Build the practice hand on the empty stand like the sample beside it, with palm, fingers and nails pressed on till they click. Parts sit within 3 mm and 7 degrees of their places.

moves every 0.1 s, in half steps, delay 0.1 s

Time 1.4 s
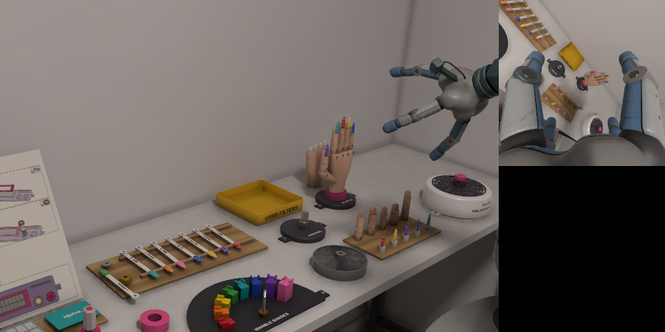C521 R592596583447556563570486570161t500407658i593500658m500593658r407500658e636593490

hold
R500494500
R500480500e500480500
R500464500e500464500
R500454500e500454500
R500452500e502454500
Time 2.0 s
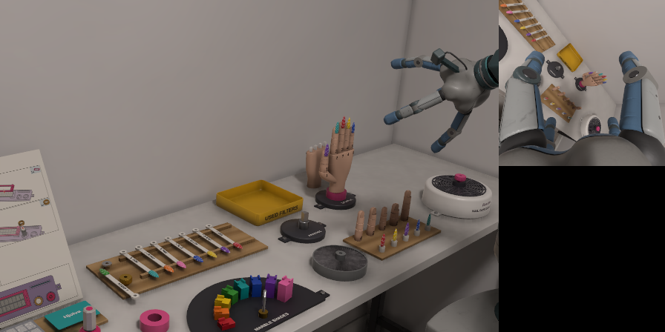C521 R592589583447556563570486570161t500407658i593500658m500593658r407500658e636587490

R500458500e498458500
R500474500e496472498
hold
hold
hold
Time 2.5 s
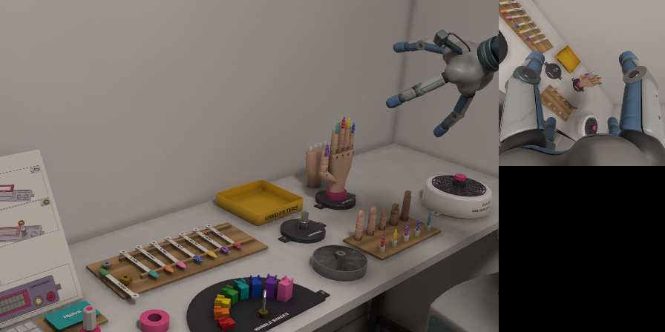C521 R592583583447556563570486570161t500407658i593500658m500593658r407500658e636581490

hold
hold
B503500502
B514500509
B529501520
B543501531
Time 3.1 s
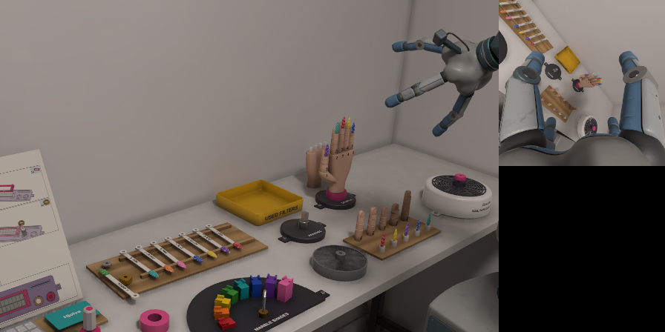C521 R589583584446556563568486572161t500407658i593500658m500593658r407500658e633581494

B552502536
B554502537
R498500500 B551502535
B542501527
B529501518
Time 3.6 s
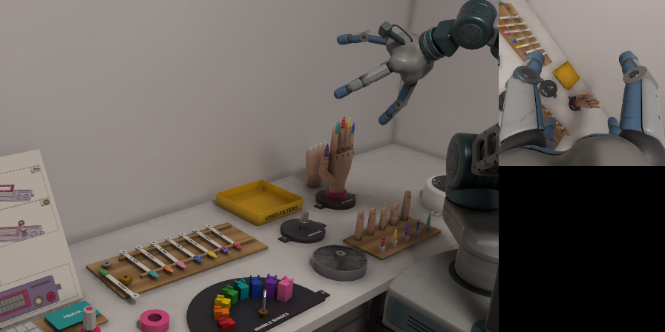C521 R560583599438556555558486580161t500407658i593500658m500593658r407500658e617581515

R504498499 B513500508
hold
hold
hold
hold
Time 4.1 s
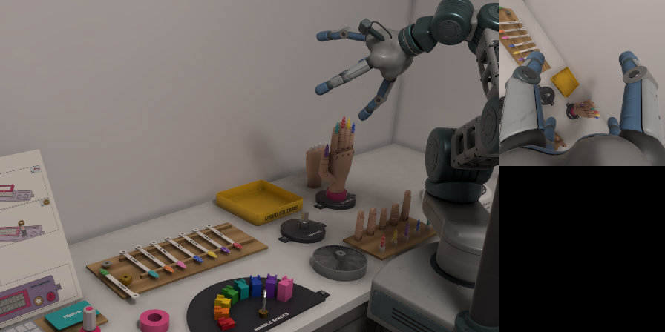C521 R556583601437556553556486581161t500407658i593500658m500593658r407500658e615581517

hold
hold
hold
hold
R498500500
R492498499500496498500
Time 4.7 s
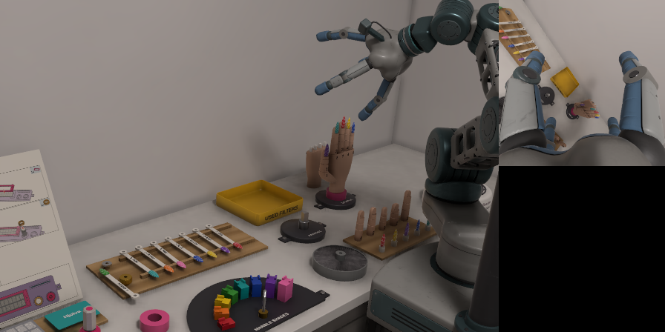C521 R556583601437556553556486581161t500407658i593500658m500593658r407500658e615581517

R480498495502490496500e507490505
R471498494504484497500e513488508
R459500491505478495500e513484512
R449500487507474491500e512478518
R438502480507470489500e512474520
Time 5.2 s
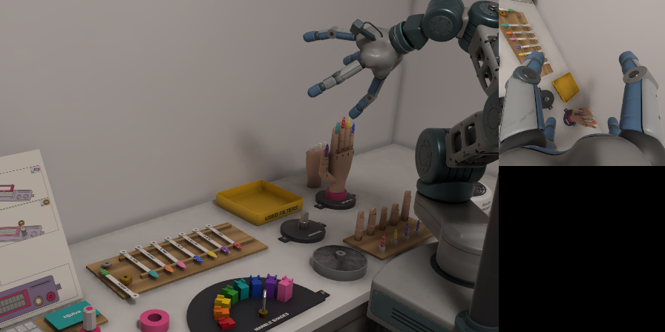C521 R547583599432558545542480589161t500407658i593500658m500593658r407500658e618577520

R429506473509464489500e509472523
R422510466512460487500e507470527
R415516457512458485500e504468531
R408522444514454484500e498468532
R408528430516450482500e490468533
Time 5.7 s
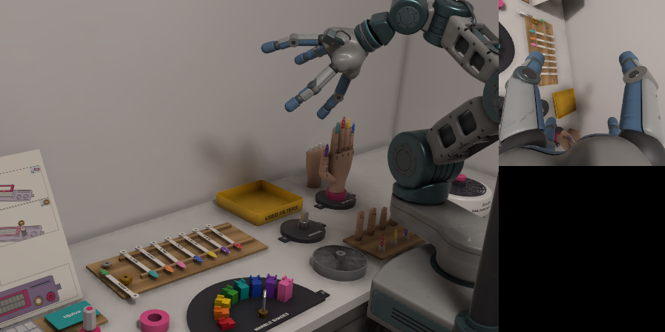C521 R525587588427564525504468595161t500407658i593500658m500593658r407500658e619568528

R410534418519448480500e484468532
R413540406521446479500e478468529
R419548395523444479500e471470524
R430552386523444479500e465472518
R441552379525444479500e460474511
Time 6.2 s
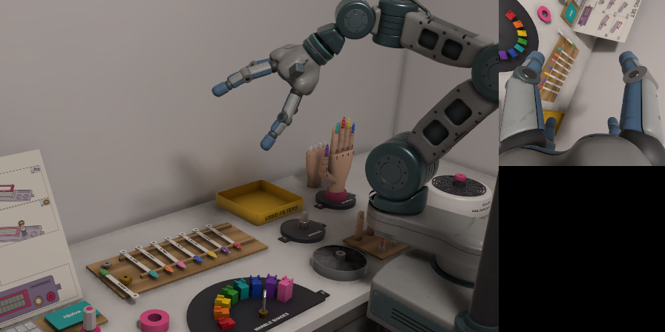C521 R504598562435576503452456576161t500407658i593500658m500593658r407500658e611559535

R453552377525446479500e459476503
R467552379525448481500
R478548386524450483500
R488544394522452487500
R496540405520458488500
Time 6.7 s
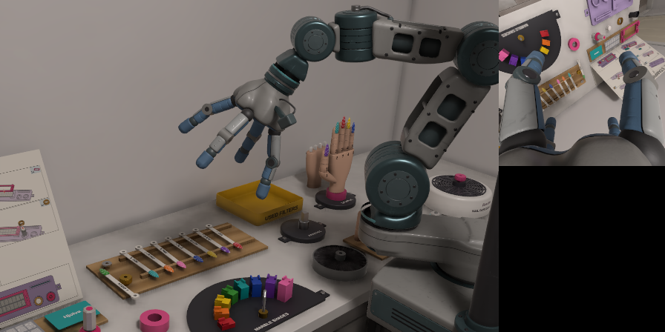C521 R496612531449586493418454534161t500407658i593500658m500593658r407500658e601554534

R502534420520464488500e474490481
R505528432517470490500e477492479
R505522446513476494500e484494484
R507514465506484497500e491496489
R504506482502490498500
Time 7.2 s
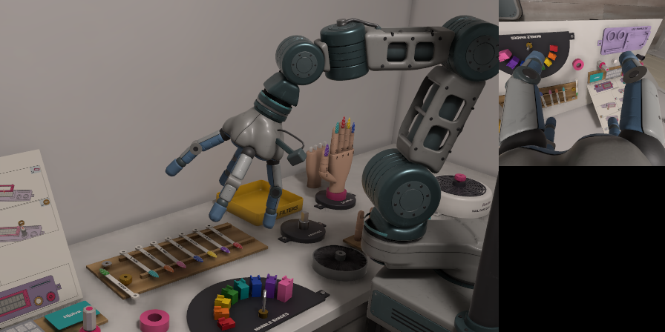C521 R497619515458590494409458505161t500407658i593500658m500593658r407500658e595552530

hold
hold
hold
R500500500
hold
R498504500t500507500i493500500m500493500r507500500
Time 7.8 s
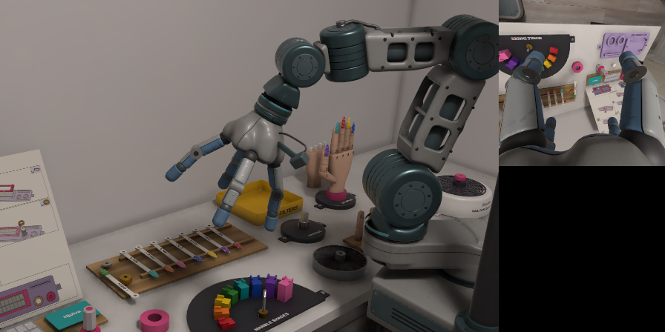C521 R497619514458591493409458504161t500407658i593500658m500593658r407500658e595552530

R492518501502500498500t500512500i488500500m500488500r512500500
R480536501503500494500t500511500i489500500m500489500r511500500
R467558502502500488500t500511499i489500499m500489499r511500499
R457572503502500484500t500511500i489500500m500489500r511500500
R451582504503500480500t500511500i489500500m500489500r511500500
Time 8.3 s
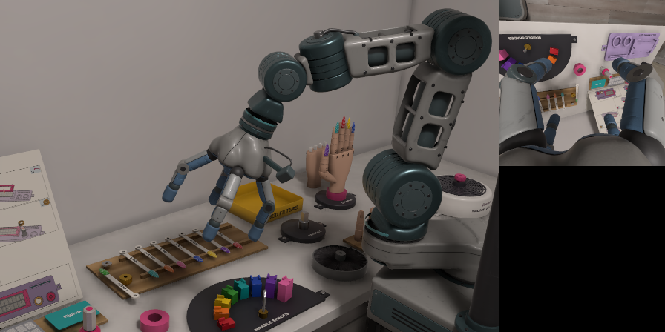C521 R491631514465594495406466503133t500425657i577500658m500577658r423500658e582549528

R449586502503500476500t500512500i488500500m500488500r511500500
R449588502505500474500t500511500i489500500m500489500r511500500
R447588501505500476500t500512500i489500500m500489500r511500500
R447590501503500476500t500512500i489500500m500489500r511500500
R449588504503500478500t500512500i489500500m500489500r511500500
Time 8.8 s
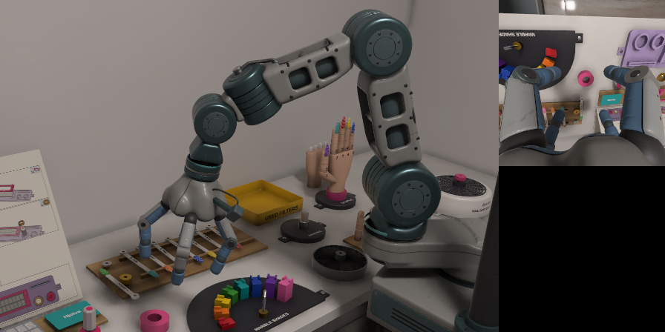C521 R478654515488599498401488502098t500443658i560500658m500560658r440500658e548554524

R453582504503500480500t500512500i488500500m500488500r512500500
R459570503504500484500t500505500i488500500m500488500r512500500
R469554502503500490500t500505500i494500500m500494500r506500500
R478536501t500503500i494500500m500494500r506500500
R490516501t500505499i493500499m500493499r507500499
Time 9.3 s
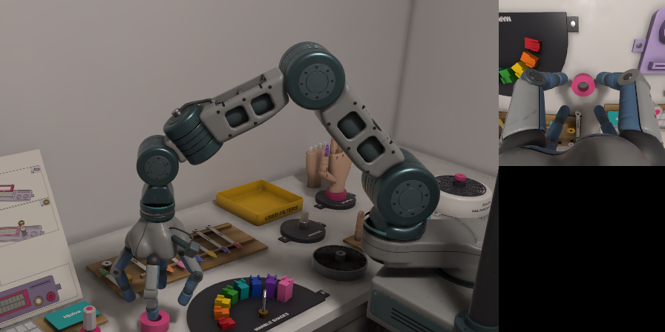C521 R469671515501600501400501502073t500455658i547500658m500547658r453500658e529567522

Rt500514496i479500494m500479494r521500494
R500500500t500501500i499500500m500499500r501500500
Rt500496501r496500501
hold
R500502500
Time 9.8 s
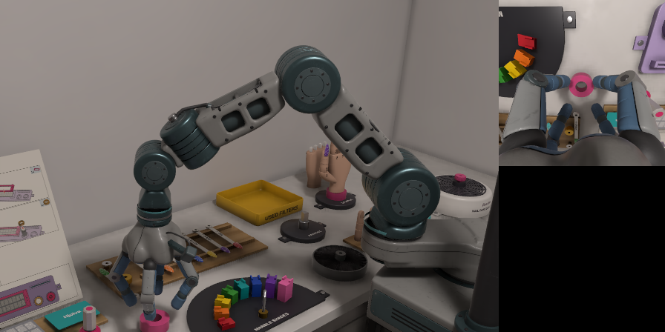C521 R468672515500600501400500502066t500457657i542500657m500542657r458500657e528568522

R502514500
R502528500
R500534500
R500532500
R500528500
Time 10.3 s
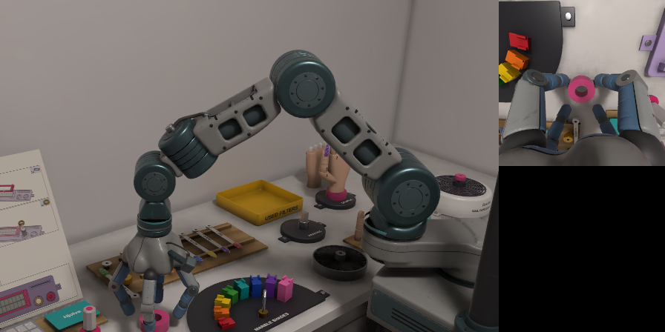C521 R468678515500600501400500502068t500456657i543500658m500543658r457500657e526570522

R502524500
R500514500
hold
hold
Rt500505500i494500500m500494500r505500500
hold
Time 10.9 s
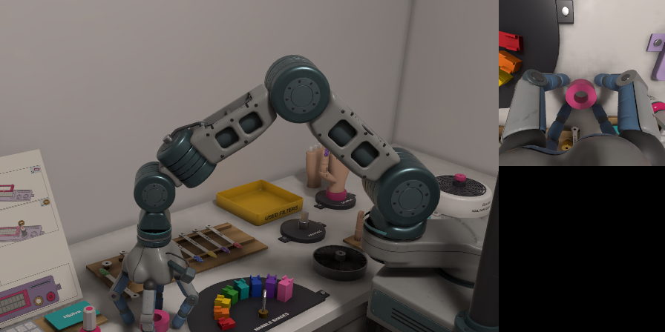C521 R468682515500600501400500502066t500457657i542500658m500542658r458500657e524572522

Rt500505500r505500500
Rt500505500i494500500m500494500r505500500
Rt500505500i495500500m500495500r505500500
Rt500505500i494500500m500494500r505500500
Rt500505500i494500500m500494500r505500500
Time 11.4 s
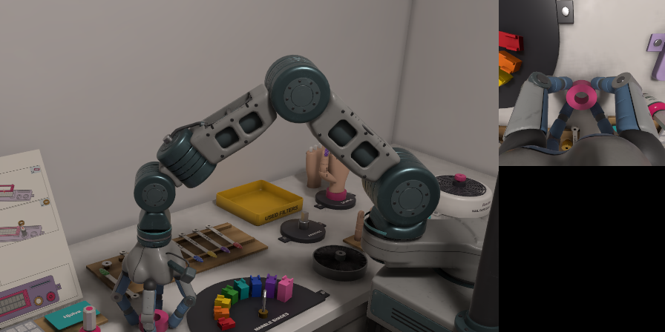C521 R468682515500600501400500502049t500466658i534500658m500534658r465500658e525572522

Rt500504499i493500498m500493498r506500498
Rt500511495i482500492m500482492r518500493
Rt500518492i471500486m500471486r528500487
R500498500t500519492i470500485m500470485r530500486
R500490500
R500484500
R500476502
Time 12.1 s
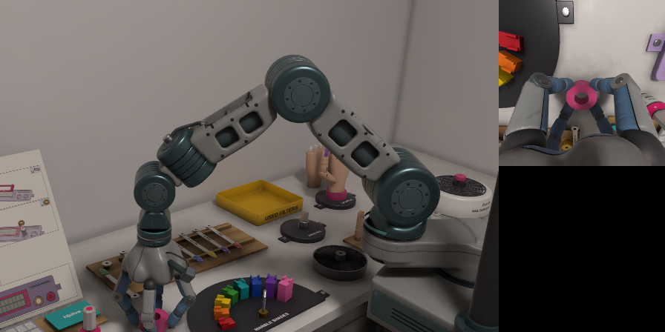C521 R468680515500600501400500502046t500467657i532500657m500532657r467500657e525571522

R500476502
R502484500
hold
hold
hold
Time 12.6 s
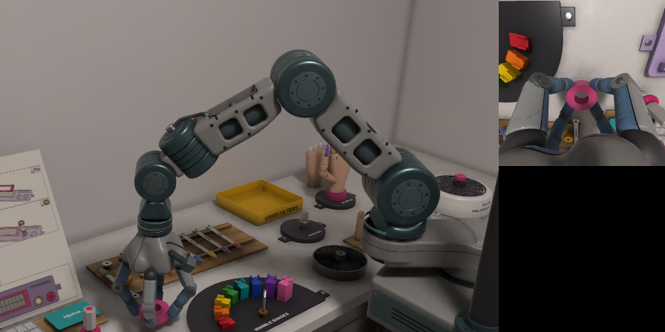C521 R468677515500600501400500502046t500467657i532500657m500532657r467500657e527570522

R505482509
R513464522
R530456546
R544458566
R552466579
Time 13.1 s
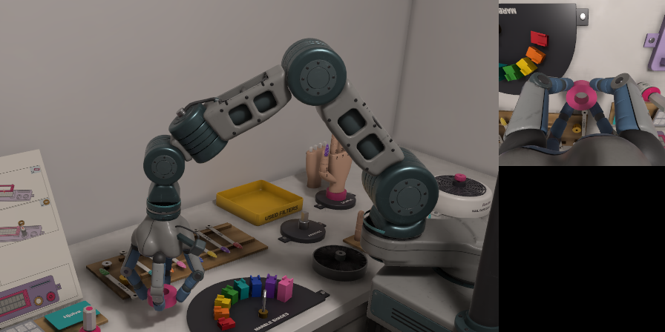C521 R475668526500600501400500502046t500467657i532500657m500532657r467500657e534563528

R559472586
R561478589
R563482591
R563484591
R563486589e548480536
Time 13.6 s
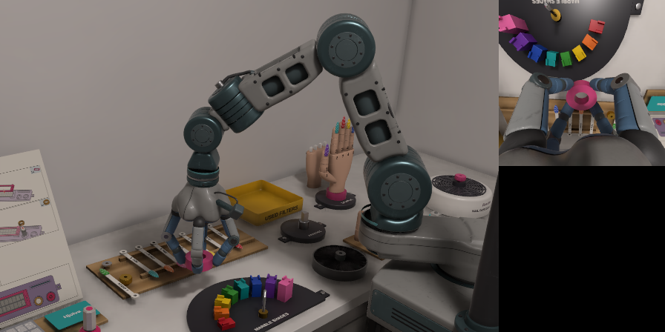C521 R490663547500600501400500502046t500467657i532500657m500532657r467500657e547554540

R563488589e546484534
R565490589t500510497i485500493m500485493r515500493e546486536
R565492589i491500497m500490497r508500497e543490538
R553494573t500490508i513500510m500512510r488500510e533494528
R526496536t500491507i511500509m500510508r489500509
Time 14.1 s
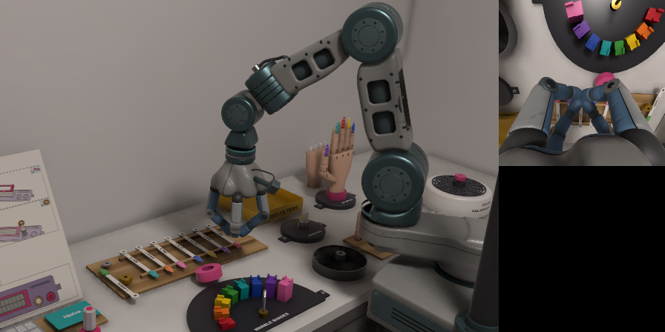C521 R506661570500600500400500502009t500484652i511500651m500512651r488500651e559551549

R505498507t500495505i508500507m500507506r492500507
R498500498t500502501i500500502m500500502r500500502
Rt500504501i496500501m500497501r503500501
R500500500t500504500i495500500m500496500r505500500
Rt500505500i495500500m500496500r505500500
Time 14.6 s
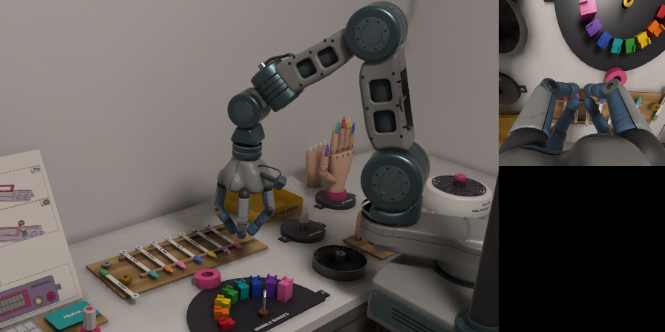C521 R507660571500600501400500502016t500482658i516500658m500517657r483500658e560551549

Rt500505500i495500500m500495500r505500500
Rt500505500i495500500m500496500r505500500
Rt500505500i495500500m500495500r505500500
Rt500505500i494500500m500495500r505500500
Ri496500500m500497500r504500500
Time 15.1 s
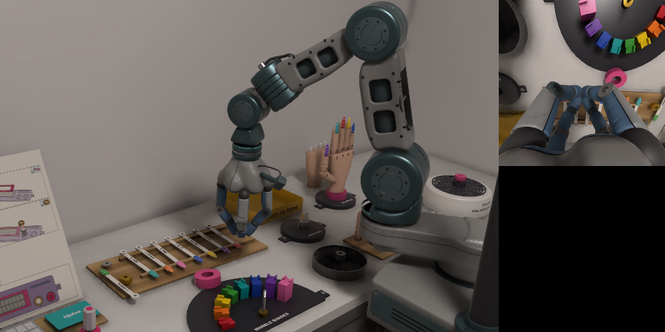C521 R507660571500600501400500502006t500488658i511500659m500512658r489500658e560551549

R497502496t500488499i513500499m500512499r487500499
R487506488498500498500t500475499i526500498m500524498r475500498
R482510484496500498500t500473499i528500499m500527499r472500499
R480512483497500496500i520500499
R480512483497500496500
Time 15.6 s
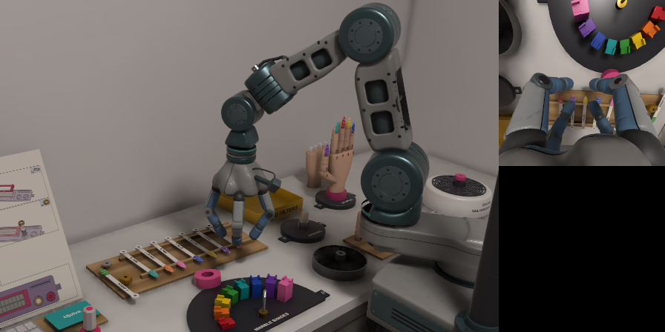C521 R504662568502600499400502502057t500461658i537500658m500537658r463500658e555552549

R480510481497500496500
R480510481495500495500
R480510481495500495500
R480512483495500493500
R480512483497500494500
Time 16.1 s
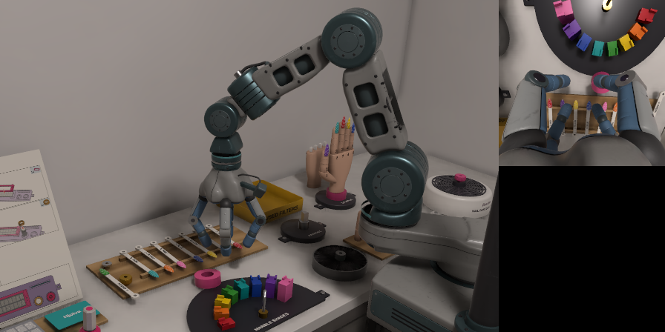C521 R499665563508600495400508502063t500459658i541500657m500541658r459500658e548555550

R480510483497500496500
R480510481495500495500
R480510481495500495500
R480512483497500496500
R480512483497500496500
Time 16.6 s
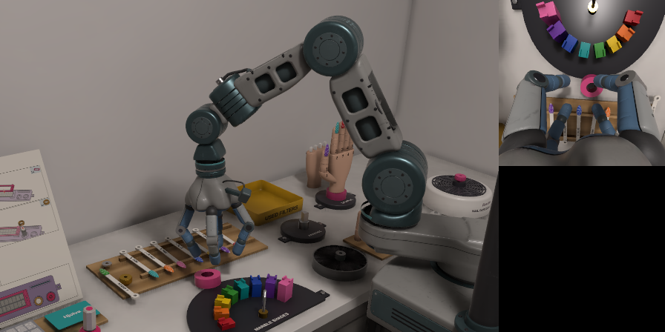C521 R493668558513599491401513502063t500459658i541500657m500541658r459500658e540559550

R482510484
R487508488
R495502493498500500500
hold
R500500502
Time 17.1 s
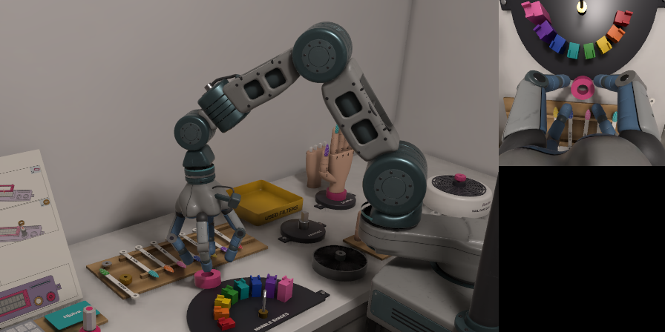C521 R491669555515598490401515501063t500459658i541500657m500541658r459500658e537562550

hold
R500510500500500502500
R500524500499500504500
R500534502498500504500
R500534502
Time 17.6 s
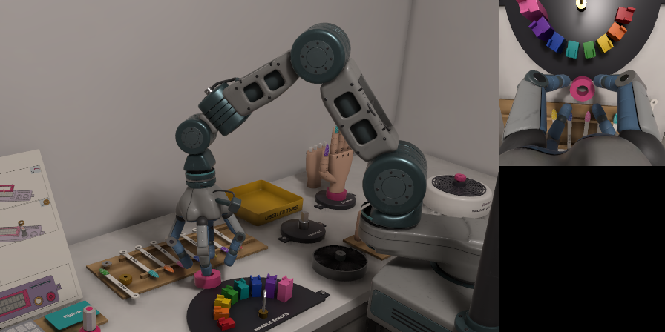C521 R490674555513599489401513501063t500459658i541500657m500541658r459500658e535563551

R500530502500500502500
R500528500
R500520500
R500510500
hold
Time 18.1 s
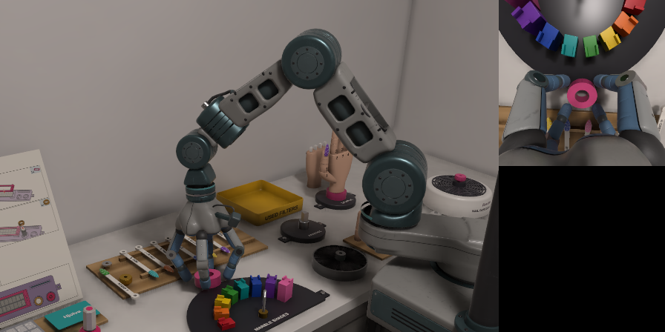C521 R490680556512599489401512501063t500459658i541500657m500541658r459500658e533565551

Rt500501500i499500500m500498500r502500500
Rt500505500i495500500m500495500r506500500
Rm500495500
Rt500505500i495500500m500495500r506500500
Rt500505500i495500500m500495500r506500500
Rt500505500i495500500m500495500r506500500
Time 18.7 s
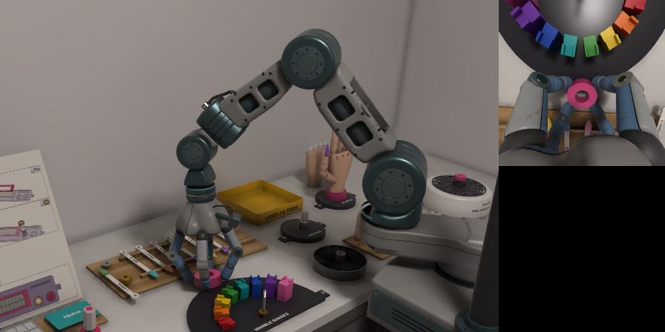C521 R490680556512599489401512501052t500465658i536500657m500535658r466500658e533565551

Rt500501500i499500500m500499500r502500500
Rt500508497i487500496m500487496r513500495
Rt500515494i476500490m500476490r525500489
Rt500520491i469500485m500469485r532500484
Rr531500484
R500496500
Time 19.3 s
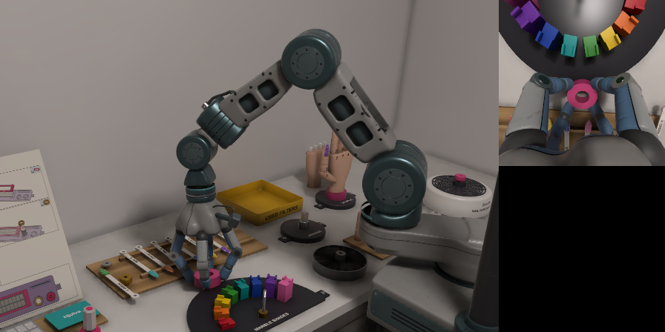C521 R490680556512599489401512501046t500468657i533500657m500533658r468500658e533565551

R500488500r530500485
R500478500
R500474500
R500480500
R500490500
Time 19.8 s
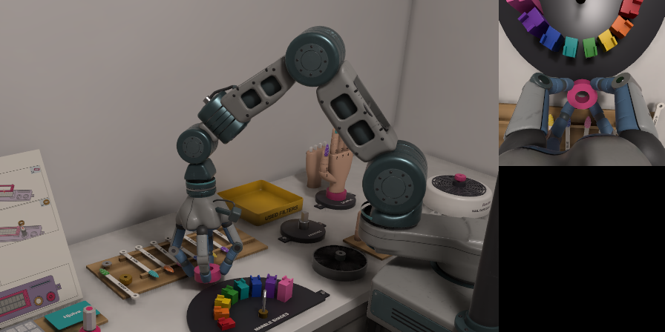C521 R490675555512599489401512501046t500468657i533500657m500533657r469500657e535563551

hold
hold
R507480507
R514462518
R533456541502500502500
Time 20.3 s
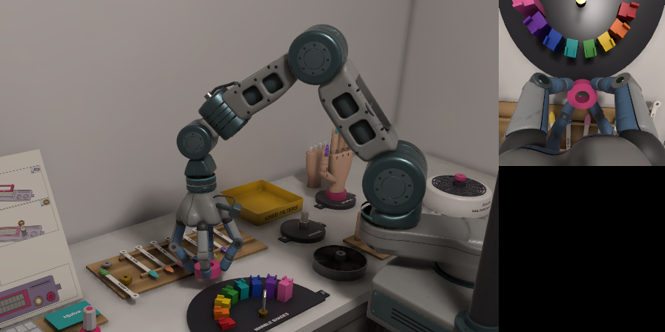C521 R491672556512599489401512501046t500468657i533500657m500533657r469500657e538561551

R551462561504500502500
R565468577504502502500
R570474584503500504500
R572480586503500504500
R572482586505500505500
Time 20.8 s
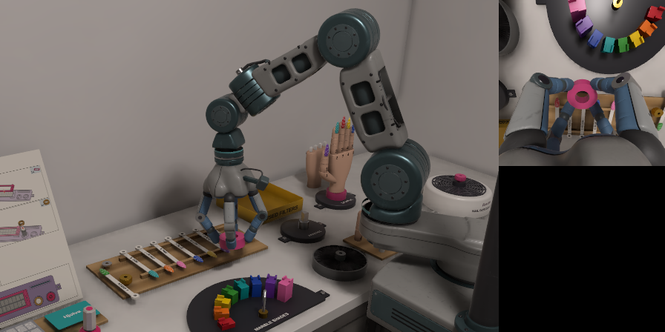C521 R506664574508599492400508501046t500468657i533500657m500533657r469500657e554554558

R570484586506500503500
R570486586506500503500
R572490586505500505500
R572492586505500505500e542494522
R572496586505500505500
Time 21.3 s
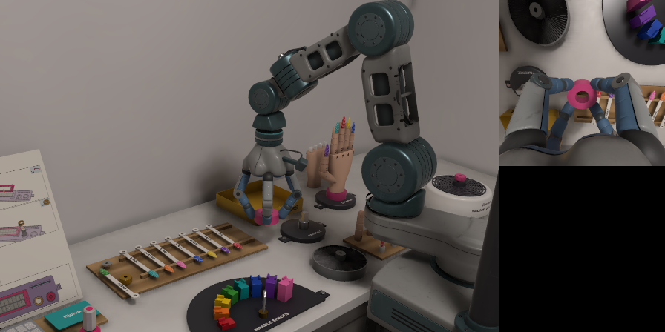C521 R524660597503600496400503502046t500468657i533500657m500533657r469500657e568551565

R568500583506500503500
R566502581504502502500
R561506574504502502500
R547508559
R531506540
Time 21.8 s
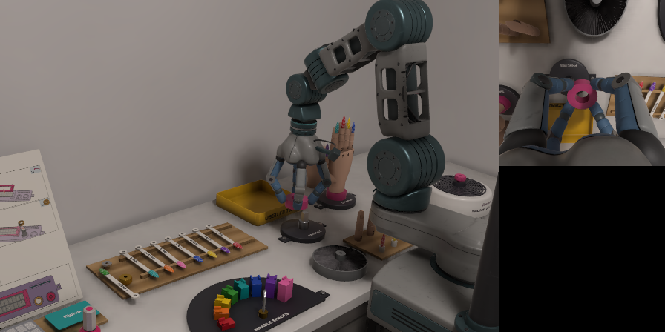C521 R541661618500600500400500503046t500468657i533500657m500533657r469500657e575551574

R516504520
R505502507
hold
hold
R501514496
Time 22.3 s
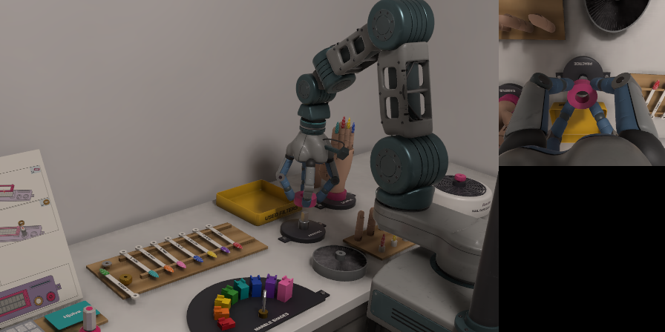C521 R544662622500600500400500502046t500468657i533500657m500533657r469500657e575551576

R503528494500498502500
R503532494
R502528498500500502500
R500526498
R500526498
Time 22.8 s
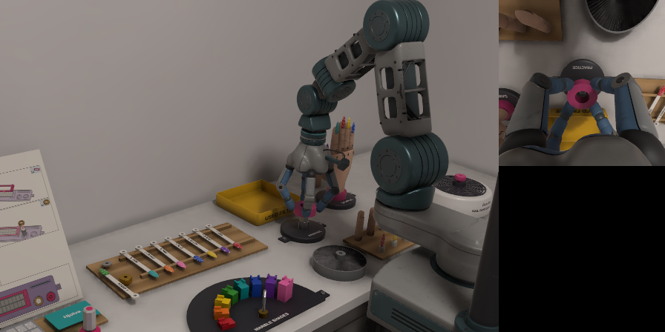C521 R545669621499600500400499502046t500468657i533500657m500533657r469500657e573553580

R500524500
R498522500
R500514500
hold
hold
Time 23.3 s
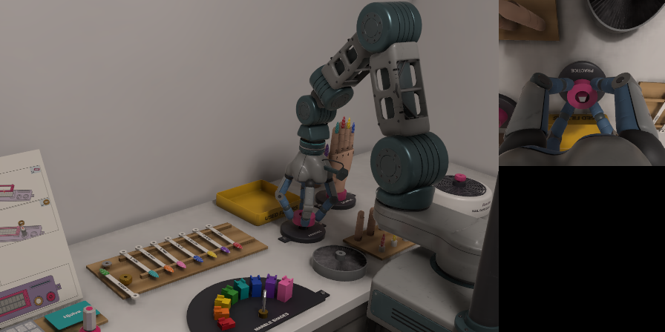C521 R545674621499600500400499502046t500468657i533500657m500533657r469500657e572554582

Rt500518493m500470485
R500500500
R500508500
R500516500
R500520500
R500518500
hold
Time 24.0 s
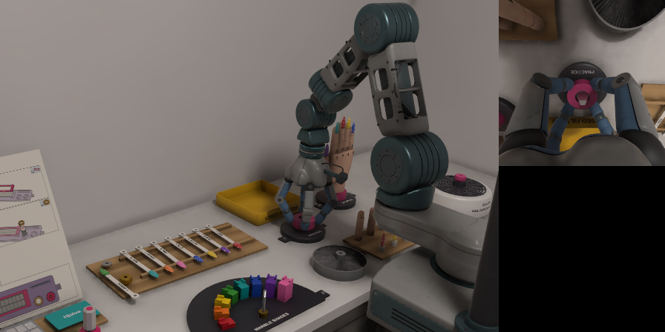C521 R545677621499600500400499502046t500468657i533500657m500532657r469500657e570555585

hold
R500502500
hold
Rt500513495i477501490m500476489r523501489
Rt500505498i492500497m500492497r508500497
Rt500499500i501500500m500501500r499500500
Rt500497500i503500500m500503500r497500500
Rt500495500i505500500m500505500r495500500
Rt500493500i506500500m500507500r492500500
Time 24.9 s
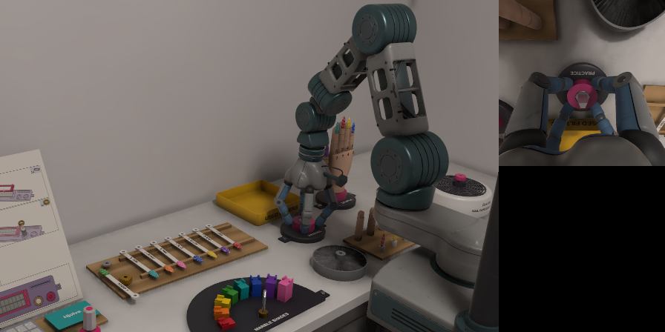C521 R545678621499600500400499502053t500464657i537500657m500536658r465500658e570555585

Rt500495501i504500500m500505500r494500500
hold
R500496500
R500478500
R500454502
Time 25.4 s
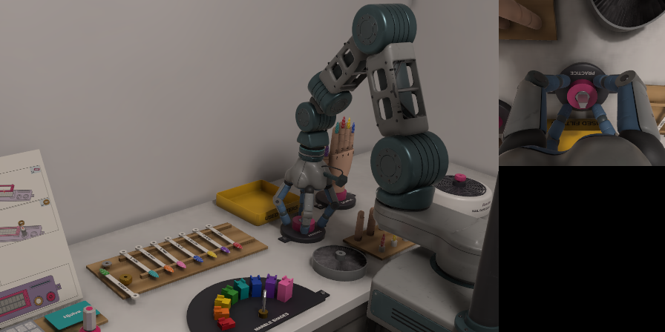C521 R545675621499600500400499502063t500459658i541500657m500541658r459500658e571555584

R499430510503502504500
R495418520509506507500
R493424535513518512500
R489438551514528514500
R490450561512532514500
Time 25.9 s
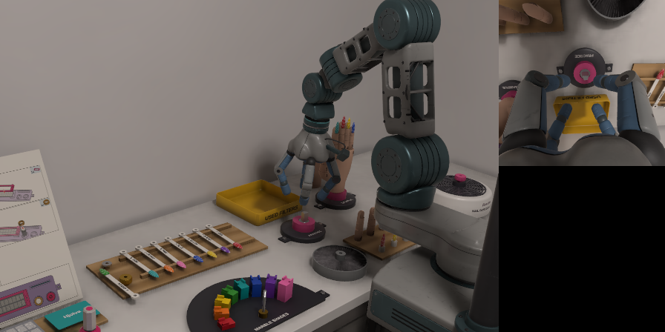C521 R543658628492599509401491513063t500459658i541500657m500541658r459500658e579550573

R490454561512534514500
R490458559512534516500
R488458559512534516500
R490460559510534515500
R490462559510534517500
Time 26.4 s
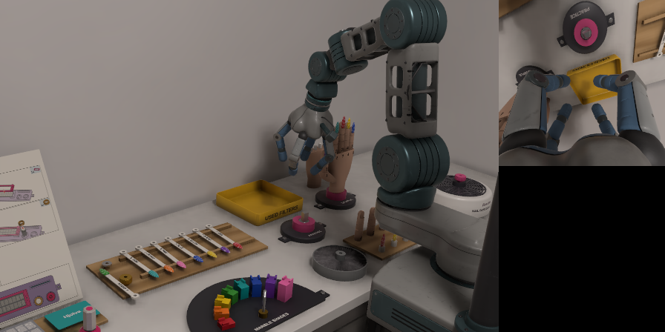C521 R540646645483596522412475541063t500459658i541500657m500541658r459500658e581550574

R492466561510534517500
R494468564508534517500
R495472568502534514500
R497476572497536510500
R500486575491536507500
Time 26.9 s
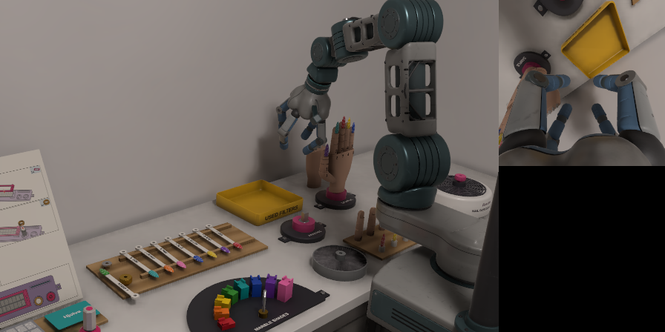C521 R538638662480593532433463565063t500459658i541500657m500541658r459500658e579552581

R502492575487536504500
R509500574486534502500
R515506573484534500500
R523512572484534500500
R529518568484534500500
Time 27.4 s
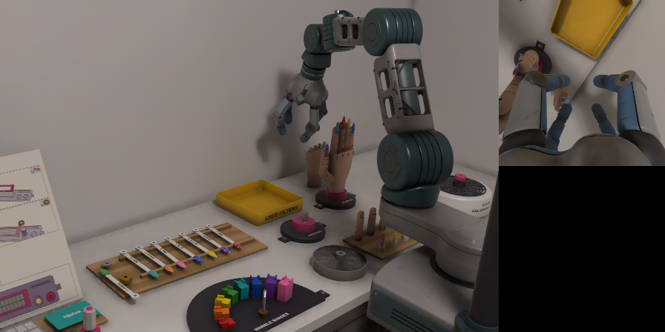C521 R541638681488597523459474587063t500459658i541500657m500541658r459500658e576561601

R538524563484534498500
R545526560484534496500
R550528553486532496500
R553528545486528496500
R548524534488516496500
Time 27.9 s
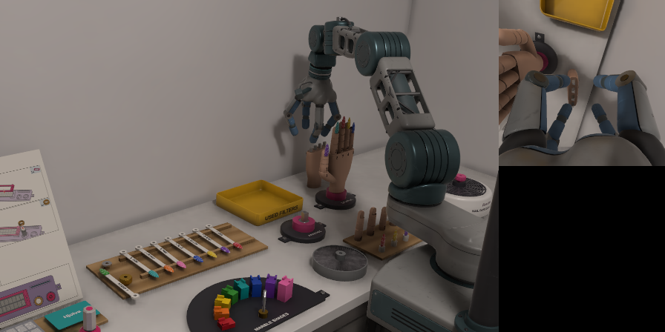C521 R553645695496599511486489598063t500459658i541500657m500541658r459500658e578577620

R539518525490506497500
R521510513
hold
hold
hold
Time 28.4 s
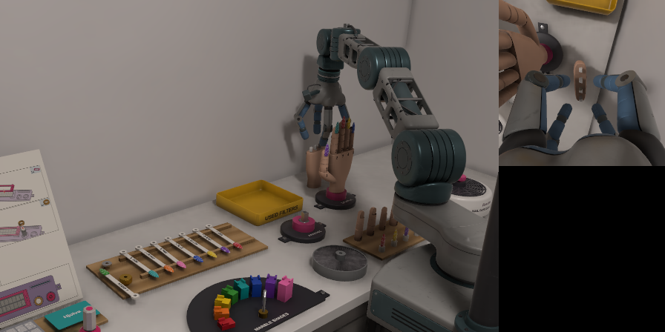C521 R559648699498600507488493599063t500459658i541500657m500541658r459500658e581583625

R500516500
R498532498500502500500
R499538496
R500534498
R500532498
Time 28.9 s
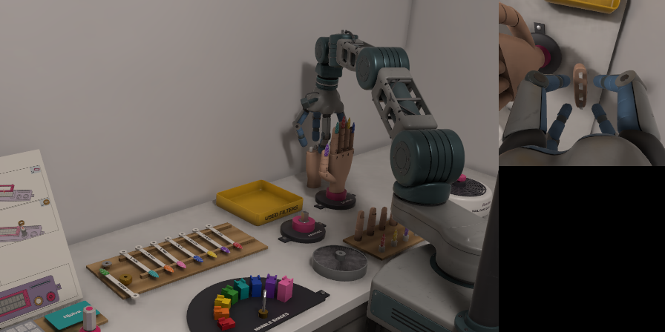C521 R558655698498600507489493599063t500459658i541500657m500541658r459500658e580584625

R500532500
R498530500
R500526500
hold
R500504500
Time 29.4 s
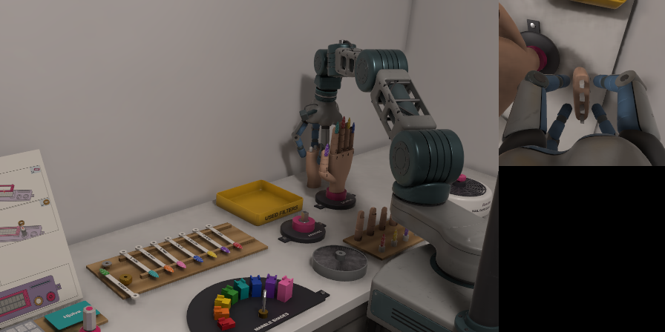C521 R558662698498600507489493599063t500459658i541500657m500541658r459500658e579585626

hold
R500500500t500506500i495500500m500495500r506500500
hold
Rt500506500i495500500m500495500r506500500
Rt500506500i495500500m500495500r506500500
Rt500506500i495500500m500495500r506500500
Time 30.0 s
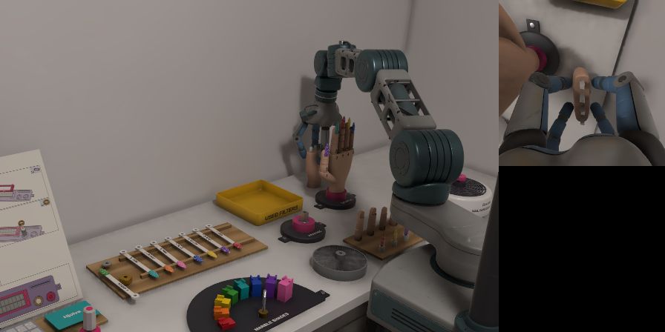C521 R558662698498600507489493599052t500465658i536500657m500536658r465500658e579585625

Rt500506500i495500500m500495500r506500500
Rt500501500i499500500m500495500r506500500
Rt500503499i498500499m500498499r502500499
Rt500517492i476500490m500476489r523500489
Rt500531482i456500473m500457473r542500472
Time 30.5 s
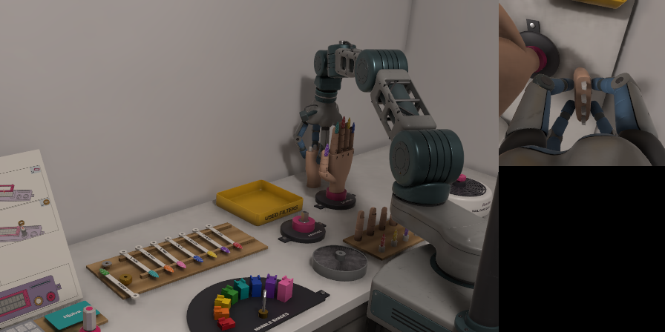C521 R558662698498600507489493599043t500470658i533500657m500532658r470500658e579585625

R500498500t500539475i446500458m500447458r552500457
R500492500t500537476r551500458
R500486500r550500459
R500482500t500536477
R500480498
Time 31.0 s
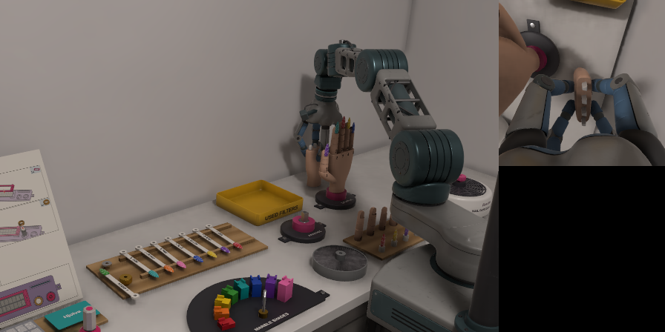C521 R558660698498600507489493599037t500473656i530500657m500529657r473500656e580585625

R500486498
hold
R500498500
hold
R498496500
R493478493500492500500
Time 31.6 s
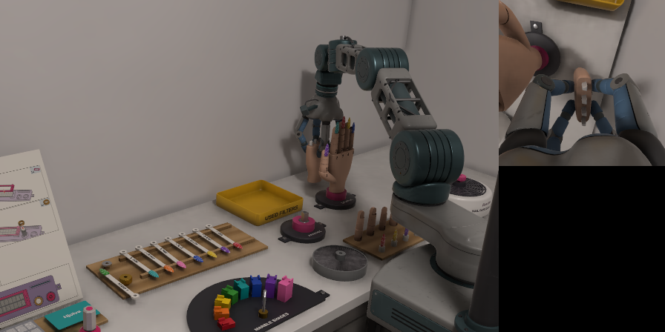C521 R558658698498600507489493599037t500473656i530500657m500529657r473500656e580584625

R485460488500484500500
R475446479500474498500
R467446474500466498500
R463452471500462498500
R464462467501462496500
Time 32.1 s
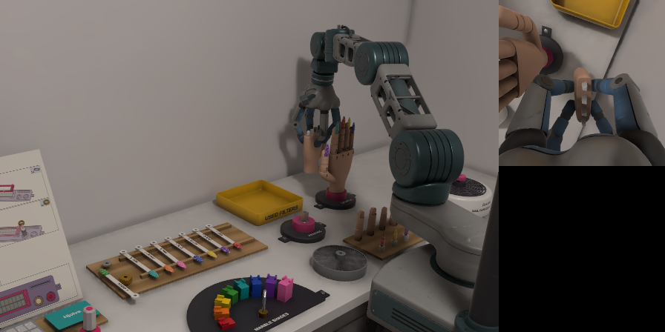C521 R552647694497600507469493595037t500473656i530500657m500529657r473500656e577578621

R460470465501460496500
R459474460500460498500
R462480463500460498500
R470484466500462498500
R474488470501462496500
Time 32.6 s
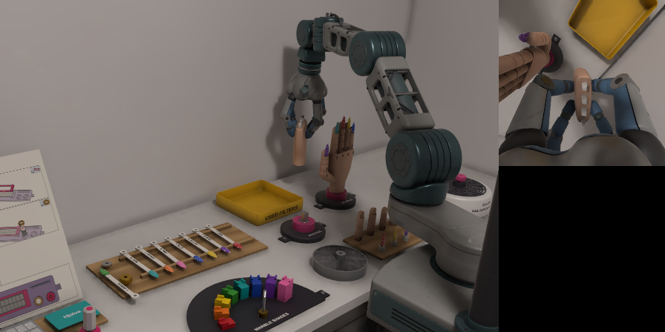C521 R543641684498600506437494577037t500473656i530500657m500529657r473500656e573572613

R476490471501460496500
R475490473500460498500
R478492471498462498500
R480494471498462498500
R482494469496460498500
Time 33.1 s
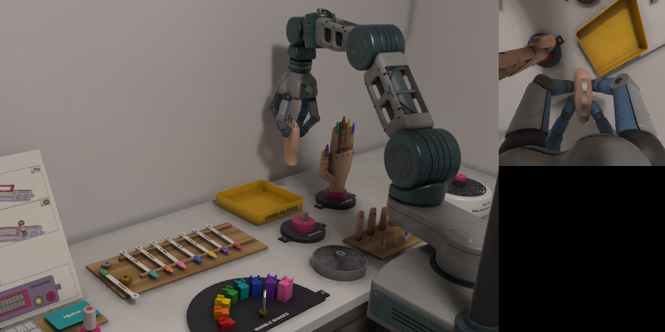C521 R536638676498600506414495550037t500473656i530500657m500529657r473500656e571568609

R484494470496460498500
R486494470498462498500t500535478i448500458m501449459
R486498468498462498500m501449459
R488496466498460498500m501449459
R492498465498460500500m501449459
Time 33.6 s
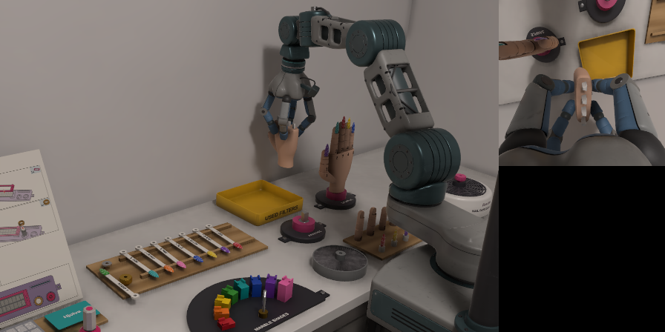C521 R532638668499600503401498516037t500473656i530500657m500529657r473500656e570565604

R494498465498462500500m501449459
R495500463496462499500m501449458
R495500463496460498500m501449458
R499500464498460500500m501449459r550500460
R501500462498462500500m501449459
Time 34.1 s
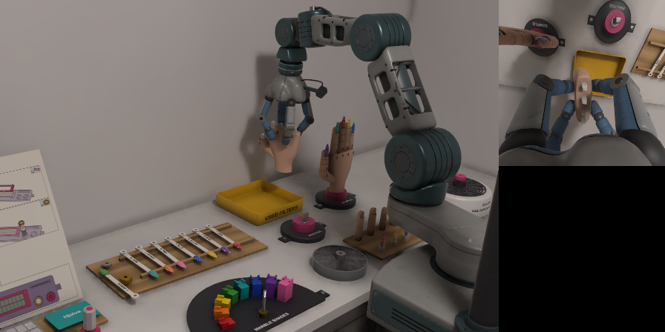C521 R531638659499600501402499479037t500473656i530500657m500529656r473500656e572561599

R503500462496462499500m501449459e505484476
R505502462496462499500i448500457m502449458
R505504462498460500500m502449458
R509504463498460500500m502449459
R511502463496462499500m502449459
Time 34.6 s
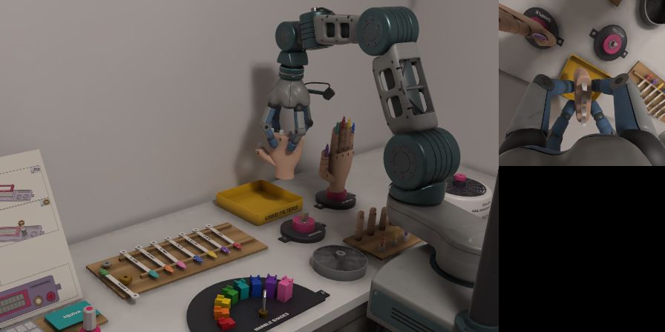C521 R532639649499600498416498446037t500473656i530500656m500529656r473500656e575557593

R511504463496462499500m502449459
R513506461496460501500m502449459
R515506462496460501500m502449459
R515506462498462502500t500535479m502449459
R517506462498462502500m502449458
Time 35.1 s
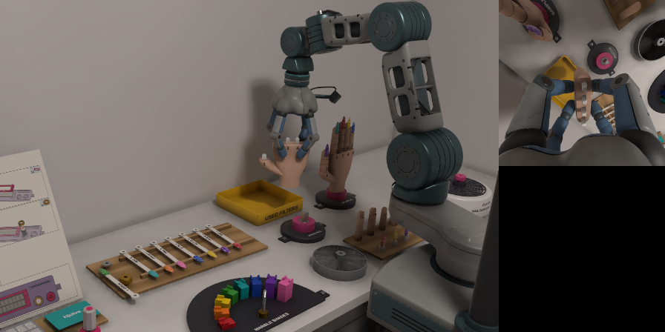C521 R535640639500600495440496420037t500473656i530500656m500529656r473500656e580553588

R519506462496460501500m502449458
R521506462496460501500m502449458
R519508464496462501500m502449458
R519508464496462501500m502449458
R520508466496464503500m502449458
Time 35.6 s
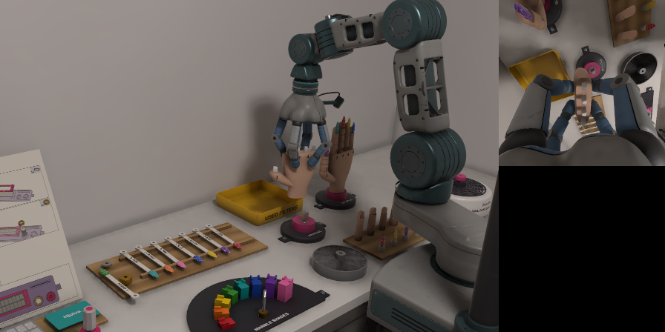C521 R540642629500600492472493404037t500473656i530500656m500529656r473500656e586551584

R520506468496466503500m502449459
R515504476498472502500m502449459
R510504483498480502500m502449459
R505502491m502449459
Rm502449458
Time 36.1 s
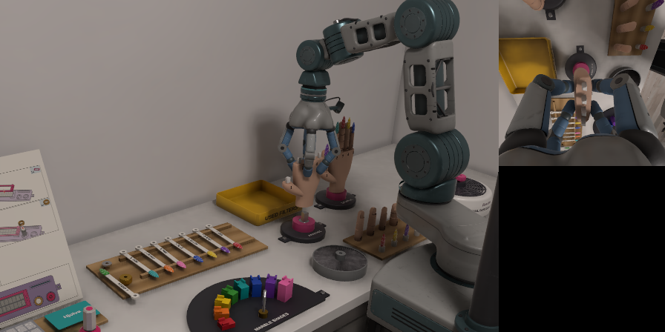C521 R544644622500599490498490401037t500473656i530500656m500529656r473500656e590550581

Rm502449458
Rm502449458
R500500500m502449458
R502512500498500502500m502449458
R506524499497500506500m502449458
R506530499m502449458
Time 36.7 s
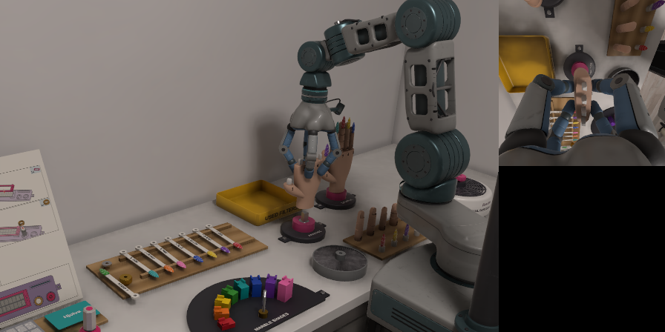C521 R544646622499599489498489401037t500473656i530500656m500529656r473500656e590550582

R504528499i447500456m502449458
R500526500m502449458
R500524500m502449458
R500514500i448500457m502449458
R500510500500500500500m502449458
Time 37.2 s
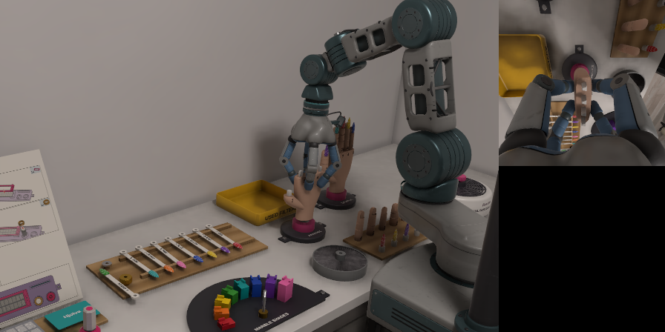C521 R545652622498599489498489401037t500473656i530500656m500529656r473500656e588551584

Rm502449458
Rm502449458
Rt501534479m502448458
R502506502m502448458
R502512502m502448458
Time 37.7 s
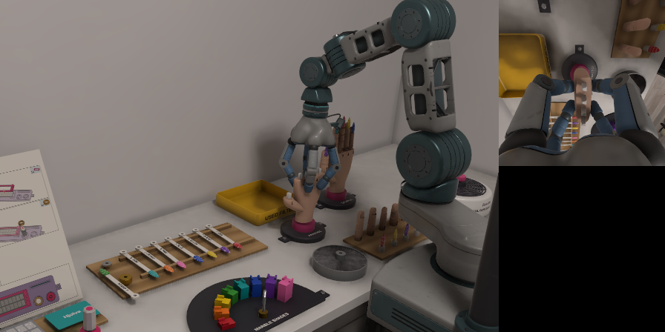C521 R544654621498599489499489401037t500473656i530500656m500529656r473500656e588551585

R502518502m502448458
R502522502m502448458
R502526502t500536477i449500460m500449460r550500459
hold
R501518504
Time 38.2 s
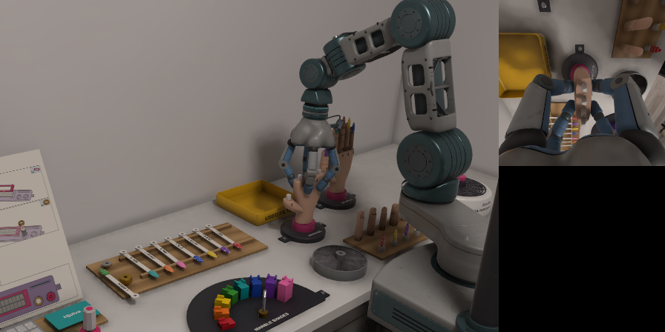C521 R544654621498599489499489401037t500473656i530500656m500529656r473500656e588551585

R503508504
R503498504
R503490504
R503490504
hold
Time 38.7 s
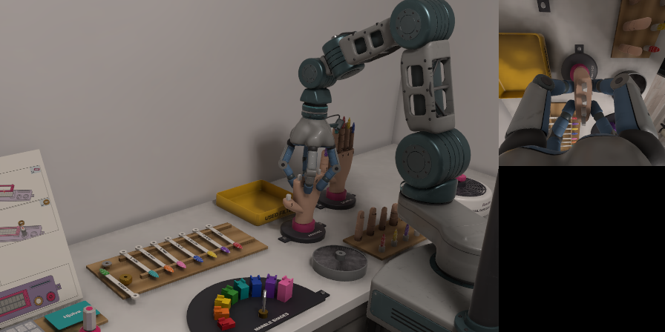C521 R544654621499599489499489401037t500473656i530500656m500529657r473500656e588551584

R503490504
hold
Rt500528484i458500473m500458472r541500472
Rt500510496i484500493m500484493r516500493
Rt500499500i501500500m500501500r499500500
Rt500497500i503500500m500503500r497500500
Rt500496500i504500500m500504500r496500500
Rm500502499r498500499
hold
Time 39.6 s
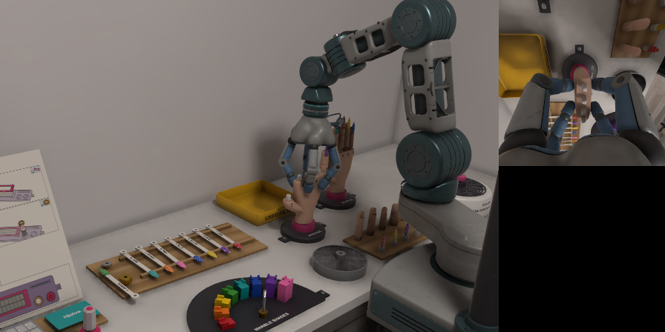C521 R545653622498599489498489401047t500469656i534500657m500534657r469500657e589551584

Ri499500500
R500496500
R500478500
R500456500t500502501i496500501m500496501r502500501
R502442500500508500500i491500501m500491501
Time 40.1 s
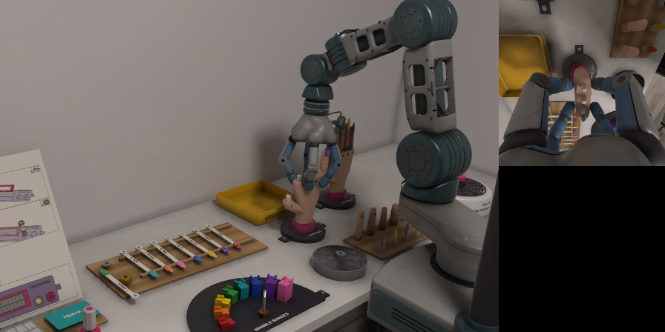C521 R545650622498599489498489401048t500468656i534500657m500534656r468500656e590550583

R504442501500518498500t500503501i497500501r502500501
R506456503500528498500t500504500i495500500m500495500r504500500
R508476503500534498500t500504500m500498500r504500500
R510488503501538496500t500503499i494500498m500495498r505500499
R511490506502540496500t500511495i481500491m500480491r518500492
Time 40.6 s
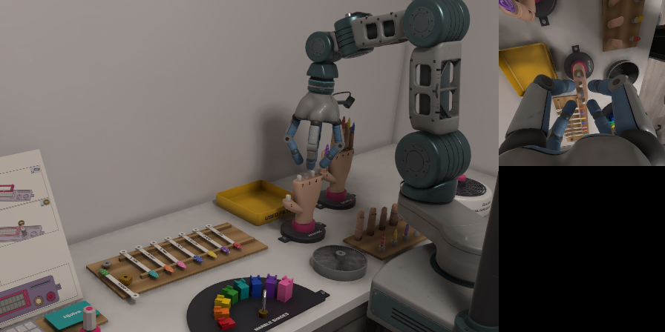C521 R546639622497599490476489403034t500473657i526500657m500526657r473500657e593549578

R511490506502540496500t500504499i494500498m500494498r505500498
R513492506502540498500t500509497i487500494m500487494r513500494
R513494506501540496500t500495504i510500505m500511505r492500505
R514496504501540496500t500495503
R514496504502540496500
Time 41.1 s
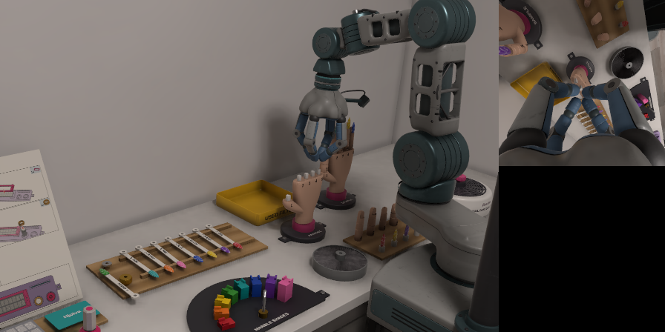C521 R549636624496600493442492419020t500479656i517500654m500517654r482500655e595549575

R516496504502538498500
R515498506502538498500t500499500r498500500
R515500508502540496500
R513500506502540496500
R513498506501538496500
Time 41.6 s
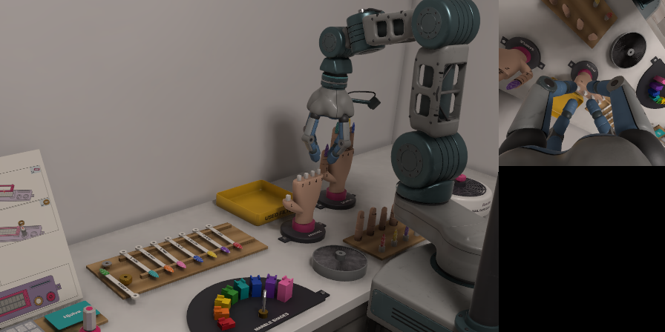C521 R553636625497600496417495445031t500475658i525500658m500525658r475500657e596548572

R513500506501538496500
R515500506502540496500
R515500506502540498500
R515500506502540498500e494502487
R515502506502538496500
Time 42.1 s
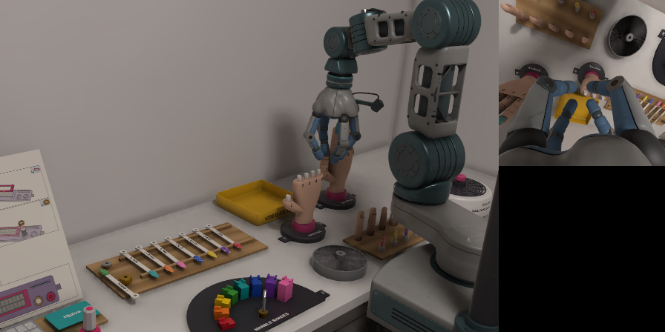C521 R557636627498600498403498478032t500475658i525500658m500525658r475500657e595549570

R513502506502534496500
R515500506500526498500
R517500506500518498500
hold
hold
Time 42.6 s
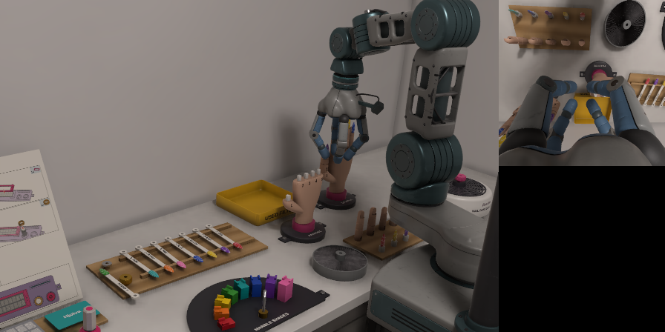C521 R561636629500600500400500502032t500475658i525500658m500525658r475500657e594549568

R500500500500500500500
hold
B499500500
B491500500
B477500500
B462500500
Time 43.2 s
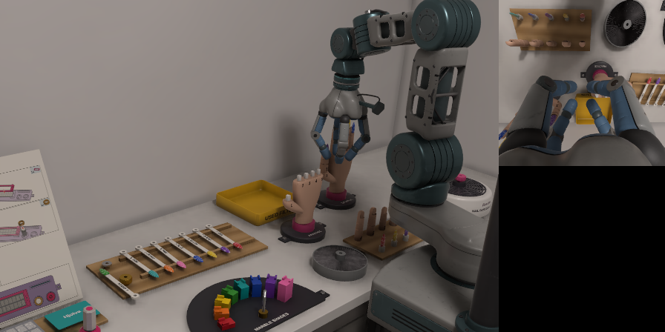C521 R563637627500600500400500502032t500475658i525500658m500525658r475500657e597549565

B451500499
B447500498
B448500498
B455500499
B468500499
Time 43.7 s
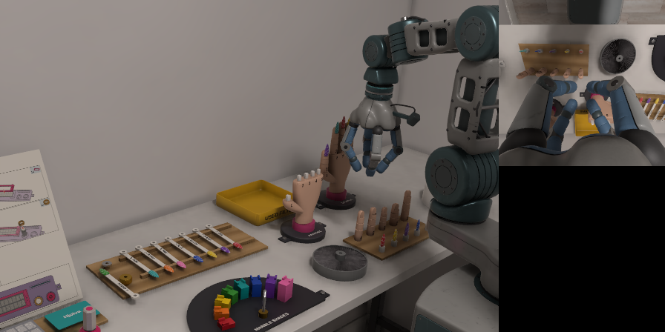C521 R581636607500600500400500502032t500475658i525500658m500525658r475500657e615549545

B484500500
hold
hold
hold
hold
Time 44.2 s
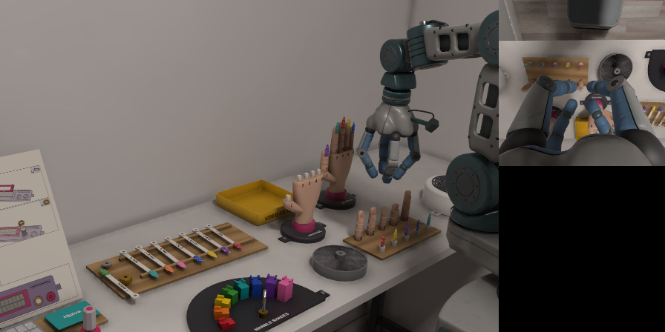C521 R585636602500600500400500503032t500475658i525500658m500525658r475500657e618549542

R510512517t500499500i501500500m500501500r499500500 B500500500
R519528537
R531544558i501500500m500501500
R539552574500502500500
R544560582
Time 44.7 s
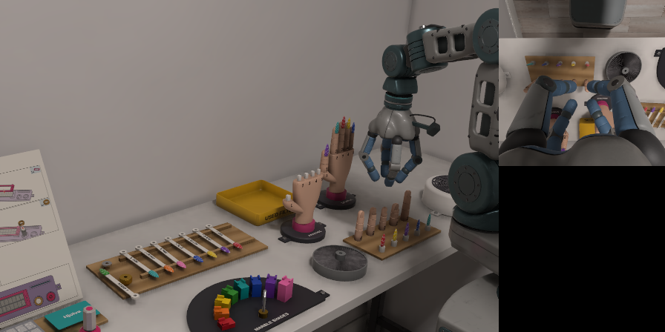C521 R589643611500600499400500503033t500474658i526500658m500526658r474500657e617550553

R548562585502502500500
R546560583
R541554576
R530544560
R523530541
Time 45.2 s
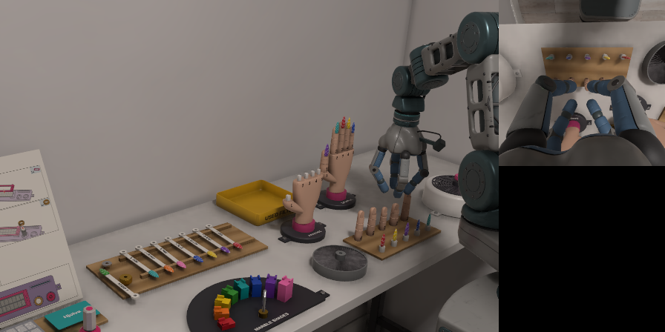C521 R601658632500600499400500504034t500474658i526500658m500526658r474500657e617556574

R512514520
hold
R500500502
hold
R500502500
R498514500
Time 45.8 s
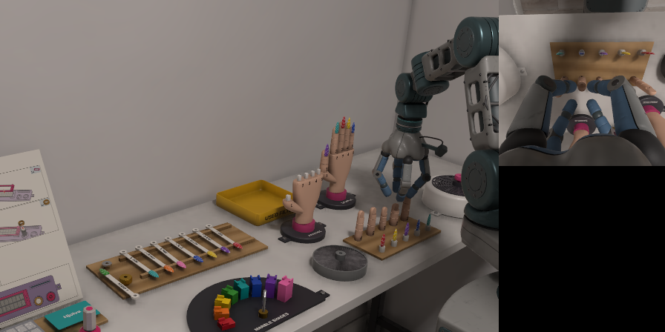C521 R603661636500600500400500504034t500474658i526500658m500526658r474500657e618557577

R498528502
R498534502
R500532502
R500528500
R500524500
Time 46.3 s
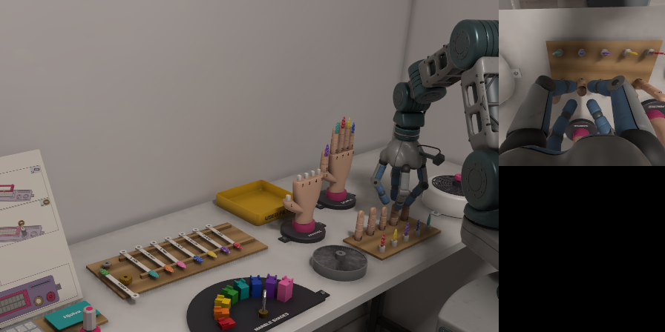C521 R602668636500600500400500504034t500474658i526500658m500526658r474500657e617560581

R500516500
hold
hold
Rt500505500i495500500m500495500r505500500
hold
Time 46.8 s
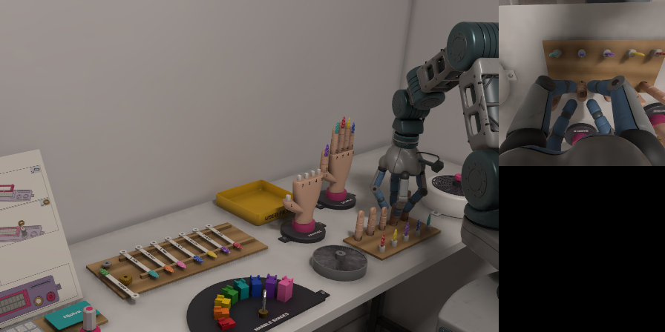C521 R602671636500600500400500504032t500475658i525500658m500525658r475500657e616561582

Rt500505500i495500500m500495500r505500500
Rt500505500i494500500m500495500r505500500
Rt500505500i494500500m500495500r505500500
Rt500505500i494500500m500495500r505500500
Rt500505500i494500500m500494500r505500500
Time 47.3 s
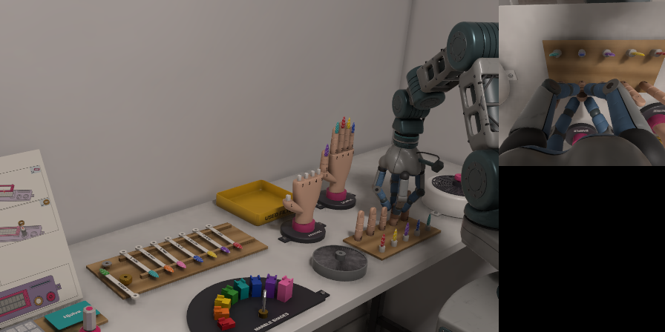C521 R602671636500600500400500504016t500483658i517500658m500518658r482500658e616561582

Rt500504498i493500497m500493497r506500497
Rt500513492i480500488m500480488r519500488
Rt500521486i468500477m500468477r531500478
Rt500522485i466500474m500465474r534500475
R500490500t500521487i467500476m500466475r534500476
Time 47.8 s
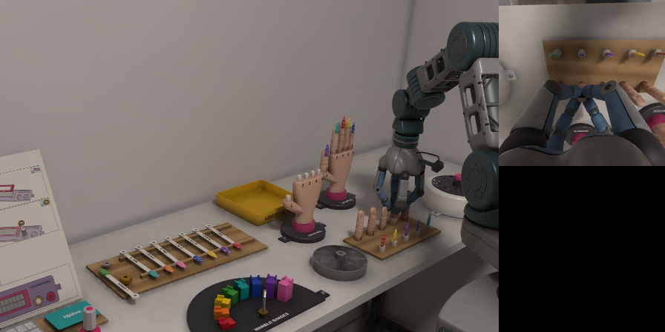C521 R602671636500600500400500504010t500487656i514500657m500516657r484500657e616561582

R500480500t500520488
R500472500t500519488
R500470500
R500480500
hold
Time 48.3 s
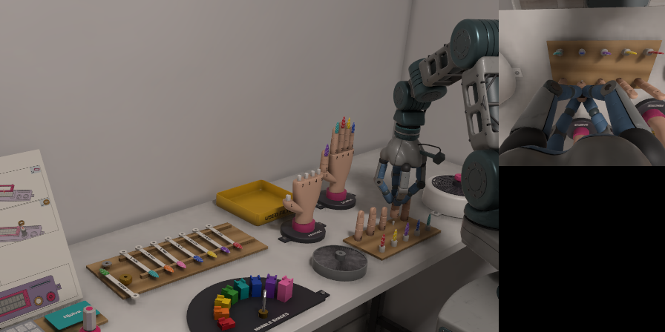C521 R602665636500600500400500504010t500487655i514500657m500516657r484500657e617558579

hold
hold
R496478499
R490452501
R474428501
R456418498500498500500
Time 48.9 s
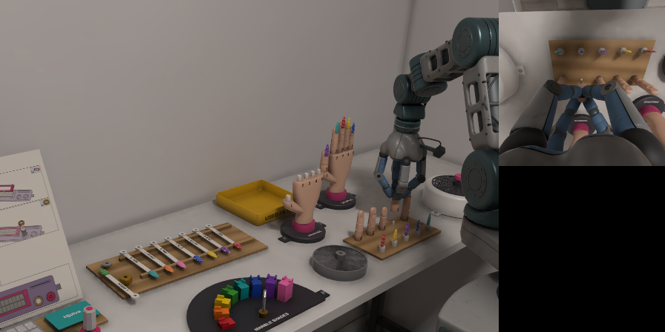C521 R601658636500600500400500504010t500487655i514500657m500516657r484500657e617557575

R437418490i468501476m499465474r533501476
R424424478
R414434467
R408444460
R405452455t500519489i468501477m499466475r534501476
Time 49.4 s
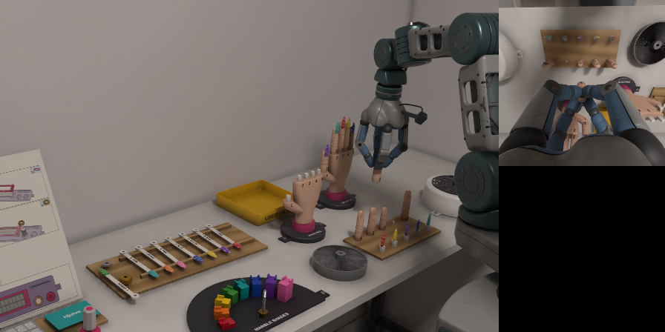C521 R582639631500600501400500503010t500487655i514500657m500516657r484500657e610554567

R405456453i468501477m499466475r534501476
R403460453i468501476m499465474r534501476
R403464455i468501477m499465474r534501476
R401474455498498502500i468501477m499465474r534501476
R399484455i468501477m499465474r534501476
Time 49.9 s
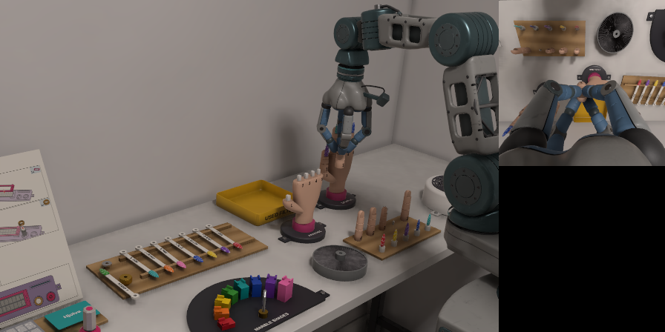C521 R557628619500600500400500503010t500487656i514500657m500516657r484500657e598555561

R402500459t500518489i468501477m499465474r534501476
R410514466i468501477m499465474r534501476
R433522475i468502477m499465474r534502476
R456522484i468502477m498465474r534502476
R479512493i468502476m498465473r534502475
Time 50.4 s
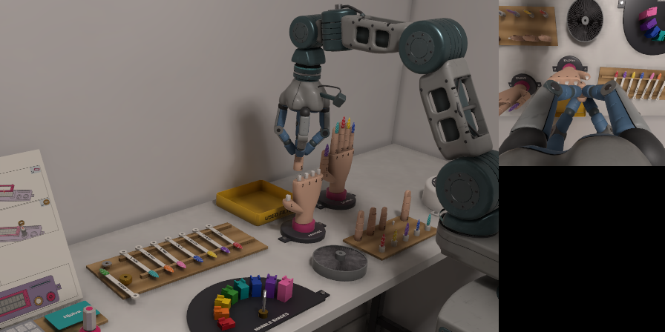C521 R535630610500600499400500502010t500487656i514500657m500516657r484500657e586558561

R492504499i468502476m498465473r534502475
Ri468502477m498465474r534502476
Ri468502477m498465474r534502476
Ri468502477m498465474r534502476
Ri468502477m498465474r534502476
Ri468502477m498465474r534502476
R502498500i468502477m498465474r534502476
Ri468502477m498465474r534502476
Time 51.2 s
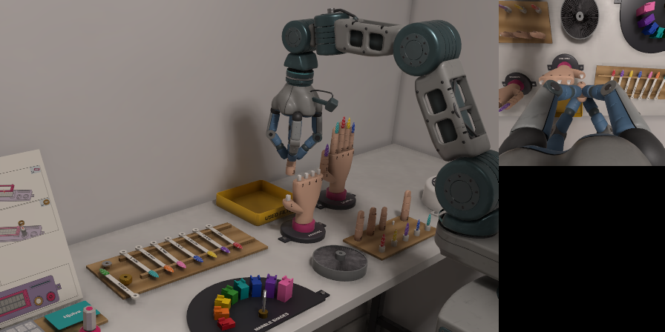C521 R533631609499600500400500502010t500487656i514500657m500515657r484500657e586559561

Ri468502477m498465474r534502476
Ri468502477m498465474r534502476
Rt499518490i468502477m498465474r534502476
R500510500t499518490i468502477m498465474r534502476
R500528500t499518490i468502477m498465473r534502475
R500542500498500498500i468502477m498465474r534502475
R500550500i468502477m498465473r534502475
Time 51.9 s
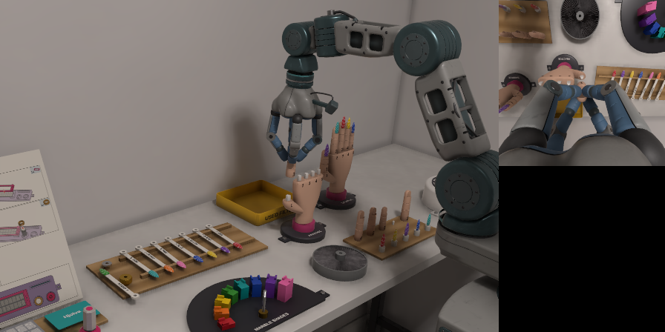C521 R533634609500600499400500502010t500486656i514500657m500515657r484500657e585559561

R500548500498500500500t499518490i468502477m498465473r534502475
R500540500t499518490i468502477m498465473r534502475
R500532500t499518490i468502477m498465473r534502475
R500528500t499518490i468502477m498465473r535502475
R500520500t499518489i469502477m498465473r535502474
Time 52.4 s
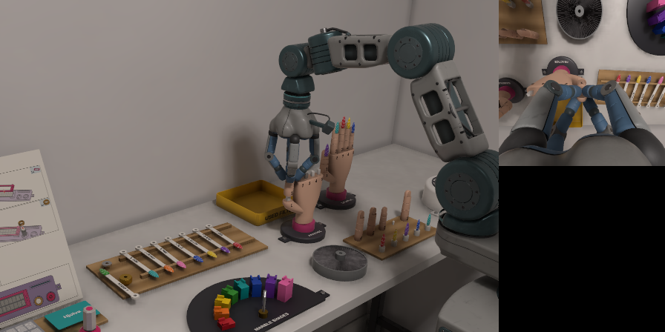C521 R533645609500600498400500502010t500486656i514500657m500515657r484500657e583561563

R502510500t499517490i469502477m498465473r534502475
Rt499517490i469502477m498465473r534502475
Rt499517490i469502477m497465473r534502475
Rt499517490i469502477m497465473r534502475
R500506500t499517490i469502478m497465473r534502475
R500510500t499517490i469502478m497465473r534502475
R500516500t499517490i469503478m497465473r534502475
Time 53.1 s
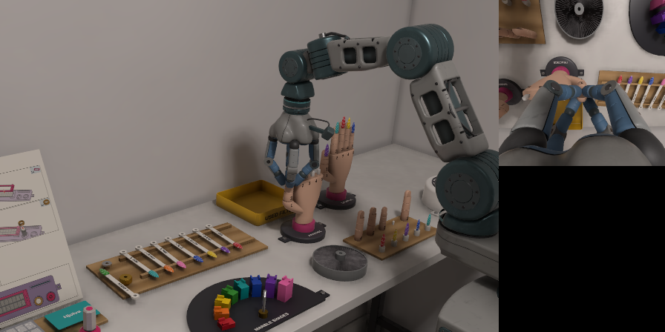C521 R533647609500600498400500502010t500487656i514500656m500515657r484500657e583561563

R500522500t499517490i469503478m497465473r534502475
R500526500t500520487i468500476m500467476r533500477
R500528500
R502524500
R502514500
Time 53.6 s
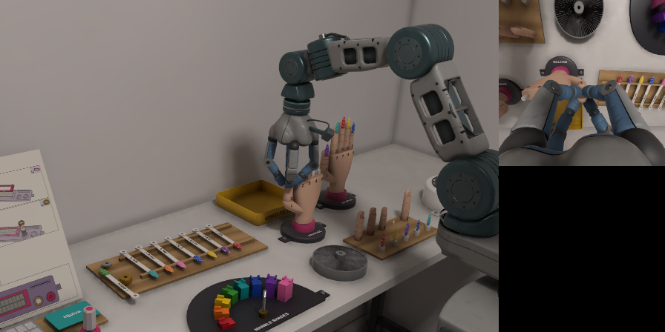C521 R533647609500600499400500502010t500488655i513500656m500516657r484500657e583561564

R502504500
R502496500
R502492500
hold
hold
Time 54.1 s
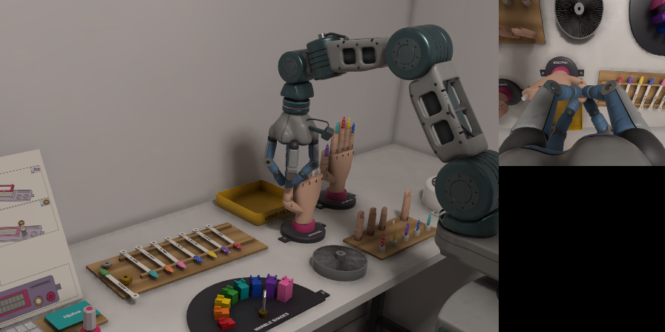C521 R533647609500600498400500502010t500487655i513500656m500516657r484500657e583561563

Rt500515491i475500484m500473483r526500483
Rt500505497i491500495m500490495r509500495
Rt500499500i501500500m500501500r499500500
Rt500497500i503500500m500503500r497500500
Rt500496500i504500500m500504500r497500500
Ri503500499m500502499
hold
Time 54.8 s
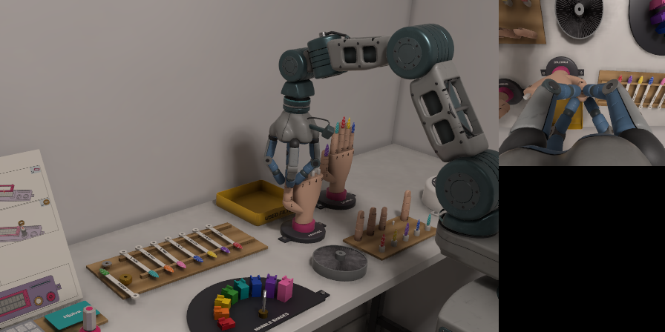C521 R533646609500600498400500502018t500483655i517500656m500521657r480500657e583561563

Rt500498501i503500500m500501500r499500500
R500496498t500495501i505500501m500503500r497500500
R500478498t500495501
R504458501t500496501i504500501r497500500
R529446506
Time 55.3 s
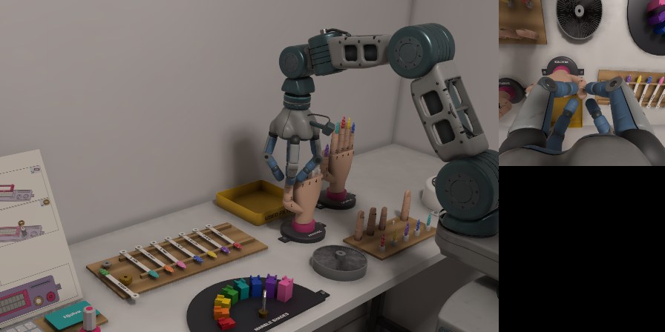C521 R533642609500600498400500502027t500477657i523500657m500523657r477500657e584560562

R559448514
R588470519
R602500523
R605522528500500500500
R605532530
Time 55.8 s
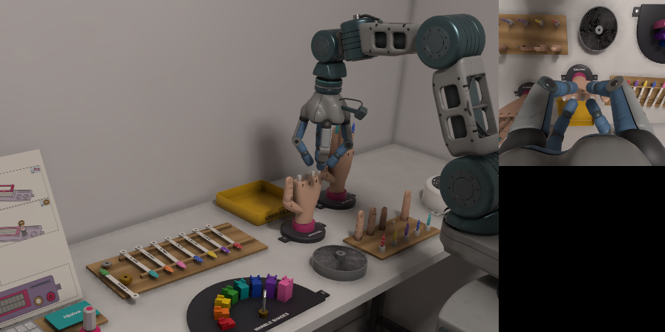C521 R555637615500600499400500502028t500477657i524500657m500524657r476500657e599554561

R601540531
R599548533502502498500
R595554532
R591558532
R583558531
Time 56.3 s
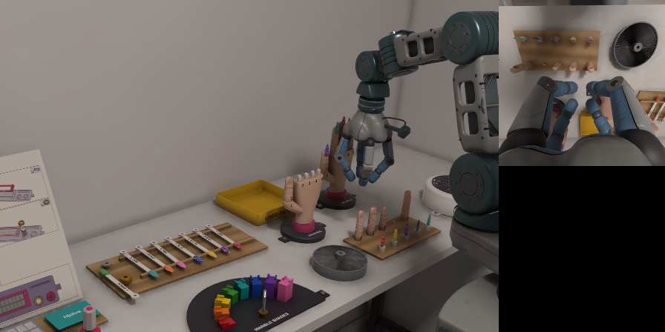C521 R581650623500600499400500503028t500477657i524500657m500524657r476500657e610554566

R575556528502502500500
R556546521
R538532515
R517518506
R506506501
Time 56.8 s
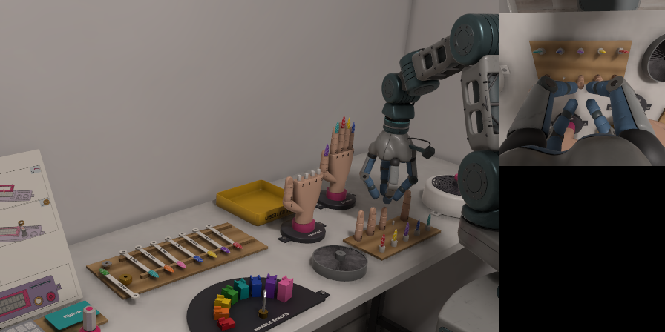C521 R594661628500600500400500504028t500477657i524500657m500524657r476500657e615555572

R500500500
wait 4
R498500500
hold
hold
hold
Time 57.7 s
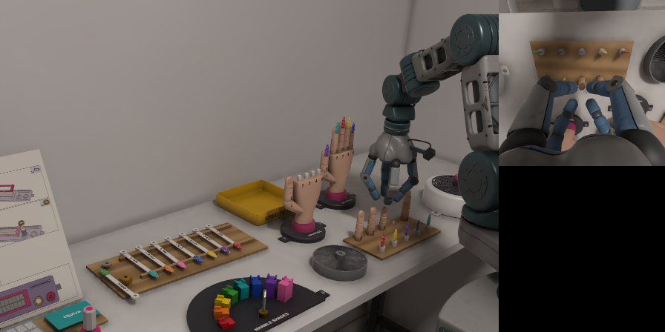C521 R594661628500600500400500504028t500477657i524500657m500524657r476500657e614555572

R500514498
R502528498
R502532498
R502530500
R500528500
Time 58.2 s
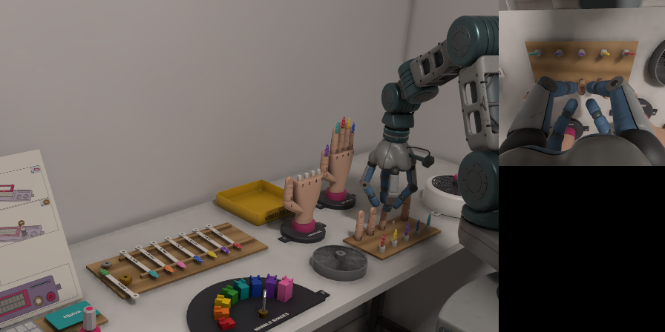C521 R594667628500600500400500504028t500477657i524500657m500524657r476500657e614557575

R500524500
R500514500
hold
hold
Rt500504500i496500500m500496500r504500500
hold
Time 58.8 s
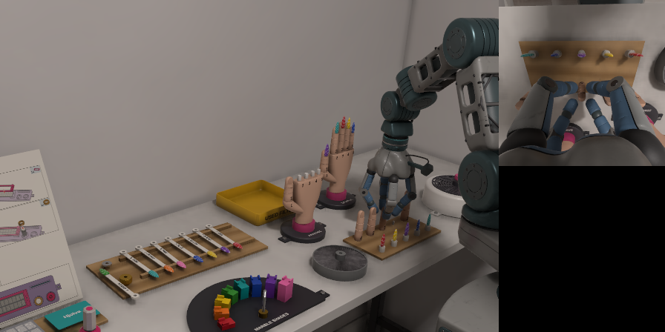C521 R594670628500600500400500504027t500477657i523500657m500523657r477500657e613558576

Rt500504500i496500500r504500500
Rt500504500i496500500m500496500r504500500
Rt500504500i496500500m500496500r504500500
Rt500504500i496500500m500496500r504500500
Rt500505500i496500500m500496500r504500500
Rt500504500i496500500m500496500r504500500
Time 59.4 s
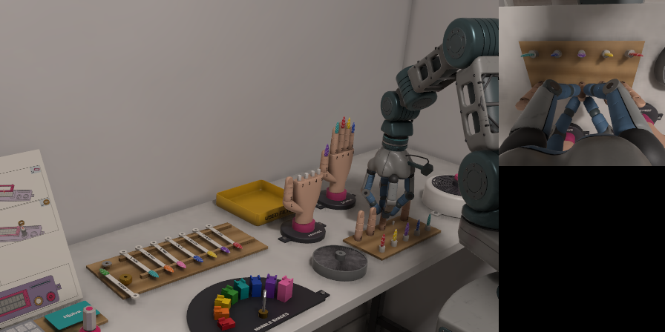C521 R594670628500600500400500504012t500485657i516500657m500516657r484500657e613558576

Rt500499500i496500500m500501500r502500500
Rt500501499i499500499m500499499
Rt500510494i487500492m500485492r514500492
Rt500519489i474500483m500472483r527500483
Rt500524485i466500475m500465475r535500474
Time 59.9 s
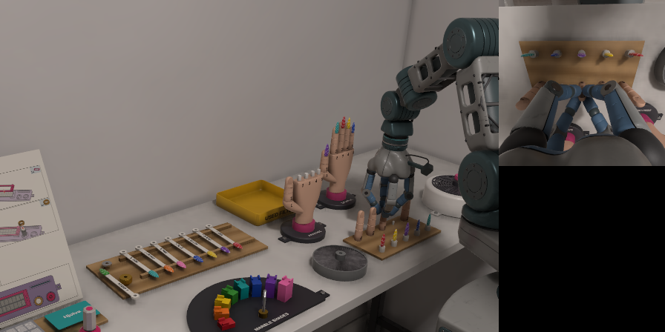C521 R594670628500600500400500504009t500487656i513500656m500515657r485500657e613558576

R500490500t500522486i468500476r534500475
R500480500t500521487i469500477
R500472500
R500472500
R500480500
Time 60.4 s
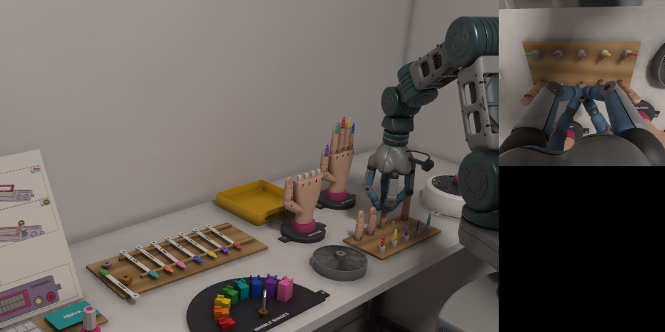C521 R594666628500600500400500504007t500489656i512500656m500515657r486500657e614556574

R500492500
hold
hold
R498480502
R493456505
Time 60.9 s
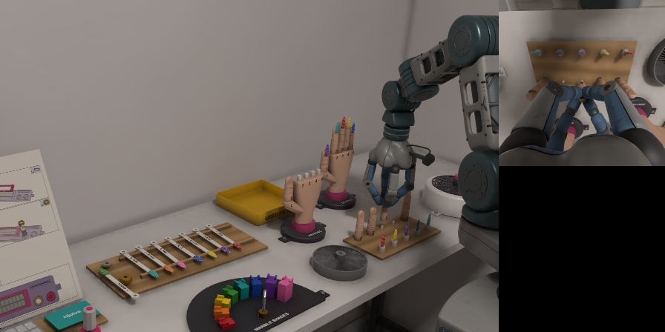C521 R594663628500600500400500504007t500489656i512500656m500515657r486500657e614556573

R479434509500498500500
R464422513
R444420511
R431422505
R420428498i470501478r534501475
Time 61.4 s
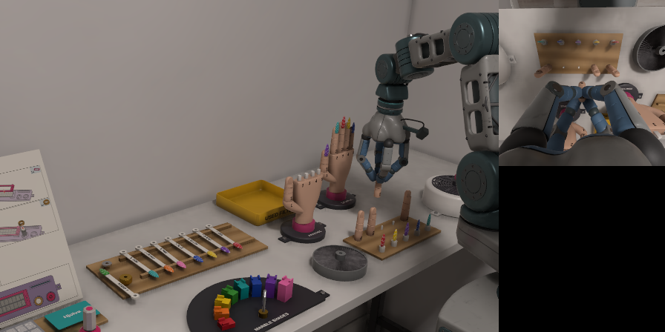C521 R585645630500600500400500503007t500489656i512500656m500515657r486500657e611554568

R414432493
R411436488500498500500
R411440488
R415446489i470501478m499465474r534501474
R425452490i470501478m499465474r534501474
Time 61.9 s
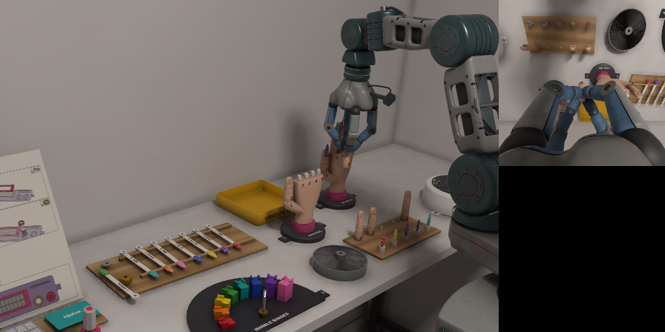C521 R562628628500600501400500502007t500489656i512500656m500514657r486500657e600557568

R440462492i470501478m499465474r534501474
R458474495i470501478m499465474r534501475
R478486499i470501478m499465474r534501475
Ri470501478m499465474r534501475
R500500500i470502479m499465474r534501475
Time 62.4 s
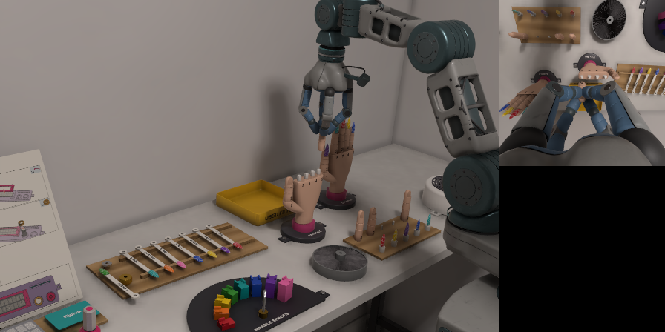C521 R551620627500600500400500502007t500489656i512500656m500514657r486500657e594559569

Ri470502479m499465474r534502475
R500504500t500520488i470502479m499465474r534502475
R500516500i470502479m499465474r534502475
R500532500i470502479m499465474r534502475
R500544500500500502500i470502479m499465474r534502475
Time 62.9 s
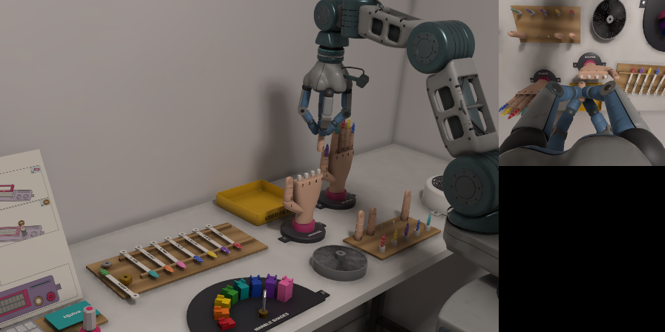C521 R551623627500600500400500502007t500489656i512500656m500514657r486500657e594559569

R500548500i470502479m499465474r534502475
R502542500502500502500i470502479m499465474r534502475
R500532500i470502479m499465474r534502475
R500526498i470502479m499465474r534502475
R500524500i470502479m499465474r534502475
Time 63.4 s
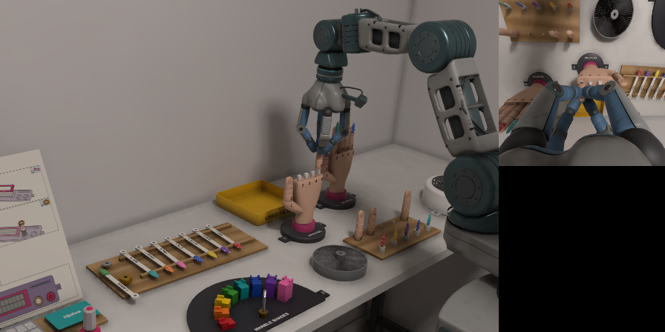C521 R551633627499600501400499502007t500489656i512500656m500514657r486500657e595559569

R500516500i470502479m499464474r534502475
Ri470502479m499464474r534502475
Ri470502479m499464474r534502475
Ri470502479m499465474r534502475
Ri470502479m499465474r534502475
R498508500i470503479m499465474r534502475
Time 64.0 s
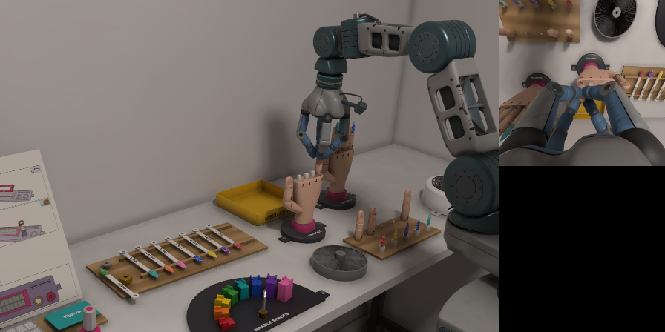C521 R551636627499600501400499502007t500489656i512500656m500514657r486500657e595559569

R498512500i470503479m499465473r534502474
R498518500i470503479m499465473r534503474
R500524500i471503479m499465473r534503474
R498526500t500521486i469500477m500467476r533500476
R498528500
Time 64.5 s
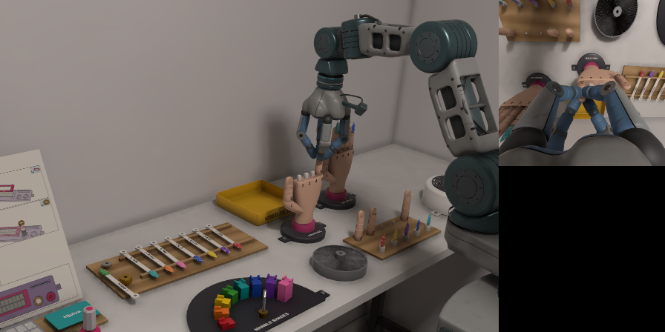C521 R551636627498600502400498502006t500489656i512500656m500514656r486500656e595559569

R498520500
R498510500
R498500500
R498494500
R498494500
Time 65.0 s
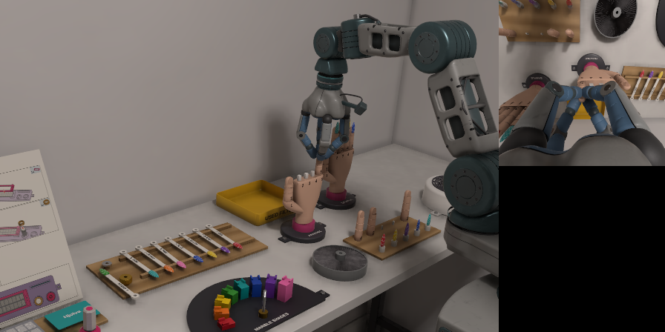C521 R551636627499600501400499502006t500489655i512500656m500514656r486500657e595559569

R498494500
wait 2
Rt500511494i483500490m500482490r518500490
Rt500501500i499500500m500501500r499500500
R498494500t500498500i502500500m500502500r498500500
Rt500497499i504500499m500504499r497500499
Rm500502499r498500499
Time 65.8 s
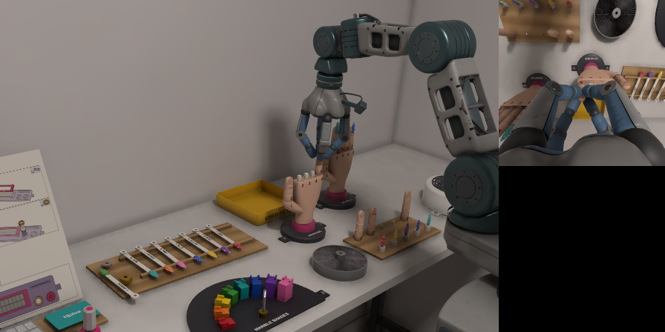C521 R551635627499600501400499502012t500486656i515500656m500517657r483500657e595559569

hold
Rm500499500
Rm500499500
R500490500
R500472500
R512456498t500492501i506500501m500506501r495500501
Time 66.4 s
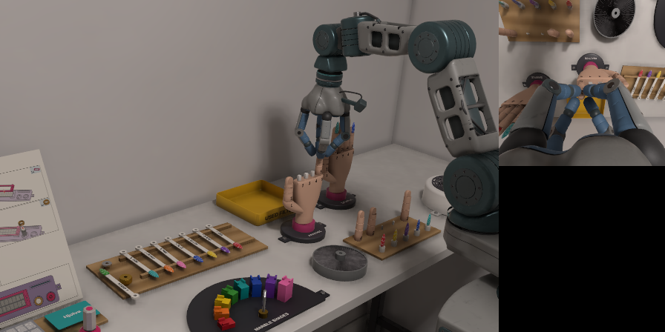C521 R551632627499600501400499502014t500485655i516500655m500518656r481500656e595559569

R534452490t500491502i507500502m500507501r494500501
R558470485i507500502
R577506482
R583540481498500498500t500498500
R579562484498502498500t500499500r499500500
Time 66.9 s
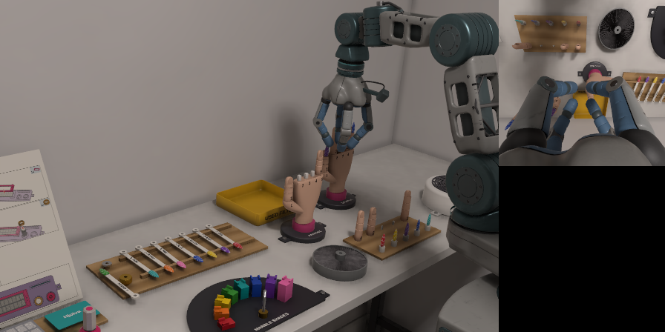C521 R566630623499600501400499502030t500476657i524500657m500524657r476500657e605553563

R566576486i501500500
R560582492
R553582493
R545578494
R537564497
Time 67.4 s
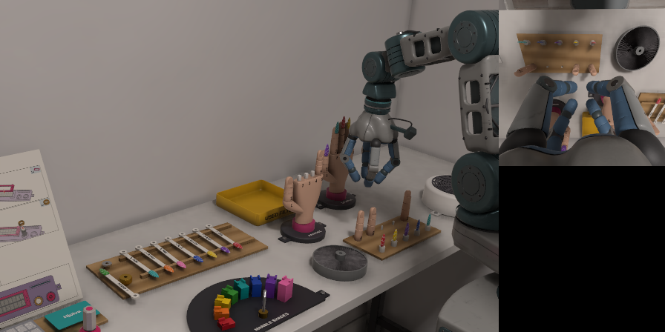C521 R581651620499600500400499503030t500475657i525500657m500524657r475500657e611553563

R527548497
R516530498
hold
hold
hold
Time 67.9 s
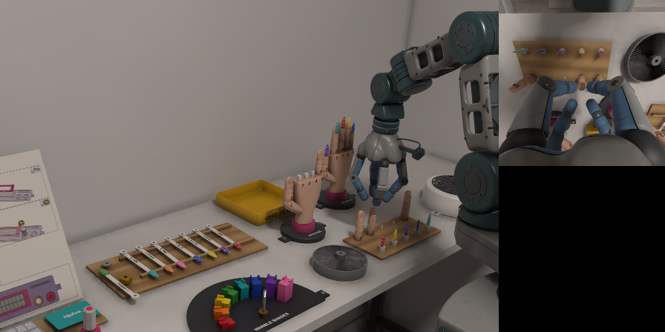C521 R585658620500600500400500503030t500475657i525500657m500524657r475500658e612553566

R500514502
R500528502
R500534500
R500530500
R500526500500502500500
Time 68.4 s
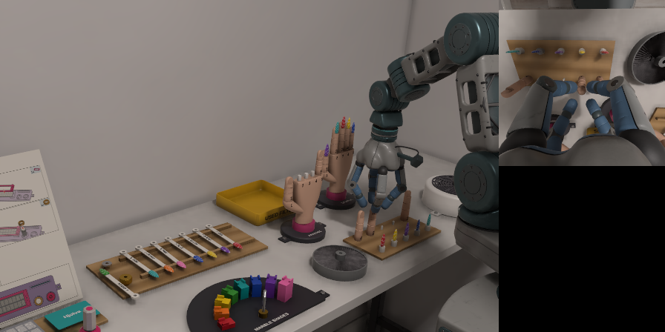C521 R585664620500600500400500503030t500475657i525500657m500524657r475500658e610555569

R500524500
R500514500500500500500
hold
hold
Rt500504500i495500500m500496500r505500500
hold
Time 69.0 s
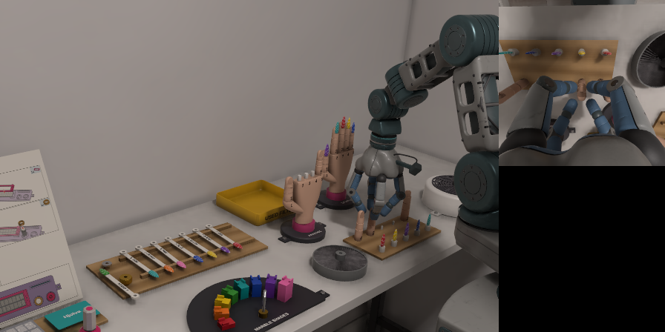C521 R585667620500600500400500503030t500475657i525500657m500524657r475500657e609556571

Rt500504500i495500500m500496500r505500500
Rt500504500i495500500m500495500r505500500
Rt500504500i495500500r505500500
Rt500504500i495500500m500495500r505500500
Rt500504500i495500500m500495500r505500500
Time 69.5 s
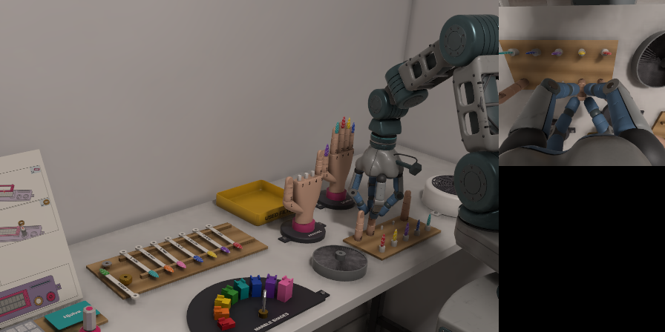C521 R585667620500600500400500503017t500482657i517500658m500518657r483500658e610556571

Rt500505500i499500500m500495500r501500500
Rt500504498i492500496m500494497r508500496
R500502500t500512492i478500487m500480488r522500487
Rt500520486i467500477m500469477r533500477
Rt500522486i466500475m500466475r535500474
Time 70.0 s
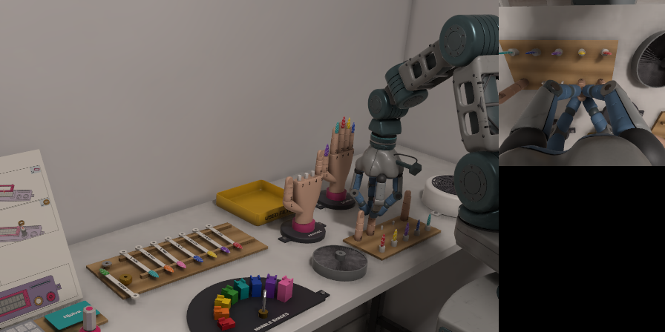C521 R585667620500600500400500503010t500486656i514500657m500514657r485500657e609556571

R500498500t500521487
R500490500
R500480500r534500475
R500472500
R500470500
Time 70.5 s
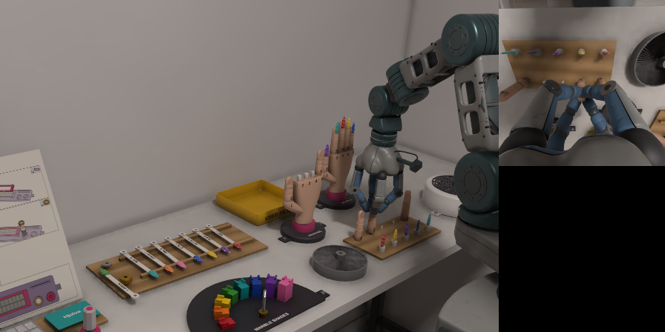C521 R585664620500600500400500503009t500486656i513500656m500514657r485500657e610555569

R500480500
hold
hold
hold
hold
R500478502
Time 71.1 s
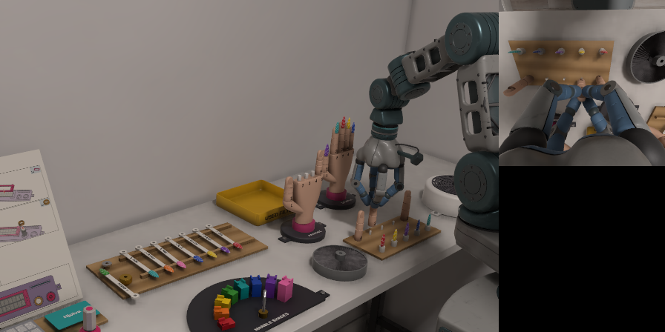C521 R585661620500600500400500503009t500486656i513500656m500514657r485500657e611554567

R495452505
R483428510
R464416510
R444414499
R427418485
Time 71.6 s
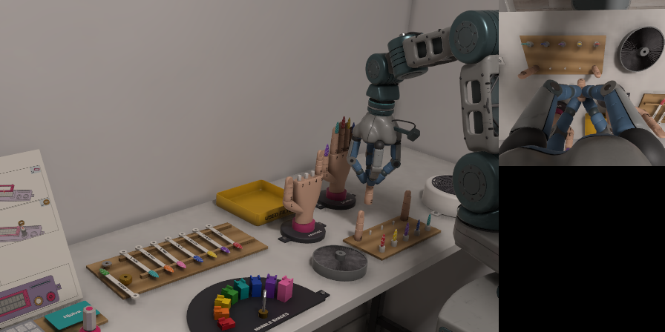C521 R578643622500600500400500504009t500486656i513500656m500514657r485500657e611552562

R414426477498498500500
R409432474
R404440476500498500500t500520488i468500477m499467475r535500475
R402444479
R403450487
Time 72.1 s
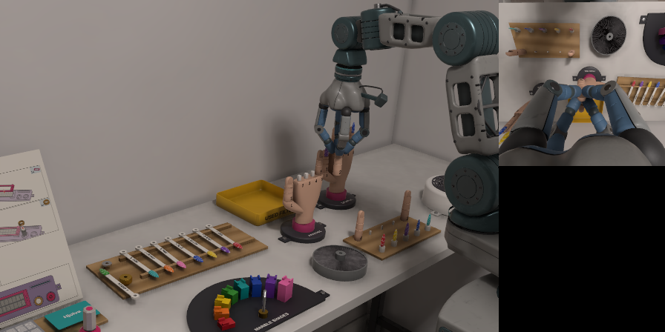C521 R555625616500600500400500502009t500486656i513500656m500514657r485500657e600554560

R410456494
R430468499m499466475
R452478500500498500500
R476490501m499466474
R492496501m499466474r535500474
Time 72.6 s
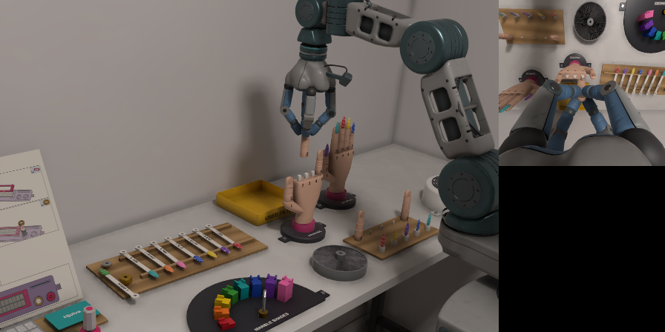C521 R539618615500600500400500502009t500486656i513500656m500514657r485500657e589559563

R498500500m499466474
Rm499466474
Rm499466474
Rt500519488m499466474
R500508500m499466474
R500524500500500502500m498466474
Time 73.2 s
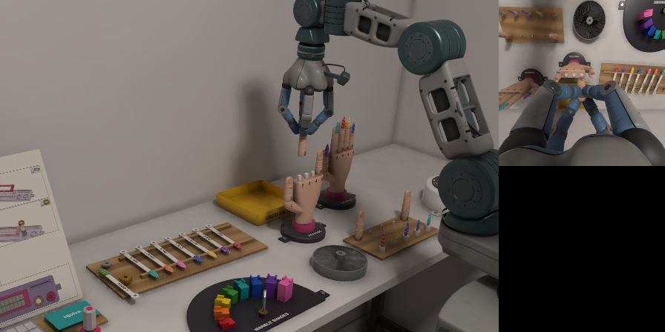C521 R538618615500600500400500502009t500486656i513500657m500514657r486500657e589559563

R500540500m498466474
R502548500501500504500m498466474
R500544500m498466474
R500536500m498466474
R500530500i468501477m498466474
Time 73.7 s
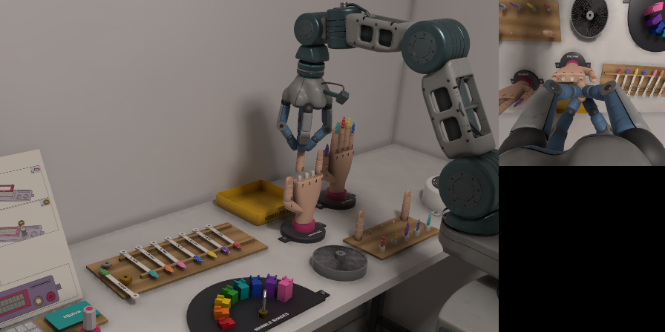C521 R538629615498600501400498501009t500486656i513500657m500514657r486500657e590558563

R500526500i468501477m498466474
R500518500m498466474r535501474
R500508500m498466474r535501474
Rm498466474r535501474
Rt499519489i468501478m498466474r535501474
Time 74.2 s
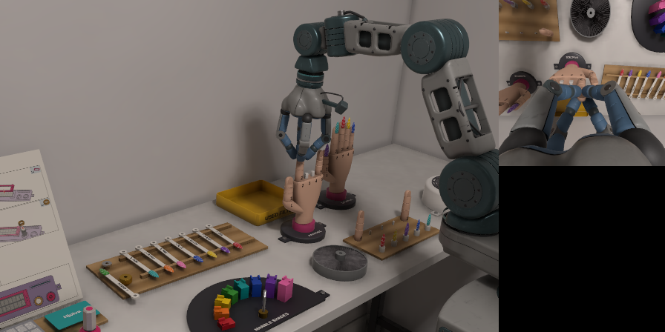C521 R538633615498600501400498501009t500486656i513500657m500514657r486500657e590558563

Ri468501478m498466474r535501474
R500506500t499519489i468501478m498466474r535501474
R500510500t499519489i469501478m498466474r535501474
R500516500t499519489i469501478m498466474r535501474
R500522500t499519489i469501478m498466474r535501474
R500526500t500521487i467500476m500467476r534500475
R498528500
R498524500
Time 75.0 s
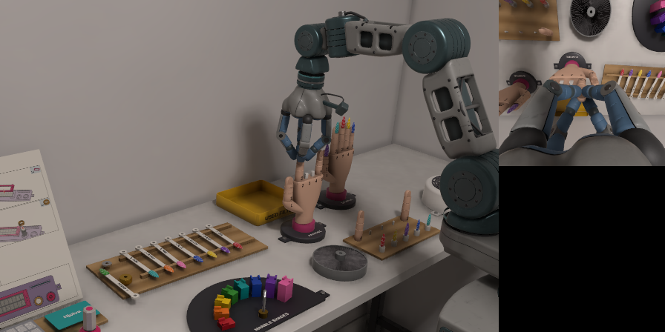C521 R538633615497600502400497501009t500486656i513500656m500514657r485500657e590558563

R500514500
R500506500
R498498500
R498494500
hold
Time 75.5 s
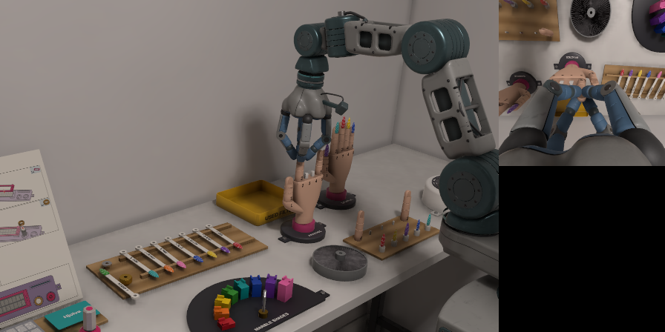C521 R538633615498600501400498501009t500486656i513500656m500514657r485500657e590558563

R500494500
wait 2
Rt500511494i482500489m500482489r519500489
Rt500501500i499500500m500500499r499500500
Rt500498500i502500500m500502500r498500500
Rt500497500i503500500m500503500r497500500
hold
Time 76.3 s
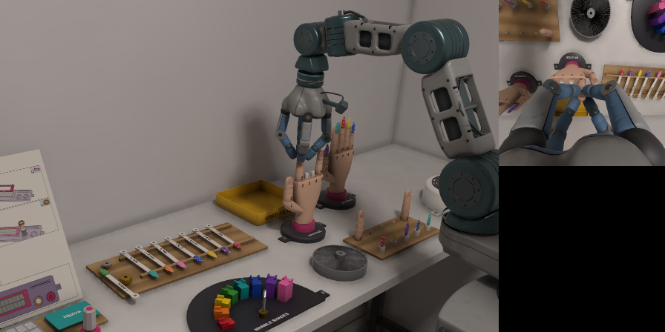C521 R538632615498600501400498501015t500483656i516500657m500517657r482500658e590558563

Rt500499499
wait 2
R500488500
R500468500t500500501i502500500m500501500r498500500
R514452498t500495501i507500500m500506500r495500500
R539448495t500494501r495500500
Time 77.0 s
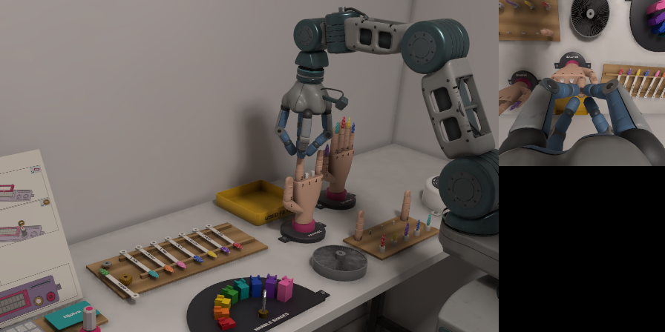C521 R538628615498600501400498501018t500482656i518500657m500519657r480500657e591557562

R567468495500502500500t500495501r496500500
R586508493i503500501
R590546491498502498500t500499501
R582570492e537486481
R571582495
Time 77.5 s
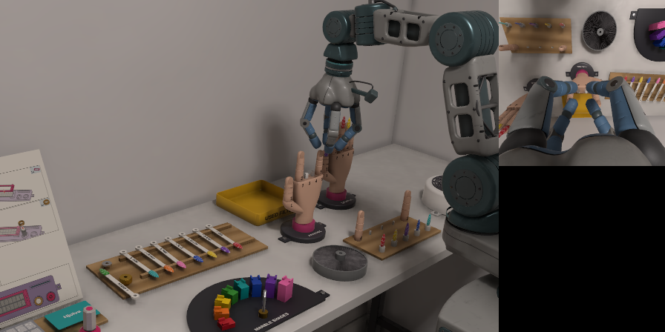C521 R557629613498600501400498503029t500476657i524500658m500524657r476500657e604552557

R563588496498500498500
R559588498
R553584499500502498500
R541570497
R531550498
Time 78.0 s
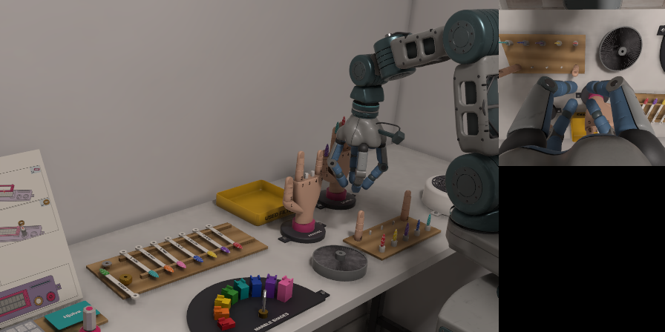C521 R573651612499600500400499503029t500476658i524500658m500524657r476500657e608552559

R520530499
hold
R502502498
hold
hold
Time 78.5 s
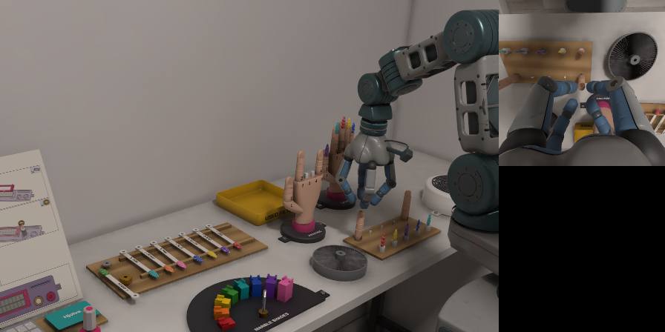C521 R577657612499600500400499503029t500476658i524500658m500524657r476500657e608552560

R500514500
R500528500
R500534502
R500530502
R500528498
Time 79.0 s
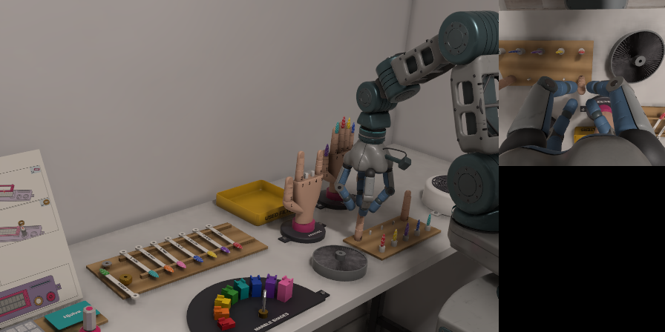C521 R576663612499600500400499503029t500476658i524500658m500524657r476500657e606553563

R500524498
R500514500
hold
hold
Rt500506500i494500500m500496500r505500500
R500500500
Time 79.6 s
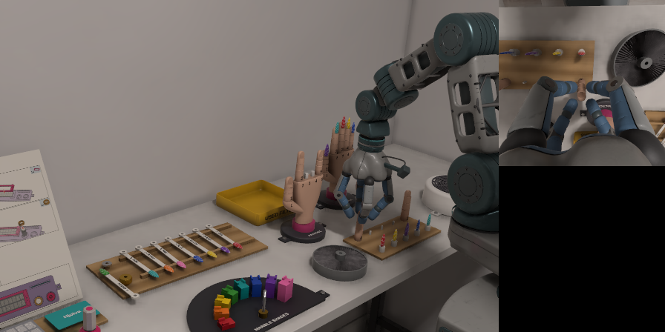C521 R576666612499600500400499503027t500477658i523500658m500523657r476500657e605554565

Rt500506500i494500500r505500500
Rt500506500i494500500m500496501r505500500
Rt500506500i494500500m500496501r505500500
Rt500506500i494500500m500495500r505500500
Ri494500500m500494500r505500500
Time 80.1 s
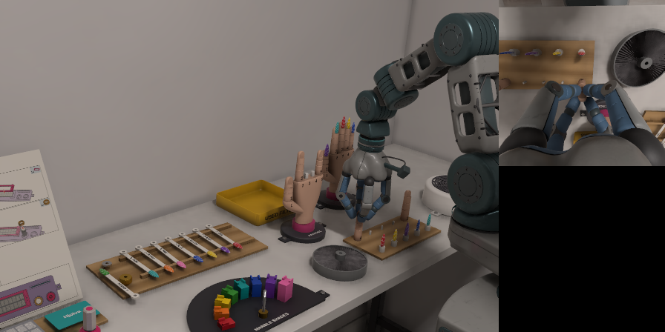C521 R577666612499600500400499503013t500486658i515500658m500518658r483500658e605554565

Rt500506497i491500496m500491496r508500496
Rt500514491i478500486m500478487r521500487
Rt500522484i467500475m500467476r533500476
Rt500523484i466500473m500465473r534500474
R500490500t500521486i467500475m500465474
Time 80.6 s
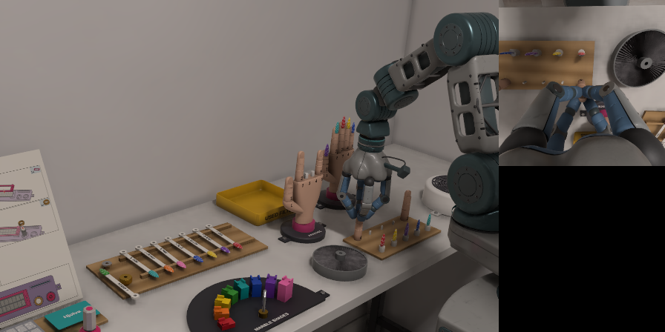C521 R577666612499600500400499503008t500489656i511500657m500516658r485500657e605554565

R500480500i468500476
R500472500m500465475r533500476
R500470500
R500480500
hold
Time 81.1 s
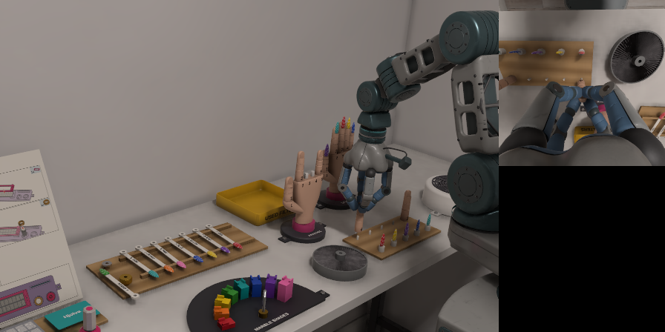C521 R576660612499600500400499503008t500489656i511500657m500516657r485500657e607553562

hold
hold
hold
R498480500
R494460501
R484438500
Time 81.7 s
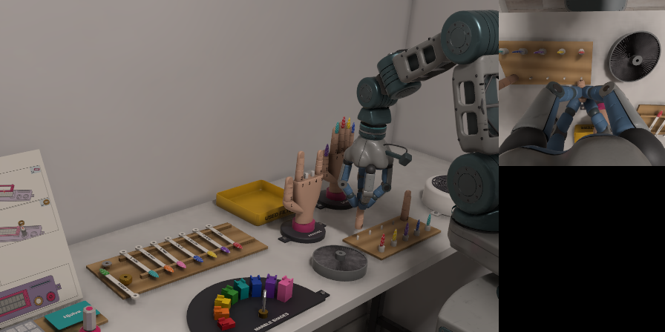C521 R576656612499600500400499503008t500489656i511500657m500516657r485500657e608552560

R474424501
R462416501
R451412502500498498500t500520487i469501476m499465474r534501475
R445414505
R441416506
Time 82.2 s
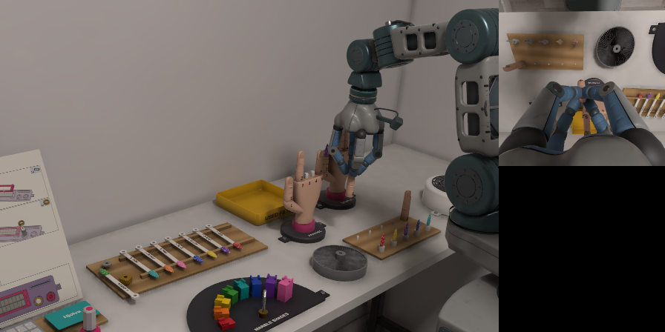C521 R566634613500600501400500503008t500489656i511500657m500516657r486500657e606551555

R440420512i469501476m499465474r534501475
R437424520i469501476m499465474r534501475
R440438530498498500500i469501476m499465474r534501475
R447452537i469501476m499465474r534501475
R461470539t499519488i469501476m498465474r534501475
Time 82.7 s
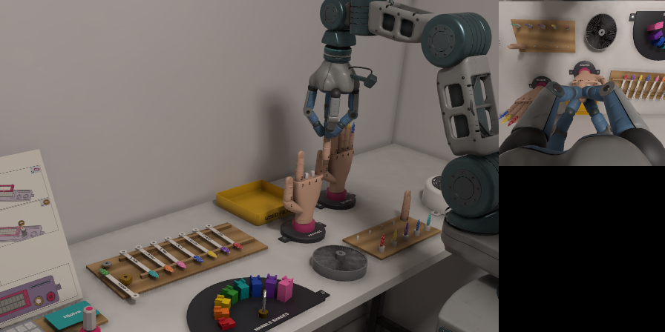C521 R550616618500600500400500502008t500489656i511500657m500516657r486500657e596556563

R474484533i469501476m498464474r534501475
R487494521i469502477m498464474r534502475
Ri469502477m498464474r534502475
Ri469502476m498464473r534502475
Rt499519488i469502476m498464473r534502475
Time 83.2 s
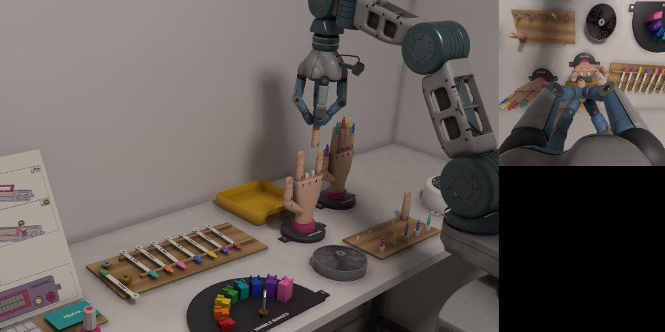C521 R547614623500600500400500502008t500489656i511500657m500516657r486500657e592560568

Rt499519488i469502476m498464473r534502475
Rt499519488i469502477m498464473r534502475
Rt499519488i469502477m498464473r534502475
R500502502t499519488i469502477m498464473r534502475
Rt499519488i469502477m498464473r534502475
Rt499519488i469502477m498464473r534502475
Rt499519488i469502477m498464473r534502475
Ri469502477m498464473r534502475
R502510500i469502477m498464473r534502475
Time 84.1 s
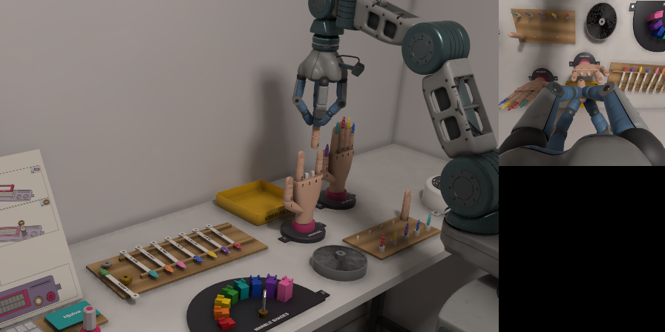C521 R547614623500600500400500502008t500489656i511500657m500516657r486500657e592560568

R502528500t499519489i469502477m498464473r534502475
R500544500t499519489i469502477m498464473r534502475
R498554498498500500500t499519489i469502477m498464473r534502475
R498552498t499519488i469502477m498464472r534502474
R500544500t499519488i469502477m498464472r535502474
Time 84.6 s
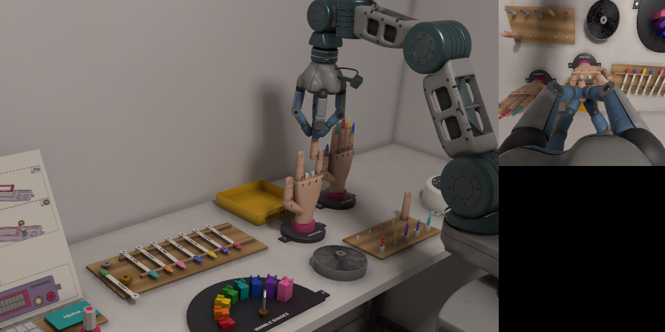C521 R547624623500600499400500502008t500489656i511500657m500516657r486500657e592559568

R502536500t499519488i469502477m498464472r534502474
R500530500t499519488i469502477m498464472r534502474
R500522500t499518488i469502477m498464472r534502474
Rt499518489i469502478m497464473r535502474
R500504500t499518489i470502478m497464473r534502475
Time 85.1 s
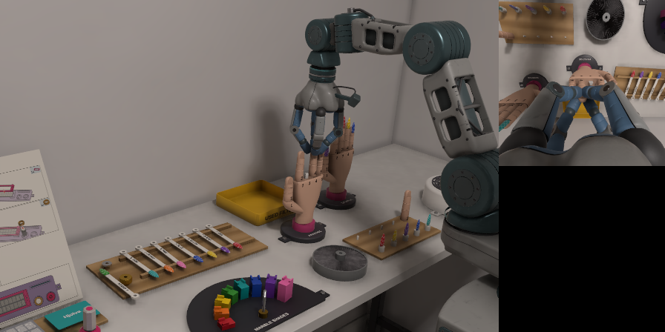C521 R547632623500600499400500502008t500489656i511500657m500516657r486500657e592559568

Rt499518489i470502477m497464472r534502474
Rt499518489i470502477m497464472r534502474
R500506500t499518489i470502478m497464473r534502474
R500510500t499518489i470503478m497464472r534502474
R498516500t499518489i470503478m497464472r534502474
R498522500498500500500t499518489i470503478m497464472r534502474
R498526502t499518489i470503478m497464472r534502474
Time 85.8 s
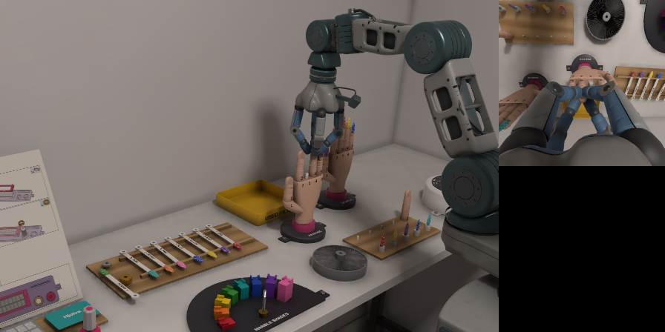C521 R547632623500600499400500502008t500489656i511500656m500516657r485500657e592559568

R498528500t500521486i468500476m500466476r533500476
R496524499
R496514499
R496506499
R496498499
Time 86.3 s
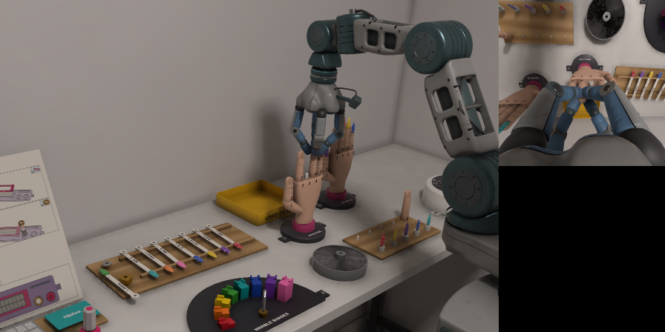C521 R547632623500600499400500502008t500490656i511500656m500516657r485500656e592560568

R496494499
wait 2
Rt500516490i475500483m500473483r526500483
Rt500506497i491500495m500490495r509500495
Rt500499500i501500500m500501500r499500500
Rt500497500i503500500m500503500r497500500
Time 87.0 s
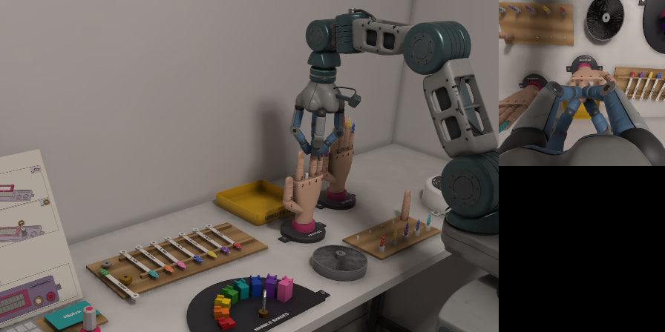C521 R547632623500600498400500502012t500488656i513500657m500518657r483500657e592560568

Rt500496500i504500500m500504500r496500500
Rt500497499i503500499
R500498500m500500499
Rm500499500r501500500
R502496500
R500480500t500498501i502500501r501500500
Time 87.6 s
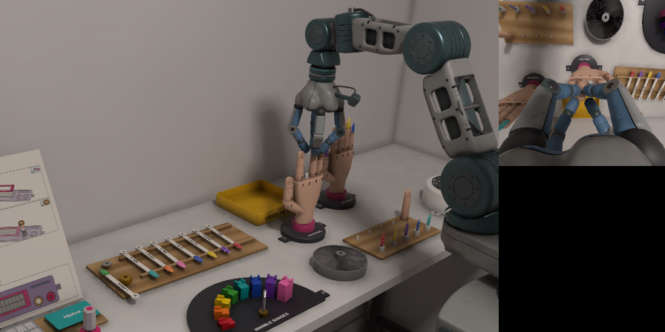C521 R547631623500600498400500502017t500484655i516500656m500520657r481500657e592560568

R504462502t500492501i508500501m500505500r494500500
R525454509t500492501
R550460517t500494501i506500501
R575486526t500497501i503500501
R589518530500500500500
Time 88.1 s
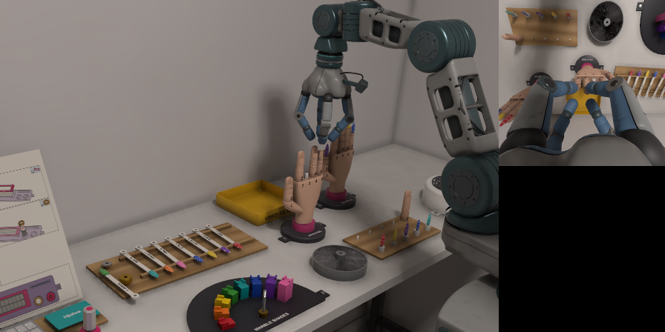C521 R556623626500600499400500502030t500476657i524500657m500525657r475500657e598558568

R593538532m500501500
R593544532502502500500i501500500
R591548530
R589552528
R587556527
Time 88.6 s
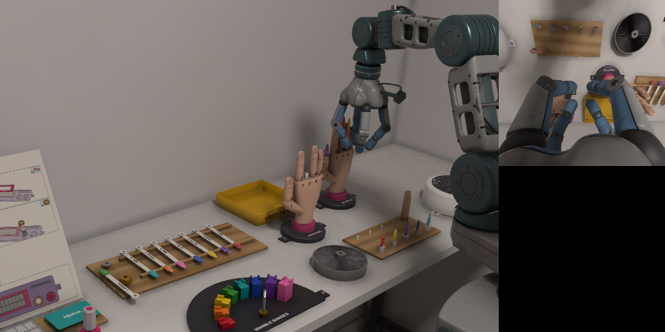C521 R578633634500600499400500503032t500475657i525500658m500525657r475500657e610555570

R585556529500502500500
R585556527
R583556527
R577554526502500498500
R570550523
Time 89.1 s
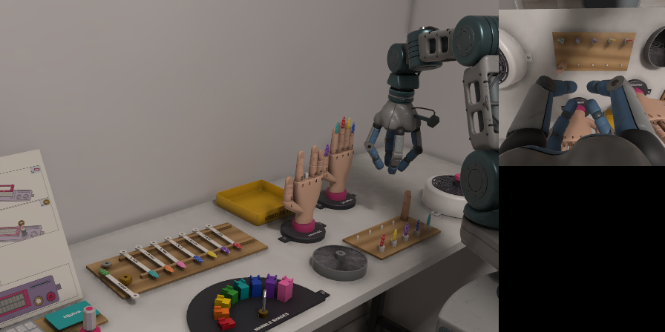C521 R600648641499600499400500504032t500475657i525500658m500525657r475500657e619557577

R554538517502502500500
R537526511
R517512506
R504504501
R500500500
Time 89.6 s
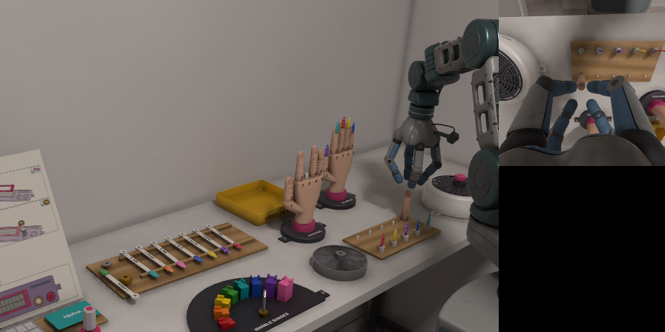C521 R611656644499600500400499504032t500475657i525500658m500525657r475500657e623559581

hold
R500502500
R500514500
R500526498
R500532498
R500530500
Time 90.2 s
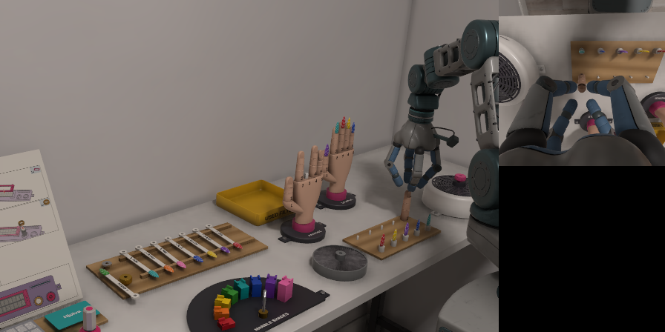C521 R611659644500600500400500504032t500475657i525500658m500525657r475500657e623560582

R500528500
R500524500
R500514500
R500504500
hold
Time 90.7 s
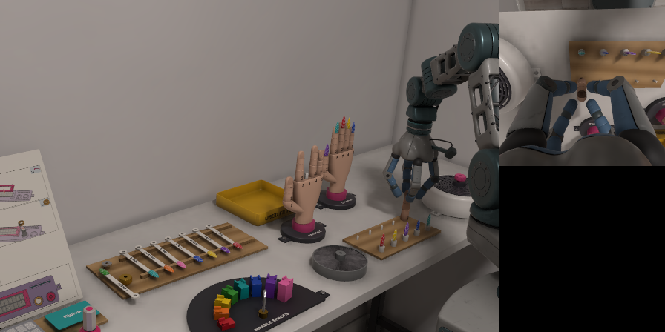C521 R611665644500600500400500504032t500475657i525500658m500525657r475500657e622561584

Rt500505500i495500500m500496500r504500500
hold
Rt500505500i495500500m500496500r504500500
Rt500505500i495500500m500496500r504500500
Rt500505500i495500500m500496500r504500500
Rt500505500i495500500m500496500r504500500
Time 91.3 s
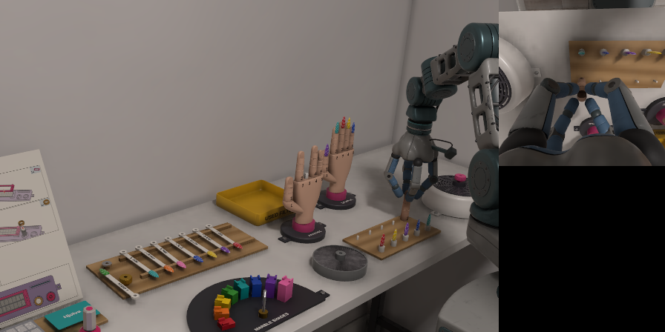C521 R611665644500600500400500504019t500482658i519500658m500520657r480500657e622561584

Rt500505500i495500500m500496500r504500500
Rt500503500i495500500m500496500r504500500
Rt500504498i494500497m500494498r505500498
Rt500513492i480500488m500480489r519500489
Rt500521486i469500478m500469479r531500479
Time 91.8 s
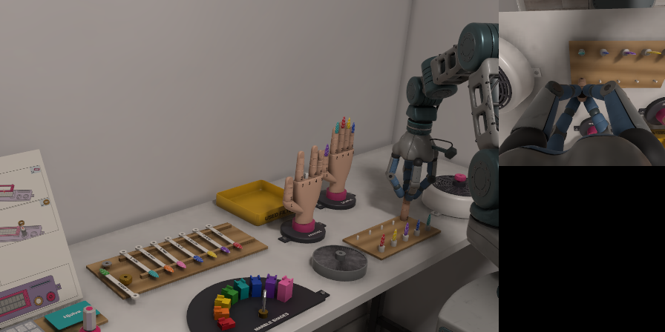C521 R611665644500600500400500504011t500487657i514500657m500517658r484500657e622561584

Rt500522485i467500475m500465475r534500476
R500498500i468500477
R500490500t500520487r533500476
R500482500i469500478m500465475
R500474500t500519488
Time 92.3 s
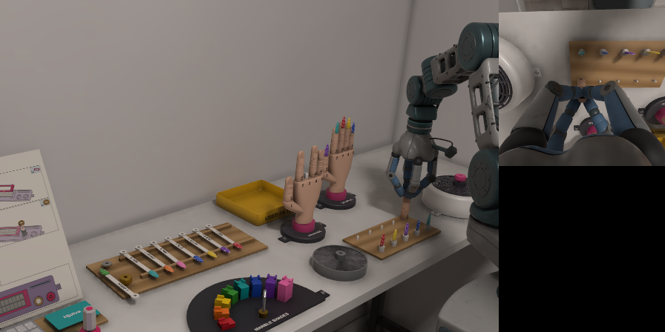C521 R611663644500600500400500504009t500489655i512500656m500517657r485500657e622561583

R500470500
R500478500
hold
hold
hold
R494478497
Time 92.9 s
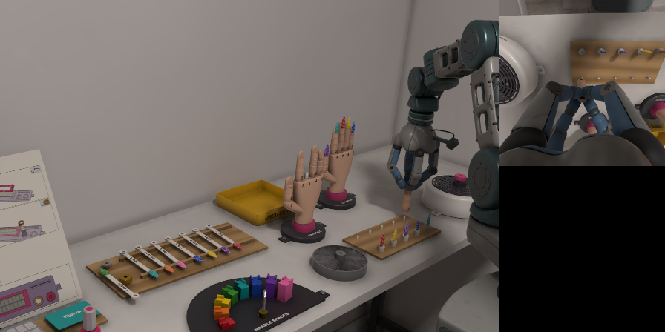C521 R611659644500600500400500504009t500489655i512500656m500516657r485500656e623559582

R485454494i470501478m499465474r533501476
R466432485
R448422477
R433418471500498500500i470501478m499466474r533501475
R424420466i470501478m499465474r533501475
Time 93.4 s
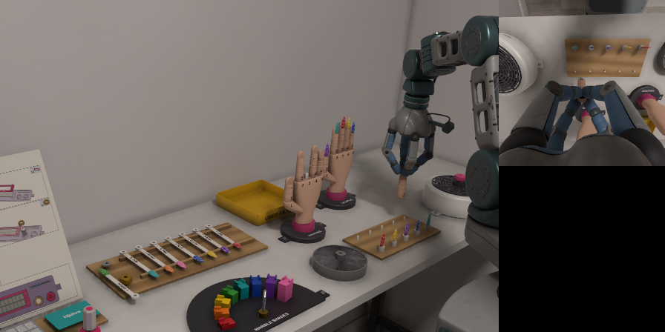C521 R603644641500600501400500504009t500489655i512500656m500516657r485500656e619555573

R422422466i470501478m499465474r533501475
R420424465t500518489i470501479m499465475r533501476
R420424465498498500500i470502479m499465475r533501476
R418426465i470502479m499465475r533502476
R414430465i470502478m499465474r533502475
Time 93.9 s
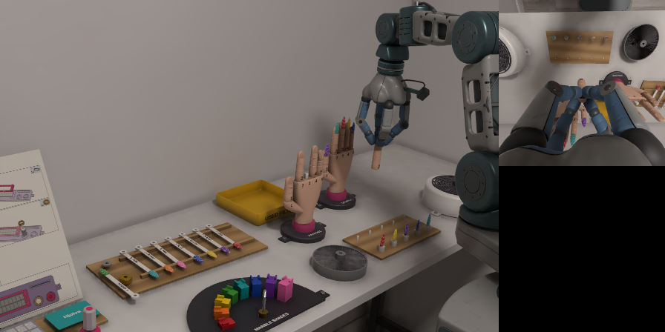C521 R582623631500600500400500503009t500489656i512500656m500516657r485500656e611553565

R412434464i470502479m498465474r533502476
R408442466i470502479m498465474r533502476
R403452467i470502479m498465474r533502476
R401474471500498500500i470502479m498465474r533502476
R404492476i470502479m498465474r533502475
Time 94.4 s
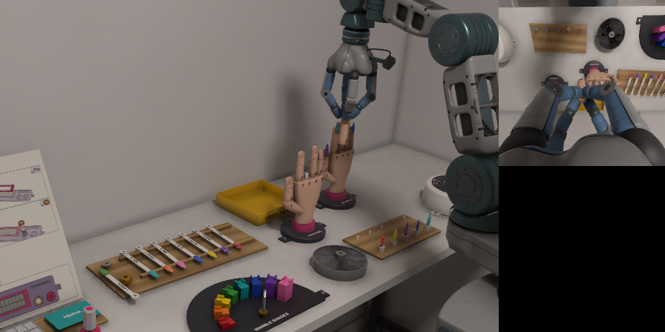C521 R558608622500600500400500503009t500489656i512500656m500516657r485500656e598556565

R423506484t499518489i470502479m498465474r534502475
R447512491t499518489i470502478m498465473r534502475
R474508497t499518489i470502478m498465473r533502475
Ri470502479m498465474r533502476
R500500500t499518489i470502479m498465473r533502475
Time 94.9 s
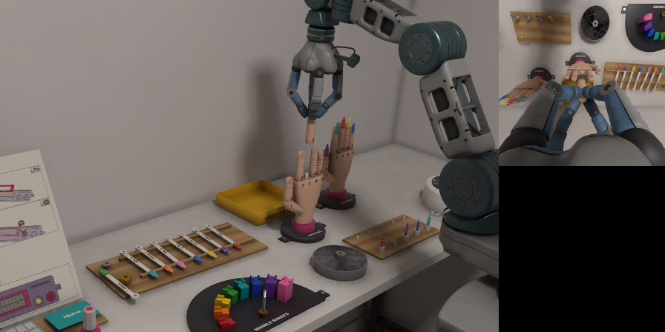C521 R543609619500600500400500502009t500489656i512500656m500516657r485500656e590560566

Rt499518489i471502479m498465473r534502475
R500504500i471503479m498465473r534502475
R500518500i471503479m498465473r533502475
R500534500498500500500i471503479m498465473r533502475
R500546500t499517490i471503479m498464473r534503475
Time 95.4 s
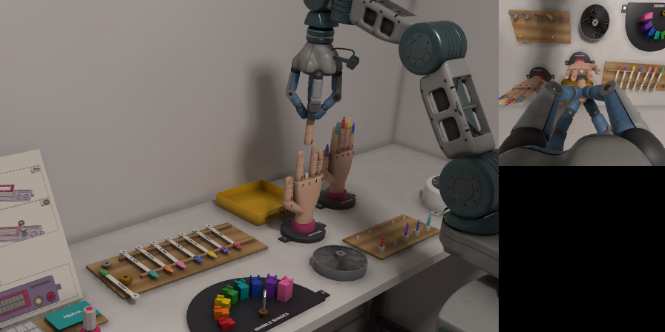C521 R543611619500600500400500502009t500489656i512500656m500516657r485500656e590559566

R500552500498500500500t499517490i471503479m498464473r534503475
R500554498t499517490i471503479m498464473r533503475e498500498
R502552500498500500500t499517490i471503480m498464473r533503475e496500498
R500542498t499517490i471503480m498464473r534503475e498500500
R502532500t499517490i471503480m498464473r534503475
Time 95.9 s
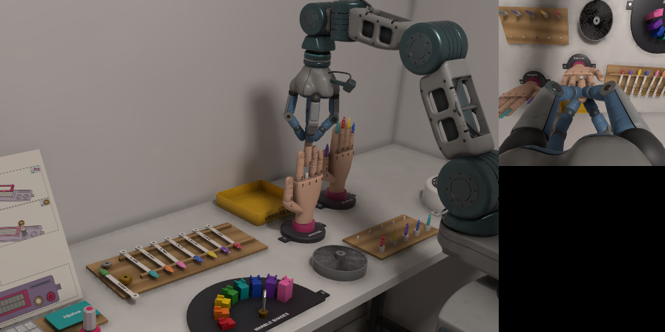C521 R543625619501600498400501502009t500489656i512500656m500516657r485500656e590559565

R502528500t499517490i471503480m498464473r534503475
R498524500t499517490i471503480m498464473r534503475
R500514500t499517490i471503480m498464473r534503475
Rt499517490i471503480m498464473r534503475
Rt499517490i471503480m498464473r534503475
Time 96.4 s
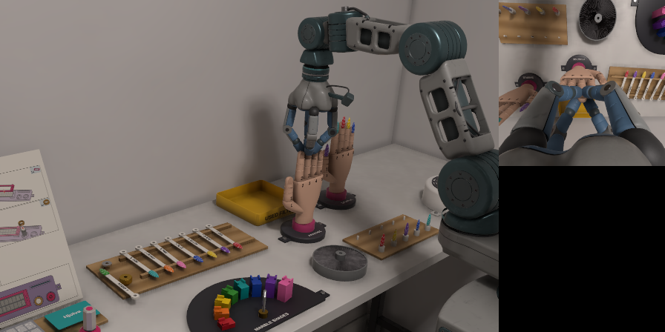C521 R543630619501600499400501502009t500489656i512500656m500516657r485500656e590559566

Rt499517490i471503480m497464472r534503474
R500506500t499517490i471503480m497464472r534503474
R500510500t499517490i472503480m497464472r534503474
R500514500t499516490i472503480m497464472r534503474
R500520500t499516490i472503480m497464472r534503474
R500526500t499516491i472503481m497464472r534503475
R500528500498500500500t500521487i469500477m500467477r532500478
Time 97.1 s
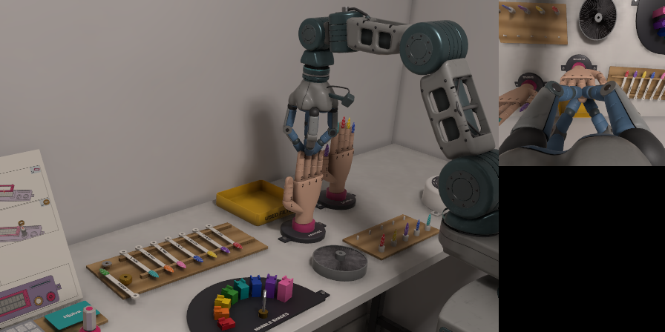C521 R543631619500600499400500502009t500489655i512500656m500516656r485500656e590559565

R500528500
R500522500
R498512500
R500504500
R500496500
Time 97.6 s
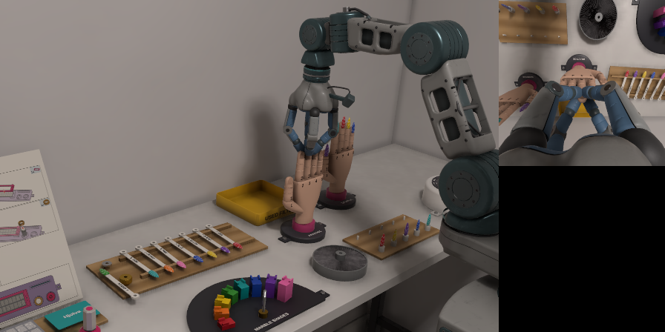C521 R543631619500600499400500502009t500489655i512500656m500516657r485500656e590559566

hold
R500496500
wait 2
Rt500511494i483500490m500482490r518500490
Rt500501500i499500500m500501500r499500500
Rt500498500i502500500m500502500r498500500
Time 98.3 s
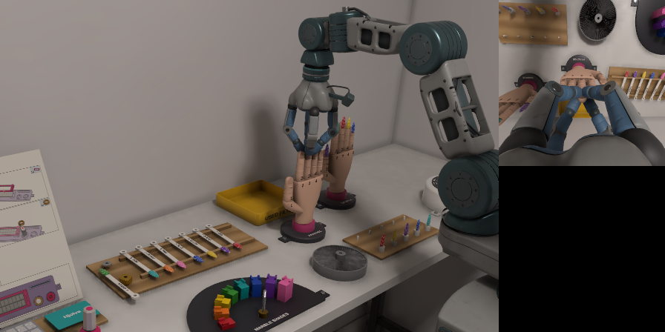C521 R543630619500600498400500502011t500488656i513500656m500517657r484500656e590559566

Rt500496500i504500500m500504500r496500500
Ri503500499
hold
Rm500499500
Rt500497500i503500501m500499500
R500488498t500496501i504500501m500500501r499500501
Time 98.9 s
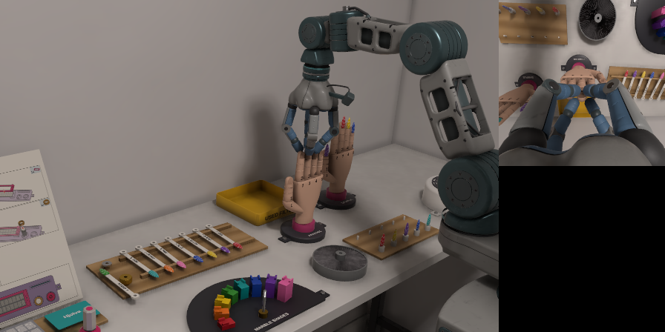C521 R543630619500600498400500502018t500483656i517500656m500520657r480500657e590559566

R500470500t500496501i504500501m500501500
R514456498t500501500i498500499m500497498r502500499
R541458497500498500500t500509496i486500494m500485493r514500493
R569478495500496500500t500502499i496500498m500495498r505500498
R587512495500494500500t500508496i486500493m500485493r515500493
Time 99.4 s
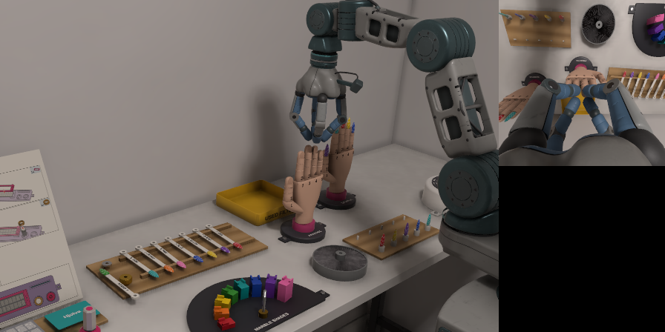C521 R551622618500600499400500500008t500486655i512500654m500512654r487500653e596556563

R594542494500492500500t500498502i502500502m500502502r497500502
R591558496500492500500t500507497i489500495m500490495r510500495
R589562497500492500500t500494503i508500504m500507504r492500504
R585566497500492498500t500502499i496500498m500495498r505500498
R583568497500492498500t500495502i506500503m500506503r493500503
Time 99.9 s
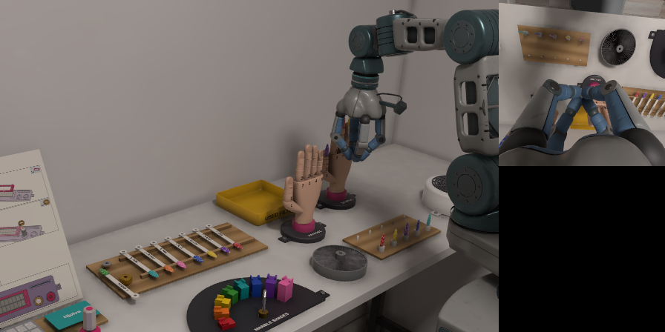C521 R574636617500600499400500493009t500485656i513500655m500513655r487500655e610551558

R581568496502492500500t500502499i496500498m500496498r503500499
R581570496502492500500t500497502i505500503m500505502r495500503
R581570494502492500500m500504502
R577568494500492500500
R571562495500494500500
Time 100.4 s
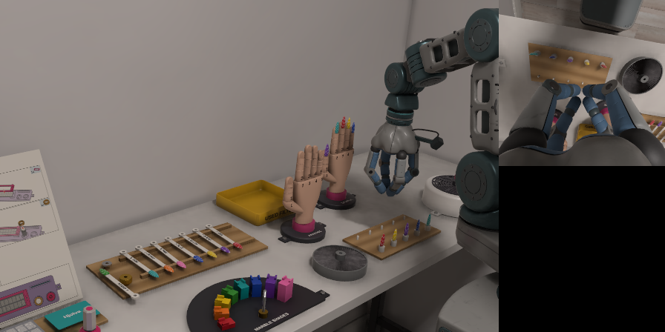C521 R596655616499600500401499485015t500483657i516500657m500517657r483500657e618551560

R559552498500496500500
R543540497
R527524497
hold
R502500500
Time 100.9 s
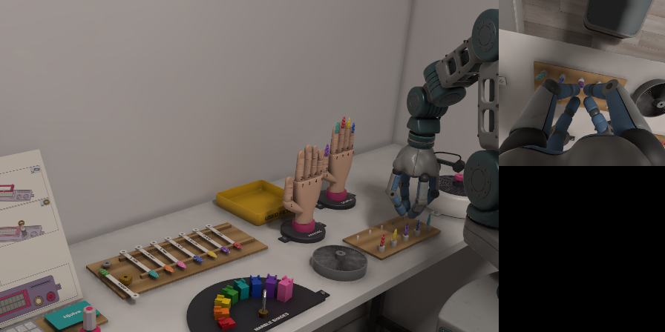C521 R606664615499600500401499484016t500483657i517500657m500517657r483500657e622551564

hold
hold
R500514500500498500500
R500526500
R500532502
R498528500
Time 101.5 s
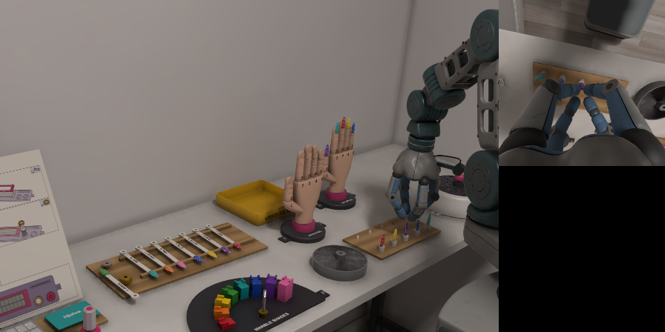C521 R606667616499600500402499483016t500483657i517500657m500517657r483500657e621552567

R498526500
R500522500
R500514500
hold
R500500500
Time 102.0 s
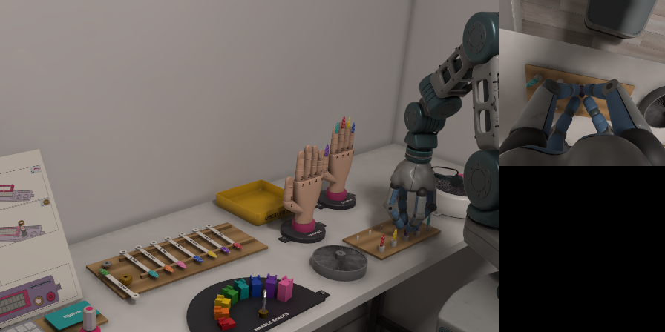C521 R605673616499600500402499483016t500483657i517500657m500517657r483500657e620554570

Rt500504500i495500500m500495500r504500500
hold
Rt500505500i495500500m500495500r505500500
Rt500505500i495500500m500495500r505500500
Rt500505500i495500500m500495500r505500500
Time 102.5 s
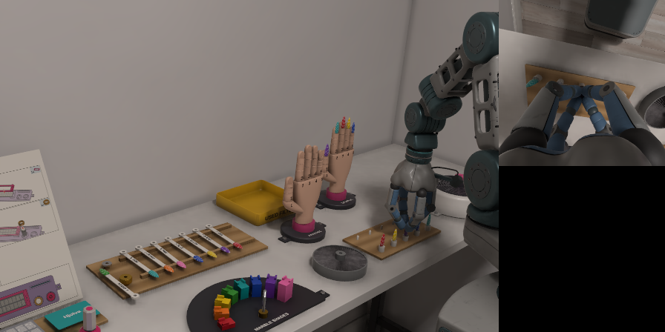C521 R605673616499600500402499483006t500488658i512500658m500512658r487500658e620554570

Rt500501500i494500500m500499500r505500500
Rt500500499i499500499m500500499r506500499
Rt500505498i494500497m500494497r505500497
Rt500508496i489500493m500488494r509500494
Rt500511495i485500492m500484492r513500492
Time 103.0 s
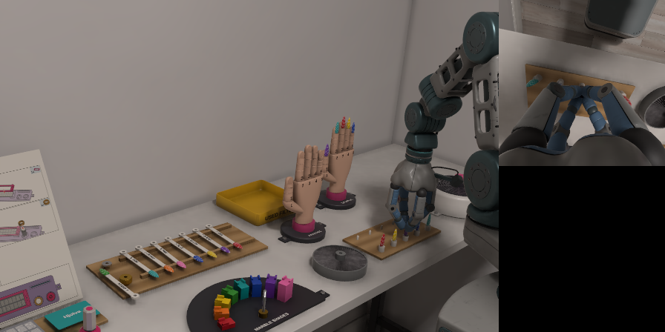C521 R605673616499600500402499483004t500489658i511500658m500512658r490500658e620554570

hold
R500498500500506500500i486500492
R500494500500510500500
R500474500500508500500t500509495
R500456500
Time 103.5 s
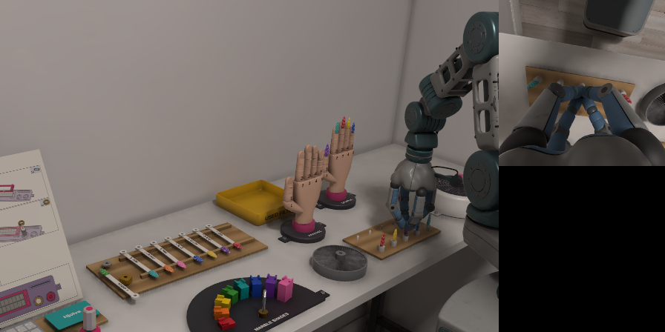C521 R605671616499600500401499487003t500489658i510500658m500511658r490500658e620553568

R500464500
hold
hold
hold
R494480497
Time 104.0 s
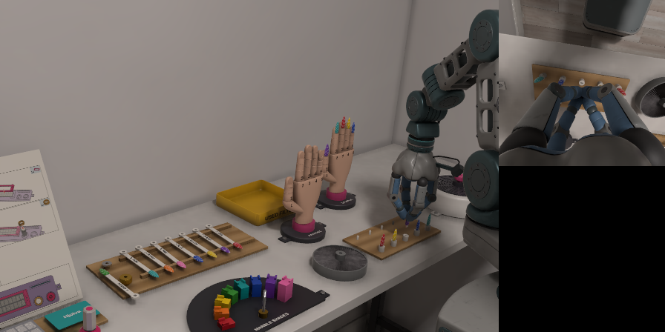C521 R605666616499600500401499488003t500489658i510500658m500511658r490500658e621552565

R484460496
R463444489
R442440482500498498500
R422440478
R413444475
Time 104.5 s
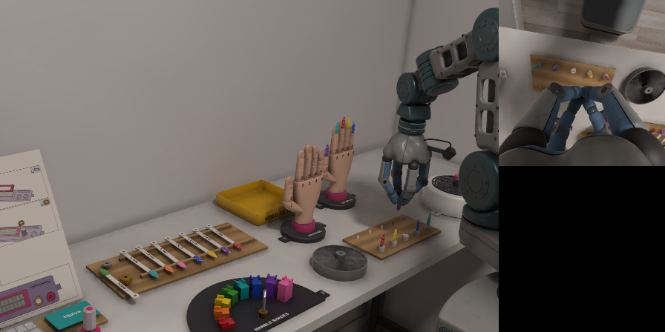C521 R594652612500600500401500487003t500489658i510500658m500511658r490500658e619550556

R409448474498498500500e461498473
R409450474
R406452476
R406454478500498500500
R404456481
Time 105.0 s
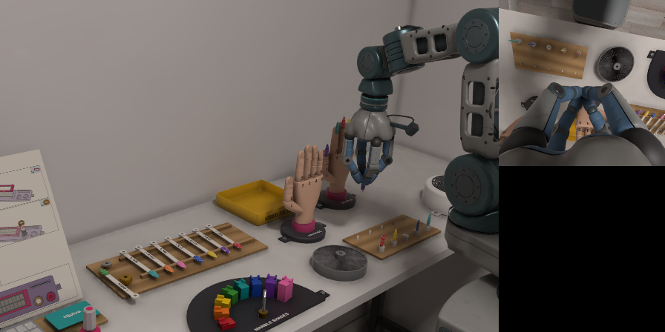C521 R570639606501600500401501486003t500489658i510500658m500511658r490500658e609550550

R399458483498498500500
R399464489498498500500
R400470497
R406482512500498500500
R416492525
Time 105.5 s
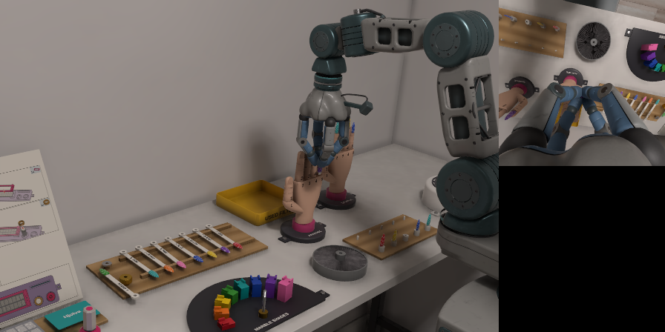C521 R543630604502600499401501484003t500489658i510500658m500511658r490500658e593554555

R438502530
R458506525
R480504516
hold
hold
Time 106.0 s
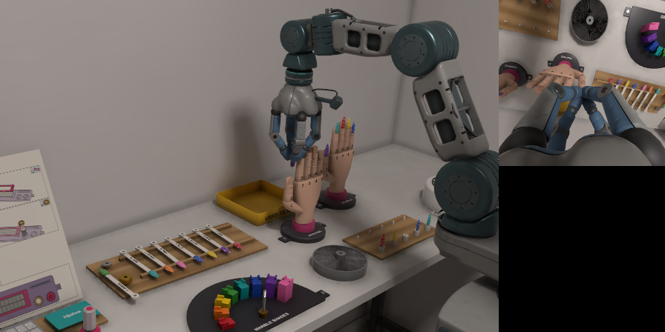C521 R533631609502600499401501484003t500489658i510500658m500511658r490500658e585559560

hold
hold
hold
R502510498502498502500
R502520496503498504500
R505526495505500507500
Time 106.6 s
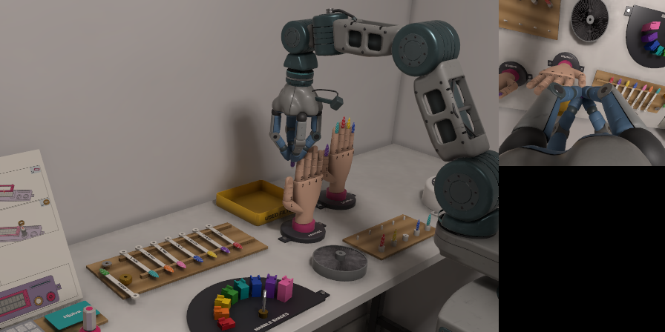C521 R534632609500600500401500483003t500489658i510500658m500511658r490500658e586558560

R505528495507500507500
R502528496507500505500
R500522500
R498514502502500502500
R496508503
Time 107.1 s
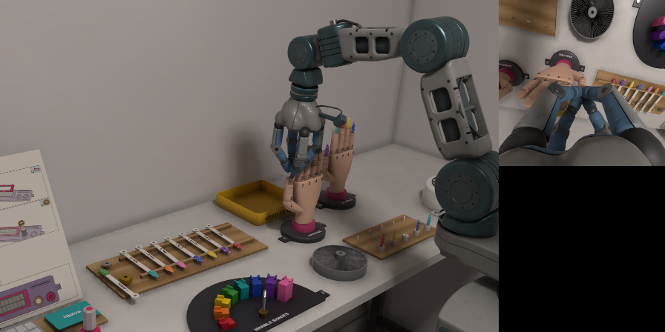C521 R534639608496600504401497483003t500489658i510500658m500511658r490500658e588557558

R498506504
R498508502
R500508502
R500506500498500498500
hold
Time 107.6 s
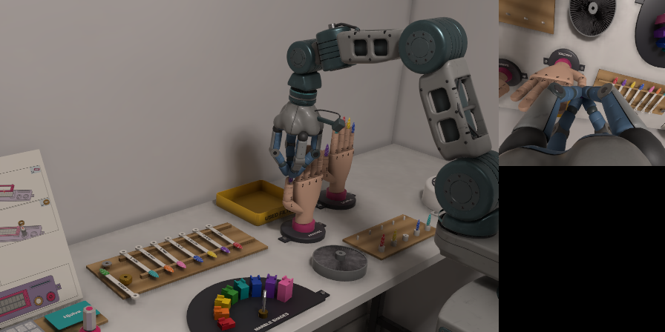C521 R534641609496600504402496483003t500489658i510500658m500511658r490500658e587557558

hold
hold
R499506504495500495500t500510495i482500490m500483491r515500491
R498512504489500491500t500516490i474500482m500474483r524500484
R498514504t500519488i469500478m500470479r528500480
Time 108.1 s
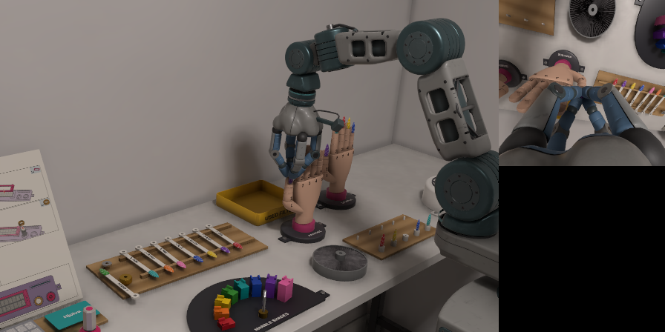C521 R533641609499600501401499483003t500489658i510500658m500511658r490500657e585559561

R500516502t500519488m500470479r528500480
R500516500
R500516502t500519489
R500510502
R500506502
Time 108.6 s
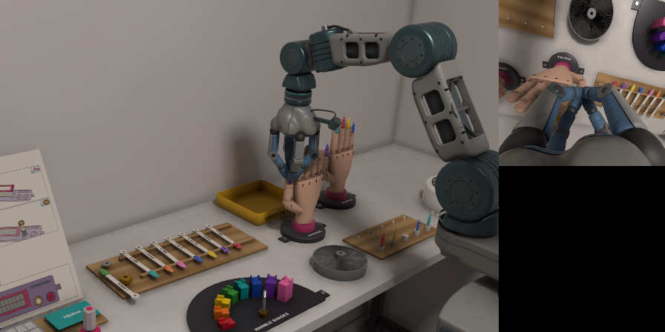C521 R533642609500600499401500483002t500490657i509500658m500510657r491500657e584560562

R500500502
R500496502
hold
hold
R500494502
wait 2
Rt500510495i484500490m500484491r515500491
Rt500500499i499500500m500501500r499500500
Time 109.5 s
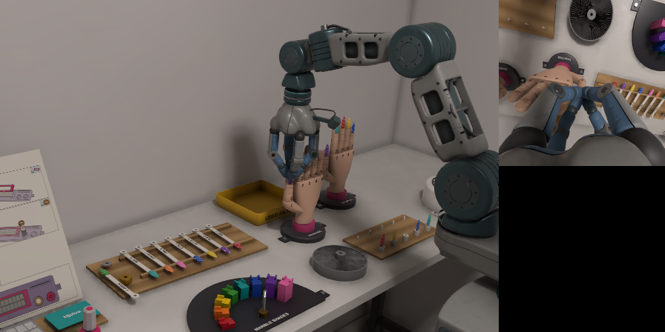C521 R533642609501600499401501483002t500490657i510500658m500511658r491500657e584560562

Rt500498500i502500500m500502500r498500500
hold
R500498500i500500499
hold
R500488498
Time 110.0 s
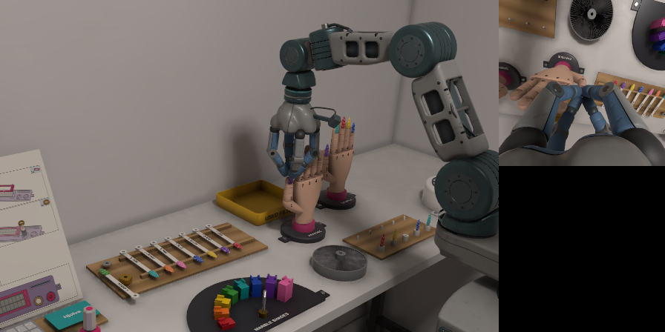C521 R533641609501600499401500483007t500487658i513500658m500513658r488500657e584560562

R500466500i499500499
R508442497t500496500i505500500m500504500r495500500
R523426493500502498500i505500500
R552436491500506498500i504500500
R582466486500510500500t500498500
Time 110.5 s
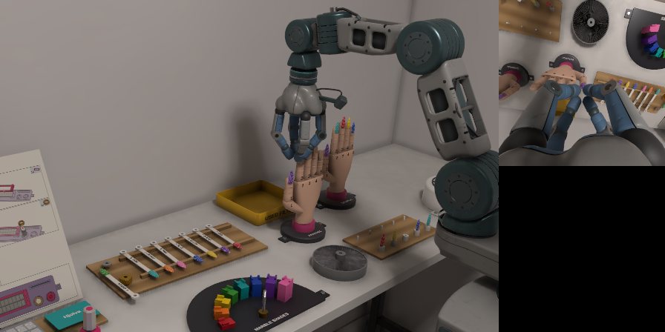C521 R538627608501600500401501485014t500484658i517500658m500517658r484500657e589556558

R606502492498514500500r499500500
R613526500498516500500r499500500
R607542514500516500500
R602550521500516500500
R600554525500516500500
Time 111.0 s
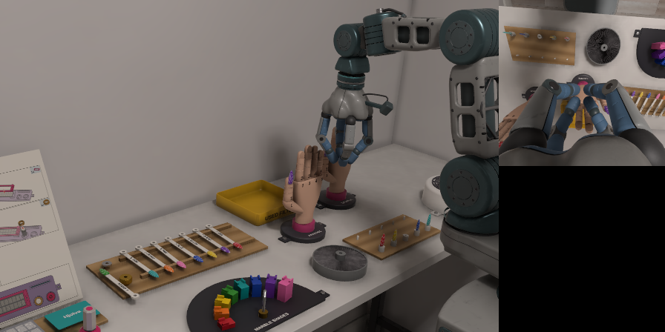C521 R566634609500600499400500499016t500482658i517500658m500517658r483500657e606551553

R597558527500518500500
R597560529500518498500
R597560529500516498500
R595560528502516500500
R595560528502516500500
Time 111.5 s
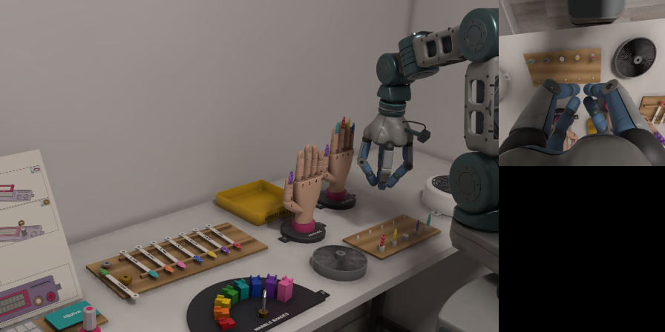C521 R592649617500600500401500514016t500482658i517500658m500517658r483500657e615551558

R591560526500516500500
R587556525500514500500
R574548524502510500500
R556536517
R533520510
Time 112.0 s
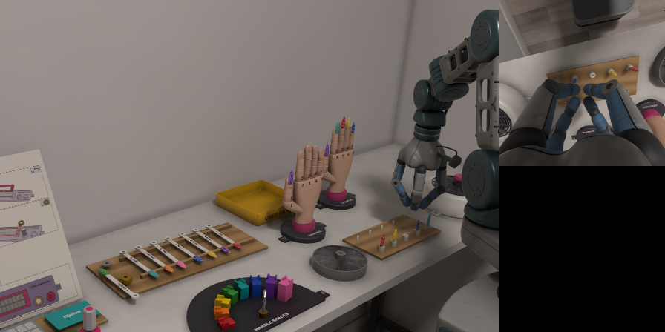C521 R612663623499600500403499524016t500482658i517500658m500517658r483500657e623553568

R514508504
hold
hold
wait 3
R498498498
hold
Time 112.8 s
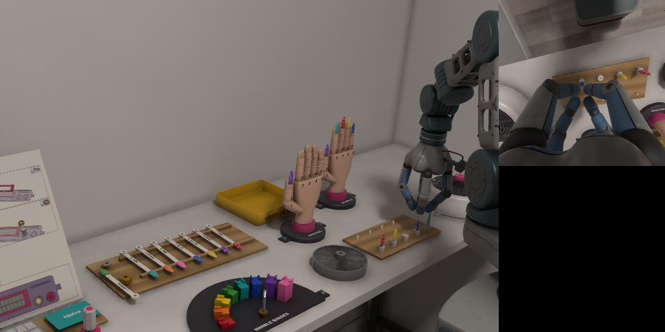C521 R614664624500600500403499524016t500482658i517500658m500517658r483500657e623553568

hold
hold
R500514502
R500526502
R502532502
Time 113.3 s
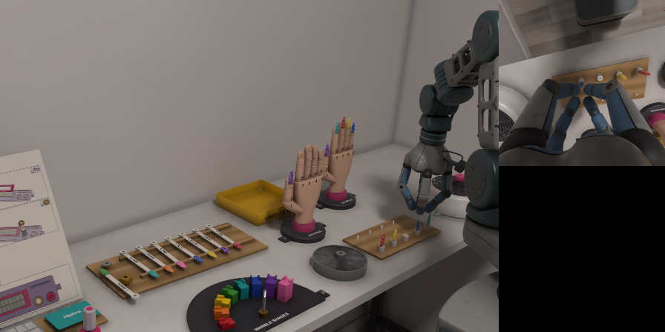C521 R614666624500600500403500524016t500482658i517500658m500517658r483500657e623554570

R502528500
R500526500
R500524500
R500514500
R500504500
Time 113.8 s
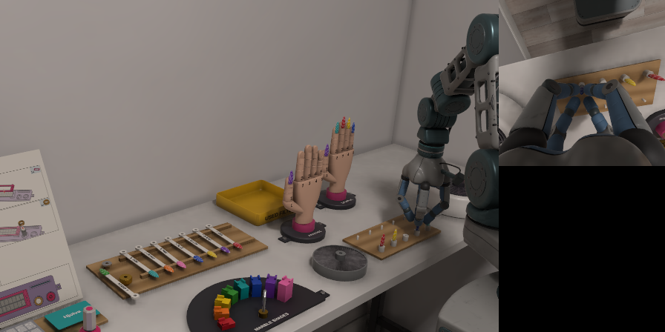C521 R614673624500600500403500524016t500482658i517500658m500517658r483500657e623556575

hold
Rt500505500i494500500m500494500r505500500
hold
Rt500505500i494500500m500494500r505500500
Rt500505500i494500500m500494500r505500500
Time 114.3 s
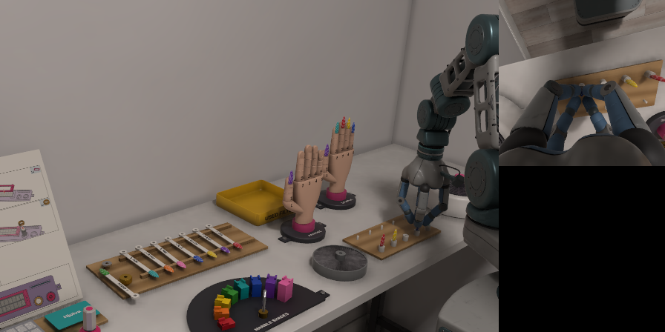C521 R614673624500600500403500524007t500487658i513500658m500513658r486500657e622556575

Rt500506500i493500499m500493499r505500500
Rt500506500r506500500
Rt500502498m500495497r503500498
Rt500505496i491500495m500490494r508500495
Rt500508495i487500492m500486492r512500492
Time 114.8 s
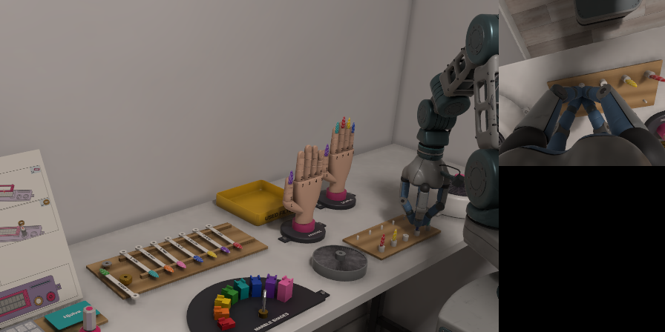C521 R614673624500600500403500524001t500490658i510500659m500510659r488500659e622555575

Rt500509495i486500491m500485492r514500492
R500500500500496500500
R500498500500492500500
R500484500500490500500t500507496i487500493
R500460500
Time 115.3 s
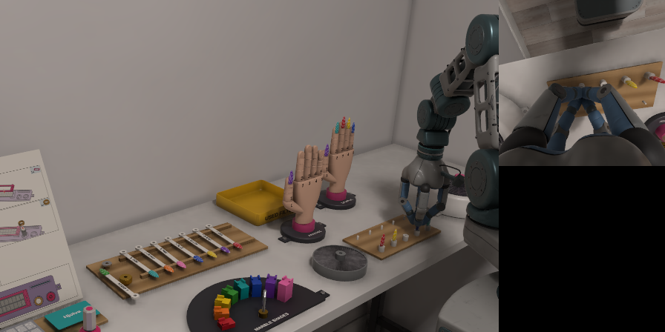C521 R614673624500600500402500521000t500491657i509500658m500510659r489500658e623555574

R500458500
R500476500
hold
hold
hold
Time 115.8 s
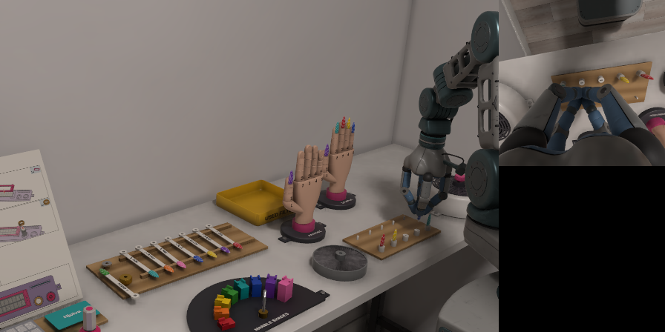C521 R614666624500600500402500519000t500491657i509500658m500510658r489500658e623553570

R494480499
R486456500
R462438501
R439432504498498500500
R421430506
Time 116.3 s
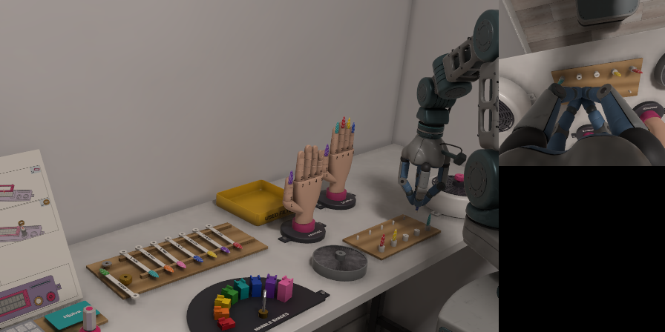C521 R609656624499600500402499519000t500491657i509500658m500510658r489500658e621552564

R413432505498498500500
R407436504498498502500
R405440504498498502500
R403442504496498501500
R401442505
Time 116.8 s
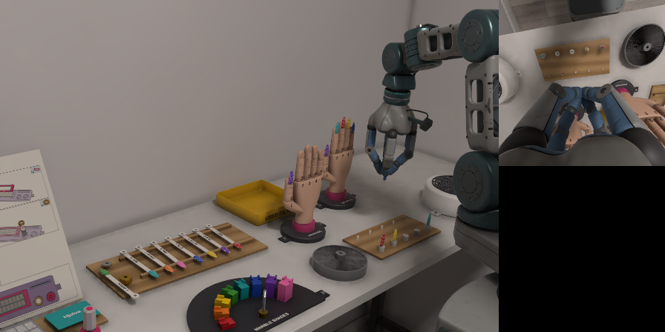C521 R585639625499600498401499517000t500491657i509500658m500510658r489500658e612552563

R402442506498498502500
R402444506
R409448504500498500500
R415454503500496498500
R431464503500498498500
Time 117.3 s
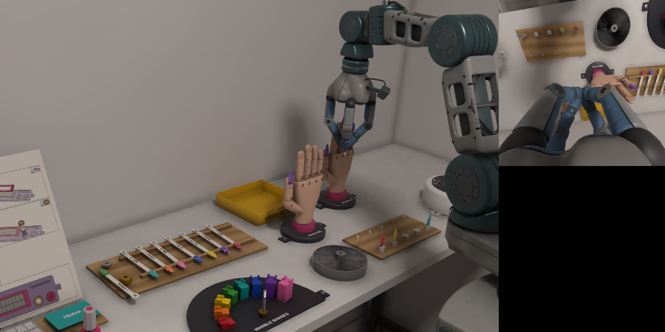C521 R560624626499600497401500515000t500491657i509500658m500510658r489500658e599557568

R451476504502500498500e462518511
R477488503502500498500
hold
hold
hold
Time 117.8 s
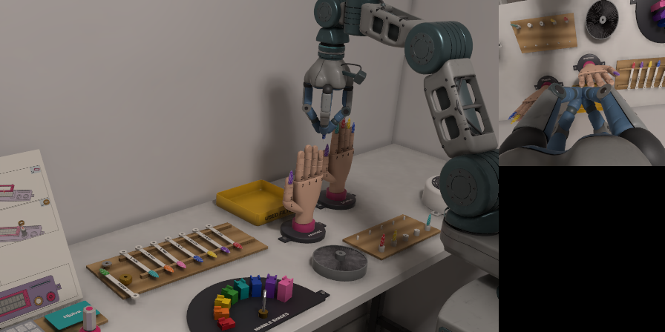C521 R552619626501600498401501515000t500491657i509500658m500510658r489500658e594560570

hold
hold
R502510500501500504500
R504520497503500508500e504490482
R507528495503500508500
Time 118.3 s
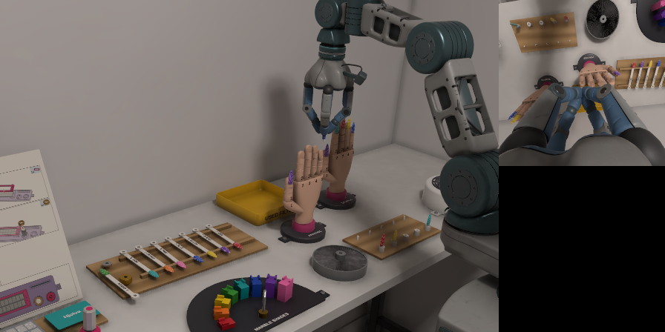C521 R552621626499600499401499515000t500491657i509500658m500510658r489500658e595559568

R505530493505500509500
R504528497505500507500m499485491
R504522501503500504500
R496514501
R494508503
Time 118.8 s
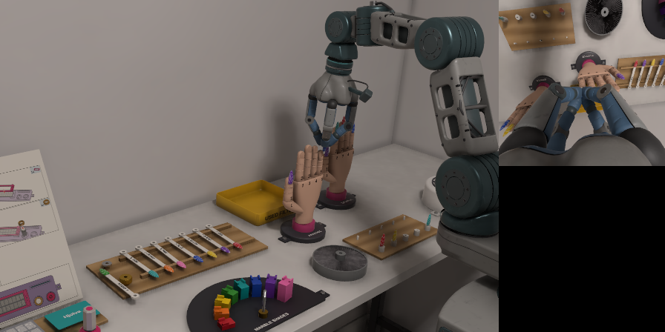C521 R552628626493600502401493514000t500491657i509500658m500509658r489500658e596557564

R496506503
R500506502
R500506500
R500506500
R500504500498500500500
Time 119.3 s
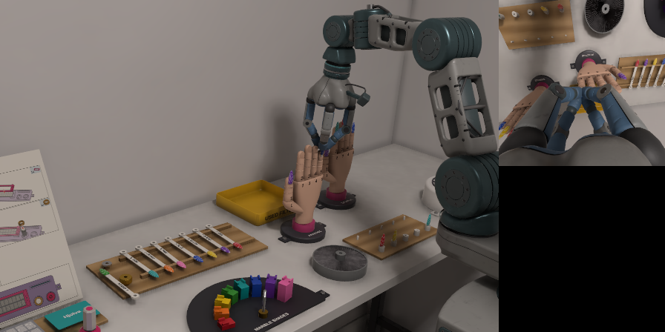C521 R552629626493600502401493514000t500491657i509500658m500509658r489500658e595557565

hold
hold
hold
R498506502497500492500t500509495i484500491m499482489r517500490
R496510501494500487500t500515491i476500484m499473482r525500483
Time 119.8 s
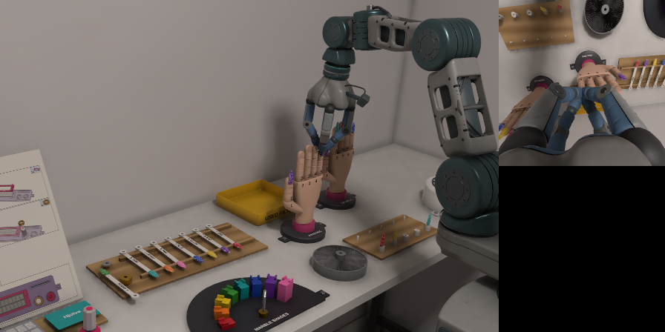C521 R552630626494600501401494515000t500491657i509500658m500509658r489500658e594558566

R496512501493500489500t500518489i471500480m499469478r530500479
R500514500m499469478
R500514500m499469478
Rm499469478
R500510500m499469478
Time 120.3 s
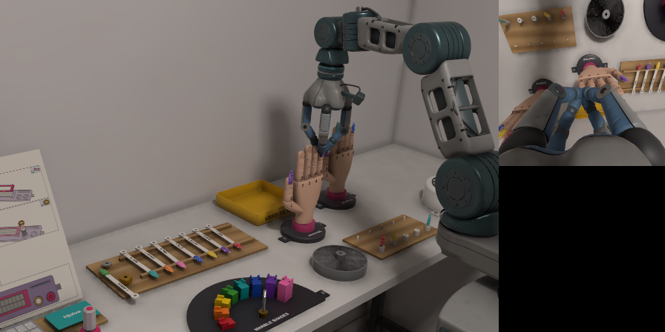C521 R552631626500600498401500515000t500492657i508500657m500509658r490500657e592560568

R500504500
R500498500
R500494500
hold
R500494500
hold
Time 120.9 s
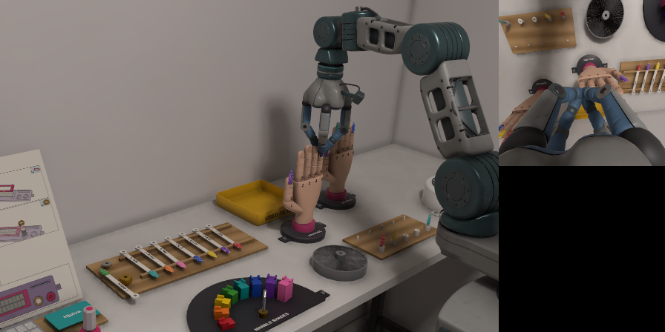C521 R551631626500600497401501515000t500492657i508500658m500509658r489500657e592560568

hold
Rt500509495i485500491m499483490r516500491
Rt500501500i500500499m500501500r500500499
Rt500498500i502500500m500502500r498500500
Rt500497500i503500500m500503500
Rt500498499
hold
R500488500
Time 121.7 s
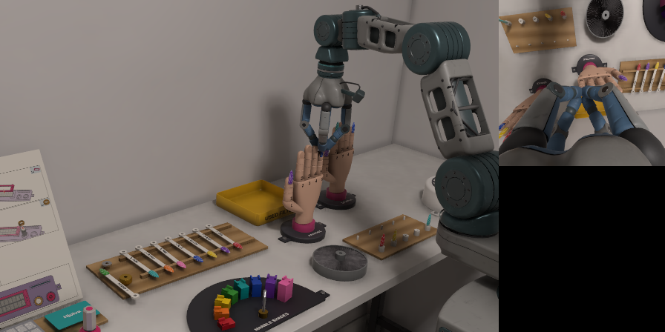C521 R551630626500600498401500515005t500489657i512500658m500512658r487500658e592560568

R500466500
R518456500t500495500i505500499m500506499r496500499
R548464502500498500500m500505499
R576490506500494500500t500496501r497500500
R592524508500490500500t500498501i502500500
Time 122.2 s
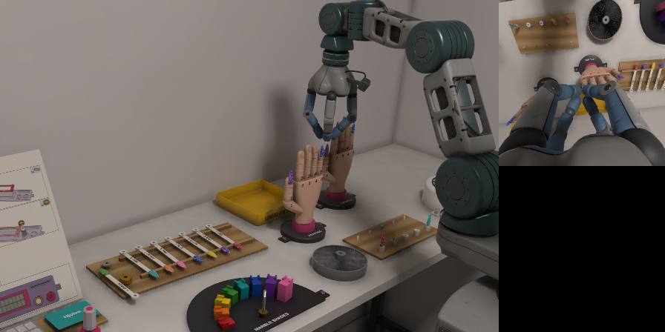C521 R558622627500600498401500513014t500484657i516500657m500517657r484500657e597557566

R598550507500486500500
R600560507502486500500
R598562507502486500500
R596562506502486500500
R594564506500486498500
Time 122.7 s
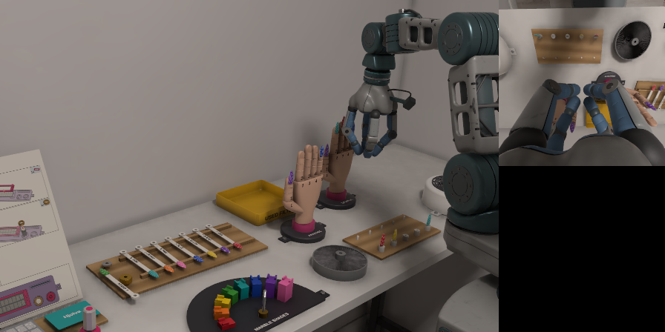C521 R583636629499600499400499501016t500483657i517500657m500518657r483500658e610553564

R594566506500486498500
R594566506502486500500
R594566506502486500500
R590564506502486500500
R584562505500488500500
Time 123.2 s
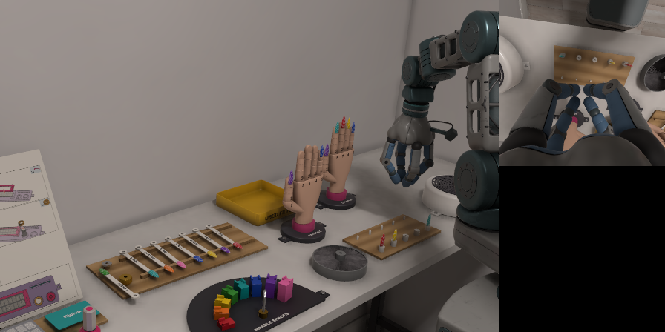C521 R608653630499600499401499488016t500483657i517500657m500518657r483500658e620554569

R572550503500492498500
R554538503
R532522502
R514510502502500500500
hold
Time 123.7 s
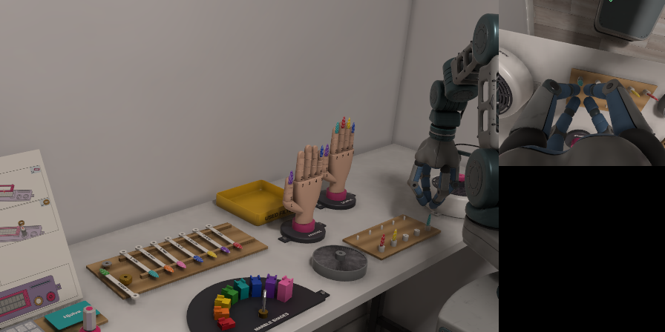C521 R623664631500600500401500483016t500483657i517500657m500518657r483500658e626555574

hold
R498512500
R500526500
R500532500
R500530500
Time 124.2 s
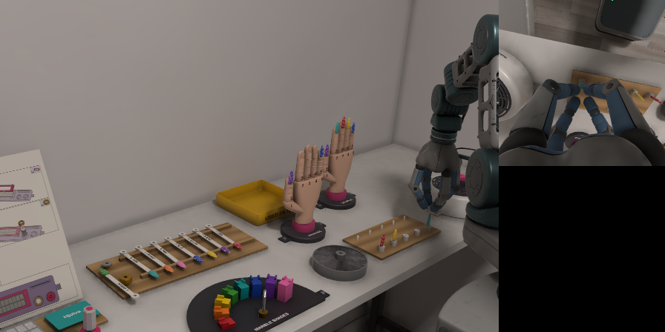C521 R623668632500600500401500483016t500483657i517500657m500518657r483500658e626556577

R500526500
R500522500
R500514500
hold
hold
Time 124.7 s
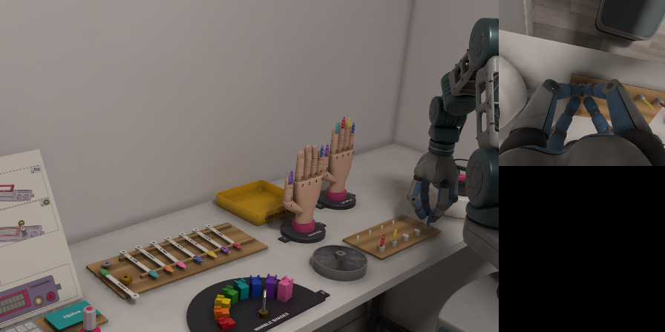C521 R623673632500600500401500483016t500483657i517500657m500518657r483500658e625558579

Rt500505500i496500500m500495500r505500500
hold
Rt500505500i495500500m500495500r505500500
Rt500505500i495500500m500495500r505500500
Rt500505500i495500500m500495500r505500500
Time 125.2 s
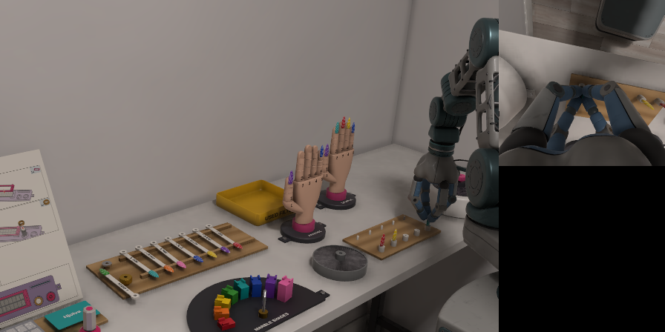C521 R623673632500600500401500483006t500488658i513500658m500513658r488500658e625558579

Rt500502500i495500500m500497500r506500500
Rt500500499i493500499m500499499r501500499
Rt500505498i495500497m500494497r506500497
Rt500508496i491500494m500489494r510500494
Rt500509496i490500494m500489494r511500494
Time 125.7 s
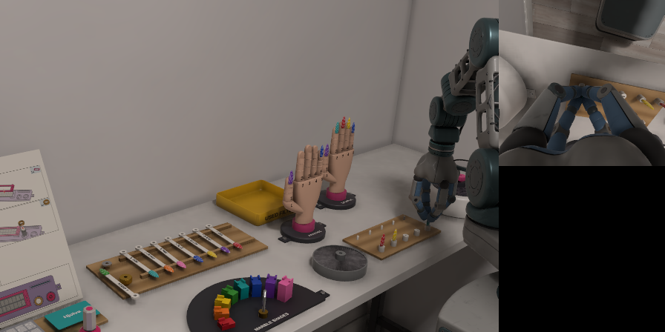C521 R623673632500600500401500483003t500489658i511500658m500512658r489500658e625558579

hold
R500498500500506500500i491500495
R500492500500510500500m500490495
R500472500500508500500
R500456500
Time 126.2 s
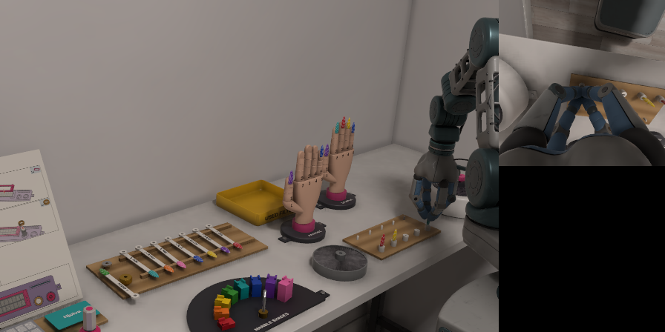C521 R623671632500600500401500488003t500490658i511500658m500511658r490500658e625557578

R500466500
Ri490500495m500489495r511500494
Ri491500495m500490495r510500495
R500500500
R498496500
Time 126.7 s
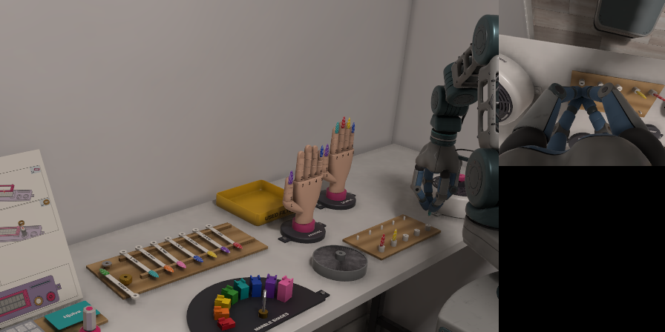C521 R623666632500600500401500488003t500490658i511500658m500511658r490500658e626556575

R492478499
R482460496
R461442487e475486460
R440434480
R420434476i490500494m500489494r511500494
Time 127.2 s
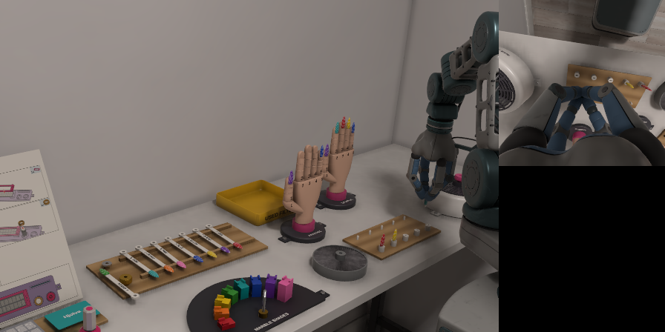C521 R615655629500600501401500488003t500490658i511500658m500511658r490500658e621553567

R413436473498502498500t500509496i489500494m500488494r512500494
R411438472t500510495i488500493m500487493r513500493
R409440472i487500493m500486493r514500492
R409440472
R409442474
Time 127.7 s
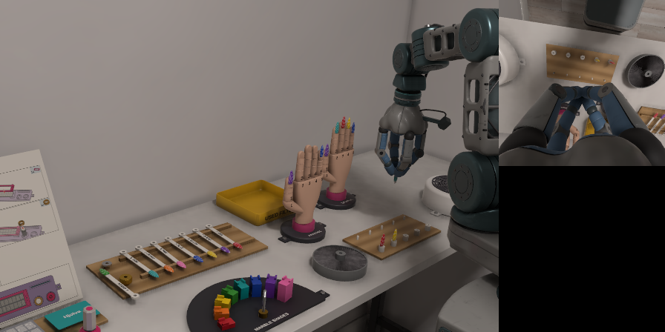C521 R592638622501600500401501489002t500490658i510500658m500511658r490500658e612551557

R407444474500502500500
R405444474
R404446476
R404448478498500498500
R402452481
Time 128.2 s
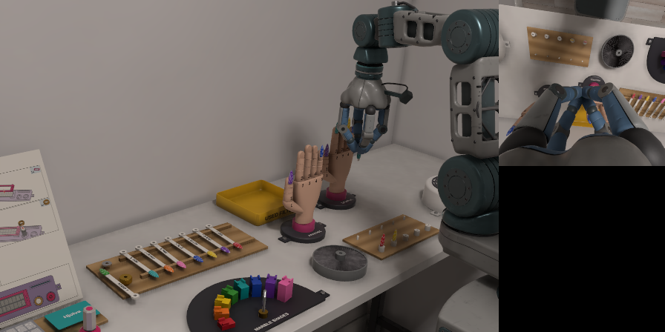C521 R567624615502600500401502490002t500490658i510500658m500511658r490500658e602551553

R399458483
R402470491
R409482502498502502500
R426494509
R450500512500500502500
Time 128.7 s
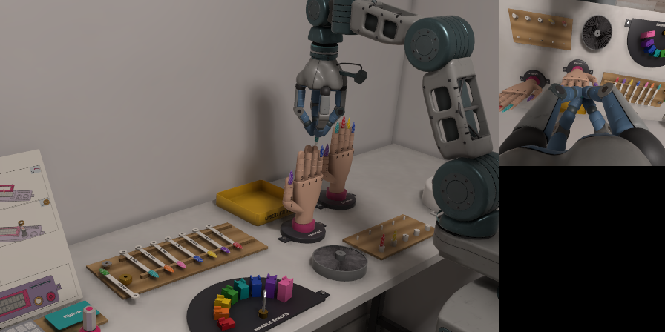C521 R542617613502600499400502491002t500490658i510500658m500511658r490500658e588557559

R475500509
hold
hold
hold
hold
hold
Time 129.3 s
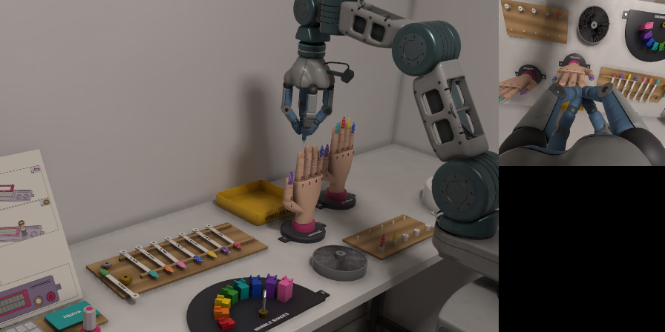C521 R539617614501600499400501491002t500490658i510500658m500511658r490500658e585559561

hold
R502500502
hold
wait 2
R497508496502500500500
R501520494506500501500e519488490
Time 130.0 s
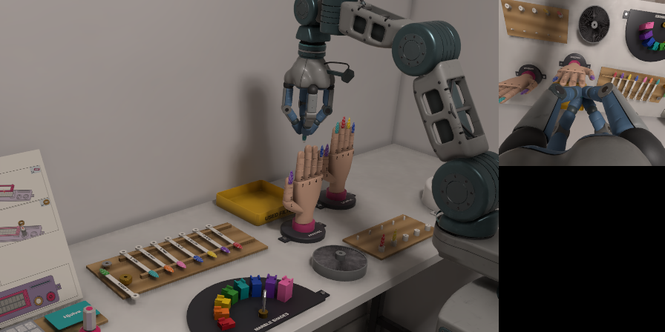C521 R539617614501600499400501491002t500490658i510500658m500511658r490500658e585559560

R503528492508500503500e532482488
R509528495507500505500e532484486
R502526496505500507500
R498522498503500504500
R498514504502500502500
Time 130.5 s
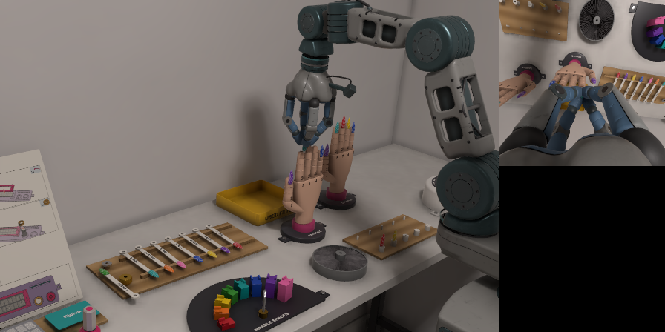C521 R540624613498600505400498491002t500490658i510500658m500511658r490500658e591556558

R495508505
R496506503
R500506502
R500506500t500509495i489500494m500488493r512500493
R500506500t500508496i491500495m500490495r510500495
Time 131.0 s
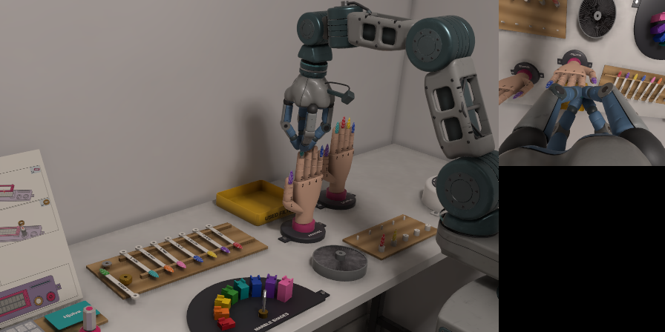C521 R539626614497600505400498491002t500490658i510500658m500511658r490500658e591556559

hold
R500502500
hold
hold
R501492496500498500500
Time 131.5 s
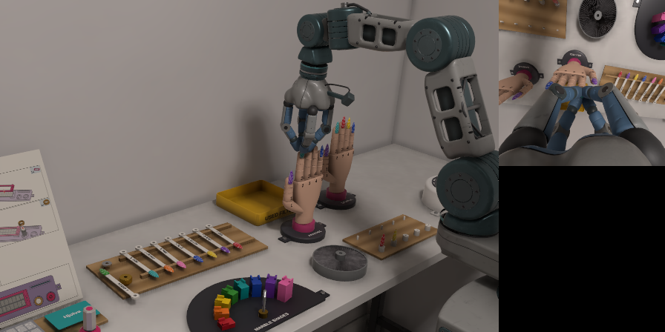C521 R539627614497600505400498491002t500490658i511500658m500511658r490500658e591556559

R501486494500496500500
R500490498502492500500
R498500502502490500500
R498506504
R500506502
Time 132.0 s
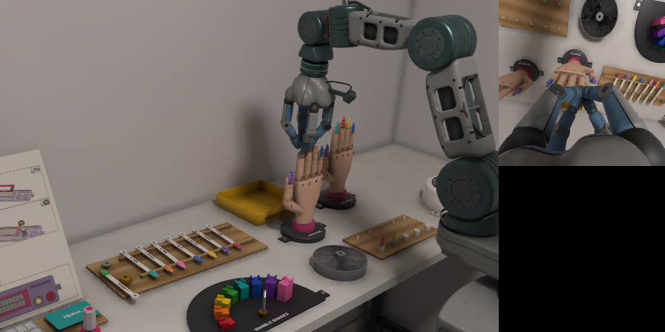C521 R539626614497600506401498485002t500490658i511500658m500511658r490500658e591556558

R500506500498500498500
R500506500
R500506500i490500495m500489494r511500494
Rt500509495i489500494m500488493r512500493
Ri488500493m500487493r513500492
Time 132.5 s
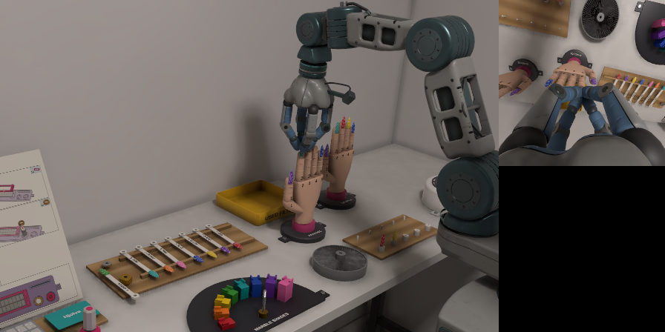C521 R539626614497600506401498485002t500490658i511500658m500511658r490500658e591556558

Rt500510495i487500493r514500492
R500504500
R502498500500508502500
R504492501500516502500
R504492502500518502500t500509496i489500494m500489494r512500494
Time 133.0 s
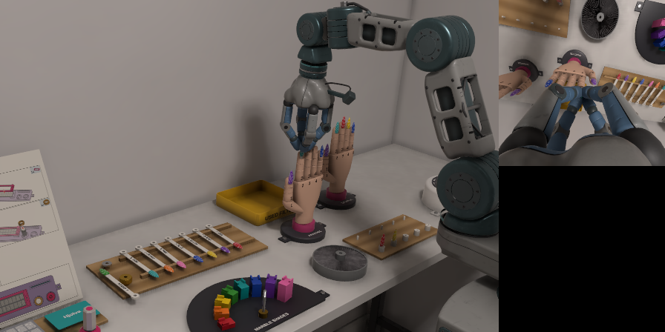C521 R539626614497600506401498488002t500490658i510500657m500511658r490500658e591556558

R500498502500514500500t500507496i491500495m500490495r510500495
R498504502500508500500
R498506502
R500506500
R500506500498500500500
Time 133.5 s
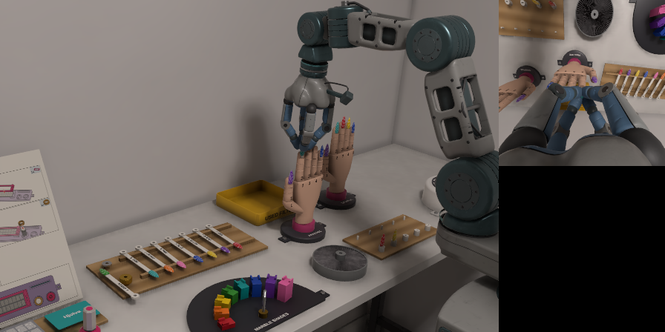C521 R539626614497600506400497497003t500490658i511500658m500511658r490500658e591556558

R500504500
hold
hold
R500500500
R500500500500498500500
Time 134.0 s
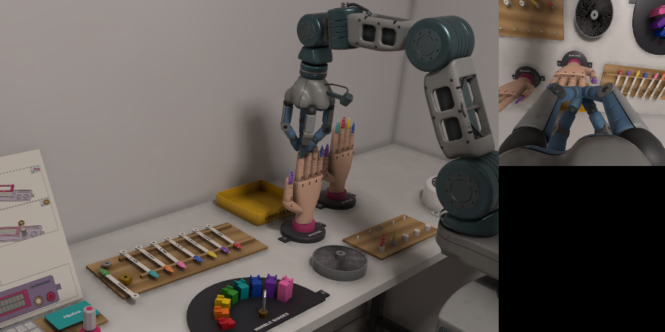C521 R539627614497600505400497497003t500490658i511500658m500511658r490500658e591556559

R502494498502490500500
R502486496502484500500
R500490498502484500500
R498500502500486498500
R498506504
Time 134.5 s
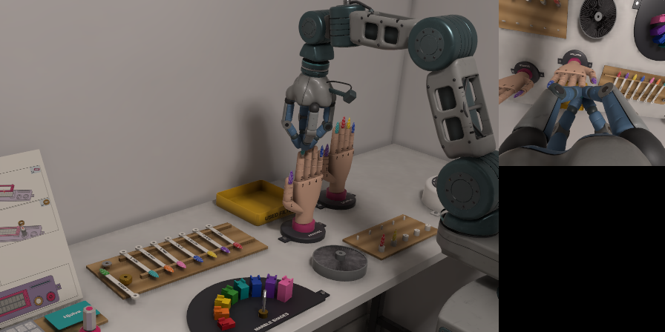C521 R539625614497600506401497487003t500490658i511500658m500511658r490500658e591556558

R500506502
R502506500
R500506500
hold
R500502500
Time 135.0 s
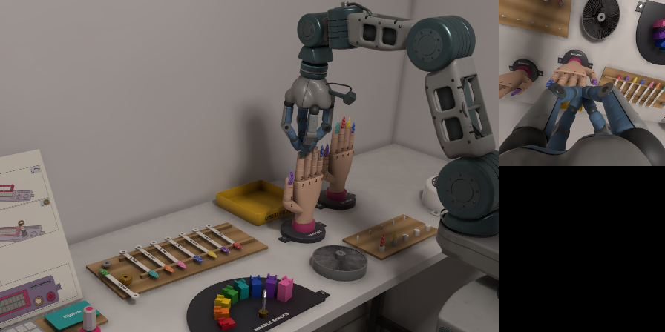C521 R539627614497600506401498485003t500490658i511500658m500511658r490500658e591556559

hold
hold
R500492498500508500500
R501486494500516502500
R499490496500518502500
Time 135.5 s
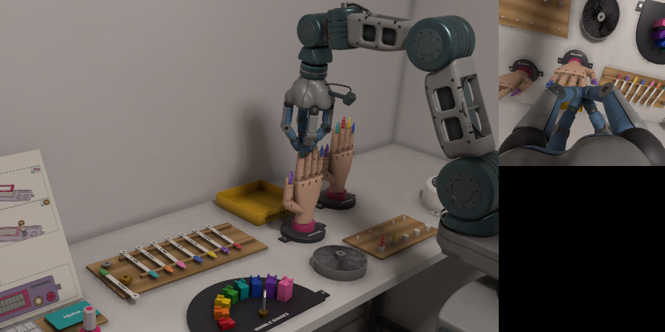C521 R539626614497600506401498489003t500490658i511500658m500511658r490500658e591556558

R498500502500514502500
R498506504
R500506502
R500506500498500498500
R500508500
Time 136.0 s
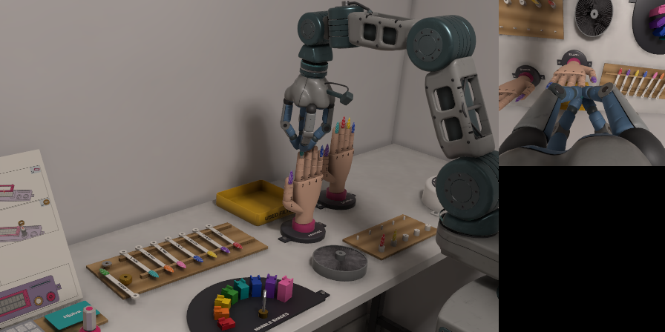C521 R539626614497600506400497497003t500490658i511500658m500511658r490500658e591556558

hold
Rt500508496i490500495m500489494r511500494
Rt500509496i488500494m500487493r513500493
Rt500510495i487500493m500486492r514500492
Rm500486493
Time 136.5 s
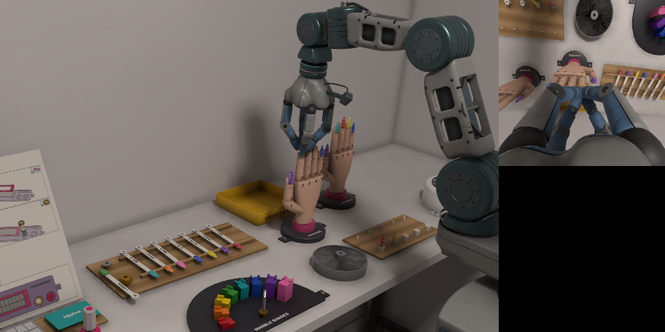C521 R539626614497600505400498497002t500490658i510500657m500511658r490500658e590556559

R501498496500494500500
R501492494502488500500
R498492498502490500500t500509496i489500494m500488494r512500494
R498498502t500507496i491500495m500490495r510500495
R498504504
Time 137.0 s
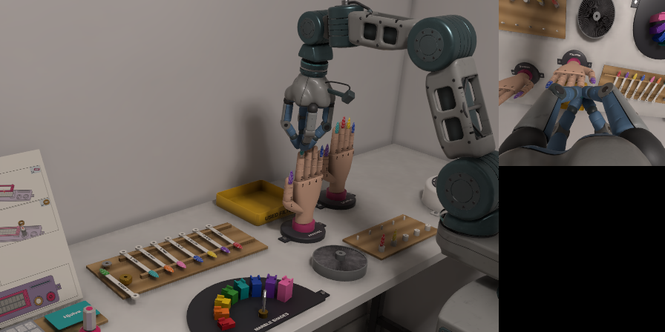C521 R539625613497600506400498491002t500490658i511500657m500511658r490500658e591556558

R500506502
R500506500
R500506500498500500500
R500506500
Rt500508496i490500495m500489494r511500494
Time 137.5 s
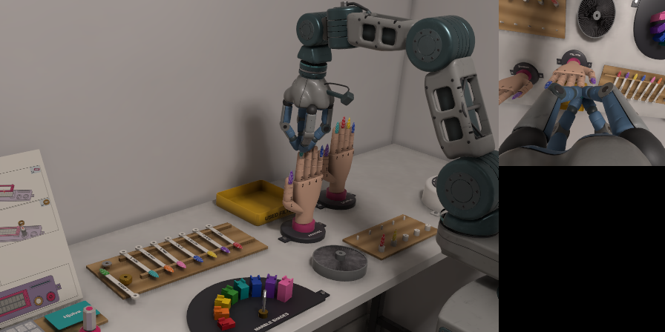C521 R539626613497600505400498491003t500490658i511500657m500511658r490500658e591556559

Rt500509496i488500494m500487493r513500493
Rt500510495i487500493m500486492r514500492
R500504500
R504498501
R508492503502500500500
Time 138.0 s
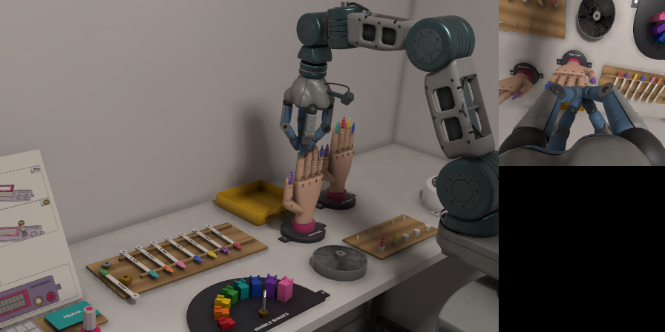C521 R539626613497600505400498491002t500490658i510500657m500511658r490500658e591556559

R505492505t500509496i489500494m500488494r512500494
R500498502t500508496i491500495m500490495r510500495
R498504502
R498506502
R500506500
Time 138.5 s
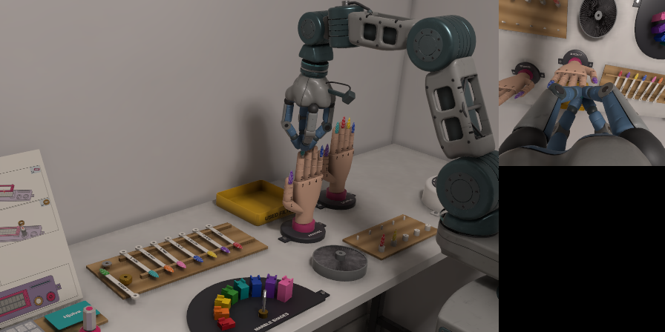C521 R539626614497600506400498491002t500490658i511500658m500511658r490500658e591556558

R500508500498500500500
hold
hold
hold
R500504502495500495500t500509495i488500494m500488493r512500493
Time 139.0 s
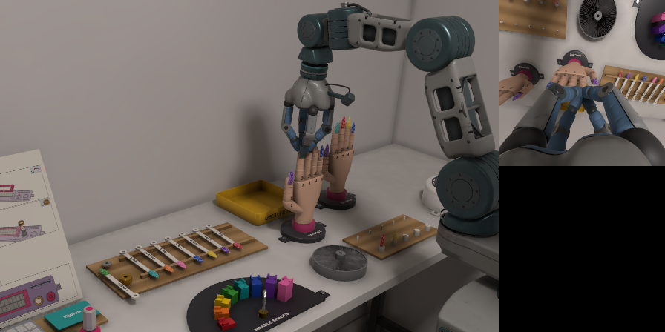C521 R539627614497600505400498491002t500490658i511500658m500511658r490500658e591556559

R498510504489500491500t500513493i482500490m500481489r519500489
R498514504491500493500t500516491i479500487m500478486r522500486
R500514500i477500486m500477486r523500485
R500514500t500518489i475500483m500474483r526500482
R500514500t500520488i472500481m500472481r528500481
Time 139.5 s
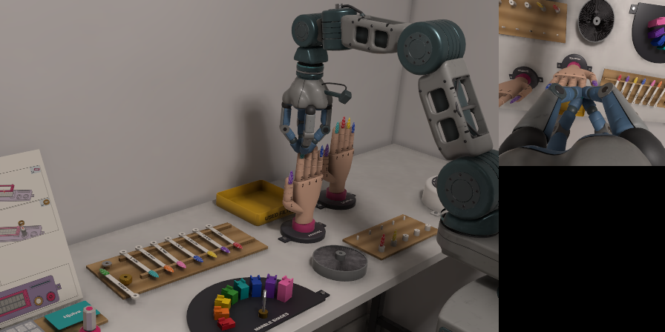C521 R539628614501600500400501491001t500491658i510500657m500511658r491500657e588559562

R500510502t500521487i471500480m500470479r529500479
R500504500
R500498500m500471480
R500494500
R500492500t500518489i474500483m500474483r526500483
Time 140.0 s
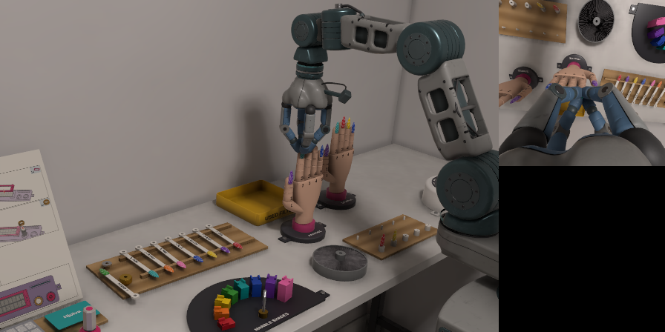C521 R539628614502600500400502491001t500491657i510500657m500510657r491500657e588559562

Rt500520488i473500481m500472481r528500481
Rt500520487i471500480m500471480r529500479
hold
Rt500516491i478500486m500477486r523500485
Rt500505497i492500496m500492496r508500496
Rt500499500i501500500m500501500r499500500
Rt500497500i502500500m500502500r496500500
hold
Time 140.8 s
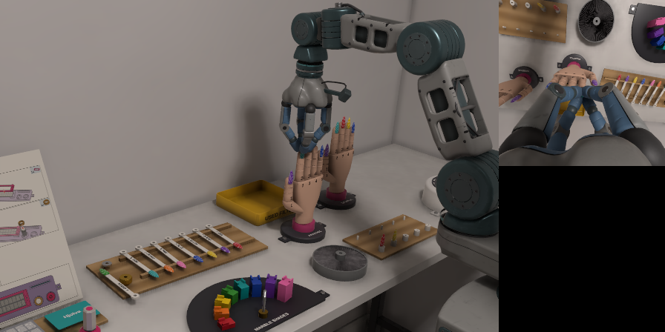C521 R539627614501600500400501491005t500488658i512500658m500513658r489500658e588559562

R500502500
R500498500t500495500i505500500m500504500r495500500
R502478500
R508460497
R537468491500504500500
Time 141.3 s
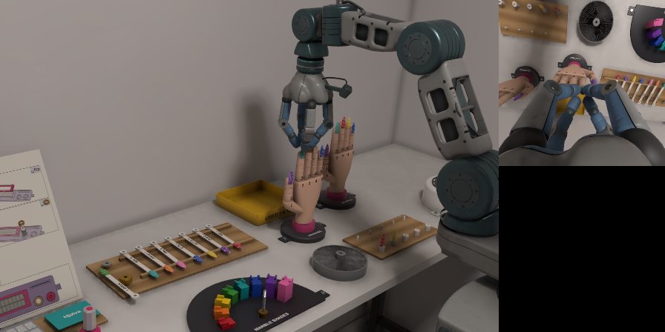C521 R540623614501600500400501491015t500483658i517500658m500517658r483500658e588558562

R569492485500508500500
R591524484500512500500
R595552484500514500500m500501499
R592568488498518500500
R590574489498518500500
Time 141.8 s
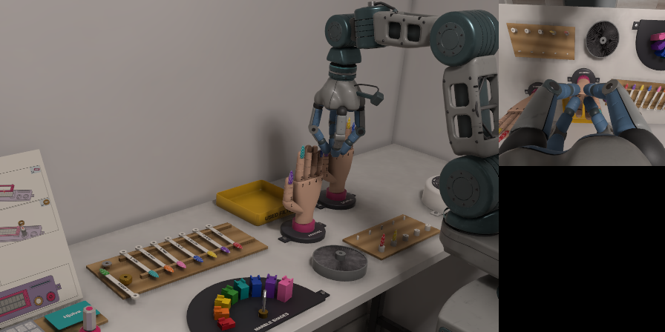C521 R561630611501600500400501502016t500483658i517500658m500517657r483500658e603551554

R588576491500518500500
R584578491500516500500
R584578493500516500500
R583578495500518500500
R579576494502516500500
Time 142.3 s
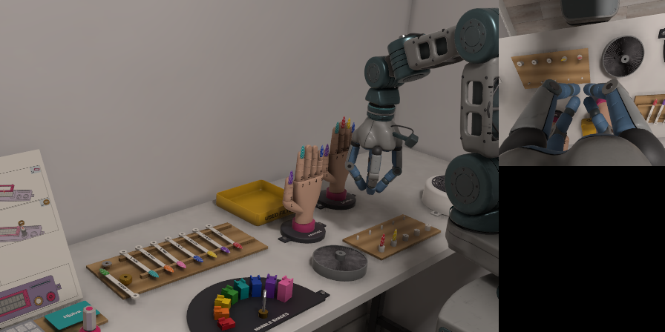C521 R584651609500600500402500518016t500483658i517500658m500518657r483500658e612550553

R573568493502512500500
R557554495500508500500
R539538497
R520520499
hold
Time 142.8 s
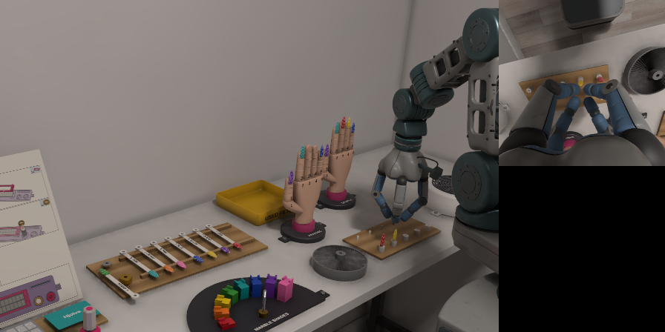C521 R597664608500600500403500524017t500483658i517500658m500518657r483500658e616551558

hold
hold
R498512500
R498526500
R498532500
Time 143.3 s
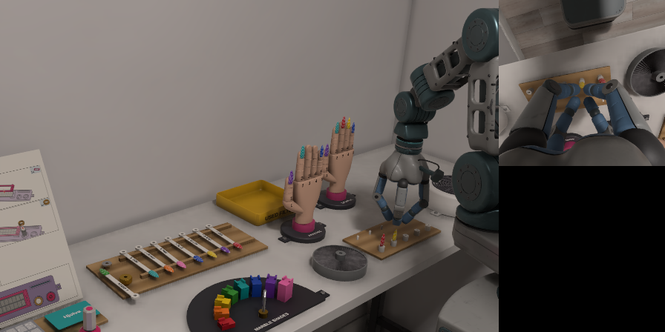C521 R597667608500600500403500524017t500483658i517500658m500518657r483500658e615551560

R500528500
R500526500
R500522500
R500514500
hold
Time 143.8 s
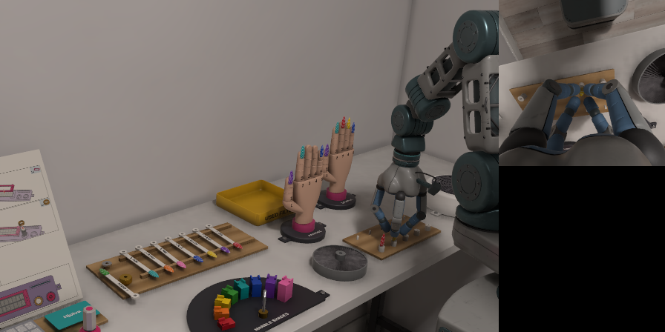C521 R597673608500600500403500524017t500483658i517500658m500518657r483500658e613553564

hold
Rt500506499i494500499m500496500r506500499
hold
Rt500505500i494500500m500496501r506500500
Rt500504500i495500500m500495500r505500500
Rt500505500i495500500m500495500r505500500
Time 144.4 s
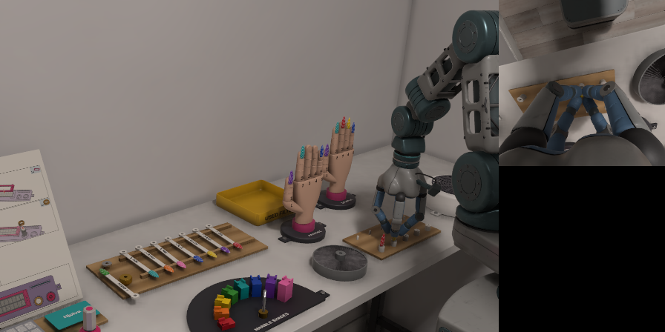C521 R597673608500600500403500524007t500488658i512500658m500514658r488500658e613553564

Rt500502500i499500500m500494500r500500499
Rt500500499m500493499r500500499
Rt500503499i495500498m500496498r505500498
Rt500506497i490500495m500493495r510500496
Rt500509496i486500493m500489493r514500493
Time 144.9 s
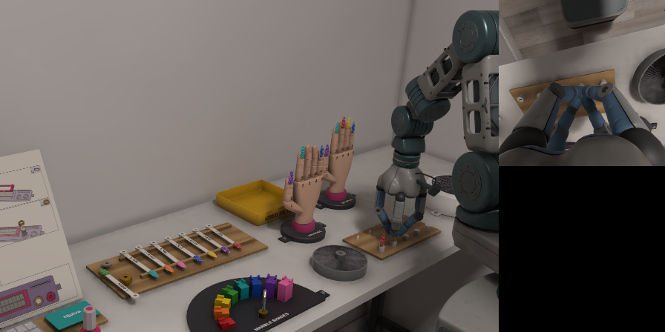C521 R597673608500600500403500524002t500490658i511500658m500511659r488500658e613553564

Rt500509495i486500492m500487492r516500492
R500498500500494500500
R500494500500490500500r515500492
R500474500500492500500
R500456500
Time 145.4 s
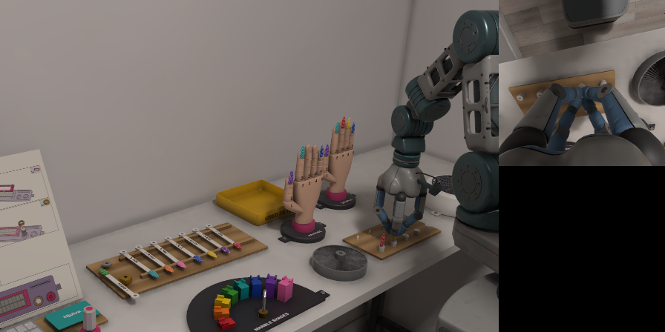C521 R597671608500600500402500520000t500491657i510500658m500510658r489500658e614552563

R500464500
hold
hold
hold
R496478501
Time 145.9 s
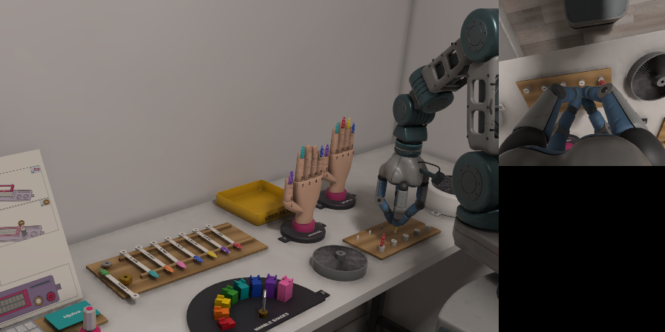C521 R597666608500600500402500519000t500491657i510500658m500510658r489500658e616551559

R490456503
R475436507
R462426511
R447420517
R437418518
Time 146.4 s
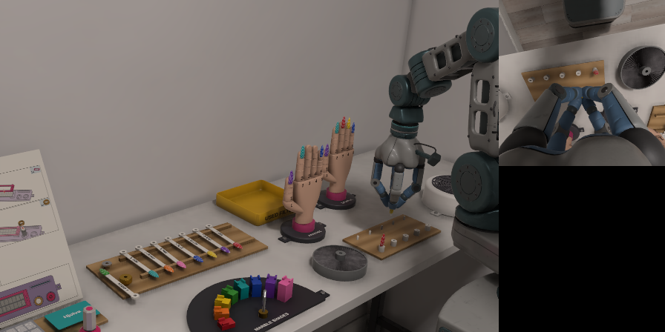C521 R591652610500600500402500519000t500491657i510500658m500510658r489500658e615550552

R431420519498500500500
R429422521
R426424523
R422426524
R420432526
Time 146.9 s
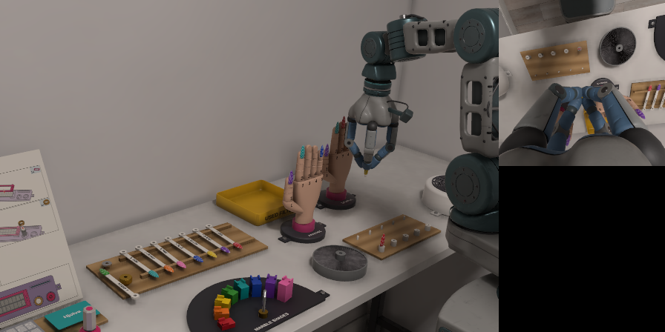C521 R572631615500600499402500519000t500491657i510500658m500510658r489500658e608551555

R418438526498502498500
R418448526
R422462524500500500500
R437476520
R456488516
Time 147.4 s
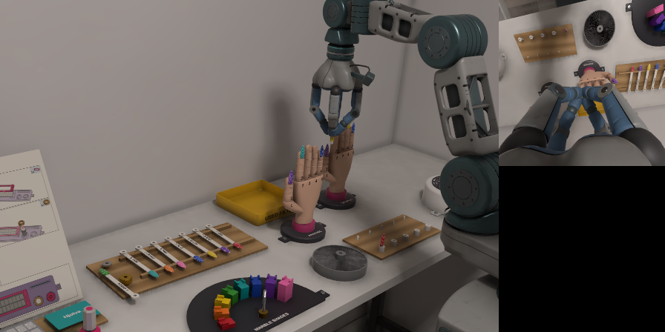C521 R552617621501600499402501520000t500491657i510500658m500510658r489500658e594558565

R476496511
hold
hold
R500500500
R500502500
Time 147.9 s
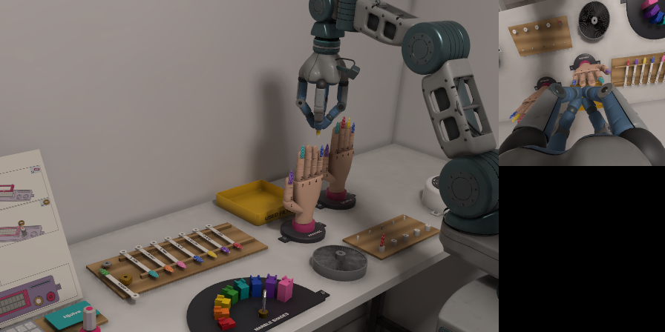C521 R548616623501600499402501520000t500491657i510500658m500510658r489500658e591559567

R500510498502500502500
R502518496503500504500e509488481
R505526495505500507500e511484475
R505530493507500507500e515484476
R504528497505500505500e514488484
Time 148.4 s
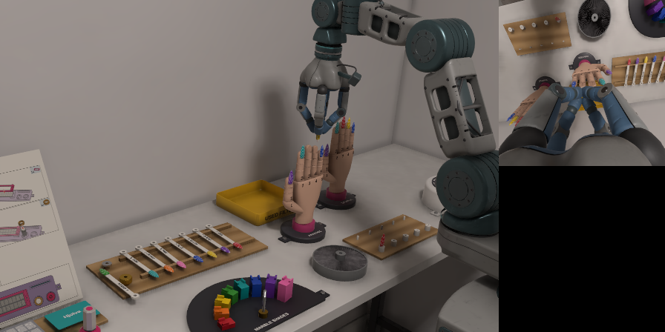C521 R548620622498600502402497520000t500491657i510500658m500510658r489500658e594557563

R502522500504500502500
R496514503
R495508505
R498506504
R500506502
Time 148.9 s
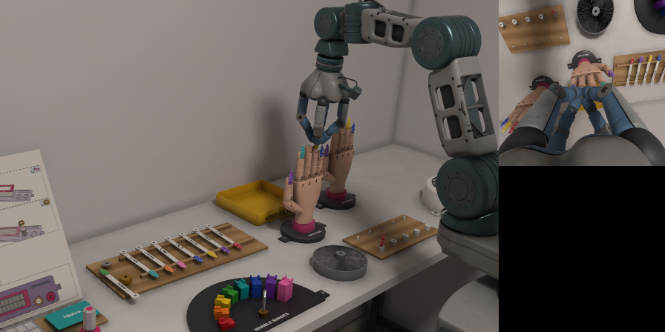C521 R548625622496600504402495519000t500491657i510500658m500510658r489500658e594556562

R500506500
R500506500
hold
hold
hold
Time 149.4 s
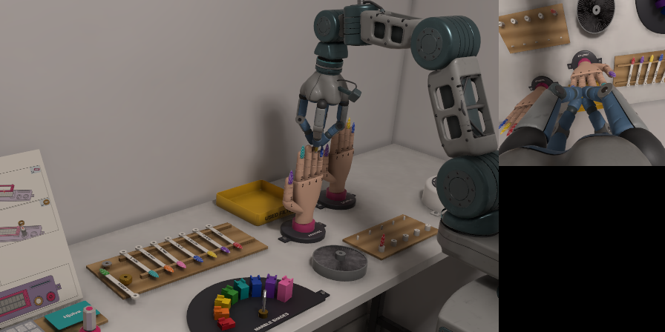C521 R548626622496600504402495519000t500491657i510500658m500510658r489500658e594556562

R500494498500498500500
R501488496500496500500
R500490498502492500500
R498498502502490500500
R498504504
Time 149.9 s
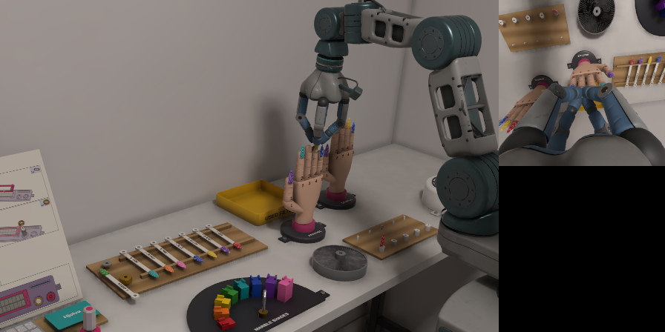C521 R548624622496600505401495515000t500491657i510500658m500510658r489500658e594556562

R500506502
R500506500
R500506500498500500500
R500506500
hold
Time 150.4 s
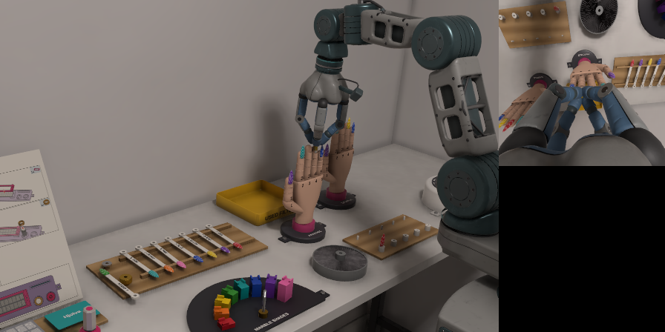C521 R548625622496600504401495514000t500491657i510500658m500510657r489500658e594556563

hold
R502498498500508500500
R504492499500516500500
R502494500500518502500
R499498504500514502500
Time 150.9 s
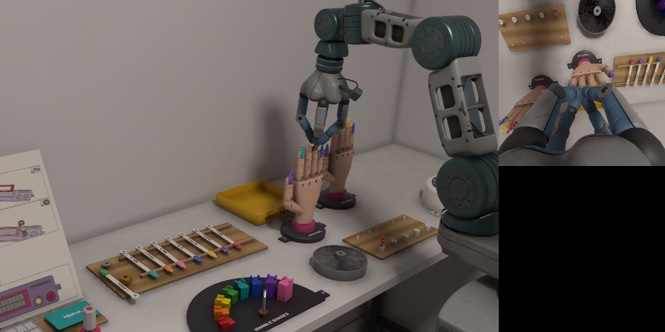C521 R548624622496600504402495521000t500491657i510500658m500510657r489500658e595556562

R499504504
R498506502500502500500
R500508500
R500508500498500498500
hold
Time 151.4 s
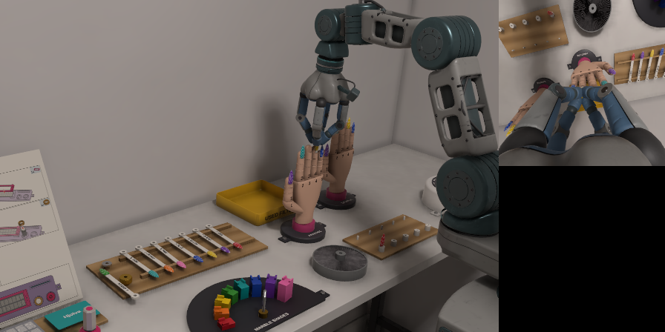C521 R548625623495600504403495525000t500492657i510500657m500510657r489500658e594556563

hold
hold
R500494498502492500500
R502488498502484500500
R502490498502482500500
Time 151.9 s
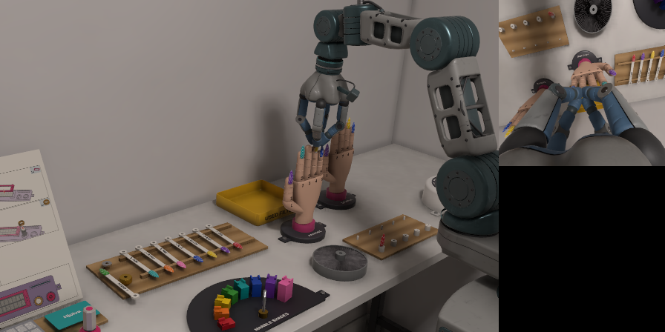C521 R548625622496600504402495522000t500492657i510500657m500510657r489500658e594556562

R500498502502486500500
R498504502
R498506502
R500506500498500500500
R500506500
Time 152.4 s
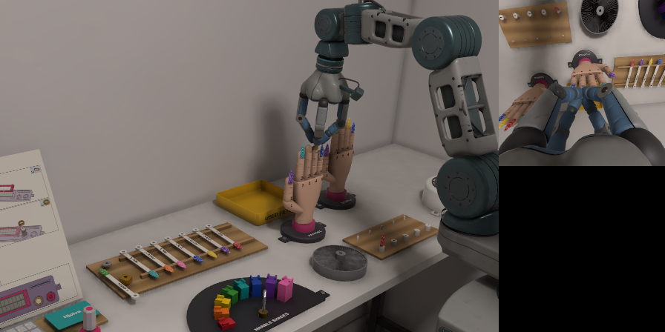C521 R548625623496600505401495514000t500492657i510500658m500510657r489500658e594556563

hold
R500502500
hold
hold
R501492496500508500500
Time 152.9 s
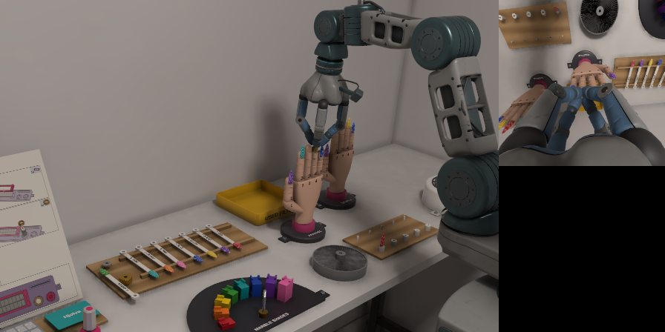C521 R548626623496600504401495514000t500491657i510500658m500510657r489500658e594556563

R501486494500516502500
R498490498500518502500
R498500502500514500500
R498506504500508500500
R498506500
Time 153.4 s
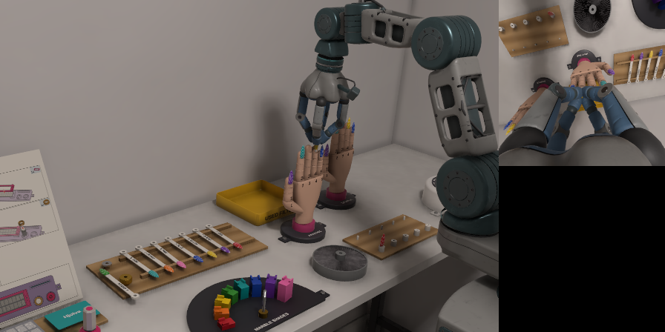C521 R547625622496600504403495526000t500492657i510500658m500510658r489500658e594556562

R500506500500500500500
R500506500
R500506500498500498500
hold
hold
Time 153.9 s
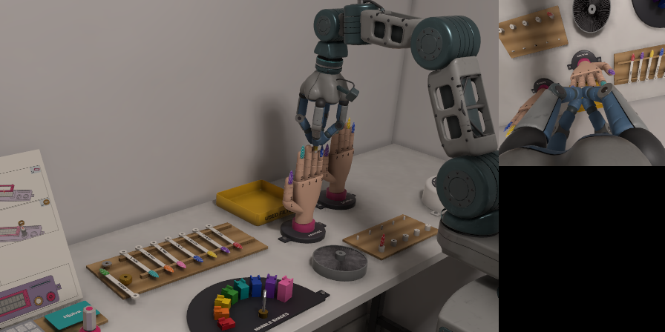C521 R548625622496600504403495526000t500492657i510500658m500510657r489500658e594556562

hold
R500498498500492500500
R501494496502488500500
R500494498502490500500
R498498500
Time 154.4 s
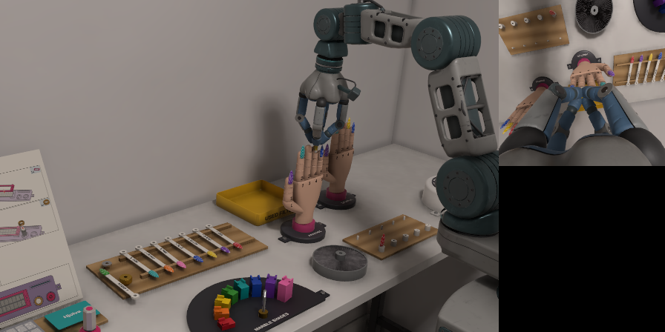C521 R548624622496600505402495520000t500491657i510500658m500510657r489500658e594556562

R498504504
R498506502
R500506500
R500506500498500500500
hold
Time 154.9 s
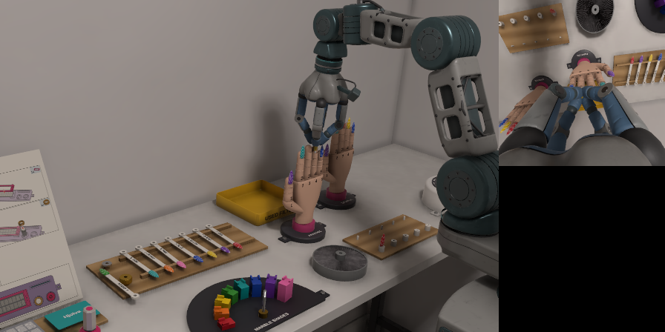C521 R547625622496600504402495519000t500491657i511500658m500510657r489500658e594556562

hold
hold
R506500501500500500500
R510494503
R505494505502500500500
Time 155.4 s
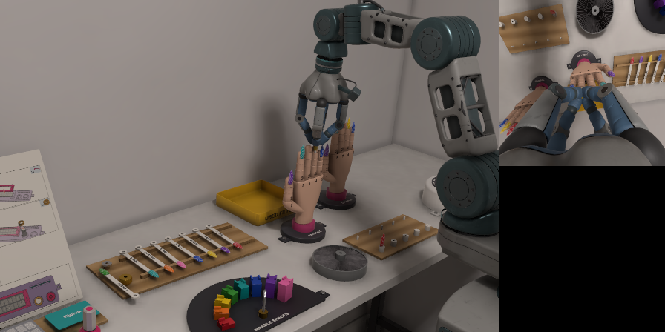C521 R548625622496600504402495520000t500492657i510500658m500510657r489500658e594556562

R499498504
R498504500
R500506500
R500506500498500500500
R500506500
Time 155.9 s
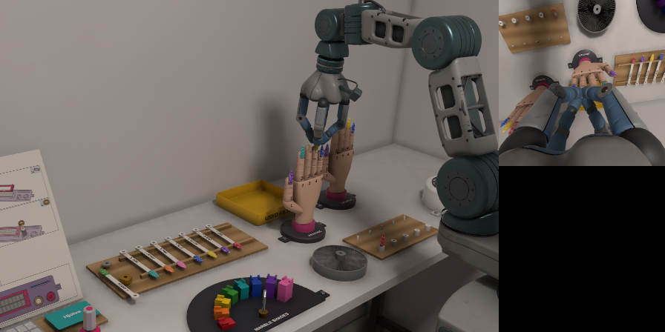C521 R548625623496600504402495519000t500492657i510500658m500510657r489500658e594556563

R500504502
hold
hold
R498506502495500493500t500513493i479500488m500480488r522501487
R496512501489500491500t500518488i471500480m500471480r531501479
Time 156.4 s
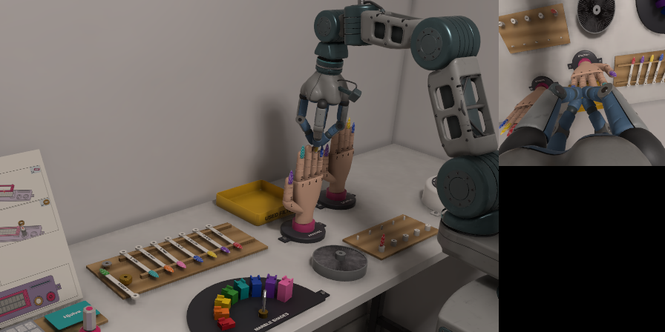C521 R548626623497600503402497519000t500492657i510500658m500510657r490500658e593557564

R496514501491500493500t500518488i470500479r531501478
R500514502
R500516502
hold
R500512502
R500506502t500518489r530501479
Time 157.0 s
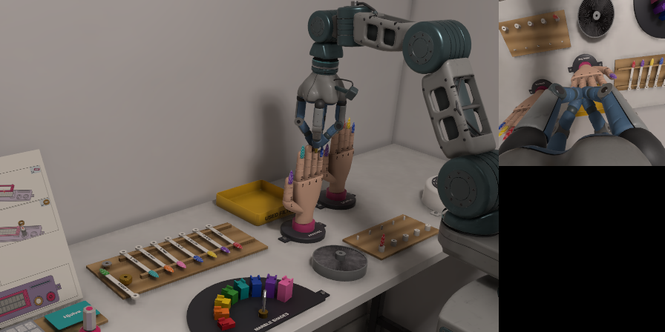C521 R548627623500600499402500519000t500492656i510500658m500509657r490500658e591559566

R500500502r530501479
R500494502r530501479
Rr530501479
Rr530501479
hold
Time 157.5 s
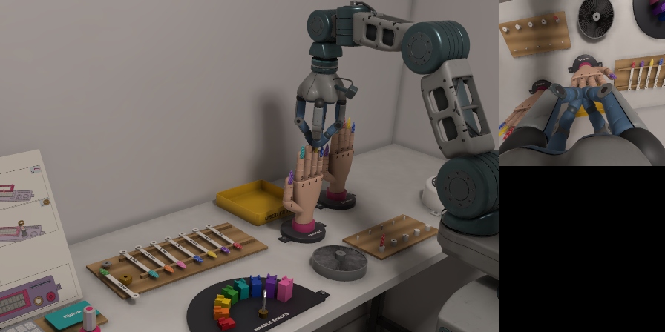C521 R548627623501600498402501519000t500493656i510500658m500510657r490500658e591559567

hold
R500494500
R500492500
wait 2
Rt500510495i484500491m500485491r516500491
Rt500499500i501500500m500499500r501500500
Rt500498500i502500500m500502500r498500500
Rt500497499i503500499m500502499r498500499
Rm500501499r498500499
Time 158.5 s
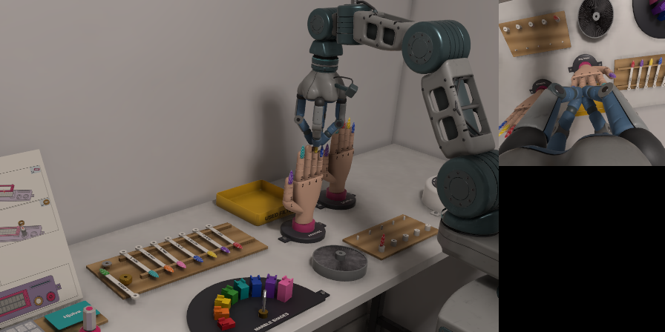C521 R548625623500600499402501519003t500490657i512500658m500512658r488500658e591559566

Rt500499500i501500500
R500490500t500494501i505500500m500505500r495500500
R500470500
R515462492500498500500t500495501
R540472475500494500500
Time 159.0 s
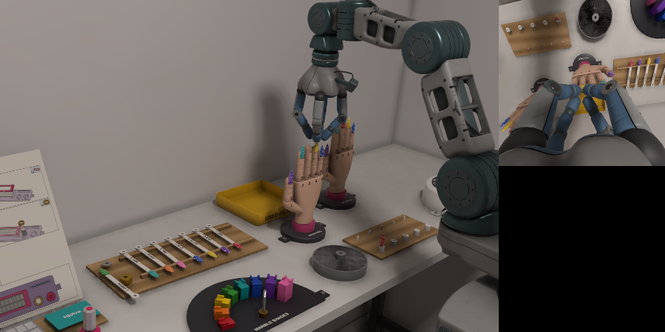C521 R549621622501600499402501519014t500484657i517500657m500517657r483500658e592558566

R559500463500490500500
R568536458500484500500
R568564458500482500500
R568576460500482500500
R563580464500480500500
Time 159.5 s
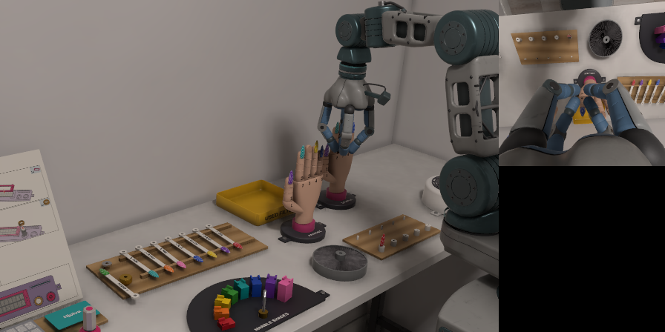C521 R567633611500600500400500504016t500483657i518500657m500517657r482500658e605551554

R561582466500480500500
R559584467500482500500
R559584467500482500500
R556582469500482500500
R552576470500484500500
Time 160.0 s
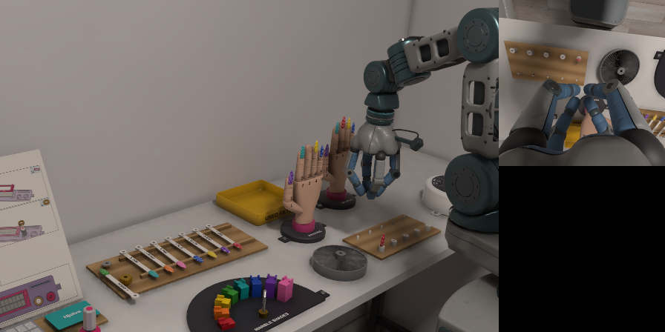C521 R581653604499600500401499488016t500483658i518500657m500517657r482500658e612550551

R544564475500490500500
R531548482
R519528490500498498500
R509512495
hold
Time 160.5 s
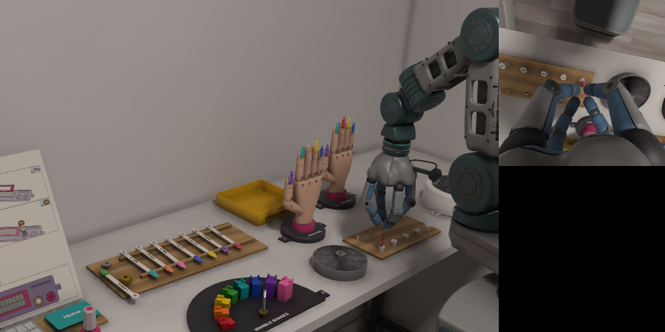C521 R588664600500600500401500483016t500483658i518500657m500517657r482500658e614550553

hold
hold
R498512500
R498526500
R498532500
R500528500
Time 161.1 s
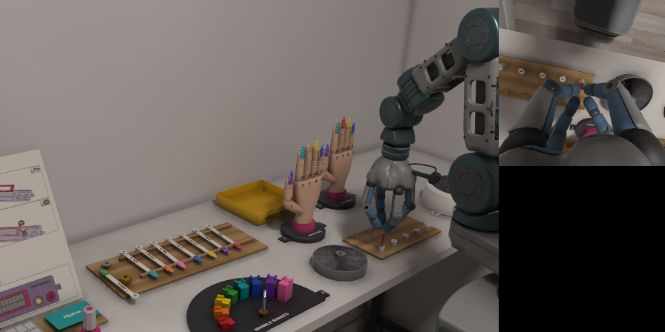C521 R588668600500600500401500483016t500483658i518500657m500517657r482500658e612551557

R500526500
R500522500
R500514500
hold
hold
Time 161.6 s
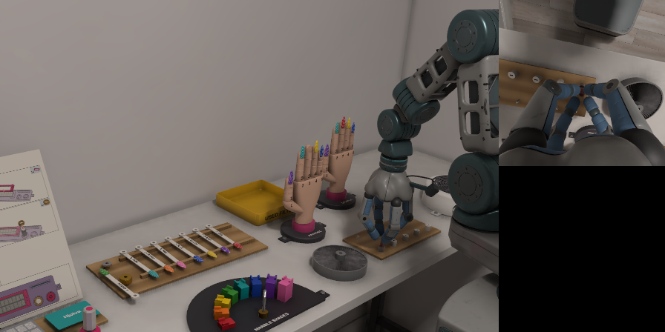C521 R588673600500600500401500483016t500483658i518500657m500517657r482500658e610552560

Rt500505500i495500500m500495500r506500499
hold
Rt500505500i495500500m500495500r506500500
Rt500505500i495500500m500495500r505500500
Rt500505500i495500500m500495500r505500500
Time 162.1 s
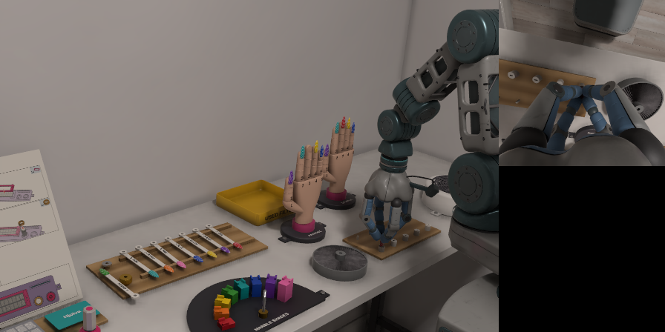C521 R588673600500600500401500483005t500488658i513500658m500513658r488500658e610552560

Rt500501500i494500500m500499500r501500500
Rt500502499i495500499m500497499r502500499
Rt500506497i493500496m500493496r507500496
Rt500509495i489500493m500488494r512500494
Rt500511494i487500491m500485492r514500492
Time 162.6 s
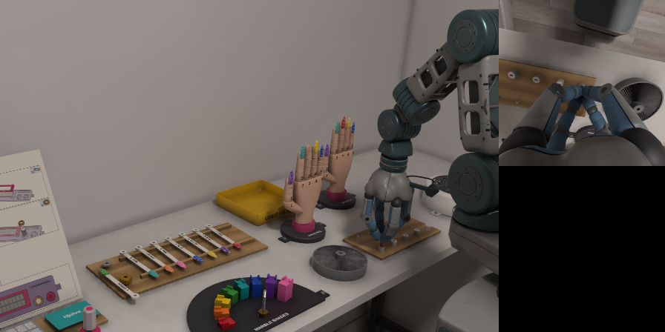C521 R588673600500600500401500483003t500489658i511500658m500512658r489500658e610552560

Ri487500492
R500498500500506500500r513500493
R500494500500510500500m500487493
R500474500500508500500
R500456500
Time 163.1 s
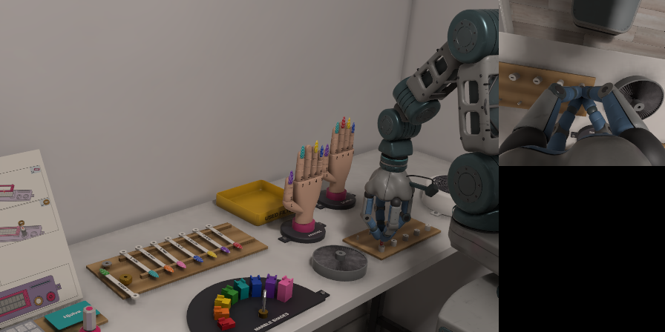C521 R588671600500600500401500488002t500490658i510500657m500511658r490500657e610551558

R500464500
hold
R500500502500500500500
hold
R500496500
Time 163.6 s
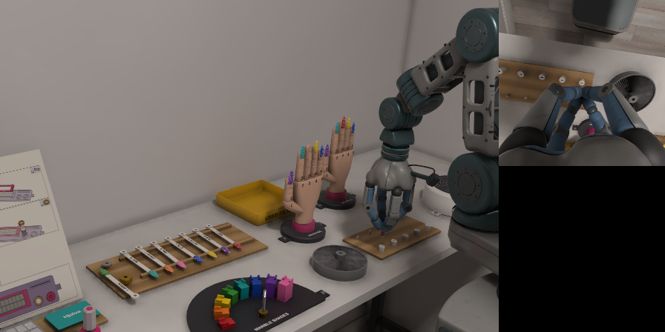C521 R588666600500600500401500488002t500490658i510500657m500511658r490500657e612550555

R496480499
R492460503
R479438505
R464424510
R448416511
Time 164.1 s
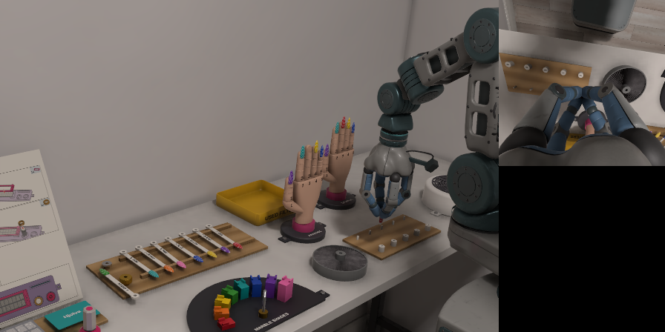C521 R584654601500600500401500488002t500490658i510500657m500511658r490500657e614549549

R440416514498500500500
R435418518
R433420520
R428420523
R426424525498500498500
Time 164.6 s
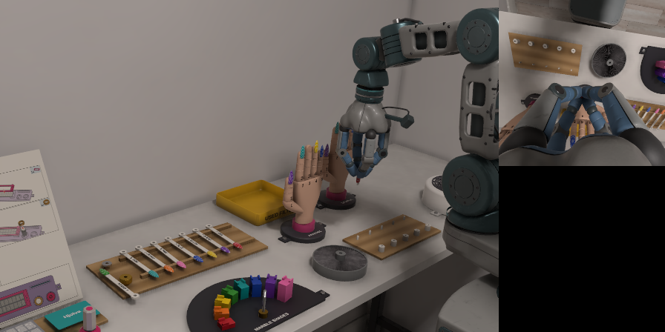C521 R567632605500600500401500488002t500490658i510500657m500511658r490500657e608550549

R425428531
R425434535
R428446539
R432460542
R446476539
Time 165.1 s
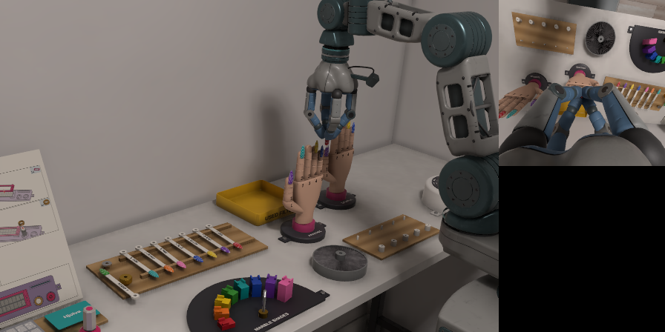C521 R548616614501600499401501488002t500490658i510500657m500511658r490500657e594555560

R464488530
R482496518
hold
hold
hold
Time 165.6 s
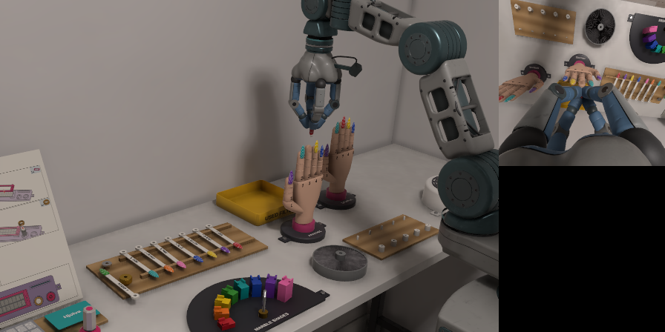C521 R543614618501600499401501488002t500490658i510500657m500511658r490500657e590559565

R502508498502500502500
R502518496503500504500
R505526495505500507500
R505530495507500507500
R504528497505500505500
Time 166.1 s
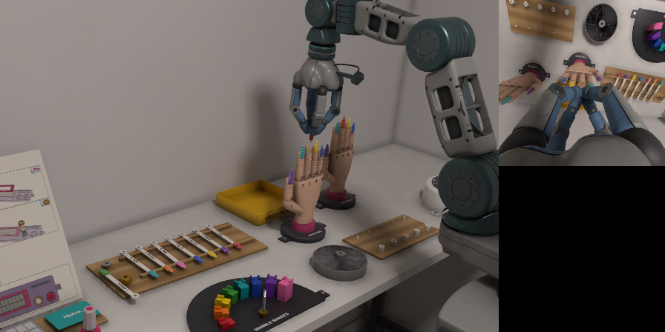C521 R544619618497600502401497489002t500490658i510500657m500511658r490500657e593556562

R500522498504500502500
R498514504502500502500
R495510505
R498506504
R500506502
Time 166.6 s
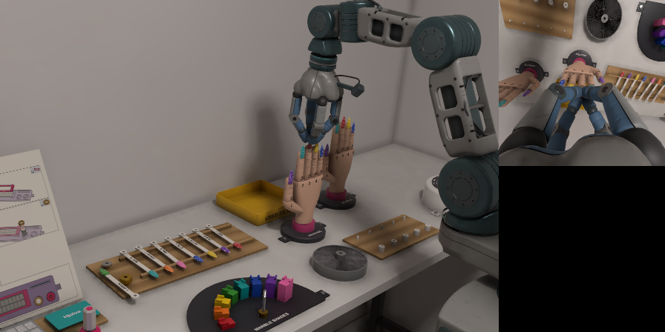C521 R543623618496600504401496488002t500490658i510500657m500511658r490500657e594556561

R500506500
R500506500500500498500
R500504500
hold
hold
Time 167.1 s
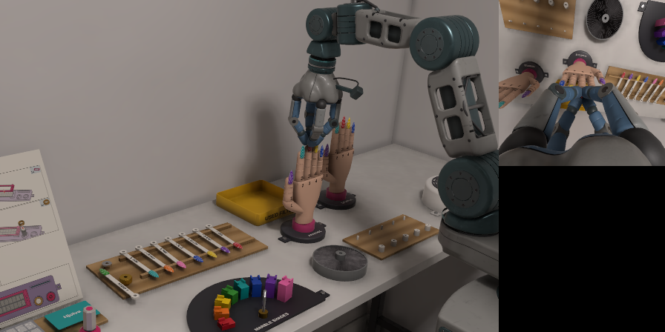C521 R544625618496600504401497488002t500490658i510500657m500511658r490500657e593556561

R498506502495500495500t500512493i484500491m501484491r515500491
R498512504489500491500t500518489i476500484m501475484r524500484
R498514504491500493500t500521487i471500480m501471480r529500480
R500514502m501471480
R500514500m501471480
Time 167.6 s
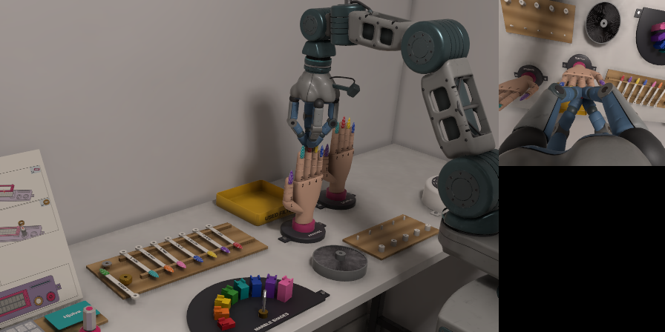C521 R543625618501600499401500488001t500491657i509500657m500510657r491500657e590559565

R498516500m501471480
R498510502
R498504502
R500498500
R500494500
R500492500t500519489i475500483m501474483r524500484
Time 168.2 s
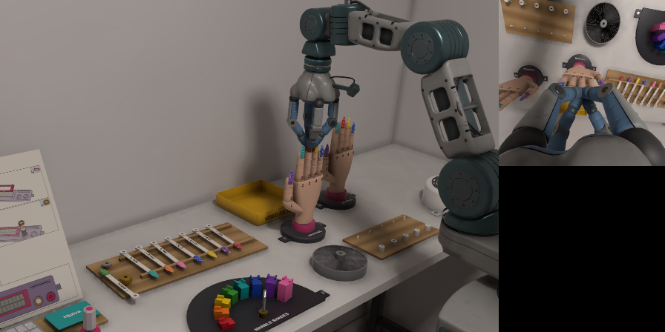C521 R543625618501600499401501488001t500491657i509500657m500510657r491500657e590559565

Rt500520487i473500481m501473481r526500482
Rt500521487i472500480m501471480r528500481
Rm501471480
Rt500516491i478500486m501478486r521500487
Rt500506497i492500496m500492496r507500496
Rt500499500i501500500m500501500r499500500
Rt500497500i502500500m500502500r498500500
Rr498500499
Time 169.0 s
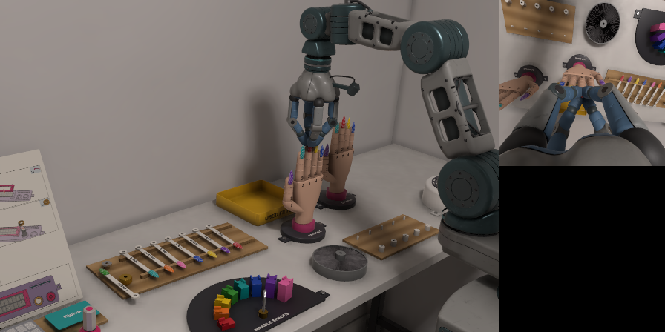C521 R543624619501600499401501488005t500489658i512500658m500512658r489500658e590559565

Ri501500499
R500500500t500495500i505500500m500504500r495500500
R500484498t500484500i517500500m500516500r483500501
R505468495502500502500t500475500i526500500m500526500r474500501
R516470482511500509500r478500500
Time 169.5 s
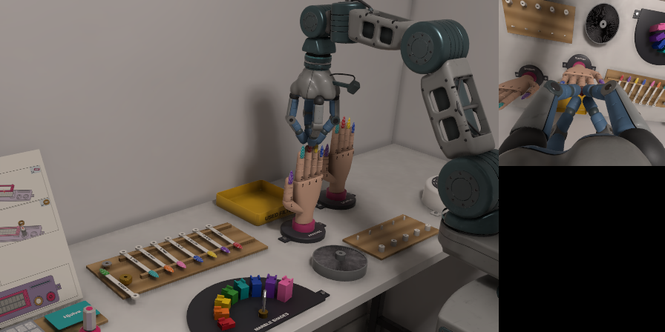C521 R543622618500600499401500488026t500477658i522500658m500522658r478500658e591558564

R531482466520500517500m500513499
R540488455526500519500
R544490453527500522500
R544492453527500522500
R542492453525500521500
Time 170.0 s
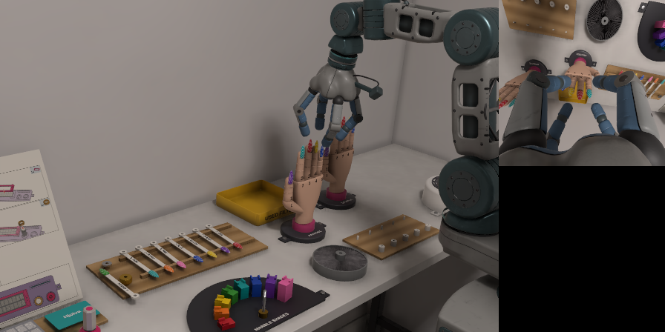C521 R551618610484597519402486487059t500461658i539500658m500539657r461500658e612549540

R540494455523500521500
R535494460522500519500e582520424
R528496469516500514500
R521498479511500509500
R509500489505500505500
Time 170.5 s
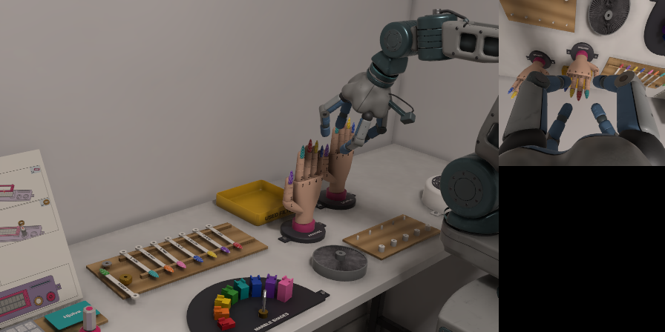C521 R560616600468587538405473483060t500461658i539500658m500539657r461500658e631553522

hold
R500500500
hold
hold
hold
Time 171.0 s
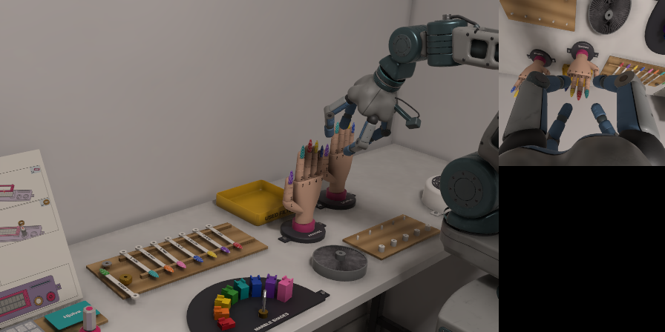C521 R561616599467586539406472482060t500461658i539500658m500539657r461500658e631554521

hold
hold
hold
hold
hold
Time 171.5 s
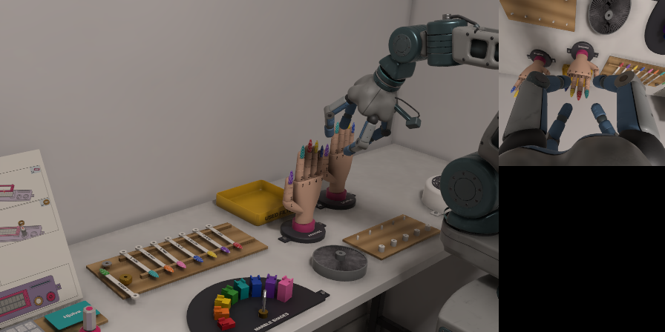C521 R561616599467586539406472482060t500461658i539500658m500539657r461500658e631553521

hold
hold
hold
hold
hold
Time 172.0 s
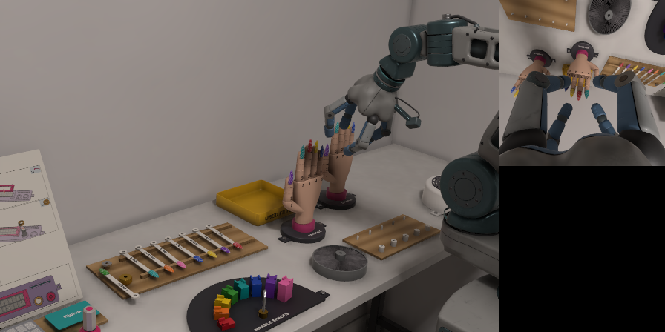C521 R561616599467586539406472482060t500461658i539500658m500539657r461500658e631553521

done
